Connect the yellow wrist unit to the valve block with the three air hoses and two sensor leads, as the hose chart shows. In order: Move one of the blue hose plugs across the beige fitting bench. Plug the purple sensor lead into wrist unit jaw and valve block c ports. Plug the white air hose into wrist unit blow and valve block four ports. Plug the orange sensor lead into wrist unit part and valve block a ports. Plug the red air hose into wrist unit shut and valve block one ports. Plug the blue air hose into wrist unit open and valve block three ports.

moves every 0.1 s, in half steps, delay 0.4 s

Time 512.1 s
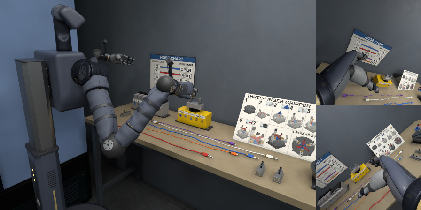C518 R528560504491538592600503509096t515488623i521606624m504606625r487607622l472604602e457601436 L451543634585537463457510410096t515512623i521394624m504394625r487393622l472396602e365601620

hold
B500500498
B500500492
B500500483
B500500474
R500500497 B500500466
L503500497 B500500458
R500500497 B500500451
B500500445
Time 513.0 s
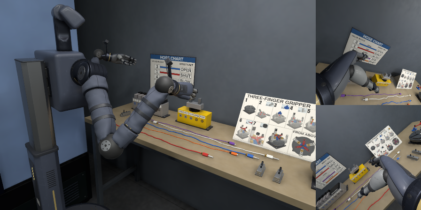C518 R527560499494538592600503506096t515488623i521606624m504606625r487607622l472604602e455601435 L455543632584537461454510412096t515512623i521394624m504394625r487393622l472396602e367601620

B500500438
B500500432
R500500497 B500500428
L501498498 B500500424
R498500499 B500500420
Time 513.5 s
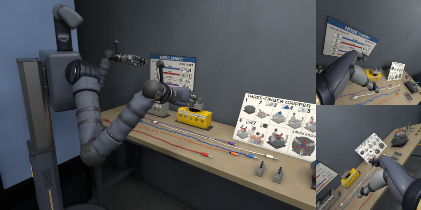C518 R523560473510538592599503488096t515488623i521606624m504606625r487607622l472604602e441601423 L474543616576537447440510421096t515512623i521394624m504394625r487393622l472396602e385601620

B500500418
L498500499 B500500416
B500500415
B500500415
B500500416
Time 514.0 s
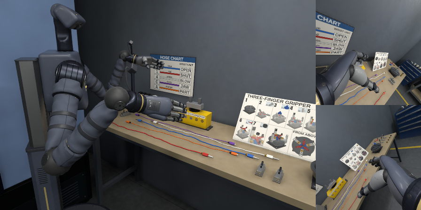C518 R506560433535538586592503461096t515488623i521606624m504606625r487607622l472604602e415601409 L499543584558537428420510441096t515512623i521394624m504394625r487393622l472396602e414601614

B500500418
B500500421
B500500424
B500500428
B500500433
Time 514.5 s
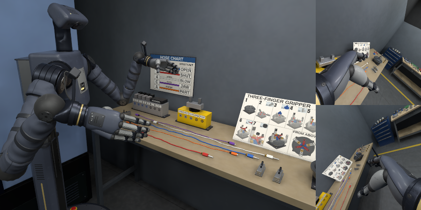C518 R475560397560538571576503435096t515488623i521606624m504606625r487607622l472604602e381601402 L515543543533537413406510468096t515512623i521394624m504394625r487393622l472396602e443601598

B500500439
L500500503 B500500446
B500500453
R503500503 B500500460
L500500503 B500500468
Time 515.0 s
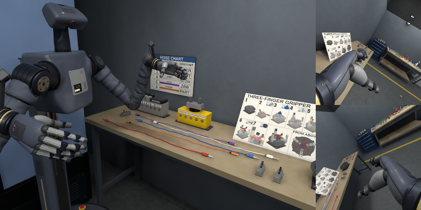C518 R441560375576538553556503417096t515488623i521606624m504606625r487607622l472604602e350601405 L518543505509537408401510494096t515512623i521394624m504394625r487393622l472396602e463601576

B500500476
L500500503 B500500484
R503498503 L502500504
B505500499
B515500501
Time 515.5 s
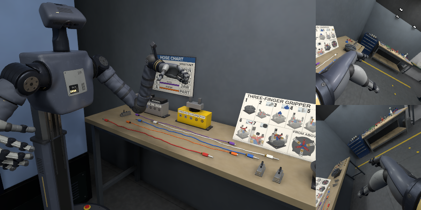C518 R419560367583538540543503410096t515488623i521606624m504606625r487607622l472604602e333601411 L515543484495537407401510509096t515512623i521394624m504394625r487393622l472396602e473601561

B528500501
B540500501
B551500501
L507504495 B558500501
B563500502
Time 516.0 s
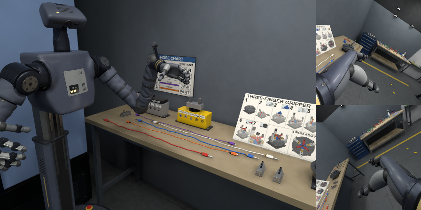C518 R419559366584537539541502409096t515488623i521606624m504606625r487607622l472604602e332601411 L517542481493537407401510511096t515512623i521394624m504394625r487393622l472396602e476601558

R500500500 B565500502
B564500502
B561500501
B554500501
B545500501
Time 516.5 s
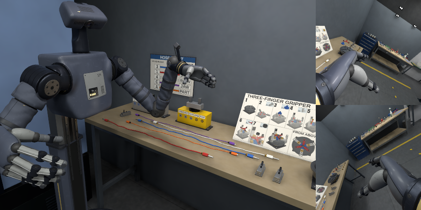C518 R447560352584538539541503409096t515488623i521606624m504606625r487607622l472604602e357601399 L544543468493537407401510511096t515512623i521394624m504394625r487393622l472396602e500601546

B535500501
B523500500
hold
B501500504
B499500511
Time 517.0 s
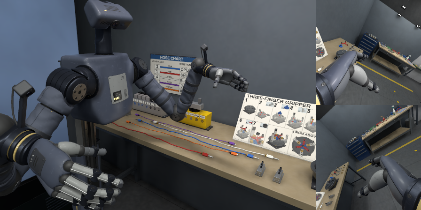C518 R474560340584538540542503409096t515488623i521606624m504606625r487607622l472604602e385601385 L571543455494537407401509511096t515512623i521394624m504394625r487393622l472396602e527601533

B500500519
B500500526
R508502499 L507504501 B500500534
B500500542
L496498505 B500500549
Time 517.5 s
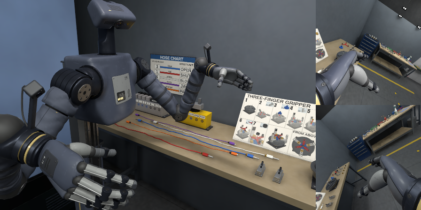C518 R479560339583537541543503410096t515488623i521606624m504606625r487607622l472604602e391601382 L574543457496537407401510508096t515512623i521394624m504394625r487393622l472396602e532601532

B500500554
R502498501 B500500560
B500500566
L502500501 B500500571
R500500503 B500500575
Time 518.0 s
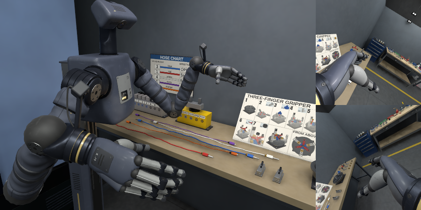C518 R501560347576538553556503417096t515488623i521606624m504606625r487607622l472604602e405601377 L577543478509537408401510494096t515512623i521394624m504394625r487393622l472396602e525601545

B500500578
B500500581
L499500502 B500500583
B500500585
B500500586
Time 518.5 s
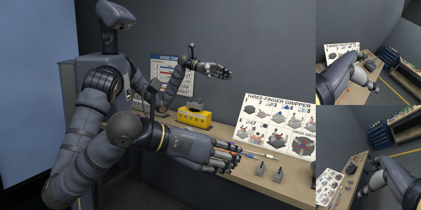C518 R534560369560538571575503434096t515488623i521606624m504606625r487607622l472604602e433601373 L574543514532537413405510469096t515512623i521394624m504394625r487393622l472396602e507601565

B500500586
B500500585
B500500584
B500500582
B500500579
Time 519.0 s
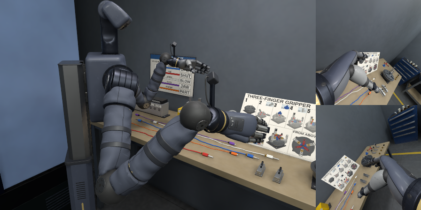C518 R565560405536538586592503461096t515488623i521606624m504606625r487607622l472604602e467601378 L558543555558537427420510441096t515512623i521394624m504394625r487393622l472396602e479601583

B500500574
B500500570
B500500566
L501500498 B500500560
B500500554
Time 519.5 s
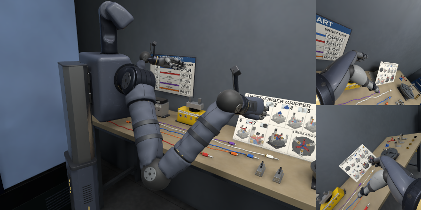C518 R583560447508538592599503490096t515488623i521606624m504606625r487607622l472604602e497601392 L531543589577537448441510420096t515512623i521394624m504394625r487393622l472396602e447601592

R500500497 B500500547
L501498498 B500500541
B500500534
L501500498 B500500526
B500500518
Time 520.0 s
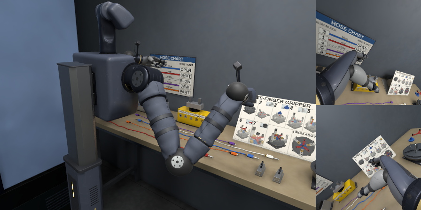C518 R587560481488538592599503512096t515488623i521606624m504606625r487607622l472604602e517601409 L506543608586537466460510409096t515512623i521394624m504394625r487393622l472396602e422601591

R500500497 L501500498 B500500510
hold
R500500497
L501500498
hold
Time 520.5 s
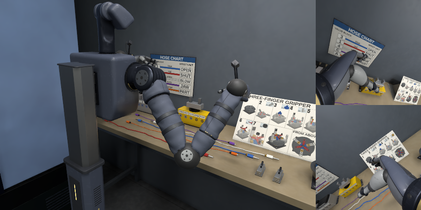C518 R587560496478538590597503522096t515488623i521606624m504606625r487607622l472604602e525601419 L493543614589537475470510405096t515512623i521394624m504394625r487393622l472396602e410601589

hold
hold
hold
R499496504503500503500
R497490510509498505500
R493482521515496507500e504498501
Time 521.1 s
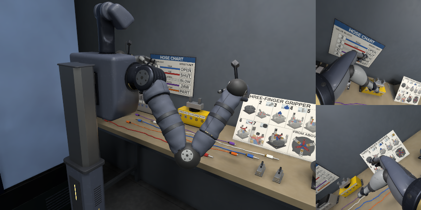C518 R587560496478538590597503522096t515488623i521606624m504606625r487607622l472604602e526601420 L493543614590537475470510405096t515512623i521394624m504394625r487393622l472396602e409601589

R491472529523496514500e506496499
R488464537530494520500e507498504
R486456543536492525500e508500506
R483448546541490532500e511498506
R480440546548488540500e512498507
R481436544551486548500e514498509
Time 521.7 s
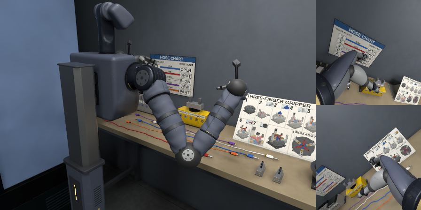C518 R585556500474527593597507525096t515488623i521606624m504606625r487607622l472604602e526601420 L493543614590537475470510405096t515512623i521394624m504394625r487393622l472396602e409601589

R484432541555482556500e515498510
R489432535559478564500e515496510
R495436527559476573500e515496510
R505442522559472583500e517496511
R516452521558468590500e518496512
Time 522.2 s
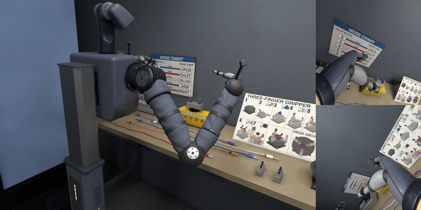C518 R581540512464479591588524540096t515488623i521606624m504606625r487607622l472604602e530601422 L493543614590537475470510405096t515512623i521394624m504394625r487393622l472396602e409601589

R529466519557466594500e520494514
R540482518556464598500e520492514
R547500521556464601500e521490512
R552520525554466604500e524488512
R553540531549470603500e527486512
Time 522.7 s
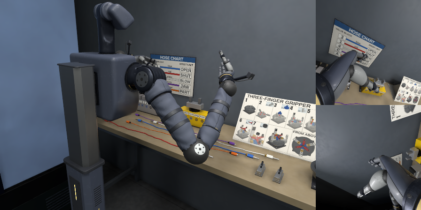C518 R581521518485418555549542576096t515488623i521606624m504606625r487607622l472604602e535599425 L493543614590537475470510405096t515512623i521394624m504394625r487393622l472396602e409601589

R549556535545474602500e529482511
R545570537542478600500e532478511
R536584538536486597500e534474512
R526594535530494592500e534470510
R515598528522500586500e534468510
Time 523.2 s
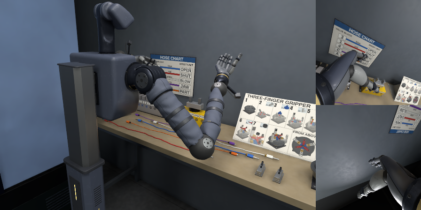C518 R597523523558420516490513599096t515488623i521606624m504606625r487607622l472604602e541597429 L493543614590537475470510405096t515512623i521394624m504394625r487393622l472396602e409601589

R507600519517506579500e532468508
R501600508510512573500e532466508
R495596496503518565500e530464507
R490590484498524558500e528462507
R485580474493526552500e526462506
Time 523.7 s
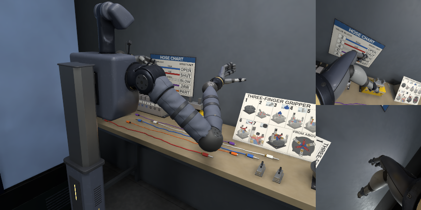C518 R607548532599488508489469594096t515488623i521606624m504606625r487607622l472604602e549590433 L493543614590537475470510405096t515512623i521394624m504394625r487393622l472396602e409601589

R484570466490526544500e523466504
R484562460488526537500e519468503
R485552456487528531500e517470501
R484542453485526527500e514472501
R485532456486522523500e511478499
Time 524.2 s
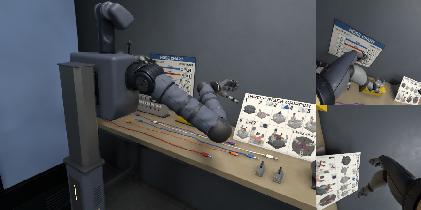C518 R605575530589544491525469592096t515488623i521606624m504606625r487607622l472604602e556581434 L493543614590537475470510405096t515512623i521394624m504394625r487393622l472396602e409601589

R486524460489520517500e509480502
R488518467490518512500e508484499
R492512472490514510500e506488502
R494508482492508506500e503494503
R498506490497504503500e500498500
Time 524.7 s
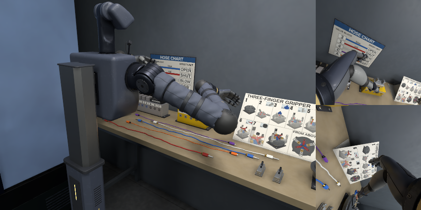C518 R600589517569564465552490585096t515488623i521606624m504606625r487607622l472604602e561574434 L493543614590537475470510405096t515512623i521394624m504394625r487393622l472396602e409601589

R498502496e500498500
hold
hold
hold
Lm500503500
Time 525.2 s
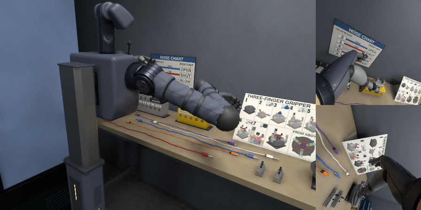C518 R598593510560566454561500579096t515488623i521606624m504606625r487607622l472604602e562571434 L493543614590537475470510405096t515512623i521394624m504394625r487393622l472396602e409601589

Li498500500m500520498r500513502l500503502
Li496500500m501547483r501546492l502524507
Li495500500m502555459r502561468l506556494
Lm502538455r502548450l507560465
Li498500500m501514469r502520459l504536454
Ll501508468
Lm500500496l500499486
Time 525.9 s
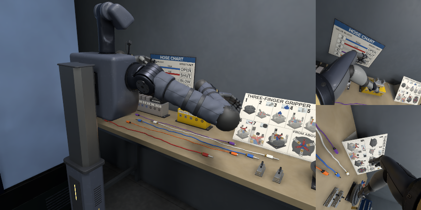C518 R598593510560566454561500579096t515488623i521606624m504606625r487607622l472604602e562571434 L493543614590537475470510405090t515512623i519394624m504419621r488413623l472403606e409601589

Lr500500495
Rm500497500 Lr500499495
Ri498500500m500480498r500487501l500497502 Lr500500498
Ri496500500m500453483r500460494l502476507 Lr500500499
Ri495500500m502445459r502440468l506444494
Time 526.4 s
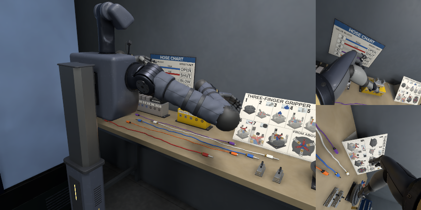C518 R598593510560566454561500579096t515488623i521606624m504606625r487607622l472604602e562571434 L493543614590537475470510405072t515512623i515395624m506456575r490460571l478461563e409601589

Rm503462455r503450451l507440465
Ri498500500m502486469r503477455l504464454
Rl501492468
Rm500500496l500501486
Rt500501500i500498500r500500497 Lt500498500i500501500
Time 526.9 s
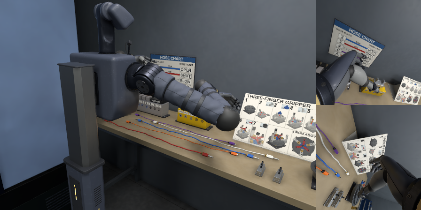C518 R598593510560566454561500579079t515488623i517606624m504558606r487563613l474574609e562571434 L493543614590537475470510405072t515512623i515394624m506456575r490460567l479461560e409601589

R500500500t500510501i500490501l501500497 L498506499502500504500t500490501i500509501
R502502501t500514501i500487501 L496516499505500509500t500487501i500512501
R503506503t500514499i500485494 L491526498507500519500t500487499i500515495
R502508504t500512493i500486487 L488534498511502527500t500488493i500514489
R502512507500500503500t500513485i500487484 L488538498512502533500t500487485i500514484
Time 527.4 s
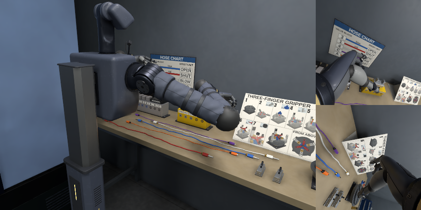C518 R598593510560566454561500579071t515488623i515605624m506544575r490540567l478539561e562571434 L493543614590537475470510405071t515512623i515395624m506456575r490460567l479461560e409601589

R505514509502500504500t501510485i501490489 L488540498512502536500t501490485i501511488
R508518509503500505500t501511489i501490495 L488540498513502537500t501489489i501510494
R511522509505500507500t500505497i500501500 L488542498515502538500t500494497i500498500l500500499
R510526510506500508500t500507497i501496498m500499498r500501498l500500499 L487544497516502537500t500492497i501504498m500500498r500499498l500499498
R510528513506500508500t500504499i500496500m500499500r500501500l500501500 L487546497515504536500t501496499i501504499m500501500r500500499l501500500
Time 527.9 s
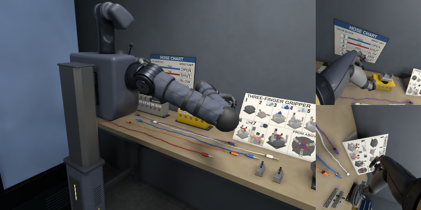C518 R598595511559566454561500579037t516510617i516580612m506544575r490540566l479539560e562572435 L490551614580555478467511406037t515490617i516419614m506456575r490460567l479461560e405598592

R511530515506500508500 L485554496515504536500t501498499
R513530516508500509500i500498501m500500501r500500501 L484562497516504537500t500499501m500500501r500500501l500500501
R513532516508500509500i500499499 L480576496519506534500t500499500
R511534515508500506500t501507498i501492497m500500498r500500498l500500498 L478588495521506528500t500498499i500503499m500500499
R510534513505500504500t501501500i500501500m500501500r499500500l500499500 L479582493520506527500t501491497i502510497m500500497r500500497l500500498
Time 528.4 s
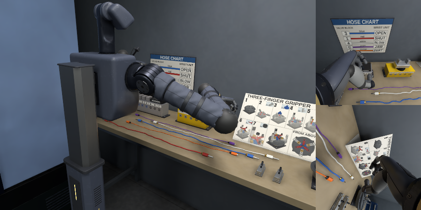C518 R601601514555572457561501579020t516522606i517571607m506543574r490540565l479539559e561574436 L486564613557581486462511408020t516477606i517428607m506456574r490460565l479461559e400592597

R510534513i500502501 L484562494519504531500t500500501i500500501m501500500r500500499l501500500
R511536515m500500501r500500501 L487550497519502534500t500502501m500500501r500500501
R513536513 L491550498518502535500
R511536515497500497500 L490550497518502535500r500500501
R510536513495500493500 L488550495518502535500
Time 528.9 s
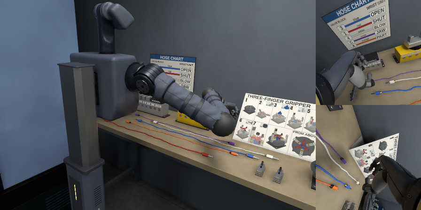C518 R604610518550578461562500579012t517527605i518565606m506543573r490540565l479539559e560578438 L480584613531595499454514412013t517474605i518434606m506457573r490460566l478461559e391593596

R507536514495498491500 L488550495518502535500
R507538511493498489500 L490552497516502537500
R507538511492500491500 L490560497515502536500
R508536509492500491500 L487568497515504536500
R506534508492500491500 L485572496515504536500
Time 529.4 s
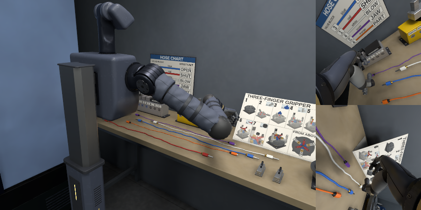C518 R607620522551576460562500579017t517525606i517569608m506543574r490540566l479539560e558584442 L476598613499599516448513416016t517475606i517431608m506457574r490460566l479461560e393592597

R502530507494500492500 L485570496515504536500e514506496
R502526504497500495500 L490564497518502535500e521506497
R503522503498500496500 L491558498519502534500e526508493
R502518501 L494558495519502534500e529512490
R500514500 L494558495517502532500
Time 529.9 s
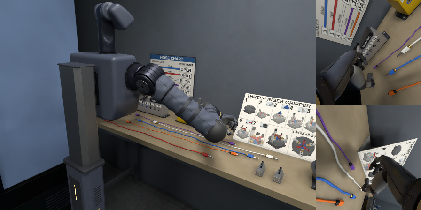C518 R609629524557568455561501579017t517524606i517569608m506543574r490540566l479539560e556589447 L471614612468590530442507419017t517476606i517431608m506457574r490460566l479461560e397594596

R500510500 L496550499512502523500
R500506500 L497540500507502511500
L497524500
L498510499500500500500
R500500500
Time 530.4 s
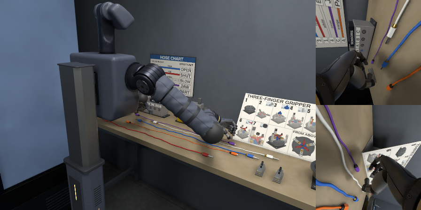C518 R610635525559566453561501579017t517524606i517569608m506543574r490540566l479539560e554592449 L468630612443570544440501420017t517476606i517431608m506457574r490460566l479461560e404596594

hold
Lt500498500i500502500
L503506500i500502499r500500499
L506518502t500499500i500501500
L509532502t500498499i500503499
L510542500t500501500i500501500
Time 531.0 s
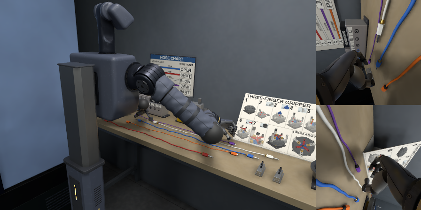C518 R610636525559566453561501579017t517524606i517569608m506543574r490540566l479539560e554592450 L468636612440565546439500421017t517476606i517431608m506457574r490460566l479461560e404598593

L507540501500502500500t500500501
L506532502
L504524501t500499500
L501518498
L500510500
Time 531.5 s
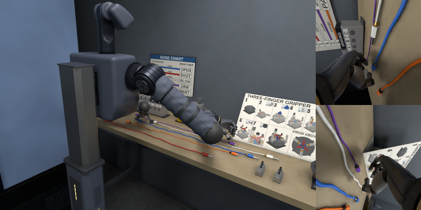C518 R610636525559566453561500579017t517524606i517569608m506543574r490540566l479539560e554592450 L469642612440565546439500421013t517473606i517434607m506457574r490460566l479461560e406600591

hold
hold
Lt502499500i500501500
Lt501495500i500504500
L498506499
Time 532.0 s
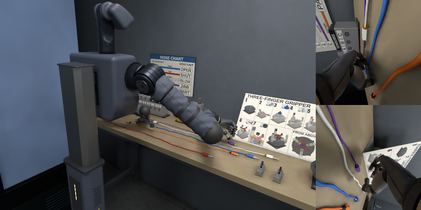C518 R610635525559566454561500579017t517524606i517569608m506543574r490540566l479539560e554592450 L470647613440565547439501421013t516473606i517433607m506457574r490460566l479461560e407601589

Li500504501
Li501505500
Lt501498500
Lt501503500i501505500
Lt501502500i500501500
Lt501497499i501504498m500500499r500500499l500500499
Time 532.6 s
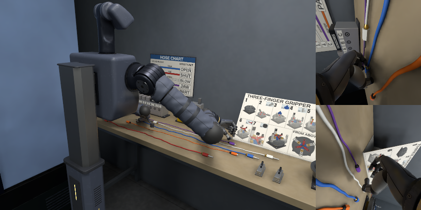C518 R610636525559566453561500579017t517524606i517569608m506543574r490540566l479539560e554592450 L471647613441566547439501421008t517469606i517435608m506457574r490460566l479461560e407601589

Lt501492497i501508496m500500497r500500497l500500497
Lt501490496i502511495
Lm500500497r500500497l501500497
Lm500500497r500500497
Lt502491497m500500497l501499498
Lm500500497r500500497l500500498
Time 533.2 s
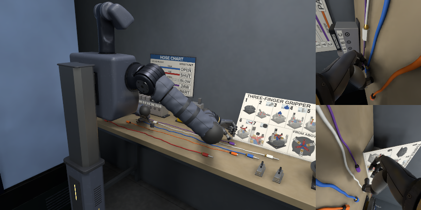C518 R610636525559566454561500579017t517524606i517569608m506543574r490540566l479539560e554592450 L470647613441566547439501421005t517467605i518438607m506457573r490460564l479461559e407601589

Li502510496m500500497l500500498
L493500502m500500497r500499497l500500498
L485492506e487490513
L469480513m500499498l500499498
L453468519t500493497i501508497m500499498r499499498
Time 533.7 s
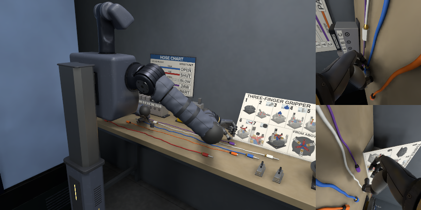C518 R610636525559566454561500579017t517524606i517569608m506543574r490540566l479539560e554592450 L470647613441566547439501421003t517466605i518439607m506457568r490460560l479460555e407601589

L433464528t499497498i500504498
L417464535m500499498r500499499l500499499
L404470540m500499499r500498499e402456520
L399478541e399448515
L397486542e398446507
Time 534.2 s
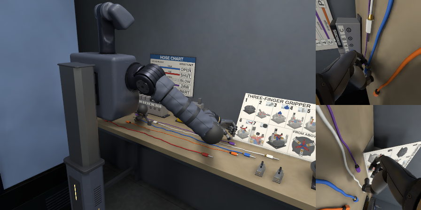C518 R610636525559566453561501579017t517524606i517569608m506543574r490540566l479539560e554592450 L465643615441565547438500421003t519466606i519440607m506456564r490459557l479460552e401599592

L396492544e402444499
L396500544e407440493
L397506542
L404518540
L413528537
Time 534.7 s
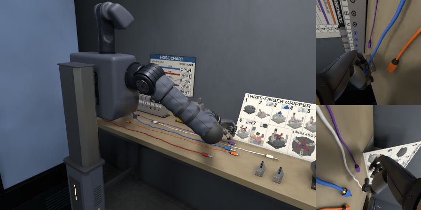C518 R610636525559566453561501579017t517524606i517569608m506543574r490540566l479539560e554592450 L440636625441566547438500421004t518467606i518440607m506455562r490457556l478459551e375587596

L432534529
L452538520
L473534511
L485528506
L494518501
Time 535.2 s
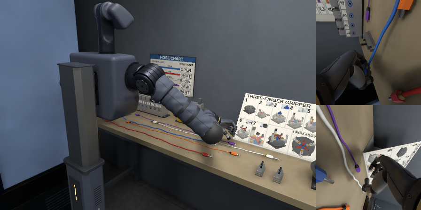C518 R610636525559566453561500579017t517524606i517569608m506543574r490540566l479539560e554592450 L414639636440565547438500421004t518467606i518440607m506455562r490457556l478459551e354572593

L498508499
hold
Lt500495498i501506498
L499500502500500500500t500494497i501507497
Lt501494497
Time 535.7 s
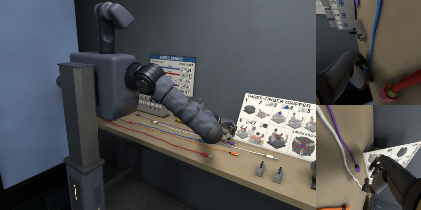C518 R610636525559566453561500579017t517524606i517569608m506543574r490540566l479539560e554592450 L406647639440565547438500421004t517466605i518439607m506455562r490457556l478459551e352571591

Lt501493497i502508497
hold
hold
hold
hold
hold
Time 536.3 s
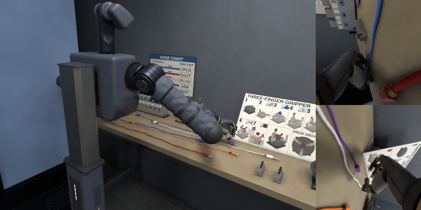C518 R610636525559566453561501579017t517524606i517569608m506543574r490540566l479539560e554592450 L406647640441565547438501421004t517466605i518440607m506455562r490457556l478459551e351571591

hold
Lt500495498i500504498
Lt500499500i500501500
Lt500501500i500499500
Lt500503501i500498500
Lt500504501i500496500
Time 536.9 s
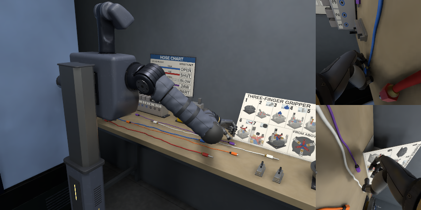C518 R610636525559566453561500579017t517524606i517569608m506543574r490540566l479539560e554592450 L406647640441565547438501421004t518466606i519440607m506455562r490457556l478459551e351571591

Lt500506500i500493500m500501502r500501501l500501501
Lt500509500i499491500m500501506r500501502l501503503
Lt500508500i498492500r500502506l500501504
Lt500506501i498495501m500500506r500501504l500501503
Lt500502501i499499501m500501507r500501508l501500506
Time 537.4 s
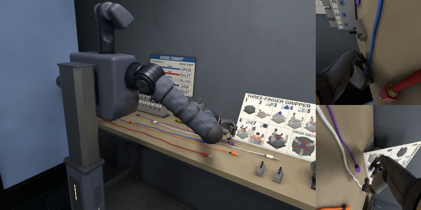C518 R610636525559566453561500579017t517524606i517569608m506543574r490540566l479539560e554592450 L406647640441565547438501421009t517470606i519437607m506455562r490457556l478459551e351571591

Lt500497500i500503500m500501505r500501505
Lt501492498i501508497m500500499r500500501l501500501
Lt501488497i502511496m500500497r500500497l500500497
Lm500500497l501500497
Lt500505502i499495503m500500502r500500502l500500502
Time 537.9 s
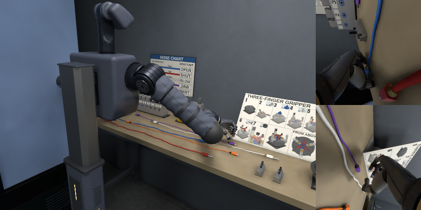C518 R610636525559566453561500579017t517524606i517569608m506543574r490540566l479539560e554592450 L406647640440565547438500421021t517478606i517428608m506457573r490460564l479461557e352571591

Lt499508502i498492503r500500502
Lt499508502i498492503m500500504r500500502
Li500498500r500500502l500500501
Lt500501501l500500501
hold
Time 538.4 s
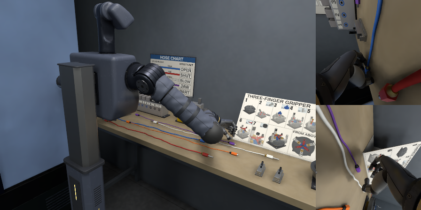C518 R610636525559566453561500579017t517524606i517569608m506543574r490540566l479539560e554592450 L406647640440565547438500421011t517471605i518434607m506457572r490460564l479461558e352571591

Lt501500500
L501496498
L504488495t501500500
L512476489498500499500
L525460479495500496500
L540450468494500492500
L560452453489500485500
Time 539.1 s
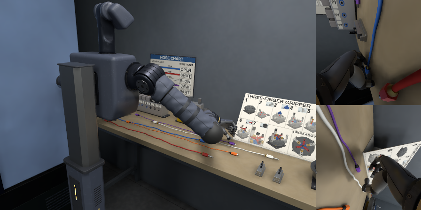C518 R610636525559566453561500579017t517524606i517569608m506543574r490540566l479539560e554592450 L406647639440565547438500421018t517476606i517430607m506457575r490460566l479461560e352571591

L574464445484500482500
L582486438483500480500
L581508440484500482500
L572528445487500484500e546548504
L557542456490500487500e541544500
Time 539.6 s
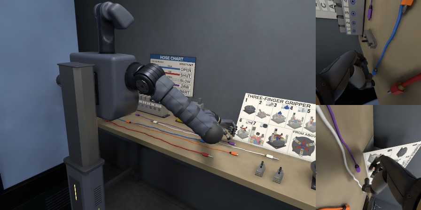C518 R610636525559566453561500579017t517524606i517569608m506543574r490540566l479539560e554592450 L415637632445571543438501421018t517476607i517430607m506457575r490460566l479461560e352570592

L538546469
L522544482
L509536492
L506524499
L510510510
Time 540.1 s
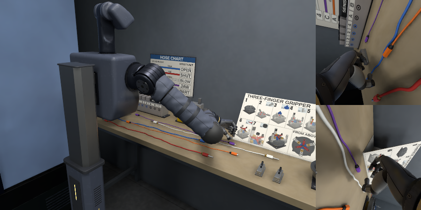C518 R610636525559566453561501579017t517524606i517569608m506543574r490540566l479539560e554592450 L434639618456583534438500421018t517476607i517430607m506457575r490460566l479461560e362581593

L516506521498500499500
L526506532t501499500
R500502503 L529506537i499499501
L531506538i499498502
L529506537t501500501
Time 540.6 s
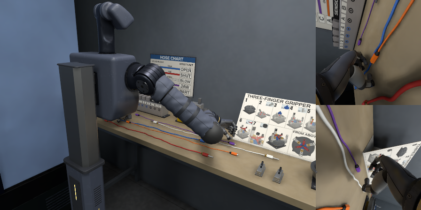C518 R610635525559566454561500579017t517524606i517569608m506543574r490540566l479539560e554592450 L439648615458584533438500421017t516476606i517431607m506457575r490460566l479461560e366586592

L524504530i499497503
L518506522t502501501
L508506512i499497503
Li499496503
hold
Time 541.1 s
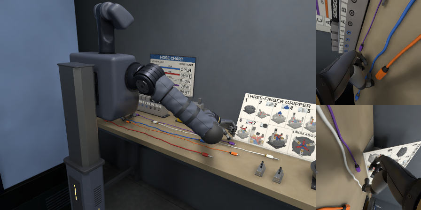C518 R610636525559566454561500579017t517524606i517569608m506543574r490540566l479539560e554592450 L446648624458585533438500421015t516475606i517432606m506457575r490460566l479461560e372588594

hold
L499498502i499495502e501492506
L502486501
L504468501502500504500
L509448502503500505500t499500500i500502499
L518432510506500508500
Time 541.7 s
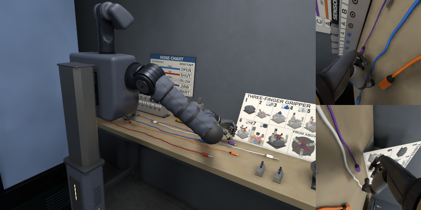C518 R610636525559566454561500579017t517524606i517569608m506543574r490540566l479539560e554592450 L449647627459585533438500421016t517476606i517432608m506457575r490460566l479461560e374588595

L526428522510498513500
L538446542513498519500i500501499
L544474560516498521500
L540504559518500522500e569502513
L529526547516500518500e557504506
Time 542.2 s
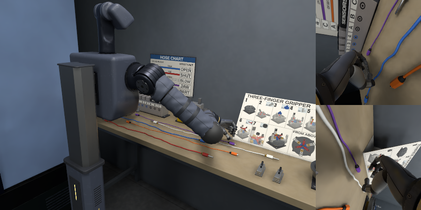C518 R610636525559566453561500579017t517524606i517569608m506543574r490540566l479539560e554592450 L451637628456583535438500421018t517476607i517429609m506457575r490460566l479461560e377586598

L517532530511500512500
L507526514
hold
L500506500
L498502499500500500500
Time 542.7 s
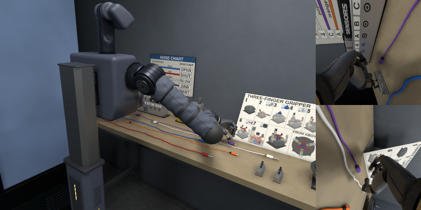C518 R610636525559566453561501579017t517524606i517569608m506543574r490540566l479539560e554592450 L460632641441568544439500420017t517476607i517430608m506457575r490460566l479461560e393586601

hold
R500502500t500503500i500497500 L500502500t500496500i500504500
R500510503i500497499 L504510501t500498499i500503499m500500499r500500499
R501522508i500498500 L507522501500502500500t500498500i500503500r499500500
R502534510500502500500t500502499i500497499m500500499r500500499l500500499 L509536502t500499499i500503499r500500499l500500499
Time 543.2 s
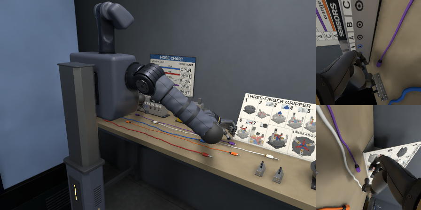C518 R610636525559566453561501579017t517524606i517569608m506543574r490540566l479539560e554592450 L461636643440566546439500420017t517476607i517430608m506457575r490460566l479461560e396587601

R502540510t500506498i501494498m500500497r500500497l501500498 L510542503500502500500t500494498i501506498m500500497r500500497l500500497
R502536507t500501500i500498500m500501500r499500500l501500500 L509538502500502500500t500500499i500501500m500500501r501500500l501500500
R502528504t500499501i500502501m500500501r500500501l500500501 L506530499t500501501i499498501r500500501
R500520500 L501522498i499497501l500500502
R497516500t500498501 L500514500
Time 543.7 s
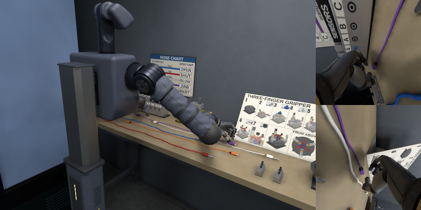C518 R610641527559566453562501578011t517528606i518565607m506543574r490540566l479539559e553594452 L462641643440566546439500421012t517472606i517435607m506457573r490460565l478461559e397589600

L500508500
R500506500
Li500500501
Rt502503501i500496501 Lt501496501i500503501
Rt502504500 Li500504501
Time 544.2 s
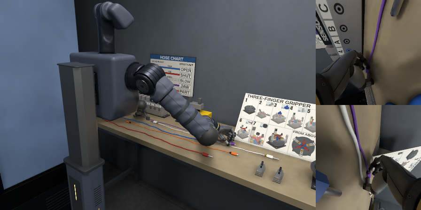C518 R610647528559566453562500578011t516529606i518566607m506543574r490540566l478539560e551597454 L463647643441565547438500421011t517472606i517434607m506457574r490460566l479461560e399592598

Ri500495500 Lt501496500i500505500
Rt502504500i501494500 Lt501497500i501505500
Rt501503500 Li501505500
Rt501503500i501495500 Lt501498500i501505500
Rt501501499i500497499 Lt501501500i501505500
Rt502506497i501493496m500500498r500500498l501501498 Lt501500499i500503499m500500499l500500499
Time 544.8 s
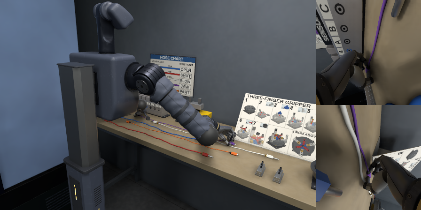C518 R610647528559566453562500578007t516531606i518562608m506543574r490540566l478539560e551597454 L463647643441566547438501421007t517468606i518437608m506457574r490460566l478461560e399592598

Rt502511495i502489494m500500497r500500497 Lt501495497i501506497m500500497r500500498l501500498
Rt502511495i502489494m500500497r500500497l501500497 Lt502491496i502509495r500500497l501500497
Ri502488494m500500497r500500497l501500497 Lt502491496i502509495m500500497r500500497
Rt502511494m500500497r500500497 Lt501490496i502510496m500500497r500500497l501500497
Rm500500497r500500497l500500498 Lm500500497r500500497
Rm500500497r500500497l500500498 Lm500500497r500500497l501500498
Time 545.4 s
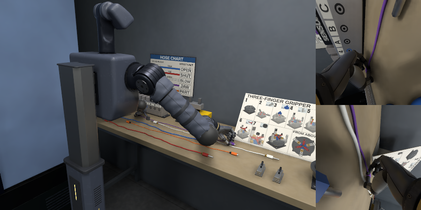C518 R610647528559566453562500578004t516532607i518559608m506543572r490540564l479540558e551597454 L463647644441566547438501421004t517467606i518440607m506457573r490460565l479461559e399592598

Li501510496m500500497r500500497l500500498
Rt503514493i503486492m500500497r500501498l500501498 Lt502488494i502512494m500500497l500500498
R497500497t503519489i504481488 L497502497t503482490i504517490m500500497r500499498l500499498
R495492493t504520488i505480487m500501498r499501498l500501498 L495494493t503482489i504518489
R492480491m500501498r499501498 L492484491t503481489m500499498r499499498l500499499
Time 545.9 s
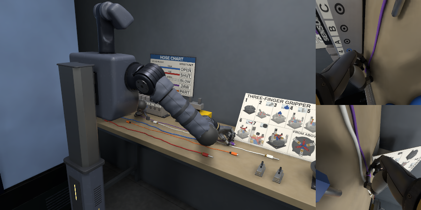C518 R610647528559566453562500578004t516532607i518559608m507543567r490540560l479539554e551597454 L463647643441566547438501421002t517466606i519440607m506457568r490460560l479461555e399592598

R489468488t503517490i504483489l500501499 L489470488t502482489i503517490r499499498l500499499
R483452483500496500500t500513493i502488493m500501498r500501498l500501499 L485456480500506500500t501486492i503512493m500499498l500499499
R475440480500490500500t500510495i502491495r500501499 L485444474500512500500t500491495i501508496m500499498r500499499l500499499e462472515
R466424475500482500500t500511494i502490494r500502499 L481432469500522500500r500498499
R459414474499472502500t501513493i503488493 L480422465497530500500t501490495i498510495
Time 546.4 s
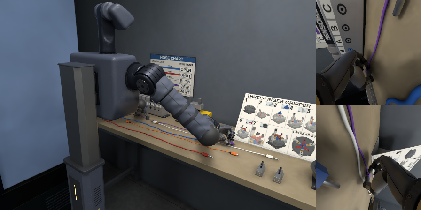C518 R609644526559566453562501578003t519533607i518557608m507544563r490541557l478541551e551596452 L462645642441566546438500421002t518466607i518441607m506456564r490459557l479460552e398591598

R452412476499466502500t501515491i503486491m500500501r500501500e526422428 L481422461497534500500t502487493i501512493m500500501
R449414483500464503500t501517490i503484490e525414435 L485424462497534500500t502485492i503514492
R447420492499464504500t501519488i504483488 L491430464497536500500t503483490i504515491
R449428502499464504500t502521487i504481487 L497432469497536500500t503481488i504517489
R450438510500462503500 L501438470497536500500i504518489
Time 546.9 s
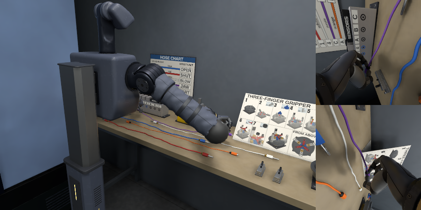C518 R601626521566566463548501588004t518533607i518557608m507545562r490543555l478542551e555586439 L458628635451566556425499434003t517466606i518441608m506455562r490457556l478458551e386584601

R451442519500462503500 L509440471497536500500
R450450529500462503500 L517444473497536500500t502480488e475458505
R451460540500464503500 L526450475497536500500t502482489i504516490e484460507
R450470547500464503500t501519488i504482488 L536458475497536500500i503515491
R447480555499462504500t501517490i503484490 L546468473498536499500i504516490
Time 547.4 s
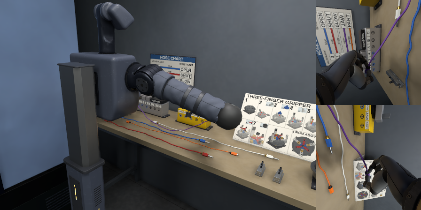C518 R587606522573567487516502599003t518533607i518557608m507545563r490543555l478542551e560565426 L458610626471567568407498463003t518466606i518441608m506455563r490457556l478458551e372573603

R443492556500462503500t502518489i504483489 L550486468497536497500t502480487i504517488
R437504557500462503500t502520488i504482487 L549506463496536499500
R436516556500462503500t501519489i503482488 L543524470497536500500t501482489i503516490
R437526557500462503500t501516490i503485490m500500499 L537538481497536500500t502480487i504517488
R447536558500464503500t501518489i504483489 L535546495498536499500
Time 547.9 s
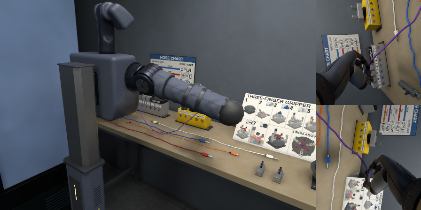C518 R573598535571569512482502598003t518533607i519557609m507545563r490543555l478542551e561562427 L468598619495568573400498495003t518466607i518442608m506455563r490457556l478458551e369565605

R459544559500464503500t502520488i504482487 L536550507497536497500
R473554561500462503500t502521487i504481486 L538554516496536499500
R486558564500462503500m500500501 L542556524497538500500
R502564567500462503500 L544560531497538500500
R514568568500464503500 L545562537496536499500
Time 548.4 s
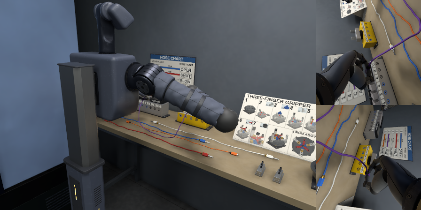C518 R557604551562570534450502587003t518533607i518557608m507545562r490543555l478542551e562573437 L480607613519570569404498528003t518466607i518441608m506455563r490457556l478458551e370566605

R521562559500472503500 L539554538497528497500e549466525
R523552548500478503500 L533546532498522499500e558454527
R522544539502484501500 L527540527498520499500e569438529
R520538532500490500500 L523534529500512500500t501482489i503516490e567444522
R518534528t501518488i504483488m500500499 L520526532t501484490i503514492e539500506
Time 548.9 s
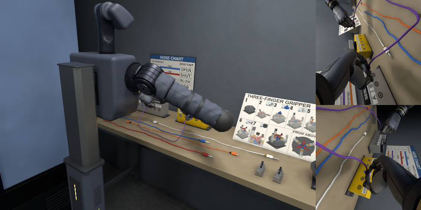C518 R556621569546572552424501565003t519533607i518557608m507545563r490543555l478542551e563578450 L492622620540572557418499558003t518466607i518442608m506455563r490457556l478458551e377565608

R516526524t501514492i503487492r500500499l500501499 L516524521t501487493i502511494m500500499e509546492
R512520517t500510494i502490494 L510522513t501490494i501509495
R508514512 L507514511t501491495i502508496
R506512508l500499501 L506510508i501508496
R506506505 L505506504
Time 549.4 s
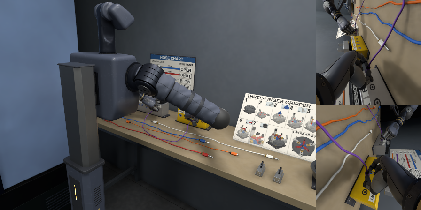C518 R561632579540572556418500557003t519533607i518557608m507545562r490543555l478542551e563581461 L499632628546572552425500566003t517466607i518441608m506455563r490457556l478458551e391555613

R503502503
L500500500
hold
hold
hold
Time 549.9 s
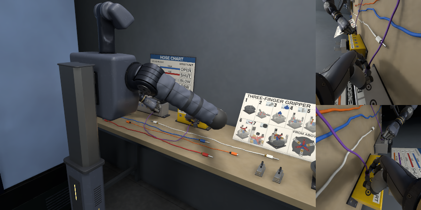C518 R563635581540572556418500557003t519533607i518557608m507545562r490543555l477542551e562583465 L501635630546572552425500566003t518466606i518441608m506455562r490457556l478458551e392563611

R503496503507496495500 L503498503499500502500
R505490507512492492500 L506496505496500502500
R506490508513492490500 L505494507496500502500
R505490507512494492500 L505496507497500503500
R502496507507496495500 L505498507
R503498505 L505498507
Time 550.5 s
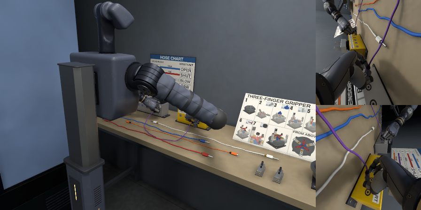C518 R563635582540571558417500556003t519533607i518557608m507545562r490543555l477542551e562583465 L501635631546572552425500566003t518466607i518441608m506455562r490457556l478458551e392563611

R503498505 L503500505
R503498505 L502500504
R503500505 L503500505
R503500505 L505500507
R505500507500498500500t500511494m500500501r500500501l501500500 L505500507500502500500
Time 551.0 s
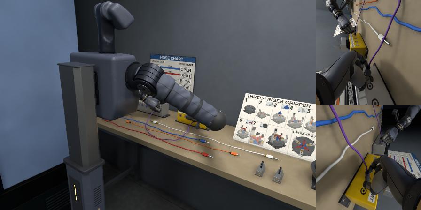C518 R564633584541564566415501552003t519533607i518557608m507545562r490543555l477542551e561584464 L503634632544574550425500566003t518466607i518441608m506455562r490457556l478458551e394564611

R506502508t500513493i503487492 L506500508t500489494i502510495m500500501
R507502511500498500500t500515492i503486491 L506500508500504500500t500487492i502512493
R507502511500498500500t501517491i504484490 L508498509t501485491i503513492
R507500511501496498500t501519489i504483488 L507500511500502500500t500483490i503515491
R508502512t500520487i504481487 L508500512500502500500t501481489i504517490
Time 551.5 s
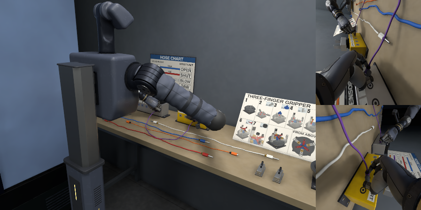C518 R565632585541563566415501552003t519533607i518557608m507545562r490543555l478542551e561584466 L503634633544574550426500567003t518466606i518441608m506455562r490457556l478458551e395565611

R510502513500498500500 L510500513t500480488i504517489
R510502513500498500500 L511500515501502498500
R510502516500498500500 L512500517500502497500
R512502517500498500500 L513500519500502500500
R513502519 L513500519500502500500
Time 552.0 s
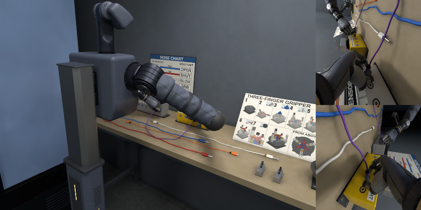C518 R566632586539563567413501550003t520533607i519557608m507545563r490543556l478542551e561585467 L504634633546575548427500569003t519466606i519442608m506455563r490457556l478458551e395567610

R513504521 L515500520
R515502520 L513500519
R513502519 L512500517
hold
hold
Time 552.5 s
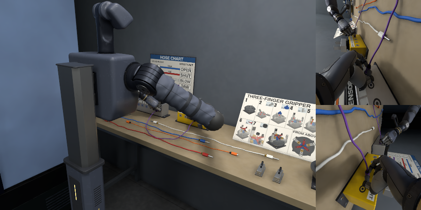C518 R566632586538563568412501548003t520533607i519557608m507545563r490543556l478542551e560585468 L504634634547575547429500570003t520466606i518442607m506455563r490457556l478458551e396569610

hold
R510502513 L507500511
R505502509 L504500508
R503502505 L502500504
R499502502 L499500502
R498502499 L497500500
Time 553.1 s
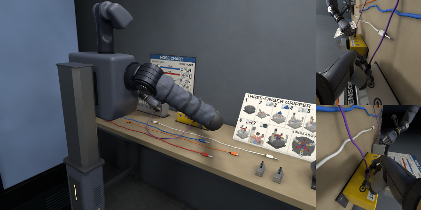C518 R567632587538563567412501548003t521533607i519557608m507545563r490543556l478542551e560586469 L505634635547575547429500571003t520466606i518442607m506455563r490457556l478458551e397570610

L497500497
Lt498484490i503514491m500500499
Lt497489493i502510494r500499499l500499499
L498500499
Lt499487492i503512493
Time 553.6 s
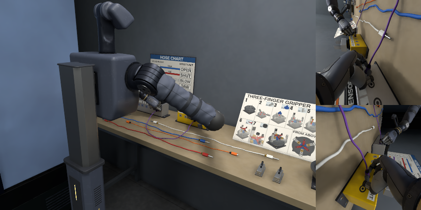C518 R566632587538563568413501549003t520533607i519557608m507545563r490543556l478542551e560585467 L505634635547574547429500570002t519466607i518441608m506455563r490457556l478458551e396569610

Lt500485491i503514492l500501501
Lt500483490i502515491r500500501
Lt501482488i500516489m500500501
R497500500 Lt503481488i504518488
Rt501520489i504482488 Lt503481489i504517488
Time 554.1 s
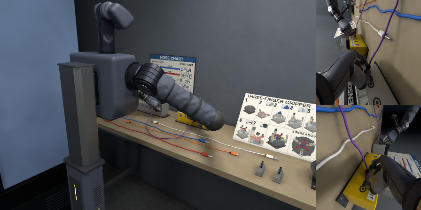C518 R566632587538563568413501549003t520533607i519557608m507545563r490543556l478542551e560585467 L505634635547575547429500570002t517466606i520441608m506455562r490456555l478457550e395569610

Rt500510495i502491495 Lt500491495i501509495
R499500502t501500500i501500500 Lt499500500i499500500m500500499
Rt500498500i500502500 Lt500502500i500498500
Rt500497501i499503500 Lt500503500i500497500
Rt499496500i499504500 Lt500504500i500496500
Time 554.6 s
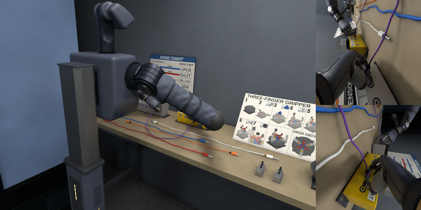C518 R566633586538563567413501549003t520533607i519557608m507545563r490543556l478542551e560585467 L504634635547575547429500570003t516466606i518442608m506455563r490456556l478458551e395569610

Rt498492499i498509499m500499503r500498502l500499502 Lt500508500i499491500m500501504r500502502l501501502
Rt498493499i499509499m500498507r500499504l500499503 Lm500502507r500501503l501502503
Rt498497499m500498508r500497504l501497504 Li499495499m500501509r500502506l501503504
Ri500503500m500500506r500499506l501499505 Lt501501500r500500504l501501505
R499496494m500500504r500499503 L497498497m500500505r500501502
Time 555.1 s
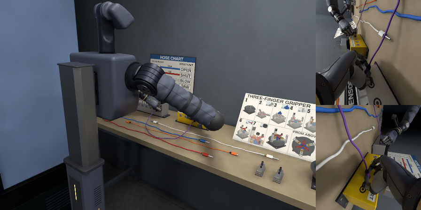C518 R566633587538563568412501548008t520530608i519560608m507545563r490543556l478542551e560586468 L505634635547574547429500570007t516469607i518438608m506455562r490456556l478458551e395569610

R497488485t499500500m500500503r500500502l500500503 L492492494m500500503r500500502l500499503
R498480467r500500502 L489482488500496500500l500500502
R505472450l500500502 L486476483502492501500r500500502e484454513
R515474445499502502500r500500502e515470447 L487478481502488501500r500500502e494442516
R522480448497504503500r500500502 L492484485502486501500e501442514
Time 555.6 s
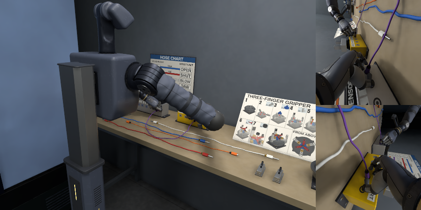C518 R566632586538563568412501548017t518524606i518569608m507543572r490540562l479539557e560585467 L505634634547575547429500570017t517476607i517431608m506457572r490458562l479461557e395569610

R524484455497508503500 L495490488499486502500r500501501e505456509
R524488458496508502500 L495492488499486502500r500501501e503474505
R532486452492514506500 L493492484497482503500
R540486442487524510500 L491488482497474503500r500500501
R545486439483530512500 L492488485499468502500
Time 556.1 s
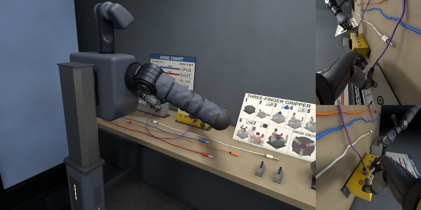C518 R569626575539564566413501550017t517524606i517570608m507543574r490540565l478539559e563579456 L501629631543574552424499564017t517476607i517431608m506457574r490459565l479461559e393558613

R544490443482530516500 L493488486500468500500
R546494447483530517500 L494490485500468500500
R546496450483530517500 L496492483502468501500
R545494452486530517500 L497492482500470503500
R545494452487532515500 L498494480499470502500
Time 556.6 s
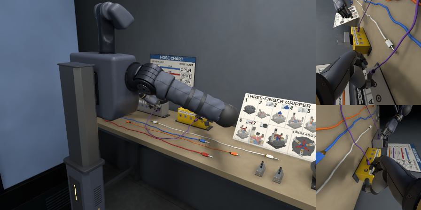C518 R578623560545572553423501564017t517524606i517570608m507543574r490540566l478539559e565571445 L499627627530576558413498548017t517476607i517431608m506457574r490459566l479461559e389563611

R546496450490532515500 L497496479500470500500
R546498450491534514500 L497498479502470501500
R548498449493534512500 L498496483502468501500
R549498450497536510500 L500498482503468500500
R549500450498538506500 L501500480503470500500
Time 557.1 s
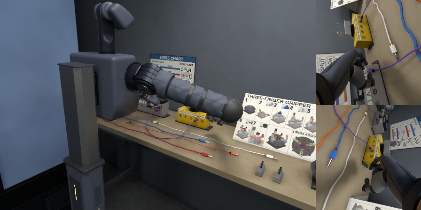C518 R590622546544585529444500583017t517524606i517570608m507543574r490540566l478539559e566564438 L497624623512577563402498522017t517476607i517431608m506457574r490459566l479461559e390573608

R551502448497538503500 L499504479502470501500
R551502448500536500500 L500502482503470500500
R549502450501536496500 L501504483504470501500
R549502450500536490500 L503504481504470501500
R548504451499536486500 L503506481504470501500
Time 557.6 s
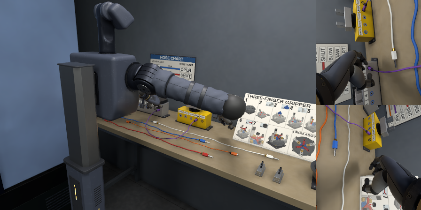C518 R603622532541591511473500596017t517524606i517570608m507543574r490540566l478539559e565558432 L496624618494576565400498493017t517476607i517431608m506457574r490459566l479461559e397581605

R550504453498536483500 L501508483506470502500e550516484
R548506454497534482500 L503508484505470504500
R548506454495532481500 L506508484505470504500
R548506454495532481500 L504512483506470502500
R548510454494532479500 L504514483506470502500
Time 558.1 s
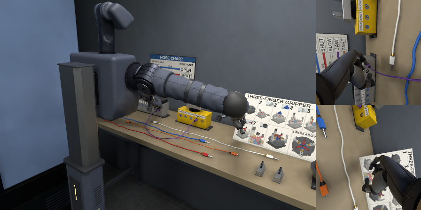C518 R617623518547588497507500600017t517524606i517570608m507543574r490540566l478539559e563554427 L496625613476574563406498466017t517476607i517431608m506457574r490459566l479461559e408588600

R548512454491530477500e502514510 L504514483506470502500
R551516454489530478500 L504516485506470505500
R554518454489530478500 L504518485506470505500
R552528452488528483500 L504520485505472504500
R550534456490524487500 L505520488506474502500
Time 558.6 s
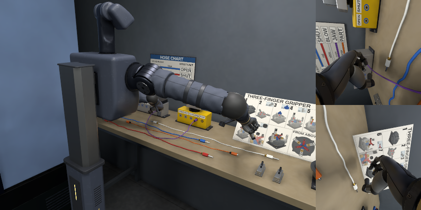C518 R630624504557579478536500593017t517524606i517570608m507543574r490540566l478539559e562556426 L496628608458571557419499441017t517476607i517431608m506457574r490459566l479461559e421592594

R537534468495516491500 L502518494504482501500
R520530483 L501516496502490501500
R505518494 L498510499
R500506497 L498504499
hold
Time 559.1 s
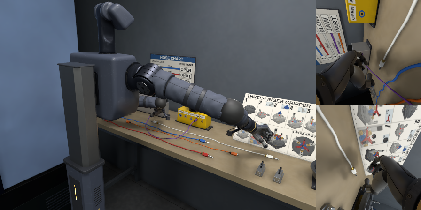C518 R644630491561566455559501581017t517524606i517570608m507543574r490540566l478539559e563563431 L496632604441566547437500422017t517476607i517431608m506457574r490459566l479461559e432596586

hold
R499512504t500502500i499498500 L503512503t500498500i500502500
R500524510t500502499i500498499 L503526505500502500500t500498499
R500536513t501506498i501495498m500500498r500500498l501500498 L506536505t501494498i501505498m500500498r500500498l500500499
R500540513500502500500t500501500i500498500m500501500r499500500l501500500 L506542505500502500500t500499499i500502499m500500501r500501500l500500501
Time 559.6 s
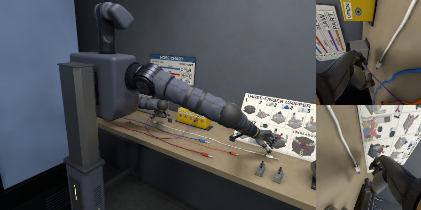C518 R647634489561564453561500579017t517524606i517570608m507543574r490540566l478539559e563567432 L496635604439566544441500419017t517476607i517431608m506457574r490459566l479461559e434597584

R500538510t500504499i500496499m500500498r500500498l500500499 L505538504t501496499i501505498m500500499r500500498l500500499
R501530506t500499501i500500501m500500501r500500501l500500501 L503530503t500502501i500498501m500500501r500500501l500500501
R499522502i500502501 L502522501e503500497
R499516502 L500516500
R500508500 L499508502
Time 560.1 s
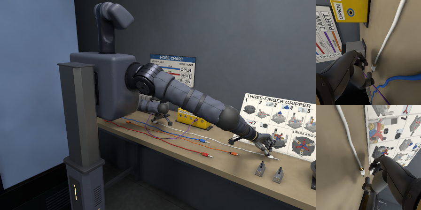C518 R647641491561564453561500579011t517528605i518566606m507543573r490540565l479539558e562572436 L498642605439565545440500420011t517472605i518435606m506457573r490460565l478461559e435598582

hold
Rt500499500
Rt500504500i500496500 Lt501496501i500503501
Ri500495500 Li500504501
Ri500495500
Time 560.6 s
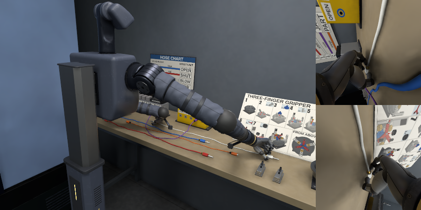C518 R647647492561564453562500579013t517527606i518567608m507543574r490540566l479539559e561575439 L498647605440565545440500420013t517473606i518433607m506457574r490460566l478461560e435599580

Rt501502500i501495500 Lt501497500i501505500
Ri501495500 Li501505500
Rt500498500i500499500 Lt501498500i501505500
Rt500502498i500497497m500500499r500500499l500500499 Lt500502500i500501500
Rt500507496i501493495m500500497r500500497l500500497 Lt501498498i501504498m500500499r500500499l501500499
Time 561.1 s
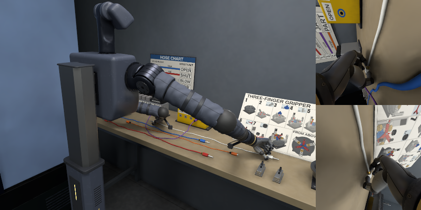C518 R647647492561564453562500579007t517531606i518563608m507543574r490540566l479539559e561575439 L498647605440566546440500420009t517470607i518436608m506457574r490460566l478461560e435599580

Rt501508496 Lt501493496i501508495m500500497r500500497l501500497
Rt501503499i501496499m500500497r500500497l501501497 L498504499t501490496i502510495
Rt500501500i500497500m500500497r500500497l501501498 Lm500500497r500500497l501500497
Ri500497499m500500497l501501498 Lt501490496i502510496m500500497r500500497l501499497
Rm500500497r500500497l500500498 Lm500500497
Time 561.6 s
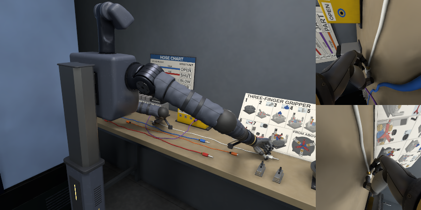C518 R647647491560564453562500579005t517532605i518560607m507543572r490540564l479540557e561575439 L498647605440566546440500420006t517469606i518439607m506457573r490460565l479461559e435599580

Rm500500497l500500498 Lm500500497r500500497l500500498
Rm500500497r500501497l500500498 Lm500500497l500500498
R500500500t500502499i501496498m500500497l500501498 Lt501488494i502512494m500500497r499499497l500500498
R498494499t500505497i501493496m500501498 L498498499t502483491i503517490m500500497l500499498
R497486497r499501499l500501499 L497490497t502482491i503518490m500499498
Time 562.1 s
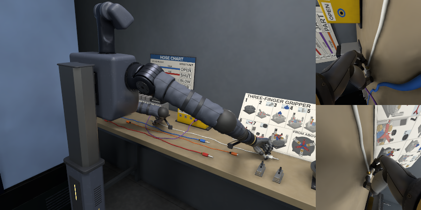C518 R647647492560564453562500579005t518532606i518561607m507543567r490540560l479541554e561575439 L498647605440566545440500420003t517467605i519440607m507457568r491460561l479460555e435599580

R495472496t501508496i502490496m500501499 L495480496t502483491i503517490m500499498r500499499l500499499
R492460494t501507497r500501499 L494472495t501488494i502513493m500499498r500499498l500499499
R484446494499498502500r500501499 L491460492500504500500t501492497i501509496m500499498
R474432497497492500500t500508497 L488448493500510500500m500499499r500499499l500499499
R462418502496486499500t500509496r500501499 L484436492497520500500t501492496r500498499
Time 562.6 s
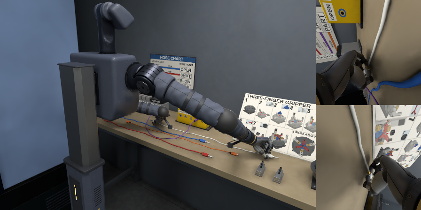C518 R646645491560564453562500579004t518533605i518560607m507544564r490541557l478542552e562574438 L498646605440566545440500420003t518466606i519441608m507456564r490459557l479459552e435599581

R450410508494478501500t500511494i502489494 L479428491497528500500
R438410519492474501500t500513493i502487493 L474424494497532500500t501491495i502510495m500500501e455470548
R430418528490472500500t501514492i502486492 L474428497497532500500t500488494i502512493e455466548
R424428536490470500500t501516491i503484490 L473434501497532500500t501486493i503513492
R421438541492468501500t501518490i503482489 L472438503497532500500t501485492i503515491
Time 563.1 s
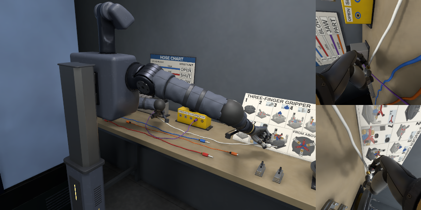C518 R640628491564563456555502583004t518533606i519559607m507545563r490543556l478542551e562563429 L495632603445566551431499427004t518467606i518441608m507455562r490457555l478458550e430597586

R419446547492466501500 L469442506497534500500i500514491
R415454552489464501500 L468444507498534499500t502491496i495509495m500500499
R413460558489464501500 L464448512498532499500
R415466559490464500500 L463454516497532500500t502492496i500509495
R416476560490464500500t501516491i502484490 L462460523497532500500
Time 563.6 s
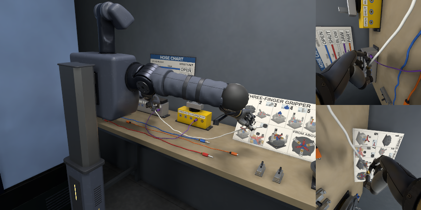C518 R621608500574560470531509595003t518534606i519559608m507545563r490543556l478542551e560547420 L489614603463568564413498451003t517466606i523441608m507455563r490457555l478458550e417589598

R416482563489462501500t501513493i502487492m500500499l500500499 L460466526497534500500t500490495m500500501
R417488566489462501500t501509496i501490495m500501499 L458474532497534500500t500488494i501511494e393442510
R417492566489462501500t500507497i501492496 L457482537497534500500t501487493i502513493
R420498569489464501500e518546544 L458494541497534500500t501485492i502515491
R420504571490464500500 L463504545496532499500t502483490i501516489
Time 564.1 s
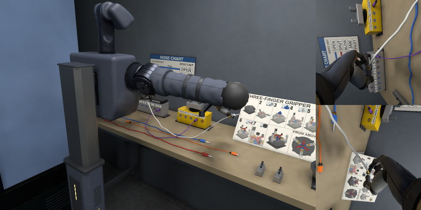C518 R598599516581557491498519598003t518534606i519559608m507545563r490543556l478542551e560545420 L480602607484569571402498480004t519467606i519441608m507455562r490457555l478458550e397579605

R423510574490464500500 L468516548496532499500t503481489i497517488
R426516574489464501500 L474526551496534499500
R429522576489464501500 L479534550497534500500i504517489
R432528576492466501500 L485540550497534500500
R438536578492468501500 L490548546496534499500
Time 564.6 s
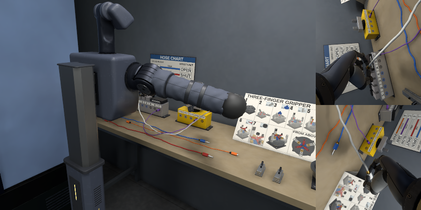C518 R576599535581557513466529589004t518533606i518559608m507546562r490543555l478542550e564557430 L471600618506570571401497511003t518466606i519441608m507455563r490457555l478458550e368565604

R443540578492470501500 L497550544497534497500
R455542570493474499500t500508495i502491495 L501548540498530499500
R467542558494478501500t500511494i502489494m500499501 L505544535498526499500t501483491i503516490
R475546552494480501500t500512493i502487492 L506542534497524500500t501488494i503512493m500500499
R481554554494480501500t500510495i502489494 L510548532497524500500t500493497i501508496
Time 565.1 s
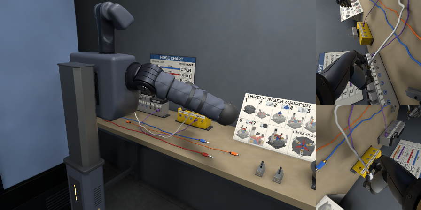C518 R558606557574560532440536571004t518533606i518559608m507546562r490543555l478542550e566572450 L467610630527572564409498541003t519466606i518441608m507455563r490457555l478458550e356557600

R487562559494480501500t500509495i502490494m500500499 L513554531498526499500i499508495
R495564556497486500500t500511494i502488493 L515554528498520499500t501492496
R503560547499492502500t501513493i503487492 L515546526498512499500
R507550532t501515491i503485490 L513536519
R509536520t501517490i504483489m500500501 L510526513
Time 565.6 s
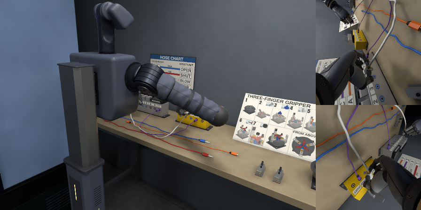C518 R550619573567562542427541556003t518533606i518559608m507545563r490543555l478542550e564580466 L469623639541573554421499561003t518466606i520441608m507455562r490457555l478458550e361557603

R507526511 L506518508
R505518507t500512494i501487493m500501500 L505514507
R505510504t500508496i502491495m500501499r499501499
Rt500507497i502492496
hold
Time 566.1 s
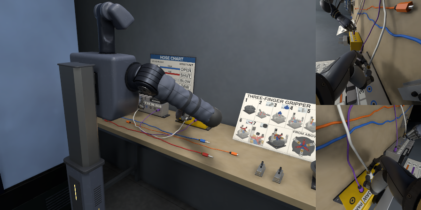C518 R551633583564563544424541551003t518534606i519559608m507545562r490543555l478542550e560585476 L473633645546573550426500567004t519467606i518441608m507455562r490457555l478458550e369568604

R498498499m500499501r500500501
hold
L500500500
R502500501500502500500 L502500501500502500500
R505504504500506500500 L505500504499506502500
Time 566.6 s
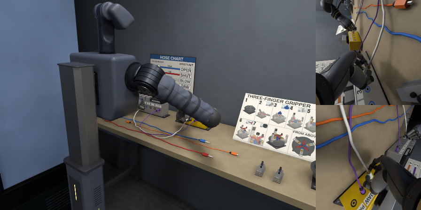C518 R552635584564563545424541551004t518533606i519559608m507546562r489544555l478542550e559586476 L473635646545573550425500567004t519467606i518441608m507455562r490457555l478458550e370569604

R508508506500510500500 L506502508496510505500
R508508509500510500500 L508500509496510505500
R508506509501508498500 L506500508496508502500t499492496m500500501
R505504507 L506500505
R503500505 L503500505
R505496507 L505498507
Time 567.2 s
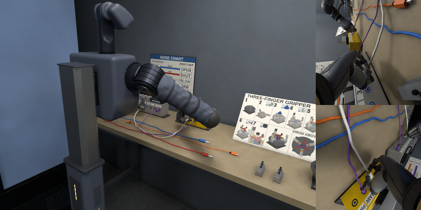C518 R553635585566563542426541554004t518533606i519559608m507545563r490543556l478542550e558587477 L474635646546575548428500570004t519467606i518441608m507455562r490457555l478458550e373570604

R506494508 L506496508
R506492508 L509496508
R506490508 L508496509
R508492509 L506496508
R508492509500500500500t500508496i501491495 L506496508
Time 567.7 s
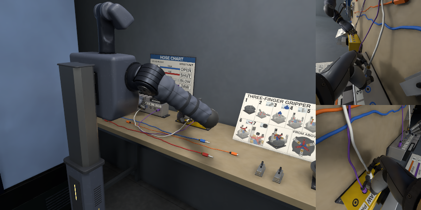C518 R555636587567562540429541557004t518533606i519559608m507545563r490543556l478542550e558587479 L475635648547576545431501572004t519467606i518441608m507455563r490457555l478458550e376571605

R510494510t500510495i501489494 L508498509t499490495i502510494r500500501
R511498512t500512493i502487492 L510500510t499488494i503512493
R512500510t501514492i503485491 L510500513t499486492i503514492
R511500509t501516491i502484490 L510500510t499484491i502516491
R508500509t501518490i501482488 L509498508t499482491i501517490
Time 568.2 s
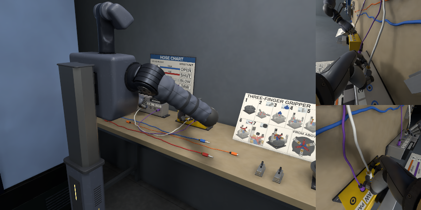C518 R556634588567562540428541557004t518533606i519559608m507545563r490543556l478542550e558586481 L477634650547576545431501572004t519467606i518441607m507455563r490457555l478458550e378571606

R512496510 L507498511502502501500t499481490i503518489
R512498510500498500500 L508498512
R513498513 L511500515500502500500
R514498514501498498500 L511500515500502500500
R516498516501498498500 L513498516500502500500
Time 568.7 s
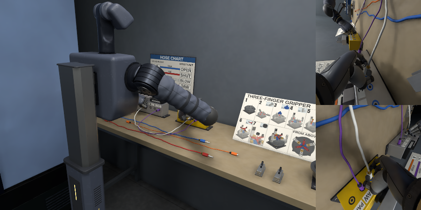C518 R557634590567563540428541556003t519534606i518559608m507545563r490543556l478542550e558586483 L478634651547576544431501572003t520466606i519441607m507455563r490457556l478458550e380572606

R517498517501498498500 L514498517501502498500
R517498517503498500500 L515500520501502498500
R517498517502498501500 L514500517500502500500
R516498516500498500500 L513498516500502500500
R516498516t498517491i503483489 L513498516500502500500
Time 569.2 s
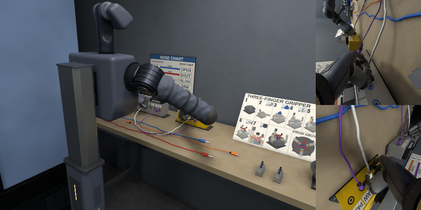C518 R558634591566563541427541555003t520534605i519559607m507545563r490543556l478542550e558585483 L479634652548577543433500574003t520466606i519441607m507455563r490457556l478458550e383572607

R514498514501498498500 L513498516
R514498514 L513500516
R516498516 L514500517501500498500
hold
R516498518 L516500518
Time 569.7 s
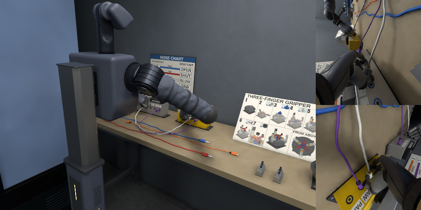C518 R559634593565563543426541553003t521534605i519559607m507545563r490543556l478542550e558585485 L480634654549576542434500575003t521466606i519441607m507455563r490457556l478458550e385573607

Lt499482490
Rt499517491i503483490
hold
hold
R513498513 L510500513
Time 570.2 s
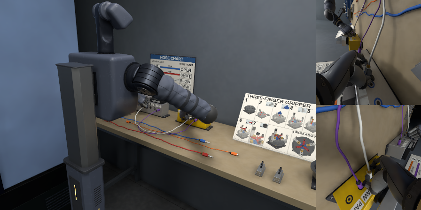C518 R559634593565563543425541552003t521534605i519559607m507545563r490543556l478542550e558584485 L480634654549576542435500576002t521465605i519441607m507455563r490457556l478458550e386573607

R509498508 L505500507
R506498502 L503500503
R501498498 L498500499
R501498498 L498500499
R500498497 L498500499
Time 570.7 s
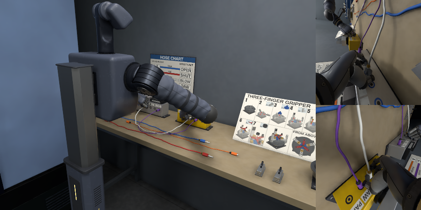C518 R559634593565562543425541552003t521534605i519559607m507545563r490543556l478542550e558584485 L480634654549576542435500576002t522465605i519441607m507455563r490457556l478458550e386573607

hold
L498500499t499484491i503517490
Lt499483490i503517489
Lt499484491i503517490r500500499
Lt499488494i503513493m500500499
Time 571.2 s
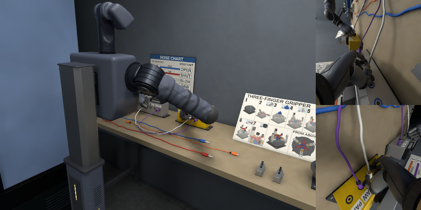C518 R559634592565562544425541553003t520534605i518559608m507545563r490543556l478542550e558585484 L480634654549576542435500576002t521465606i519441607m507455563r490457556l478458550e384573607

Lt499493496i502509495
L498498496t499492496i500510495
Lt498489494i498512493
R500498497t500517490i504482487 Lt499490495i500511494
Lt500492496i501509495
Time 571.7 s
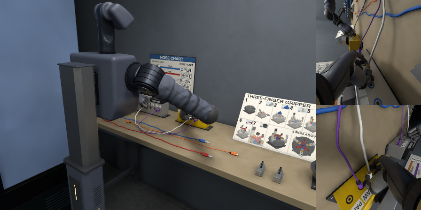C518 R559634592565562543425541553003t520534605i518559608m507545563r490543556l478542550e558585483 L480634654549576542434500576003t521466606i520441608m507455563r490457556l478458550e384573607

hold
Lm500500501
Rt500509496i502490495 Lt500496498i501505498
R501498498t501500500i500499500 Lt499500500i499500500m500500499
Rt500498500i499501500 Lt500501500i500499500m500500499
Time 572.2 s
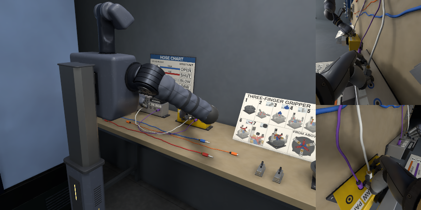C518 R559634592565562543425541553003t520534605i518559608m507545563r490543556l478542550e558585483 L480634654549576542434500575003t520466606i518441608m507455562r490457555l478458550e384573607

Rt500497500i499503500 Lt500503501i500498499
Rt500496500i500503499 Lt500504501i500497499
Rt499493501i499508499m500499503r500499502l500499501 Lt499508499i499492499m500501503r500501502l500501501
Rt498493502i499508500m500499507r500498506l500499503 L498500499t498507500i499492500m500502507r500502506l501502505
Rt497496500i499505500m500498507r500499504l501498506 Lt498504500m500501508r500501504l500502504
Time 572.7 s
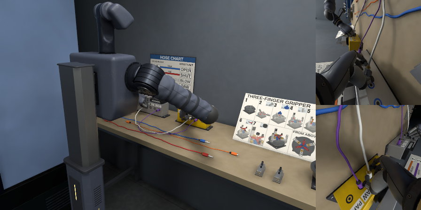C518 R559634592565562543426541553005t520533606i518561608m507545563r490543556l478542550e558585483 L480634653549576542435500576006t520468606i518439609m507455562r490457555l478458550e384573607

Rm500500506r500497504l501499504 Lm500501507r500503504l501502506
R495496496m500500505r500498504 L497494497t499500500m500500506r500501505
R489490491r500499505l500500502 L494488492l501500504
R486480476 L484478484500498500500r500499503l500500502e470478501
R487470453 L473468473500496500500r500500502
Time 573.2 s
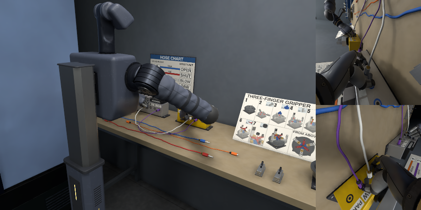C518 R559634592565562543426541553017t518525607i517570608m507543570r490542561l478540555e558585483 L480634653549576542435500576017t518476607i517430608m507456569r490458560l478460554e383573607

R496466432499506504500l501500502e522480443 L470464467500488503500
R510468420500516510500e522476433 L473472464498476506500
R522474420497524516500 L477476465498468506500
R526482428496528520500l500499501 L478482467495466506500
R525488438495528525500 L479486469495464506500
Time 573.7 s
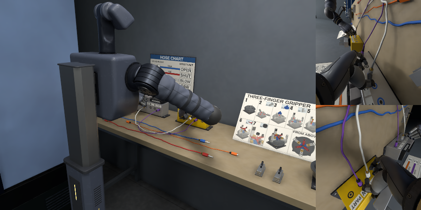C518 R557629585565562543426541553017t517525606i517570608m507543574r490540566l478540557e560584479 L475629649548576544433500574018t517476607i517430608m507457574r490460566l479461559e377569606

R526490444495528525500 L480490468493464505500
R528492445495530525500 L483490468492466504500e476488491
R528494448498530524500 L484490469495464503500e479506488
R528496448499532523500 L482494472495464503500
R528496448501532521500 L483494473496464502500
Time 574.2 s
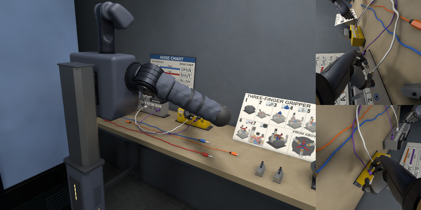C518 R562624565561574527433530568017t517525606i517570608m507543574r490540566l478539559e565578462 L468624641529580553414497551018t517476607i517430608m507457574r490460566l479461559e366558605

R529496449500532518500 L483496473496462502500
R529498449502534517500 L485496472497462500500
R531498447504536514500 L485498472500464500500
R532498446505536509500 L485500472502464501500
R532498446505538504500 L486500470502464501500
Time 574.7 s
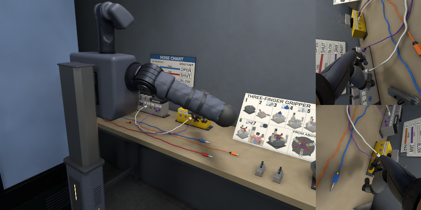C518 R568623552551585512448519583017t517525606i517570608m507543574r490540566l478539560e565573449 L464622634511583555403497525018t517476607i517430608m507457574r490460566l479461559e360558602

R532500446506538499500 L486500470503464500500
R532502446504536495500 L487504471504464501500
R532504449503536490500 L486506473506464502500
R531504450503536487500 L487506471509466502500
R531504450503534484500 L486506470510466503500
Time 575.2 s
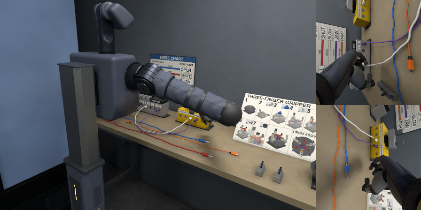C518 R576623537543590500476512596017t517525606i517570608m507543574r490540566l478539560e564566436 L459622626492583555400497491018t517476607i517430608m507457574r490460566l479461559e360563601

R532504449501534480500 L486508470511466506500
R531508450499532479500 L487510471511466506500e550542502
R531510450498532477500 L487512471512466507500e554542501
R532512452496530476500 L487514471514466509500
R533514447495530475500 L489518470512468510500
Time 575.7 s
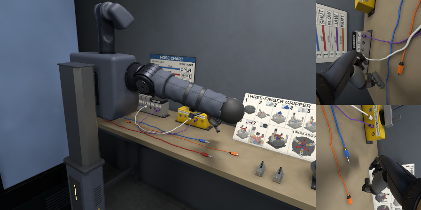C518 R586624522550586487513508599017t517525606i517570608m507543574r490540566l478539560e562561427 L454623618472579554410498457018t517476607i517430608m507457574r490460566l479461559e366572601

R536518444495530475500 L489524470512468510500
R531518453495526481500 L509520471509478505500e548570461
R521516468496518489500 L526514475506490499500e522610411
R515514479498510493500 L505512488503490503500e496630361
R511512481499508494500 L469516500505482509500e485600368
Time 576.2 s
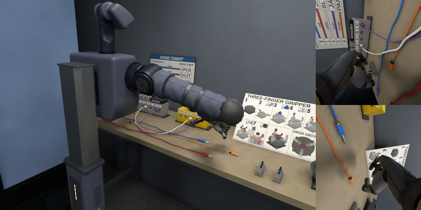C518 R595626507561573469542504591017t517525606i517570608m507543574r490540566l478539560e560561424 L450627610451571551427499432018t517476607i517430608m507457574r490460566l479461559e380584600

R510512482499508494500 L467516502505484509500e493550424
R511514483498508496500 L486514499505490507500
R510520488500506497500 L498516499505492504500
R509524489500504500500 L500520497
R505520491500502500500 L498516496502498501500
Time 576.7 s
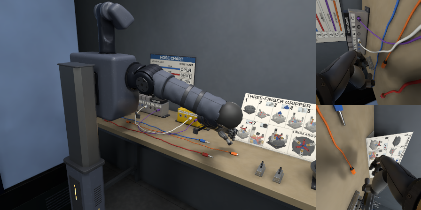C518 R600630499562567459554501584017t517525606i517570608m507543574r490540566l478539560e559564424 L448631606441567545439499421018t517476607i517430608m507457574r490460566l479461559e384609576

R501508496 L500508497
hold
hold
hold
hold
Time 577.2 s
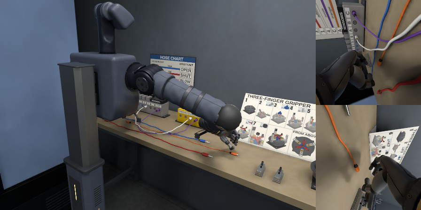C518 R602635496562566457557500582017t517525606i517570608m507543574r490540566l478539560e559566424 L447635605437564544443500418018t517476607i517430608m507457574r490460566l479461559e384612571

hold
hold
hold
R502512504t500501500i500499500 L503512503t500499499i500501499
R501524508t500504499i500496498m500500499r500500499l501501499 L507524504t500495498i500505498m500500499r500500499l500500499e504510480
R501536511t500501500i500499500m499500500r501500500l501500500 L509536505t500499500i500501500m500500501r499500500l500500501e506516468
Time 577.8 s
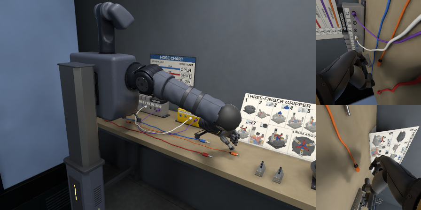C518 R602635496562566457557500582017t517525606i517570608m507543574r490540566l478539560e559566424 L447635605437564544443500418018t517476607i517430608m507457574r490460566l479461559e385612571

R502542510t501504499i501496499m500500499r500500499l500500499 L509542505t500495499i500504499m500500499r500500499l500500499e503514474
R501538508t500501501i500499501m500500501r500500501l500500501 L507540504t500499501i500501501m500500501r500500501l500500501
R499530504t500502500i500497500m500501500r499500500l500501500 L503530503t500498500i500503500m500500499r500500499l501500500
R500522503t500499501i500500501m500500501l500500501 L502522501t500501501i500500501m500500501r500500501
R500516500e501506508 L500516500
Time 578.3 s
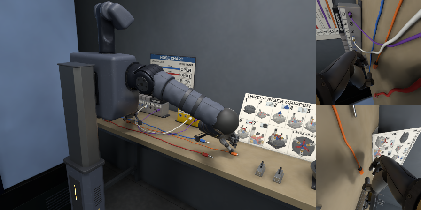C518 R603640498562566457557500582013t517527606i517567607m506543573r490540566l479539559e558570426 L449640606437564544443500418014t517473606i517433607m507457574r490460566l478461559e385614568

R500508500500502500500 L501508498
R500502500
Lt501500500
Rt500504500i500496500 Lt501496500i500504500
Rt500505500i500495500 Lt501495500
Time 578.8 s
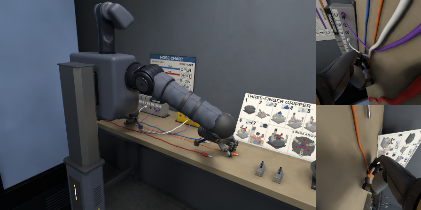C518 R603647499562565457557500582011t517528606i518566608m506543574r490540566l478539560e557575429 L450647606437564544443500418011t517472606i517434608m507457574r490460566l479461559e386615565

Li501505500
Ri501495500 L498504499i501505500
Ri501495500 Li501505500
Rt500497500i500499500 Lt501498500i501505500
Rt501502498i501497498m500500499r501500499l501500499 Lt500500499i500503499
Rt501507496i501493496m500500497r501500497l501500497 Lt501495498i501507497m500500497r500500498l500500498
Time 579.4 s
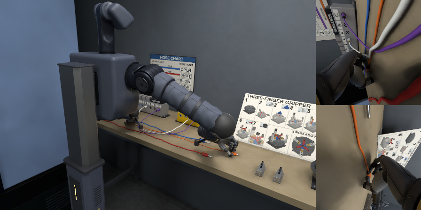C518 R603647499561566456558500581006t517532606i518562608m506543574r490540566l478539560e557576429 L450647606437564544443500418006t517468606i518437608m507457574r490460566l479461559e386615565

Rt502510496i502490495 Lt501491495i502511494r500500497
Rt501508496m500500497r500500497l501500497 Lt501490495m500500497r500500497l501500497
Rt501510496i502489495m500500497r500500497l501501497 Lm500500497r500500497
Rm500500497 Li502511495m500500497r500500497l501500497
Rm500500497r500500497l500500498 Lm500500497r500500497
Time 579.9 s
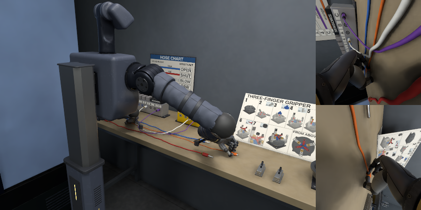C518 R603647499561566456558500581004t517532605i518560607m506543573r490540565l479539559e557576429 L450647606437564544443501418004t517467606i518440608m507457574r490460566l479461559e386615565

Rm500500497l500500498 Lm500500497r500500497l500500498
Rt501510495m500500497r499500497l500500498 Lt501490495m500500497r500500497l500500498
Rt502512494i503487493m500500497r499501498l500501498 Lt502488494i503513494m500500497l500499498
R500496500t502518490i504482489m500501498 L498498499t503482490i504518489m500500497r499499498
R498488499i503481488m500501498r500501499l500501499 L498492499t503481490i503518489m500499498l500499499
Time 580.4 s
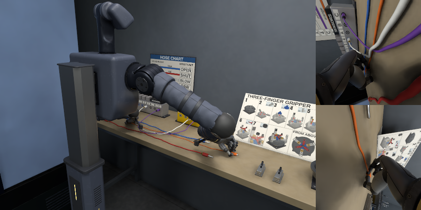C518 R603647499561566456558500581004t517533606i518560608m507543568r491540560l479540554e557576429 L450647606437564544443501418002t517466606i518441607m507457568r491460561l480461555e386615565

R500476500t502520489i501482488r500501499 L500480497t503481489i501518488l500499499
R499462502500498500500t502516491i502485491m500501498l500501499 L500464500500502500500t502484491i503516491m500499499r500499499e503502497
R496444505502492501500t502512494i502489494r500501498l500501499 L502450501499510502500t501488494i502512494m500499498r500499498l500499499e497506485
R494430508504484501500t501509495i500491495r500501499 L502438501498518506500t501490495i502510495e494506482
R490416515506476502500t501510495i500490495r500502499 L503426505498526509500r500499499e489496504
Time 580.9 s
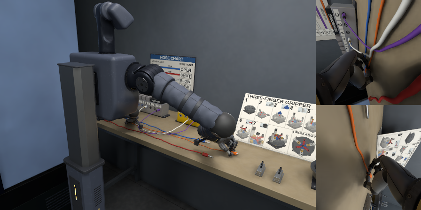C518 R603646499561566456558500581003t517533606i519558608m507544564r490541557l479541552e557575429 L450646606437564544443500418002t517466606i519441608m507456564r490460558l479460552e386615565

R484410523506468502500 L506424508500532510500r500498500
R480412530507464504500t501513493i502488493 L508426512500536510500t500489494m500500501
R477420538509464505500t502515492i503487492m500500501 L510432513497536510500t500490495
R476430542509464505500t502516490i503485490 L513436516497534510500t501489494i502511494
R473438545509462505500t502518489i504483489 L516438518497534510500t501487493i502512493
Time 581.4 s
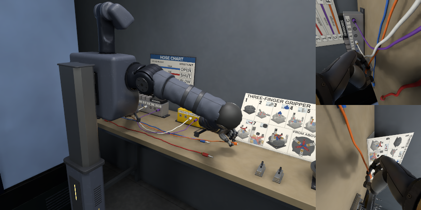C518 R602630501565567465549499587003t518533607i518558608m507545562r490542556l478542551e559562424 L451632606441563550433497425003t518466607i518442608m507455562r490458556l478459551e385616564

R471446551509462505500t502520488i504482488 L519442521498536509500t501485492i503514492
R470454555509462505500 L522446523498536509500t501487493i503512493
R470462558509462505500t502518489i504483490 L524452528497536510500t501485492i503514492
R469470560509464505500t502519488i504483489 L523458532497534510500t501483490i502516490
R468480564509464505500 L527466536498534509500t502482490i500517489
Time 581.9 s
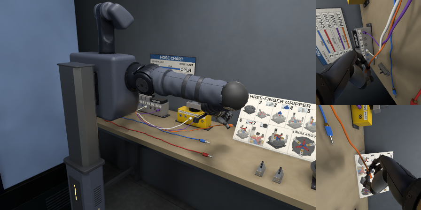C518 R595610512570571493517493598003t518533607i519558608m507545563r490543556l478542551e559544418 L454614611454559566414488451003t518466607i518442608m507455563r490457556l478459551e383610575

R469488565507462504500t501517490i503485491m500500499 L531474538498536509500t503480488i503519487
R469494565507462504500t501514492i503488493 L532486540497536510500
R468500567509462505500t501516491i503486492 L532500540497536510500t504480487
R468508567509462505500t501517490i500484490 L534512541498534509500
R469514568509464505500t503518489i498483488 L532524540496534507500
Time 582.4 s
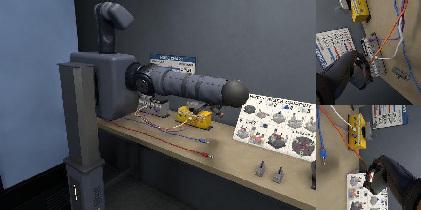C518 R587601529564573521484486598003t518533607i518558608m507545563r490543556l478542551e560544419 L461601619472557577404479481002t517466607i519442608m507455563r490457556l478459551e382602585

R472522562509466505500t504516491i502484489 L527530536496532507500
R477526556507470504500 L524534530498530506500
R481530552507472501500t505517489i503483488 L521536525499528507500
R481536552506470502500t504514492i503486491e500560547 L519540524499528507500
R482544550506470502500t503510494i502490494e487586547 L519544524496528507500
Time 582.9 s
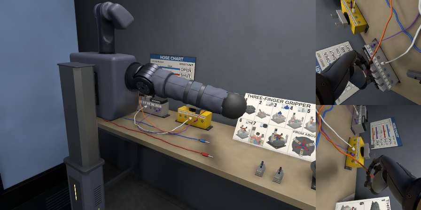C518 R578602548550573546453478586002t515534606i520558609m507545562r490543556l478542551e563557427 L471602630493557582406470513003t519466607i518442608m507455563r490457556l478459551e380594592

R483558551507468504500 L521554525496530507500
R489572554509466505500t501510495i502492495 L521564525498534509500
R494576547507470504500t500511493i502490494 L518568525498530509500
R498574537507480501500t501514492i503488493m500500501 L515566523498524506500
R501562524503490500500t501510494i502491495 L511556515499516504500
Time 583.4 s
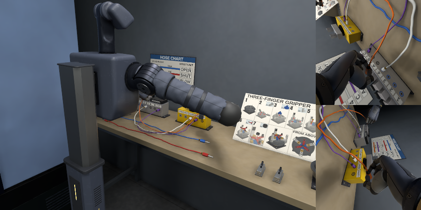C518 R572611563533571562433471568003t518533607i518558608m507545562r490543556l478542551e564570440 L478612637510559580414464537003t520466607i518442608m507455563r490457556l478459551e379591594

R501550514500496500500t501509495 L509544508
R504532508 L507530504t500480487i504518488
R502522504 L503520503t499484491i503514491m500500499r500500499l500499500
R502510501i500491495 L499512502t499489494i502510494l500499499
L500504500t499490495i502509495
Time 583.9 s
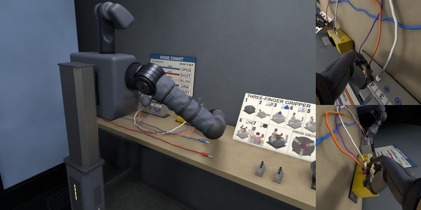C518 R570629574516568572421465550002t517535606i525557608m507545563r490543556l478542551e556591456 L483629643524561575428459556003t520466607i518442608m507455563r490457556l478459551e382590596

Lt500490494
Lm500500501l500500501
hold
hold
R503500503499500502500 L500500503500502500500
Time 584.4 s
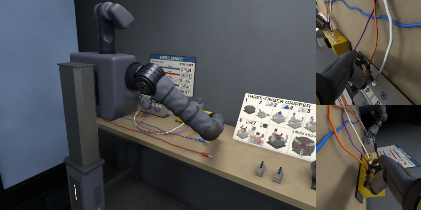C518 R570635575516568572421466550003t518534606i519558608m507545563r490543556l478542551e555593460 L484634644525561575429459557003t519466607i518442608m507455562r490457555l478458550e383592595

R506498505496502502500 L503502505500504500500
R508498506495502503500 L505502507498504499500
R508500506 L506502505500504500500
R505500507497500503500e507492511 L503500505
R503498505 L503500505500502500500
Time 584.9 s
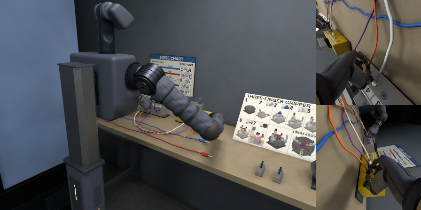C518 R571635576516568571421466550003t518534606i519558608m507545563r490543556l478542551e555593460 L484634644525561575429459557003t518466607i519442608m507455563r490457555l478458551e383592595

R505498504 L503498505
R503498505 L505498504
R505498504 L503498505
R506498505 L503498505t501489495i501511494
R506498505 L506496505t501490495i501510494
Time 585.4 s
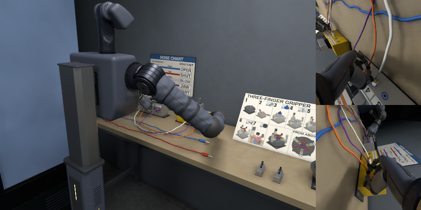C518 R572634577515571569422465552003t518534606i519558608m507545563r490543556l478542551e556591463 L485635645527561574430459559003t518466607i519442608m507455563r490457555l478458551e385591596

R505500507500498500500t501511494i502489494 L505496507500502500500t501488494i502511493
R506500508t501513493i502488493 L505496509t501486492i503513492
R508498509500498500500t501515491i502486491 L507496511501504498500t501484491i503515491
R507498511500498500500t501517490i502484490 L507496511t501482490i503516490
R508500512501496498500t501519489i502483489 L507498514500502500500t501480488i504518488
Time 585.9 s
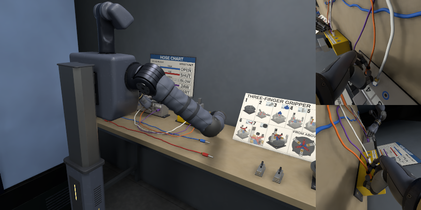C518 R573634578515571569422465552003t519534606i519558608m507545563r490543556l478542551e556591464 L486634646527561574431459559003t518466607i518442608m507455563r490457555l478458551e386591596

R511500512t501520488i504482488 L508498515500502500500t500479488
R512502510500498500500 L508498515
R514500511t499518489 L510498516501502498500
R515500513 L512498517
R517500514500500500500 L513498519
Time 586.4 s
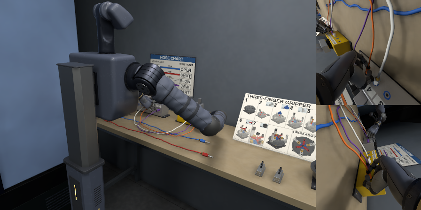C518 R573634579513571570420466549002t520534606i518558608m507545563r490543556l478542551e556591467 L487634647529562573432459561003t520466607i518442608m507455563r490457555l478458551e387591597

R517502514 L513500519500500500500
R517502514 L513498519
R515500513 L513498519
L512500517
R517500514
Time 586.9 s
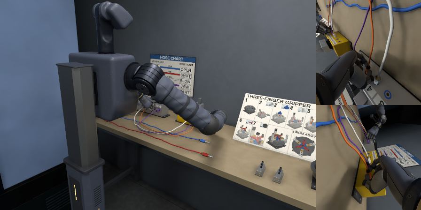C518 R574634580511571570419466548001t522535605i518558607m507545563r490543556l478542551e556591469 L488634648531561573433459563003t520466607i519442608m507455563r490457555l478458551e388590597

hold
hold
R514500509t497517490 L507500514
R509500505 L504500508
R507500501 L502500504
R504500498 L499500502
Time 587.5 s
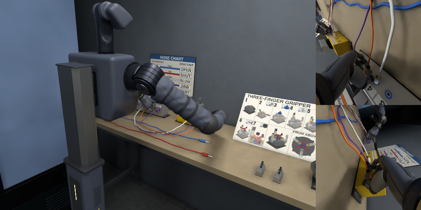C518 R574634581511571570419466547001t522535605i518558607m507545563r490543556l478542551e556591470 L488634648531562572434459563003t520466607i519442608m507455563r490457555l478458551e389590598

R503500497 L497500500
R503500497 L498500499
R503500497t497517490i504481487 L498500499i504519487
Lt499484490i504516490
Lt498489493i502512493m500500499l500500499
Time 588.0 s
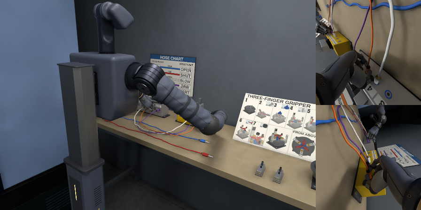C518 R574634580511571570419466548001t521535606i518558608m507545563r490543556l478542551e556592469 L488634648531561573433460563002t520466607i518442608m507455563r490457555l478458551e388590598

Lt498491494i502510494
Rt499513492i503485490 Lt498493496i501508496
Rt500505498i501494497 Lt500497499i501503499m500500501l500500501
Rt500499500i500501500 L499500502t501500500i500499500m500500501
Rt500498500i500502500 Lt501502500i500498500
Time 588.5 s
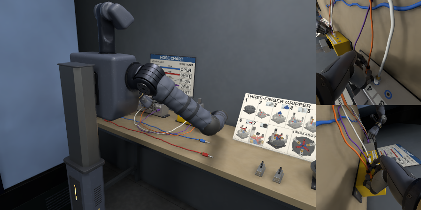C518 R574634580511571570419465548001t519535606i519558608m507545563r490543556l478542551e556592468 L488634648531561573433460563003t519466607i518442608m507455562r490457555l478458550e387590597

Rt500497500i500503499 Lt501504502i500497500
Rt500496500i500503499 L500500500t500505501i499496499
Rt499491500i499510499m500499505r500498504l500498504 Lt499509500i499490499m500501505r500503503l500500502
Rt498493500m500499506l500499503 Lt498506499i499492499m500502507r500502506l501502503
Ri499505500m500500506r500498507l501498506 Lm500502507r500501505l501503506
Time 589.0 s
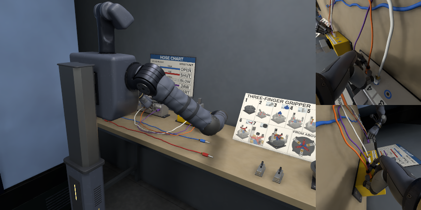C518 R574634580512571570419466548005t519533606i518561609m507545563r490543556l478542551e556591468 L487634648531561573433459563005t519468607i518440609m507455563r490457555l477458551e387590597

R498498499m500500506r500500504l500499503 L500498497t499500499m500500506r500500507l501501503
R498494493m500499505r500500502l500500503 L496494492t499500499l501502503
R497486482r500500502l500500502 L488486483m499500503r500501504l501501503
R495476465 L475476471
R492470450500502500500m500500501r500500502 L462470458500498500500m500500501
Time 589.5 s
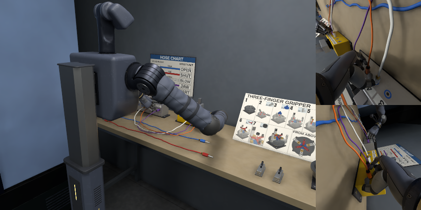C518 R574634580511571570419466548018t518525606i517570608m507544569r490541562l478540556e556591468 L487634648531561573433459563017t518476607i517430607m507457570r490459561l478460556e387590597

R492468441493510499500r500500502l501500501e517466423 L452470455493488499500l500500501
R490472440487520500500e522448417 L446474458486478499500
R490478443483526499500r500499501e521440424 L449480468483472499500
R489484447480526502500l500499501e518436437 L452486473479470501500
R491486451479528503500 L455488479477470499500
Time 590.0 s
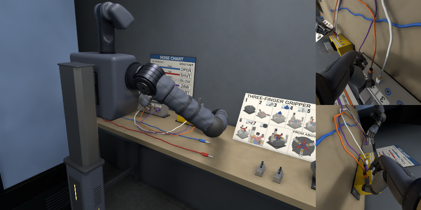C518 R573629572513571569420466550017t517525606i517570608m507543574r490541564l478540558e558590459 L481629641530562573432460562017t517476606i517430607m506457574r490460566l479461559e380589597

R493488452481530505500 L458490481476470498500
R493490452482530506500 L458494481477470496500
R493490452483530504500 L460494482478468498500
R493492452483532504500 L459494484480468496500
R493494452485532506500 L460494485481468495500
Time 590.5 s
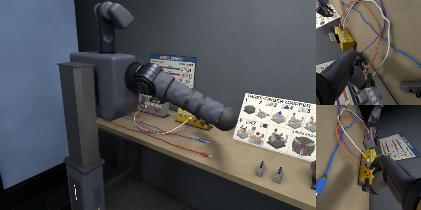C518 R571624556527582551435476572017t517525606i517570608m507543574r490540566l479539560e563573441 L468624632513574566418471549017t517476606i517430607m506456574r490460566l479461560e369586594

R494496454488534505500 L459496484484468494500
R496496452489534504500 L459496484487466494500
R496498452490536502500 L457498486491464495500
R497500453492536501500 L458498488494464495500
R499500455494536498500 L456500490497464495500
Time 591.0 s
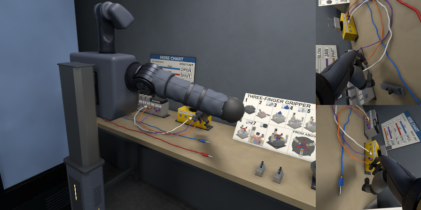C518 R570622543535589530459486590017t517525606i517570608m507543574r490540566l479539560e564561432 L456623627499585552405482527017t517476606i517430607m506456574r490460566l479461560e360583590

R501502454495536496500 L456502490501464496500
R502504457495534493500 L458504491505462497500
R502504457496534492500 L460504492507464498500
R503506459496534489500 L460504492511464499500
R503508461493534486500 L460504495514466501500
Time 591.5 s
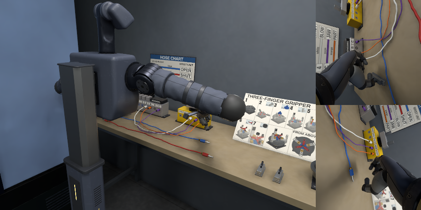C518 R569622530541591511490492599017t517525606i517570608m507543574r490540566l479539560e561557425 L444623624488589544401488496017t517476606i517430607m506456574r490460566l479461560e350579585

R504510464493532484500 L461506497516466503500
R504512464491530482500 L461508497519466505500
R501514464491528482500 L460510495519468508500
R499514463490528481500 L461512494519468508500
R496516461488528480500 L458514491519468508500
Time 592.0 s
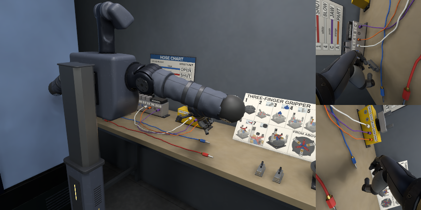C518 R570624518550586493521496598017t517525606i517570608m507543574r490540566l479539560e560557422 L433624622474585546407492463017t517476606i517430607m506456574r490460566l479461560e344579578

R492520460485528480500 L455516489519470511500
R486522454484526482500e490548518 L450520482519470511500
R478524451486524483500 L448526475516470508500
R473522451489520485500 L450526466512474507500
R468522458492516491500 L457524461508480506500
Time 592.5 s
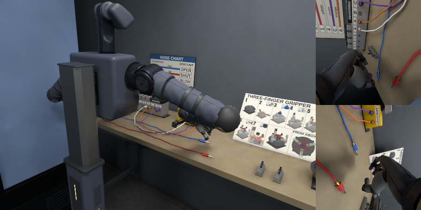C518 R571627507560575472545498589017t517525606i517570608m507543574r490540566l479539560e558568425 L421626621455574550423496436017t517476606i517430607m506456574r490460566l479461560e344588570

R474520468495510496500 L471522469503490503500
R486518483 L484520482
R495514493 L494514492
R498506499
hold
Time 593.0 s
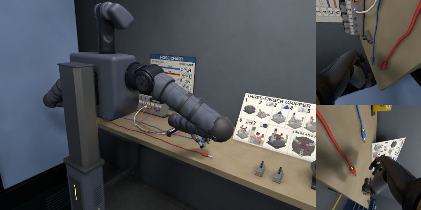C518 R564632494561565454560500580017t517525606i517570608m507543574r490540566l479539560e555578427 L408632613440566546439500421017t517476606i517430607m506456574r490460566l479461560e343593560

hold
R502510504t500502500i500497500 L504512501t500498500i500503500
R504524508t500503500i500497499m500500499l500500499 L509524502500498500500t500497499
R504536511t500502500i500498500m499500500l500501500 L513536503t500498500
R504542511t500503499i501497499m500500499r500500499l500501499 L512542505t500497499i500503499m500500499l500500499
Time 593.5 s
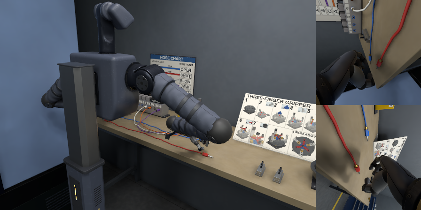C518 R563634493561564453561500579017t517525606i517570608m507543574r490540566l479539560e553580427 L407634611440566546439500421017t517476606i517430607m506456574r490460566l479461560e342593558

R501540508t500500501i500500501m500500501r500501500l501500500 L509540502t500500501i500500501m499500500l501500500
R501532506t500502499i500497499m500500499 L504530501t500498499i500503499m500500499l500500499
R499522502t500499501i500501501m500500501r500500501l500500501 L503522500t500501501i500499501m500500501l500500501
R500516500i500501500 L502516501t500501500i500499500
R500510500 L500510500
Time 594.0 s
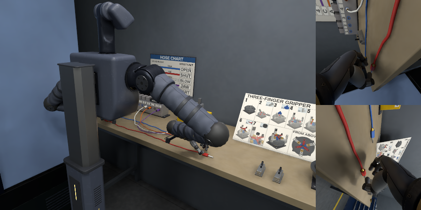C518 R564642495561564453561500579012t517528606i518566607m506543574r490540565l478539559e552584428 L409643612439565545440500420012t517472606i517434607m506456574r490460566l479461559e345597556

Rt500499500
hold
Rt501504500i500496500 Lt501497501i501504501
Lt501496501
Ri501495500 Li501505500
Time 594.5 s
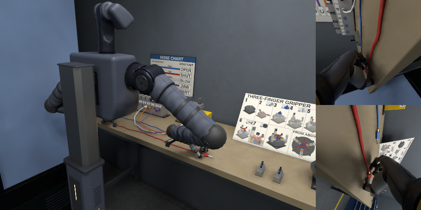C518 R564647495561564453561500579012t517528606i518567607m506543574r490540566l478539560e550587429 L410647612439565545440500420013t517473606i517433607m506457574r490460566l478461560e347599555

Rt501502500i501495500 Lt500497500i500506500
Rt501502500
Rt501500500i499500500 Lt500498500i500503500
Rt500502498i500497498m500500499r500500499l500500499 Lt501499498i501503498m500500499l500500499
Rt501506497i501493496m500500497r500500497l501500497 Lt501495497i501507496m500500497r500500497l501500497
Rt501509496i502490495 Lt502491495i502510494
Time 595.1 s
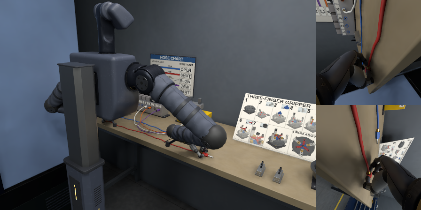C518 R564647495561564453561500579007t517531606i518563608m506543575r490540566l478539560e550587429 L410647612440565546440500420007t517469607i518437608m506457574r490460566l478461560e347599555

Rt501508497m500500497r500500497l501501497 Lm500500497r500500497l501499497
Rt501509496i502490496m500500497r500500497l501500497 Lt501490496i502510496m500500497r500500497l501499497
Rt501509496m500500497l500500498 Lm500500497r500500497
Rm500500497r500500497l500500498 Li502510496m500500497r500500497l500500498
Rt501511495i502488494m500500497l500500498 Lt501489495i502512494m500500497r500500497l500500498
Rt502517491i503483490m500500497r500500497l500501498 Lt502484491i503517490m500500497l500500498e505512475
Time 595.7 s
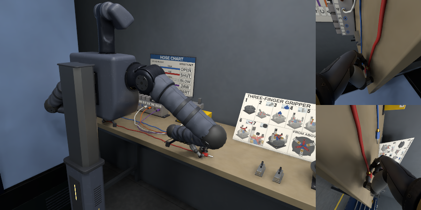C518 R564647495561564453561500579004t517533605i518560606m506543571r490540563l479540557e550587429 L410647612440566545440500420004t517467605i518440607m506457571r490460563l479461557e347599555

Rt502518491i503482490m500500497r499501498l500501498 Lt502483491i503518490m500500497r500499498l500499498e511526446
Rt502518490m500500497r499501498 Lt502482490m500500497e517534429
Ri503482489m500501498l500501498 Li503519489m500499498l500499499e521534424
Li503519489r499499499l500499499e527532424
Rm500501499r500501499 Le534530422
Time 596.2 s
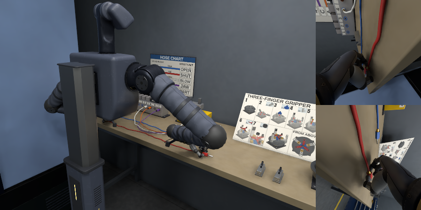C518 R564647495561564453561500579003t518534605i519560607m506543566r491540559l479540553e550587429 L410647612440566545440500420003t518467605i518440607m506456566r491460558l479460553e347600553

Le540528424
Lm500499499r500498499e544526425
R500502500i503481489r500502499 L498504499e549522429
R500496500 L498498499e535514451
R500488500 L498492499e514506480
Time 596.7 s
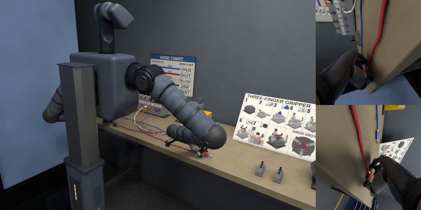C518 R564647496561564453561500579003t518534605i519560607m506544563r490541557l478541551e550587429 L410647612440566545440500420003t518466606i519441608m506456563r490459557l478459551e353609534

R502474504t502515492i503484490 L499478504
R504462508t501511495i502488493m500501499r500501499l500501499 L501466508t501487493i502514491l500499499
R507448519497494500500t500507496i501491495 L504454517500506500500t501492496i501510494m500500499r500499499
R514438530496488499500e522474511 L508444528500516500500t501493497i501509495
R517430548494482501500l500500501 L513434544498524499500i500509495
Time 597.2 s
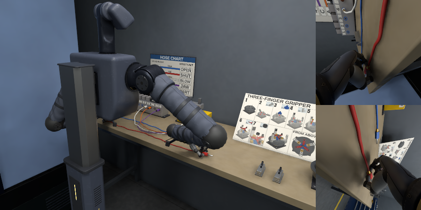C518 R564646495561564453561500579003t518534606i518559608m506545563r490543556l478542551e550586429 L410646612440566545440500420003t518466606i519441608m506455562r490457556l478458551e362613520

R520426563493476499500 L516430560497530500500t500492496i501510495m500500501
R516424575490470500500t500509496r500499501 L517430561497534500500t500489494i501512493l500501501
R509426580490466500500t500511495i502489494m500499501 L517430555497536500500t501487493i503513492r500500501
R501432584490464500500t501513493i503487492 L516432547497538497500t501485492i504515491
R495436584490464500500t501515492i503485491 L517434542497538497500t501483491i504517489
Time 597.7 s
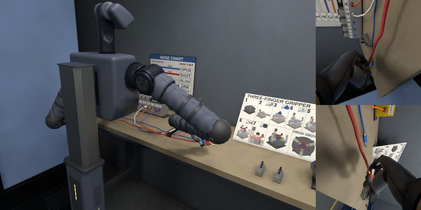C518 R567632502564563457554502584004t518534606i518559608m506546562r490544555l478543550e555581431 L412633618445566551432500426004t519467606i519441608m506455562r490456555l478457550e359612529

R488444584490464500500t501517491i503483489 L518440535497538500500t501482490i504518488
R483452580490462500500t501518490i501482488 L520444529497538500500
R476460573490462500500t502518490 L522450523497538497500
R468466567490462500500e514492548 L523456516497538497500
R462472562489462501500e513492547 L525466513496538499500
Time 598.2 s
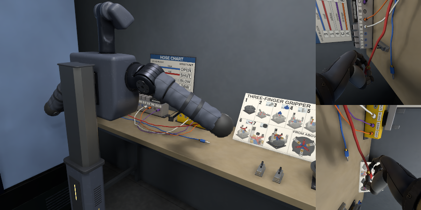C518 R569613524575559472527511596003t518534606i521559608m506545563r490543556l478542551e560580442 L417615632464567564412498453004t519467606i518441608m506455563r490456556l478458551e347601552

R460478555489462501500 L528474516496538499500
R458488554490462502500 L531484523498538499500
R459494552490462500500 L532494527498538499500
R461502553490462500500 L534504534496538499500
R463508555489462501500 L536514541496538499500
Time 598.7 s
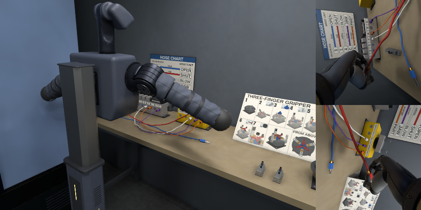C518 R562602544582557493493521598003t518534606i519559607m506545563r490543556l478542551e563580456 L424602638488569571401497486003t519467606i518441608m506455563r490456556l478458551e338583566

R466516557490464502500 L529524547497534500500e523462550
R471522559492466501500 L524532546498532499500e538538529
R476532560490466500500 L528540541497534497500
R479544566489464501500 L531548541497536497500
R483558571490462502500 L532558542497538500500
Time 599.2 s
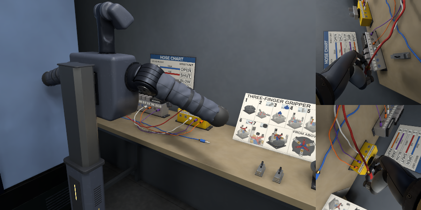C518 R551601559580558516461531587003t519534606i519559607m506545563r490543556l478542551e564580467 L434602646513571569402497521003t519467606i518441608m506455563r490456556l478458551e337562580

R488572571492464501500 L532570540497540500500
R494578560492468501500 L527574533498536499500t500484491i504517489
R500578547494476501500 L520572527498528499500t499488494i503513492m500500499r499500499
R503570531497486500500 L513564519500516500500t499491495i503511493l501499499
R502558517 L510552513t499493497i502509495
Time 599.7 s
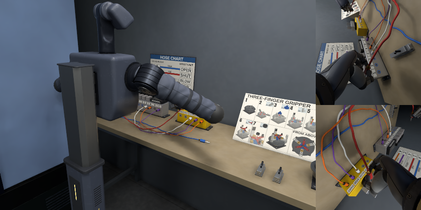C518 R544611578571561535435538566003t519534606i519559607m506545563r490543556l478542551e562581477 L442613658533573560413499550003t519466606i518442608m506455563r490456556l478458551e352578587

R502542510500498500500 L506536508502502501500
R502528504t501516491i503484489 L502524504m500500501
R502516501t500512494i502487492m500501499r499501499l500500499 L502514501l500501501
Rt499507497i501491495
R500500500
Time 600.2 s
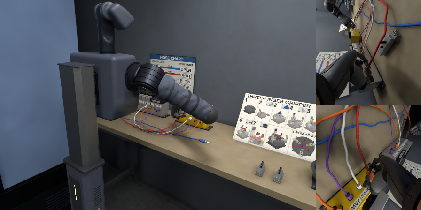C518 R544630590564562544425541552003t519534606i519559607m506545563r490543556l478542551e558585484 L448631664546573550426501567004t518467606i521441608m506455562r489457555l478458550e369589592

Rl501500500
hold
R502502501 L500500503499500502500
R506504505 L502500507497498503500
R508506506500502500500 L504500508495498503500
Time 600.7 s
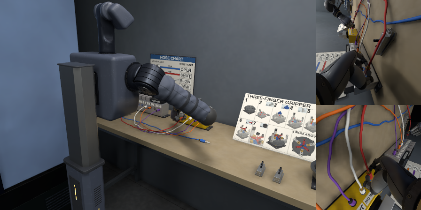C518 R544635590564562544425541551004t518533606i518559607m506546562r489544555l477542550e557587484 L449634665546573551426500567004t518467606i519441608m506454563r489457555l478458551e371590592

R508506506 L505500507495500503500
R508506506 L505500507
R506502505 L505500507499500502500
R505498507 L506498505
R505496507 L505498507
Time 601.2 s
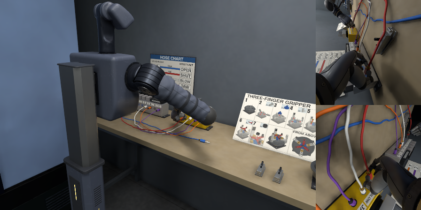C518 R545635591565562544425541552004t518533606i518559607m506546562r489544555l478542550e556587485 L449635666544575550425500567004t518467606i519441608m506454563r489457555l478458551e373589593

R508496506 L505500507
R506494508 L506498508
R508492509 L508498509
R508492509 L508498509
R510494510t499509496i502490495m500499501r500500501l500499501 L506498508
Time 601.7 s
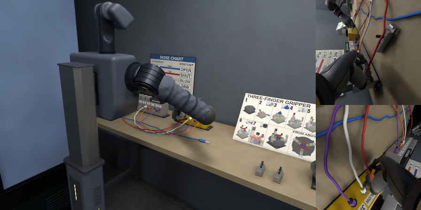C518 R546636593565562544425541552004t518533606i518559607m506546562r489544555l478542550e556586486 L450635668544576548426500567004t518467606i519441608m506454563r489457555l478458551e376589595

R510496510t500511494i503488493 L507498511t500491496i502510494
R510498510t500513493i503487492 L508500512t500489495i502512493
R508500512t500515492i502485491 L508500512t500487493i502514491
R507500511t500516492i499484490 L508500512t500485492i502515490
R507500511t501518491i499483489 L508500512t501483491i503517489
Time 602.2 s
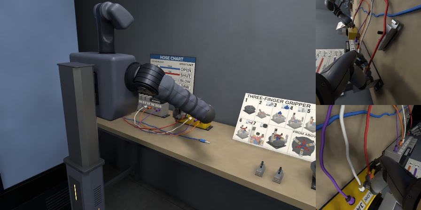C518 R548634595565563544425541552004t518533606i518559607m506545562r490544555l478542550e556585488 L452634670544576548426500567004t518467606i519441608m506454563r489457555l478458551e379588597

R511498512i503482488 L507500511t501482490i502518488
R513498513500498500500 L508500512500502500500
R514498514 L508498515
R514498514501498498500 L510498516500502500500
R516498516501498498500 L510500516500502500500
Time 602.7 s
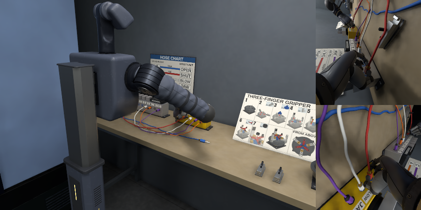C518 R549634596564563544425541552003t518534605i518559608m506545563r490544556l478541551e556585489 L453634671544576548426500567003t518466606i520441607m506454563r489457555l478458551e382588598

R517498517503498500500 L512498517501502498500
R517498517502498501500 L512498520501502498500
R516498516500498500500 L512498520500502500500
R516498516501498498500 L512498517500502500500
R516498516501498498500 L512498517
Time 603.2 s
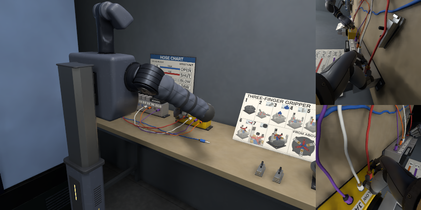C518 R549634597563563545424541550003t520534605i518559607m506545563r490544556l478541551e556584490 L454634672544577547427500569003t519466605i519441607m506454563r489457555l478458551e384587599

R516498516 L510498516
R514498514t498517491 L510498516
R516498516 L512500517
R516498518
R517498520 L512498517t499483492i504519488
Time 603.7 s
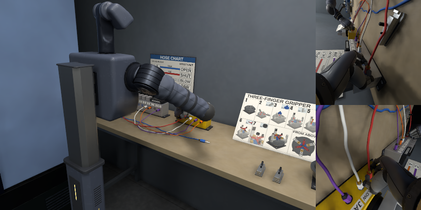C518 R551634599562563547422541548002t520534605i518559607m506545563r490544556l478541551e556584491 L455634673546576546429500571003t519466605i519441607m506454563r489457555l478458551e388586601

Rt500518490i504482489
Lt500482491i504518489
hold
hold
R511498512 L507498514
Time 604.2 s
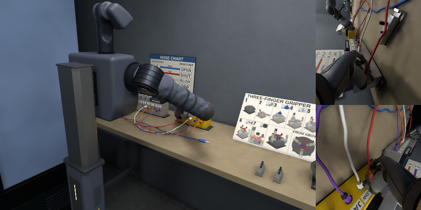C518 R551634599562563547422541548003t520534605i518559607m506545563r490544556l478541551e556584492 L455634674546576545429500571003t520466605i519441607m506454563r489457555l478458551e390585601

R508498506 L504498508
R506498502 L500498503
R501498498 L497498500
R500498497 L497500497
R501500496 L497500497
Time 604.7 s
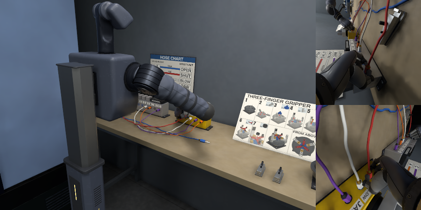C518 R551634599562563547422541548002t521535605i518559607m506545563r490544556l478541551e556583492 L455634674546576546429500571003t520466605i518441608m506454563r489457555l478458551e389585601

L497498497t500484491i504517489
Lt500489494i503514492m500500499l500499499
Lt499492496i502510494
R500498497t499515492i504483489 Lt500490495i503512493
Rt499512494i503486492 Lt500492496i502510494l501500500
R501498498t500504498i501495498 L498500499t500497498i500504498
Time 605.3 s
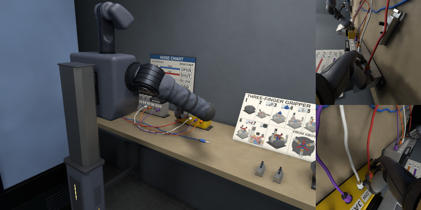C518 R551634599562562547422541548002t521535605i518560608m506545563r490544556l478541551e557584490 L455634673546576546429500570003t519465606i518441608m506454563r489457555l478458551e387586600

R502498501t500499500i500501500 L498500499t500501500i499500500l500500501
Rt500498500i499502500 Lt500502501i499498500
R500500500t500496501i499503499 Lt500503500i499497500
Rt500495501i499504500 Lt500505501i499496499
Rt498492500i499508499m500499505r500498503l501499504 Lt499509500i499491499m500501505r500502504l500500501
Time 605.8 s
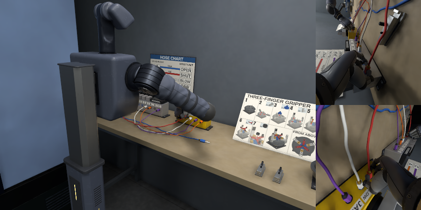C518 R551634599562563547423541548002t520535605i518560608m506545563r490544556l478541551e557584490 L455634673546576546429500570003t519466606i518441608m506455562r489457555l478458550e386586600

Rt497494500m500498507r500499503l501499503 Lt498506500i499493499m500502508r500501503l501502503
Ri500504499m500499507r500499505l501498505 Li500496500m500500507r501502506l502503506
Rm500500506r500499502l500500503 L498498499m500500506r500501503l501501503
R494494495m500501504r501497504l500500503 L494490495m500500505r501503504l501502503
R487486487r500498504 L486482489r500502503l501501503
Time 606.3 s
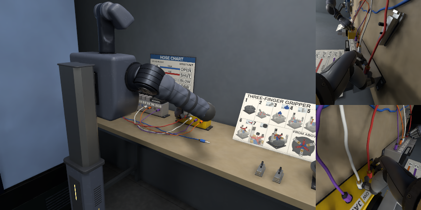C518 R551634599562562547423541549012t520528606i517566608m506544564r490543557l478541552e557584490 L455635673546576546429500570013t519473607i517434608m506455563r489457556l477458551e386586600

R483476473m500500501r500499504l501500502 L477472478500496500500r500501503
R482468459500502500500i500499500m500500501r500500502 L467466470500488500500e425496477
R487468450501512506500r500501501 L464468468499478504500r500499501l500500501
R492472447501524511500l500499501 L467474470496468505500r500499501
R501480449499530514500 L472480474495464506500r500499501
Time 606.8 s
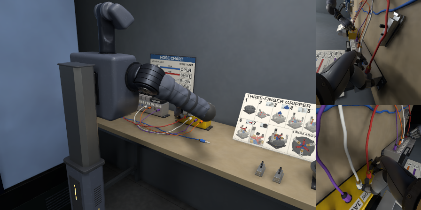C518 R550633598562562547423541548017t518525606i517570607m506544573r490540563l478540557e557584489 L453633672546576546429500570017t517476606i517430608m506456573r490461563l479461557e383586599

R507484454497532516500 L472484477495464506500
R509488458499530517500 L471488479493464505500r500500501
R509488461499530517500 L471490479493464502500
R509492461500530516500 L473490480493462502500
R511492462503532515500 L474492478495462503500
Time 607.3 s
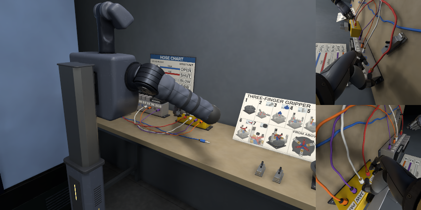C518 R547626585564567538428536559017t518525606i517569607m506544574r490540566l478539559e560583480 L444625665532579553415498553017t517476606i517430608m506456574r490460565l479461559e364584592

R512494463503532515500 L475494480496462502500
R514494465503532513500 L475494480496462502500
R515498463504532511500 L474496481496462499500
R515498463504532508500e502500473 L474498481497462500500
R514498465505532507500 L473498480499462502500
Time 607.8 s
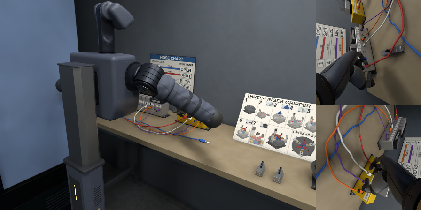C518 R549624575562575522441526576017t518525606i517569607m506544574r490540566l478539559e560585472 L437623660512582556403497525017t517476606i517430608m506456574r490460566l479461559e350576587

R517498464505534504500 L475498480500462500500
R515500463507534501500 L474500481503462500500
R517500464507534498500 L474502481504462501500
R517502464507534495500 L474504481506462502500
R515502466506534492500 L474504481506462502500
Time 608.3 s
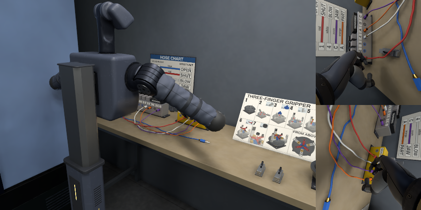C518 R553623563557582506466517592017t518525606i517569607m506544574r490540566l478539559e561585464 L428622654490584554401497487017t517476606i517430608m506456574r490460566l479461559e344572583

R515504466503532490500 L474506481507462504500
R515504466503532487500 L474506481508462506500
R517508464503532487500 L474510481509464508500
R518510466501532486500 L476510482509464508500
R518510466501530483500 L475514480510464510500
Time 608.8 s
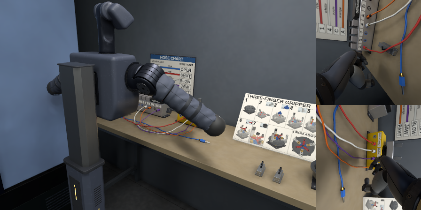C518 R557623553559581493497511599017t518525606i517569607m506544574r490540566l478539559e558588458 L421622649472582550411498454017t517476606i517430608m506456574r490460566l479461559e343580576

R519512464501530483500 L477514481510466510500
R519516464501530483500 L477520481511466512500
R519522464500530484500 L477524484511466512500
R518532466499530486500 L479530485508466512500
R517538470499528489500e487514503 L482532488507468511500
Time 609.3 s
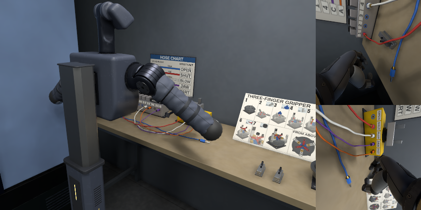C518 R562624543564573477527507596017t518525606i517569607m506544574r490540566l478539559e555592457 L413624644451575544432498427017t517476606i517430608m506456574r490460566l479461559e348592570

R511534481501518493500 L489532491505478507500
R508526491 L494526495502490504500
L497514497
L498506499500498500500
R500500500
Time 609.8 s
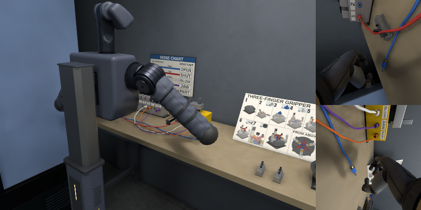C518 R567631533564565460552501585017t518525606i517569607m506544574r490540566l478539559e551597456 L406631639433567532457500410017t517476606i517430608m506456574r490460566l479461559e357602566

hold
R500502500t500501500 L502500501t500499500i500501499
R500512503t499503499i500497499m500500499 L504510501t500497499i500504498r500500499
R501524508t500502500i500498500m499500500 L510524500500502500500t500498500i500503500r499500500
R502534510500502500500t500503499i500497499m500500499l501500499 L512536502t500497499i500503499r500500499
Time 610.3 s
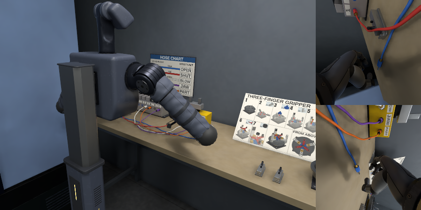C518 R568634532564564458555500584017t518525606i517569607m506544574r490540566l478539559e550598456 L405635638430565529462500407017t517476606i517430608m506456574r490460566l479461559e359604565

R502540510t500500501i500500501m500500501l501500500 L513542503t500500501i500500501r500500501
R501538508t500502500i500497500m501500500 L510540500t500498499i500503499r500500499
R502530504t500498501i500501501m500500501 L506532499t500501501i500499501r500500501
R500522503t500499500i500501500 L503524500
R500516500 L503516500
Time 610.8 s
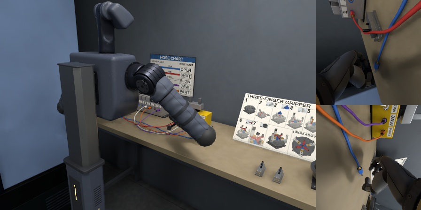C518 R569639533564564458555500583013t517527606i517567607m506544574r490540566l478539559e549599457 L407639639430565529462500408013t517473606i517433607m506456574r490460566l479461559e361606564

R500510500 L500508500
hold
Lt501500500
Rt500504500i500496500 Lt501496500i500504500
R500500500t501505500 Lt501495500i500505500
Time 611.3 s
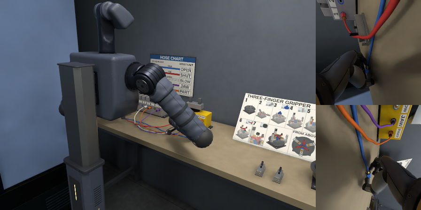C518 R569647535564564457555500583014t517527606i517567607m506544574r490540566l479539559e547601458 L409647639430565529461500408014t517473606i517433608m506456574r490460566l479461559e363608563

Ri501495500
Ri501495500 Li501505500
Li501505500
Ri499500500 Lt501498500i501505500
Rt500501499i500497498m500500499 Lt500500499i500502499r500500499
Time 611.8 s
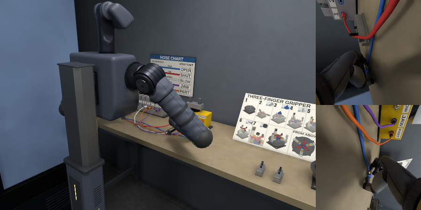C518 R569647535564564458555500583009t517530606i518564607m506544574r490540566l479539559e547601458 L409647639430565530461501408009t517470606i518436608m506456574r490460567l479461559e363608563

Rt500505498i501493497m500500497r500500497l500500498 Lt501496497i501505496m500500498r500500497l500499498
Lt501492496i502509495m500500497l501500497
Rt501503499i501495499m500500497r500500497l501500497 Lm500500497r500500497l501499497
Rt501504499m500500497r500500497 Lt501490496i501510496m500500497r500500497l501499498
Rm500500497l501501498 Lm500500497r500500497l501499498
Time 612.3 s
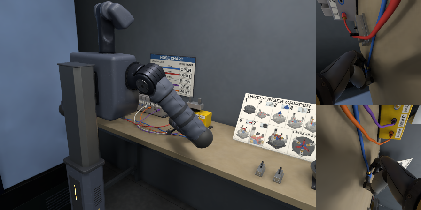C518 R569647534564564458555500583006t517531606i518562607m506544574r490540566l479539559e547601458 L409647639430565530461501408006t517469606i518438608m506456574r490460566l479461559e363608563

Rt501505498i501495498m500500497r500500497l500500498 Lm500500497r500500497l500500498
Rt501506497i501493497m500500497l500500498 Lm500500497r500500497l500500498
Rt501507497m500500497r500501497l500500498
Rt501510495i502490495m500500497l500501498 Lt502488495i502512495m500500497r500499498l500499498
Rt502516492i503484491m500501498 Lt503483491i504517491m500500497r500499498e488484521
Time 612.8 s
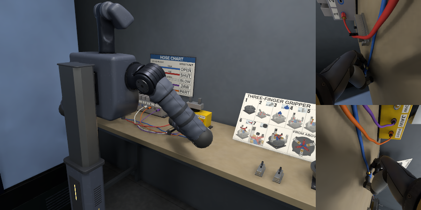C518 R569647534564564458555500583005t518532606i518561608m506544569r490540561l479540555e547601458 L409647639430565529461500408004t517467605i518440607m507456569r490460561l479460555e363608563

Rt502518490i503482489m500501498r500501498l500501499 Lt503482490i504517490e480470540
Rt502519490i503481489l500501499 Lt503481489i504518489m500499498r500499499l500499499e480464546
Rl500501499 Lr500499499e486464543
R498498496r499501499l500501499 L500500497498502499500e484468531
R497492487497496500500 L499492489498506499500
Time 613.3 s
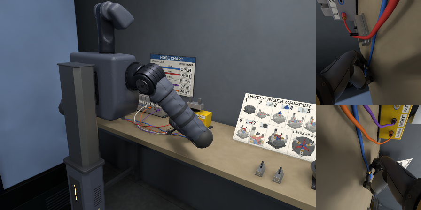C518 R569647534564564458555500583003t518534605i519560607m506544564r490541558l479540552e547601458 L409647639430565530461501408003t517467606i518441607m507456564r490459558l478459552e362607564

R493484474497492500500t501517490i503483489m500500499 L498484477498510499500t502483491i503517491r499499499
R490476458496488499500t501513493i502487492m500501499r500501499l500500499 L495474465500514497500t501487494i502513494m500500499l500500499
R484474438496484499500t500508496i501491495m500501498e524460437 L492472450500520497500t500491496i501509496r500499499
R475480417493478499500m500500499 L487478434499526494500r500499499
R470486402493476499500t500509496i502490495 L484486425499530494500t500490495
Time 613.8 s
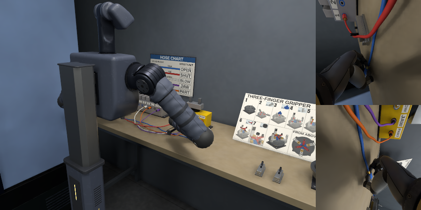C518 R569646533564564458554501584003t518534606i519559608m506545563r490542556l478542551e547601457 L409646638432566531459500409003t518466606i518441607m507455563r490458557l478458551e358599573

R466492394493476499500t500511494i502488493m500500501 L482492418499532494500t500488494i502511494m500500501
R463494397493474499500t501513493i503487492l501500501 L482494418499534494500t501486492i503513492e443416500
R467494405490472500500t501515492i503485491 L482494425499534494500t501484491i503515491
R478492432490470500500t501517490i503483489 L487490447498536493500t501482490i503516490
R490488471490470500500t501518490i501482488 L496486476498538493500t502481489i502518489
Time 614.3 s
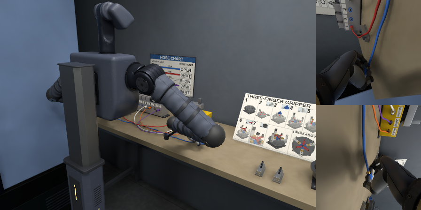C518 R563641513572562468537505593004t518533606i518559608m506545562r490543555l478542550e552590438 L407641622443569545439502421004t518467606i518441608m507455562r490457555l478458550e344587570

R505480512490470500500t501517491i501483489 L510472503498538493500
R520470548490470500500t501512494i501487492m500500499l500500499 L522456521498538493500
R525462570490470500500t500509496i501490495 L533444532498538493500t501483490i503516490
R523456579490470500500 L538440539498538493500t501484491i503514491e551364563
R516448584492470501500t500511495i502489494m500500501 L542436543498538493500t500489494i502511494m500500499e555374543
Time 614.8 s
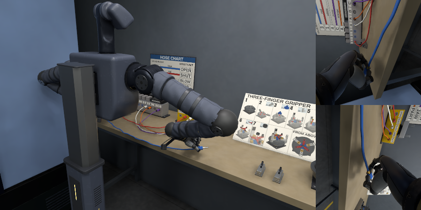C518 R557638497579559483511513599003t518534606i519559608m506546562r490543555l478542551e555570421 L405638609465572560417506445003t518466606i518441608m507455563r490457555l478458550e333563574

R511440587492472501500t501513493i503487492l500500501 L545434545499534494500t500491495i501509495
R503438588492474501500t501515492i503485491 L550436544499532494500t500491496i501508496
R498438590493474499500t501517491i501483489 L553438546499532494500
R494440591493474499500t502518490i498482488e521516562 L556444549499532494500t500490495i501510495m500500501e510456490
R489448595493472499500e522516573 L559450548498534493500e493488489
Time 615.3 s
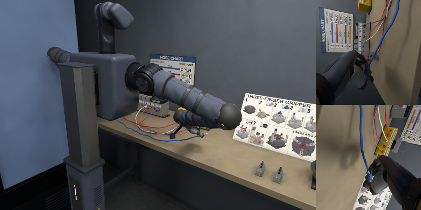C518 R562626517582558500485522596004t518534606i518559608m506545562r490543555l478542550e559565425 L415622618493574567403511477003t518466606i519441608m507455562r490457555l478458550e343529590

R481460596492472501500l501500500 L560460547499536492500t501488494i503512494e470532486
R473474592492470501500 L555474546499538492500t501486493i503513493
R464486587493470499500 L548492542498536493500t501484491i502515491
R455496582493472499500 L545504537499532494500t502483490i500516490
R449504580493474499500i504482488 L551510529498532493500t503481489i498517488e498664496
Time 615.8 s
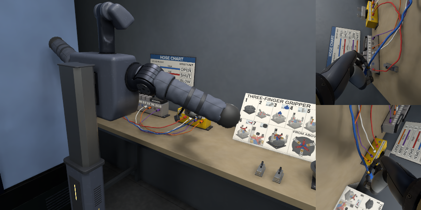C518 R561611542580558515462529588003t518534606i519559608m506546563r490543555l478542551e564570440 L431607630516574565401516506003t518466606i518441608m507455563r490457555l478458550e348515590

R447508583492476501500t501513493i502486491m500500499 L555512525498532493500t504481489i501518488e525644505
R443512588492476501500t501511495i503488493 L559516523499532494500e547630513
R440512591494474501500t501513493i502486491 L554522526499532494500e561614517
R443516588494474501500t501515492i498485490 L551530529498532493500
R455532582494476501500t502517491i500483489m500500501 L551546532498530493500
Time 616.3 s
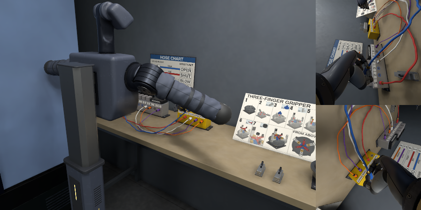C518 R549609565575559530442536573003t518534606i518559608m506546563r490543555l478542551e565576463 L445607640540573555409522536003t517466606i519441608m507455563r490457555l478458550e339549586

R471550572494478501500t502518490i504482488 L548562532499526494500
R488568555497486500500 L538576526500516497500
R500578534 L525578520500508500500
R504570517500498500500 L512566510
R504554508500498500500 L505548504
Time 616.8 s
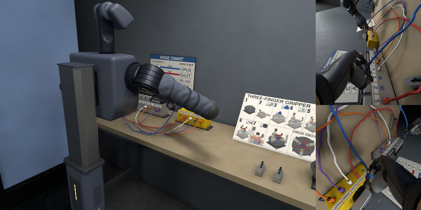C518 R535616589567562542427540556003t518534606i519559608m506546562r490543555l478542551e560580487 L460616648558571541424527560003t518466606i518441608m507455563r490457555l478458550e356579591

R505536504 L500534503t502482489
R503522503t501513493i503486491m500500499 L502522501500500500500t502486492i503514492m500500499
R503512500t500509496i502490494l500500499 Lt501491495i502510495r500499499
Rt500507497i502492495 L500502500t501492496i502508496
Lt500492496
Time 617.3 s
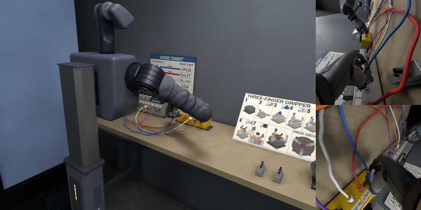C518 R535632597565562544425541552003t519534606i519559608m506546563r490543555l478542551e554586493 L465632651561570537428528564003t518466606i518441608m507455563r490457555l478458550e371590592

Rl500500501 Lr500500501
R500498500
R502500501 L502500501500502500500
R503504505 L503500505497508503500
R506508508500502500500 L505500507496514505500
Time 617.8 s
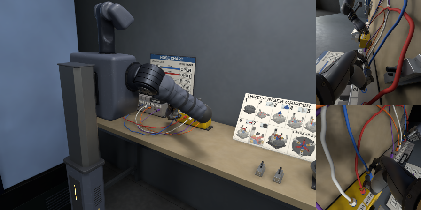C518 R536635597564562544425541552004t519533606i519559608m506546562r490543555l478542550e553587493 L465634652561570537429528564003t519467606i519441608m507455562r490456555l478458550e372591592

R509510508 L505498509496514505500
R508508506500502500500 L505500507497512503500
R506504505 L505498507499506502500
R505500507 L503498505
R505494507 L505498507
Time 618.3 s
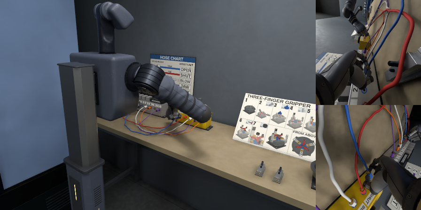C518 R537636598565562544425541552004t519533606i519559608m506546562r490543555l477542551e553587493 L466635653562572532432528568003t518467606i519441608m507455562r490456556l478458550e376590594

R505492507 L505500507
R506492508 L506498508
R507492511 L509498508
R507490511 L509498508
R508492509t499509496i501491495m500500501l501500500 L508498509
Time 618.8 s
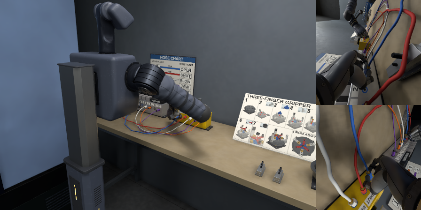C518 R538636600565562544426541553004t519533606i519559607m506546562r490543555l477542551e553587494 L467634654562573529435528571003t519467606i519441608m507455562r490456556l478458550e381589597

R510494510t499511494i501489494 L507498511t500490496i501509495m500500501
R510498510t499514493i502487493 L508500509t499488494i501511493
R512500510t500515492i503485492 L510500510t500486493i502513492
R512500510t500517490i504483490 L508500512t500484492i503515492
R511498509t500519489i504482489 L508500512t500483490i503516490
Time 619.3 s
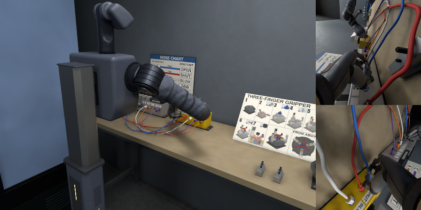C518 R539634602565563543425541552004t519533606i518559607m506546562r490543555l478542551e553586496 L469634656562573529435528571003t519467606i519441608m507455562r490456556l478458550e384588598

R511498509 L508498512500500500500t500481489i504518489
R513498513500498500500 L508500512500502500500
R514498514 L510500513
R516498516501498498500 L510500516500502500500
R516498516501498498500 L512500517500502500500
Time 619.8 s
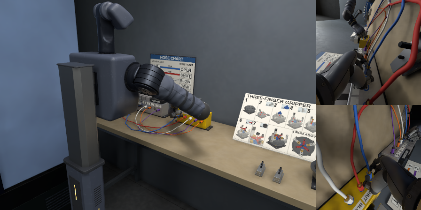C518 R540634603565563544425541552004t520533606i518559607m506546563r490543555l478542551e552585497 L470634658562573528435528571003t520466606i519441607m507455563r490456556l478458550e387588599

R516498516 L512500517500502500500
R517498517500498500500 L512500517500502500500
R516498518500498500500 L512500517500502500500
R514498517503498500500 L511500515500502500500
R516498516503498500500t497517491i504481488 L511498515500502500500
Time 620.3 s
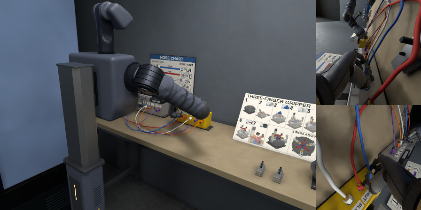C518 R541634604564563545424541550003t521534605i518559607m506546563r490543555l478542551e552585498 L471634658563573527437528572002t520466606i518441607m507455563r490456556l478458550e390587600

R516498516 L510500516
R514498517 L512500517
hold
R514498517 L513498519
R516498518
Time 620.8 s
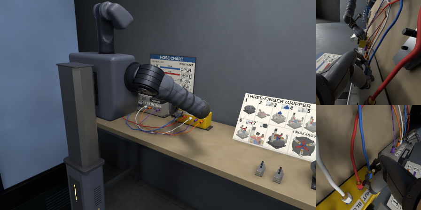C518 R542634606562563547423540549003t521534605i518559607m506546563r490543555l478542551e553584499 L472634660563573525439528574002t521466606i518441607m507455563r490456556l478458550e395586602

Rt499518490i504482489
L512500517
hold
hold
R511498512 L508500512
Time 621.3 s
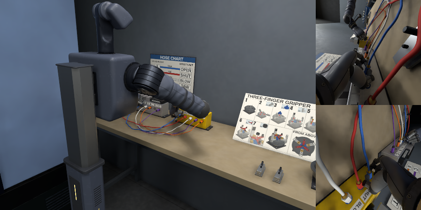C518 R543634606562563547423541549003t521534605i519559607m506546563r490543555l478542551e552584499 L472634660563573525439528574002t521465605i518441607m507455563r490456556l478458550e397585602

R506498508 L504500508
R505498504 L500500503
R501498498 L498498499
R500498497 L497498497
R500500497
L498498499t500484491i504517490
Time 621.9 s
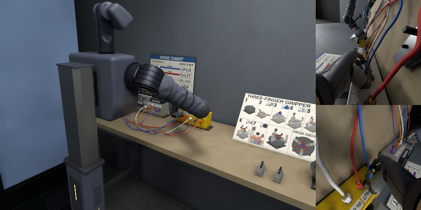C518 R542634606562563547423541549003t522534605i518559607m506546563r490543555l478542551e553584499 L472634660563573525439528574002t521465605i518441607m507455563r490456556l478458550e395585602

Rt498514493i503485491 Lt500483490i504518489
Rt498509496i503488494m500500499l500500499 Lt500484491i504517490
Rt498507497i502491495 Lt499487493i503514492r500500499
Lt500485491i504516490
Rt498509495i500489493l501500501 Lt499489494i503513493m500500499
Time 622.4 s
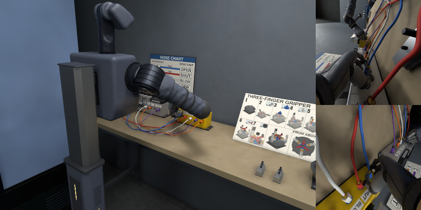C518 R542634606562562547423540549003t521535605i518560608m506546563r490543555l478542551e553584498 L472634660563573525438528574002t520465606i518441608m507455563r490456556l478458550e393586601

Rt500505498i501494497l500500501 Lt499494497i501507497
R502498501t501500500i501499500l499500500 Lt499500500i499500500m500500501r500500501
Rt501499500i501501500l500500499 L498500499t500501500i497499500m500500501
Rt500497501i500503500 Lt500503501i499498499
R500500500t500496500i501504499l501500500 Lt501504500i500497499
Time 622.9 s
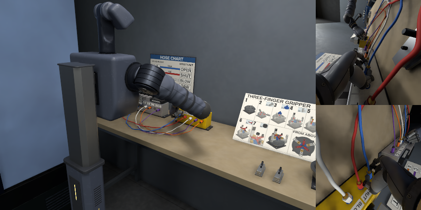C518 R542634605563563547423541549003t520534606i519559608m506546562r490543555l478542550e553584498 L472634660563573525438528574003t521466606i521441608m507455562r490457555l478458550e393586601

Rt499493501i500508499m500499503r500499502l501499502 Lt499508500i499492499m500501503r500501502l500501501
Rt497493500i498507500m500498507r500498506l501498505 Lt498507500i499492499m500501506r500502503l500501503
Rm500499508r500499504l501497505 Lt497504500i499495500m500502507r500504504l501502506
Rm500499507r500499506l501499505 Lm500500506r500501504l500501504
R495496496t499500500m500500505r500499505 L497496497m500500505r500501504l500500502
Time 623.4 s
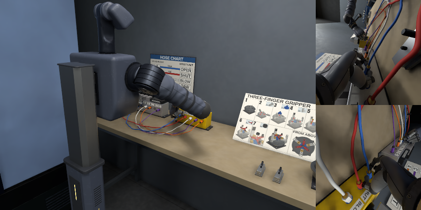C518 R543634605563562547423541549008t521531606i520563608m506546562r490543555l478542550e553584498 L472634660563573525438528574008t520469607i518438608m507455563r490457556l478458550e393586601

R489488491t499500500i499500499m500500504l500500502 L491488495t499500500r500501503l500500502
R480474481r500499503l500500502 L479476491r500501503
R470460467 L467464486m500500501
R464446452499502504500l500500502 L457452480r500500502l501500502
R464434437498504512500 L446442474500498503500r500499501
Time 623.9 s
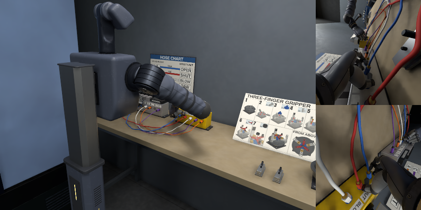C518 R542634605563562547423540549017t518524606i518570608m506543572r490541564l479540557e553584498 L471634659563573525439528574017t518475606i517430608m507456573r490460562l478460556e392586601

R472430430501506521500l501500501 L439434470504494511500r500499501
R483434429501510530500 L438430465505490519500l500501501
R493438430502512535500 L440430463505486525500
R502442432499512538500e531472432 L439432460507484526500
R509446432499512538500 L442438460505486525500
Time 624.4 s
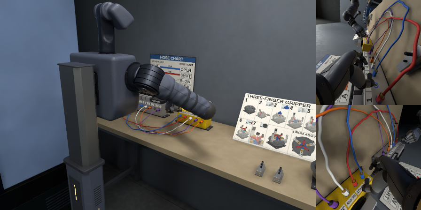C518 R533621593560566546421536550017t517524606i517569607m506544574r490540566l478539559e557582491 L460622655561574527437526573017t517476606i517430608m507457574r490460565l479460559e376584599

R514448433500512534500 L448444462505488522500
R512456442500508528500 L460458470503490515500
R510468459499506520500 L473472480502494510500
R508482478500504510500 L485486490
R504494493 L494496498499500502500
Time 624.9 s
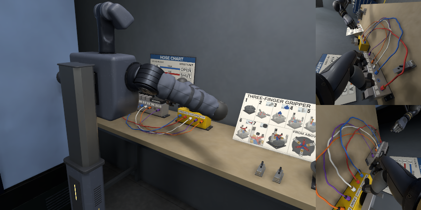C518 R532605575541581541420510559017t517524606i517569607m506544574r490540566l479539559e565576474 L444605645539584538424506565017t517476606i517430608m507457574r490460566l479461559e351565594

hold
hold
hold
L500498500
hold
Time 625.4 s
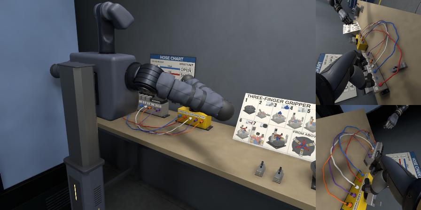C518 R534600567532586540422500562017t517524606i517569607m506544574r490540566l479539559e567572463 L438600642532586541421500562017t517476606i517430608m507457574r490460566l479461559e344554591

hold
hold
hold
hold
hold
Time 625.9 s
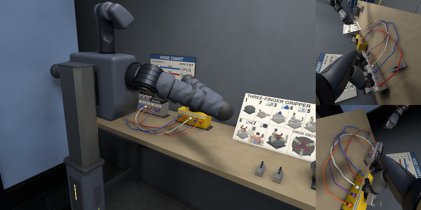C518 R534600567532586540422501562017t517524606i517569607m506544574r490540566l479539559e567572463 L438599642532586540421500562017t517476606i517430608m507457574r490460566l479461559e344555591

hold
hold
hold
hold
hold
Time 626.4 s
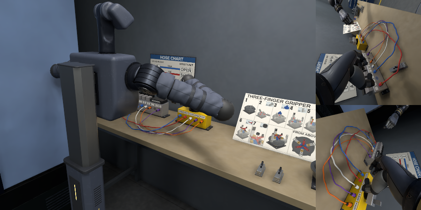C518 R534600567532586540422501562017t517524606i517569607m506544574r490540566l479539559e567572463 L438599642532586540421500562017t517476606i517430608m507457574r490460566l479461559e344555591

done
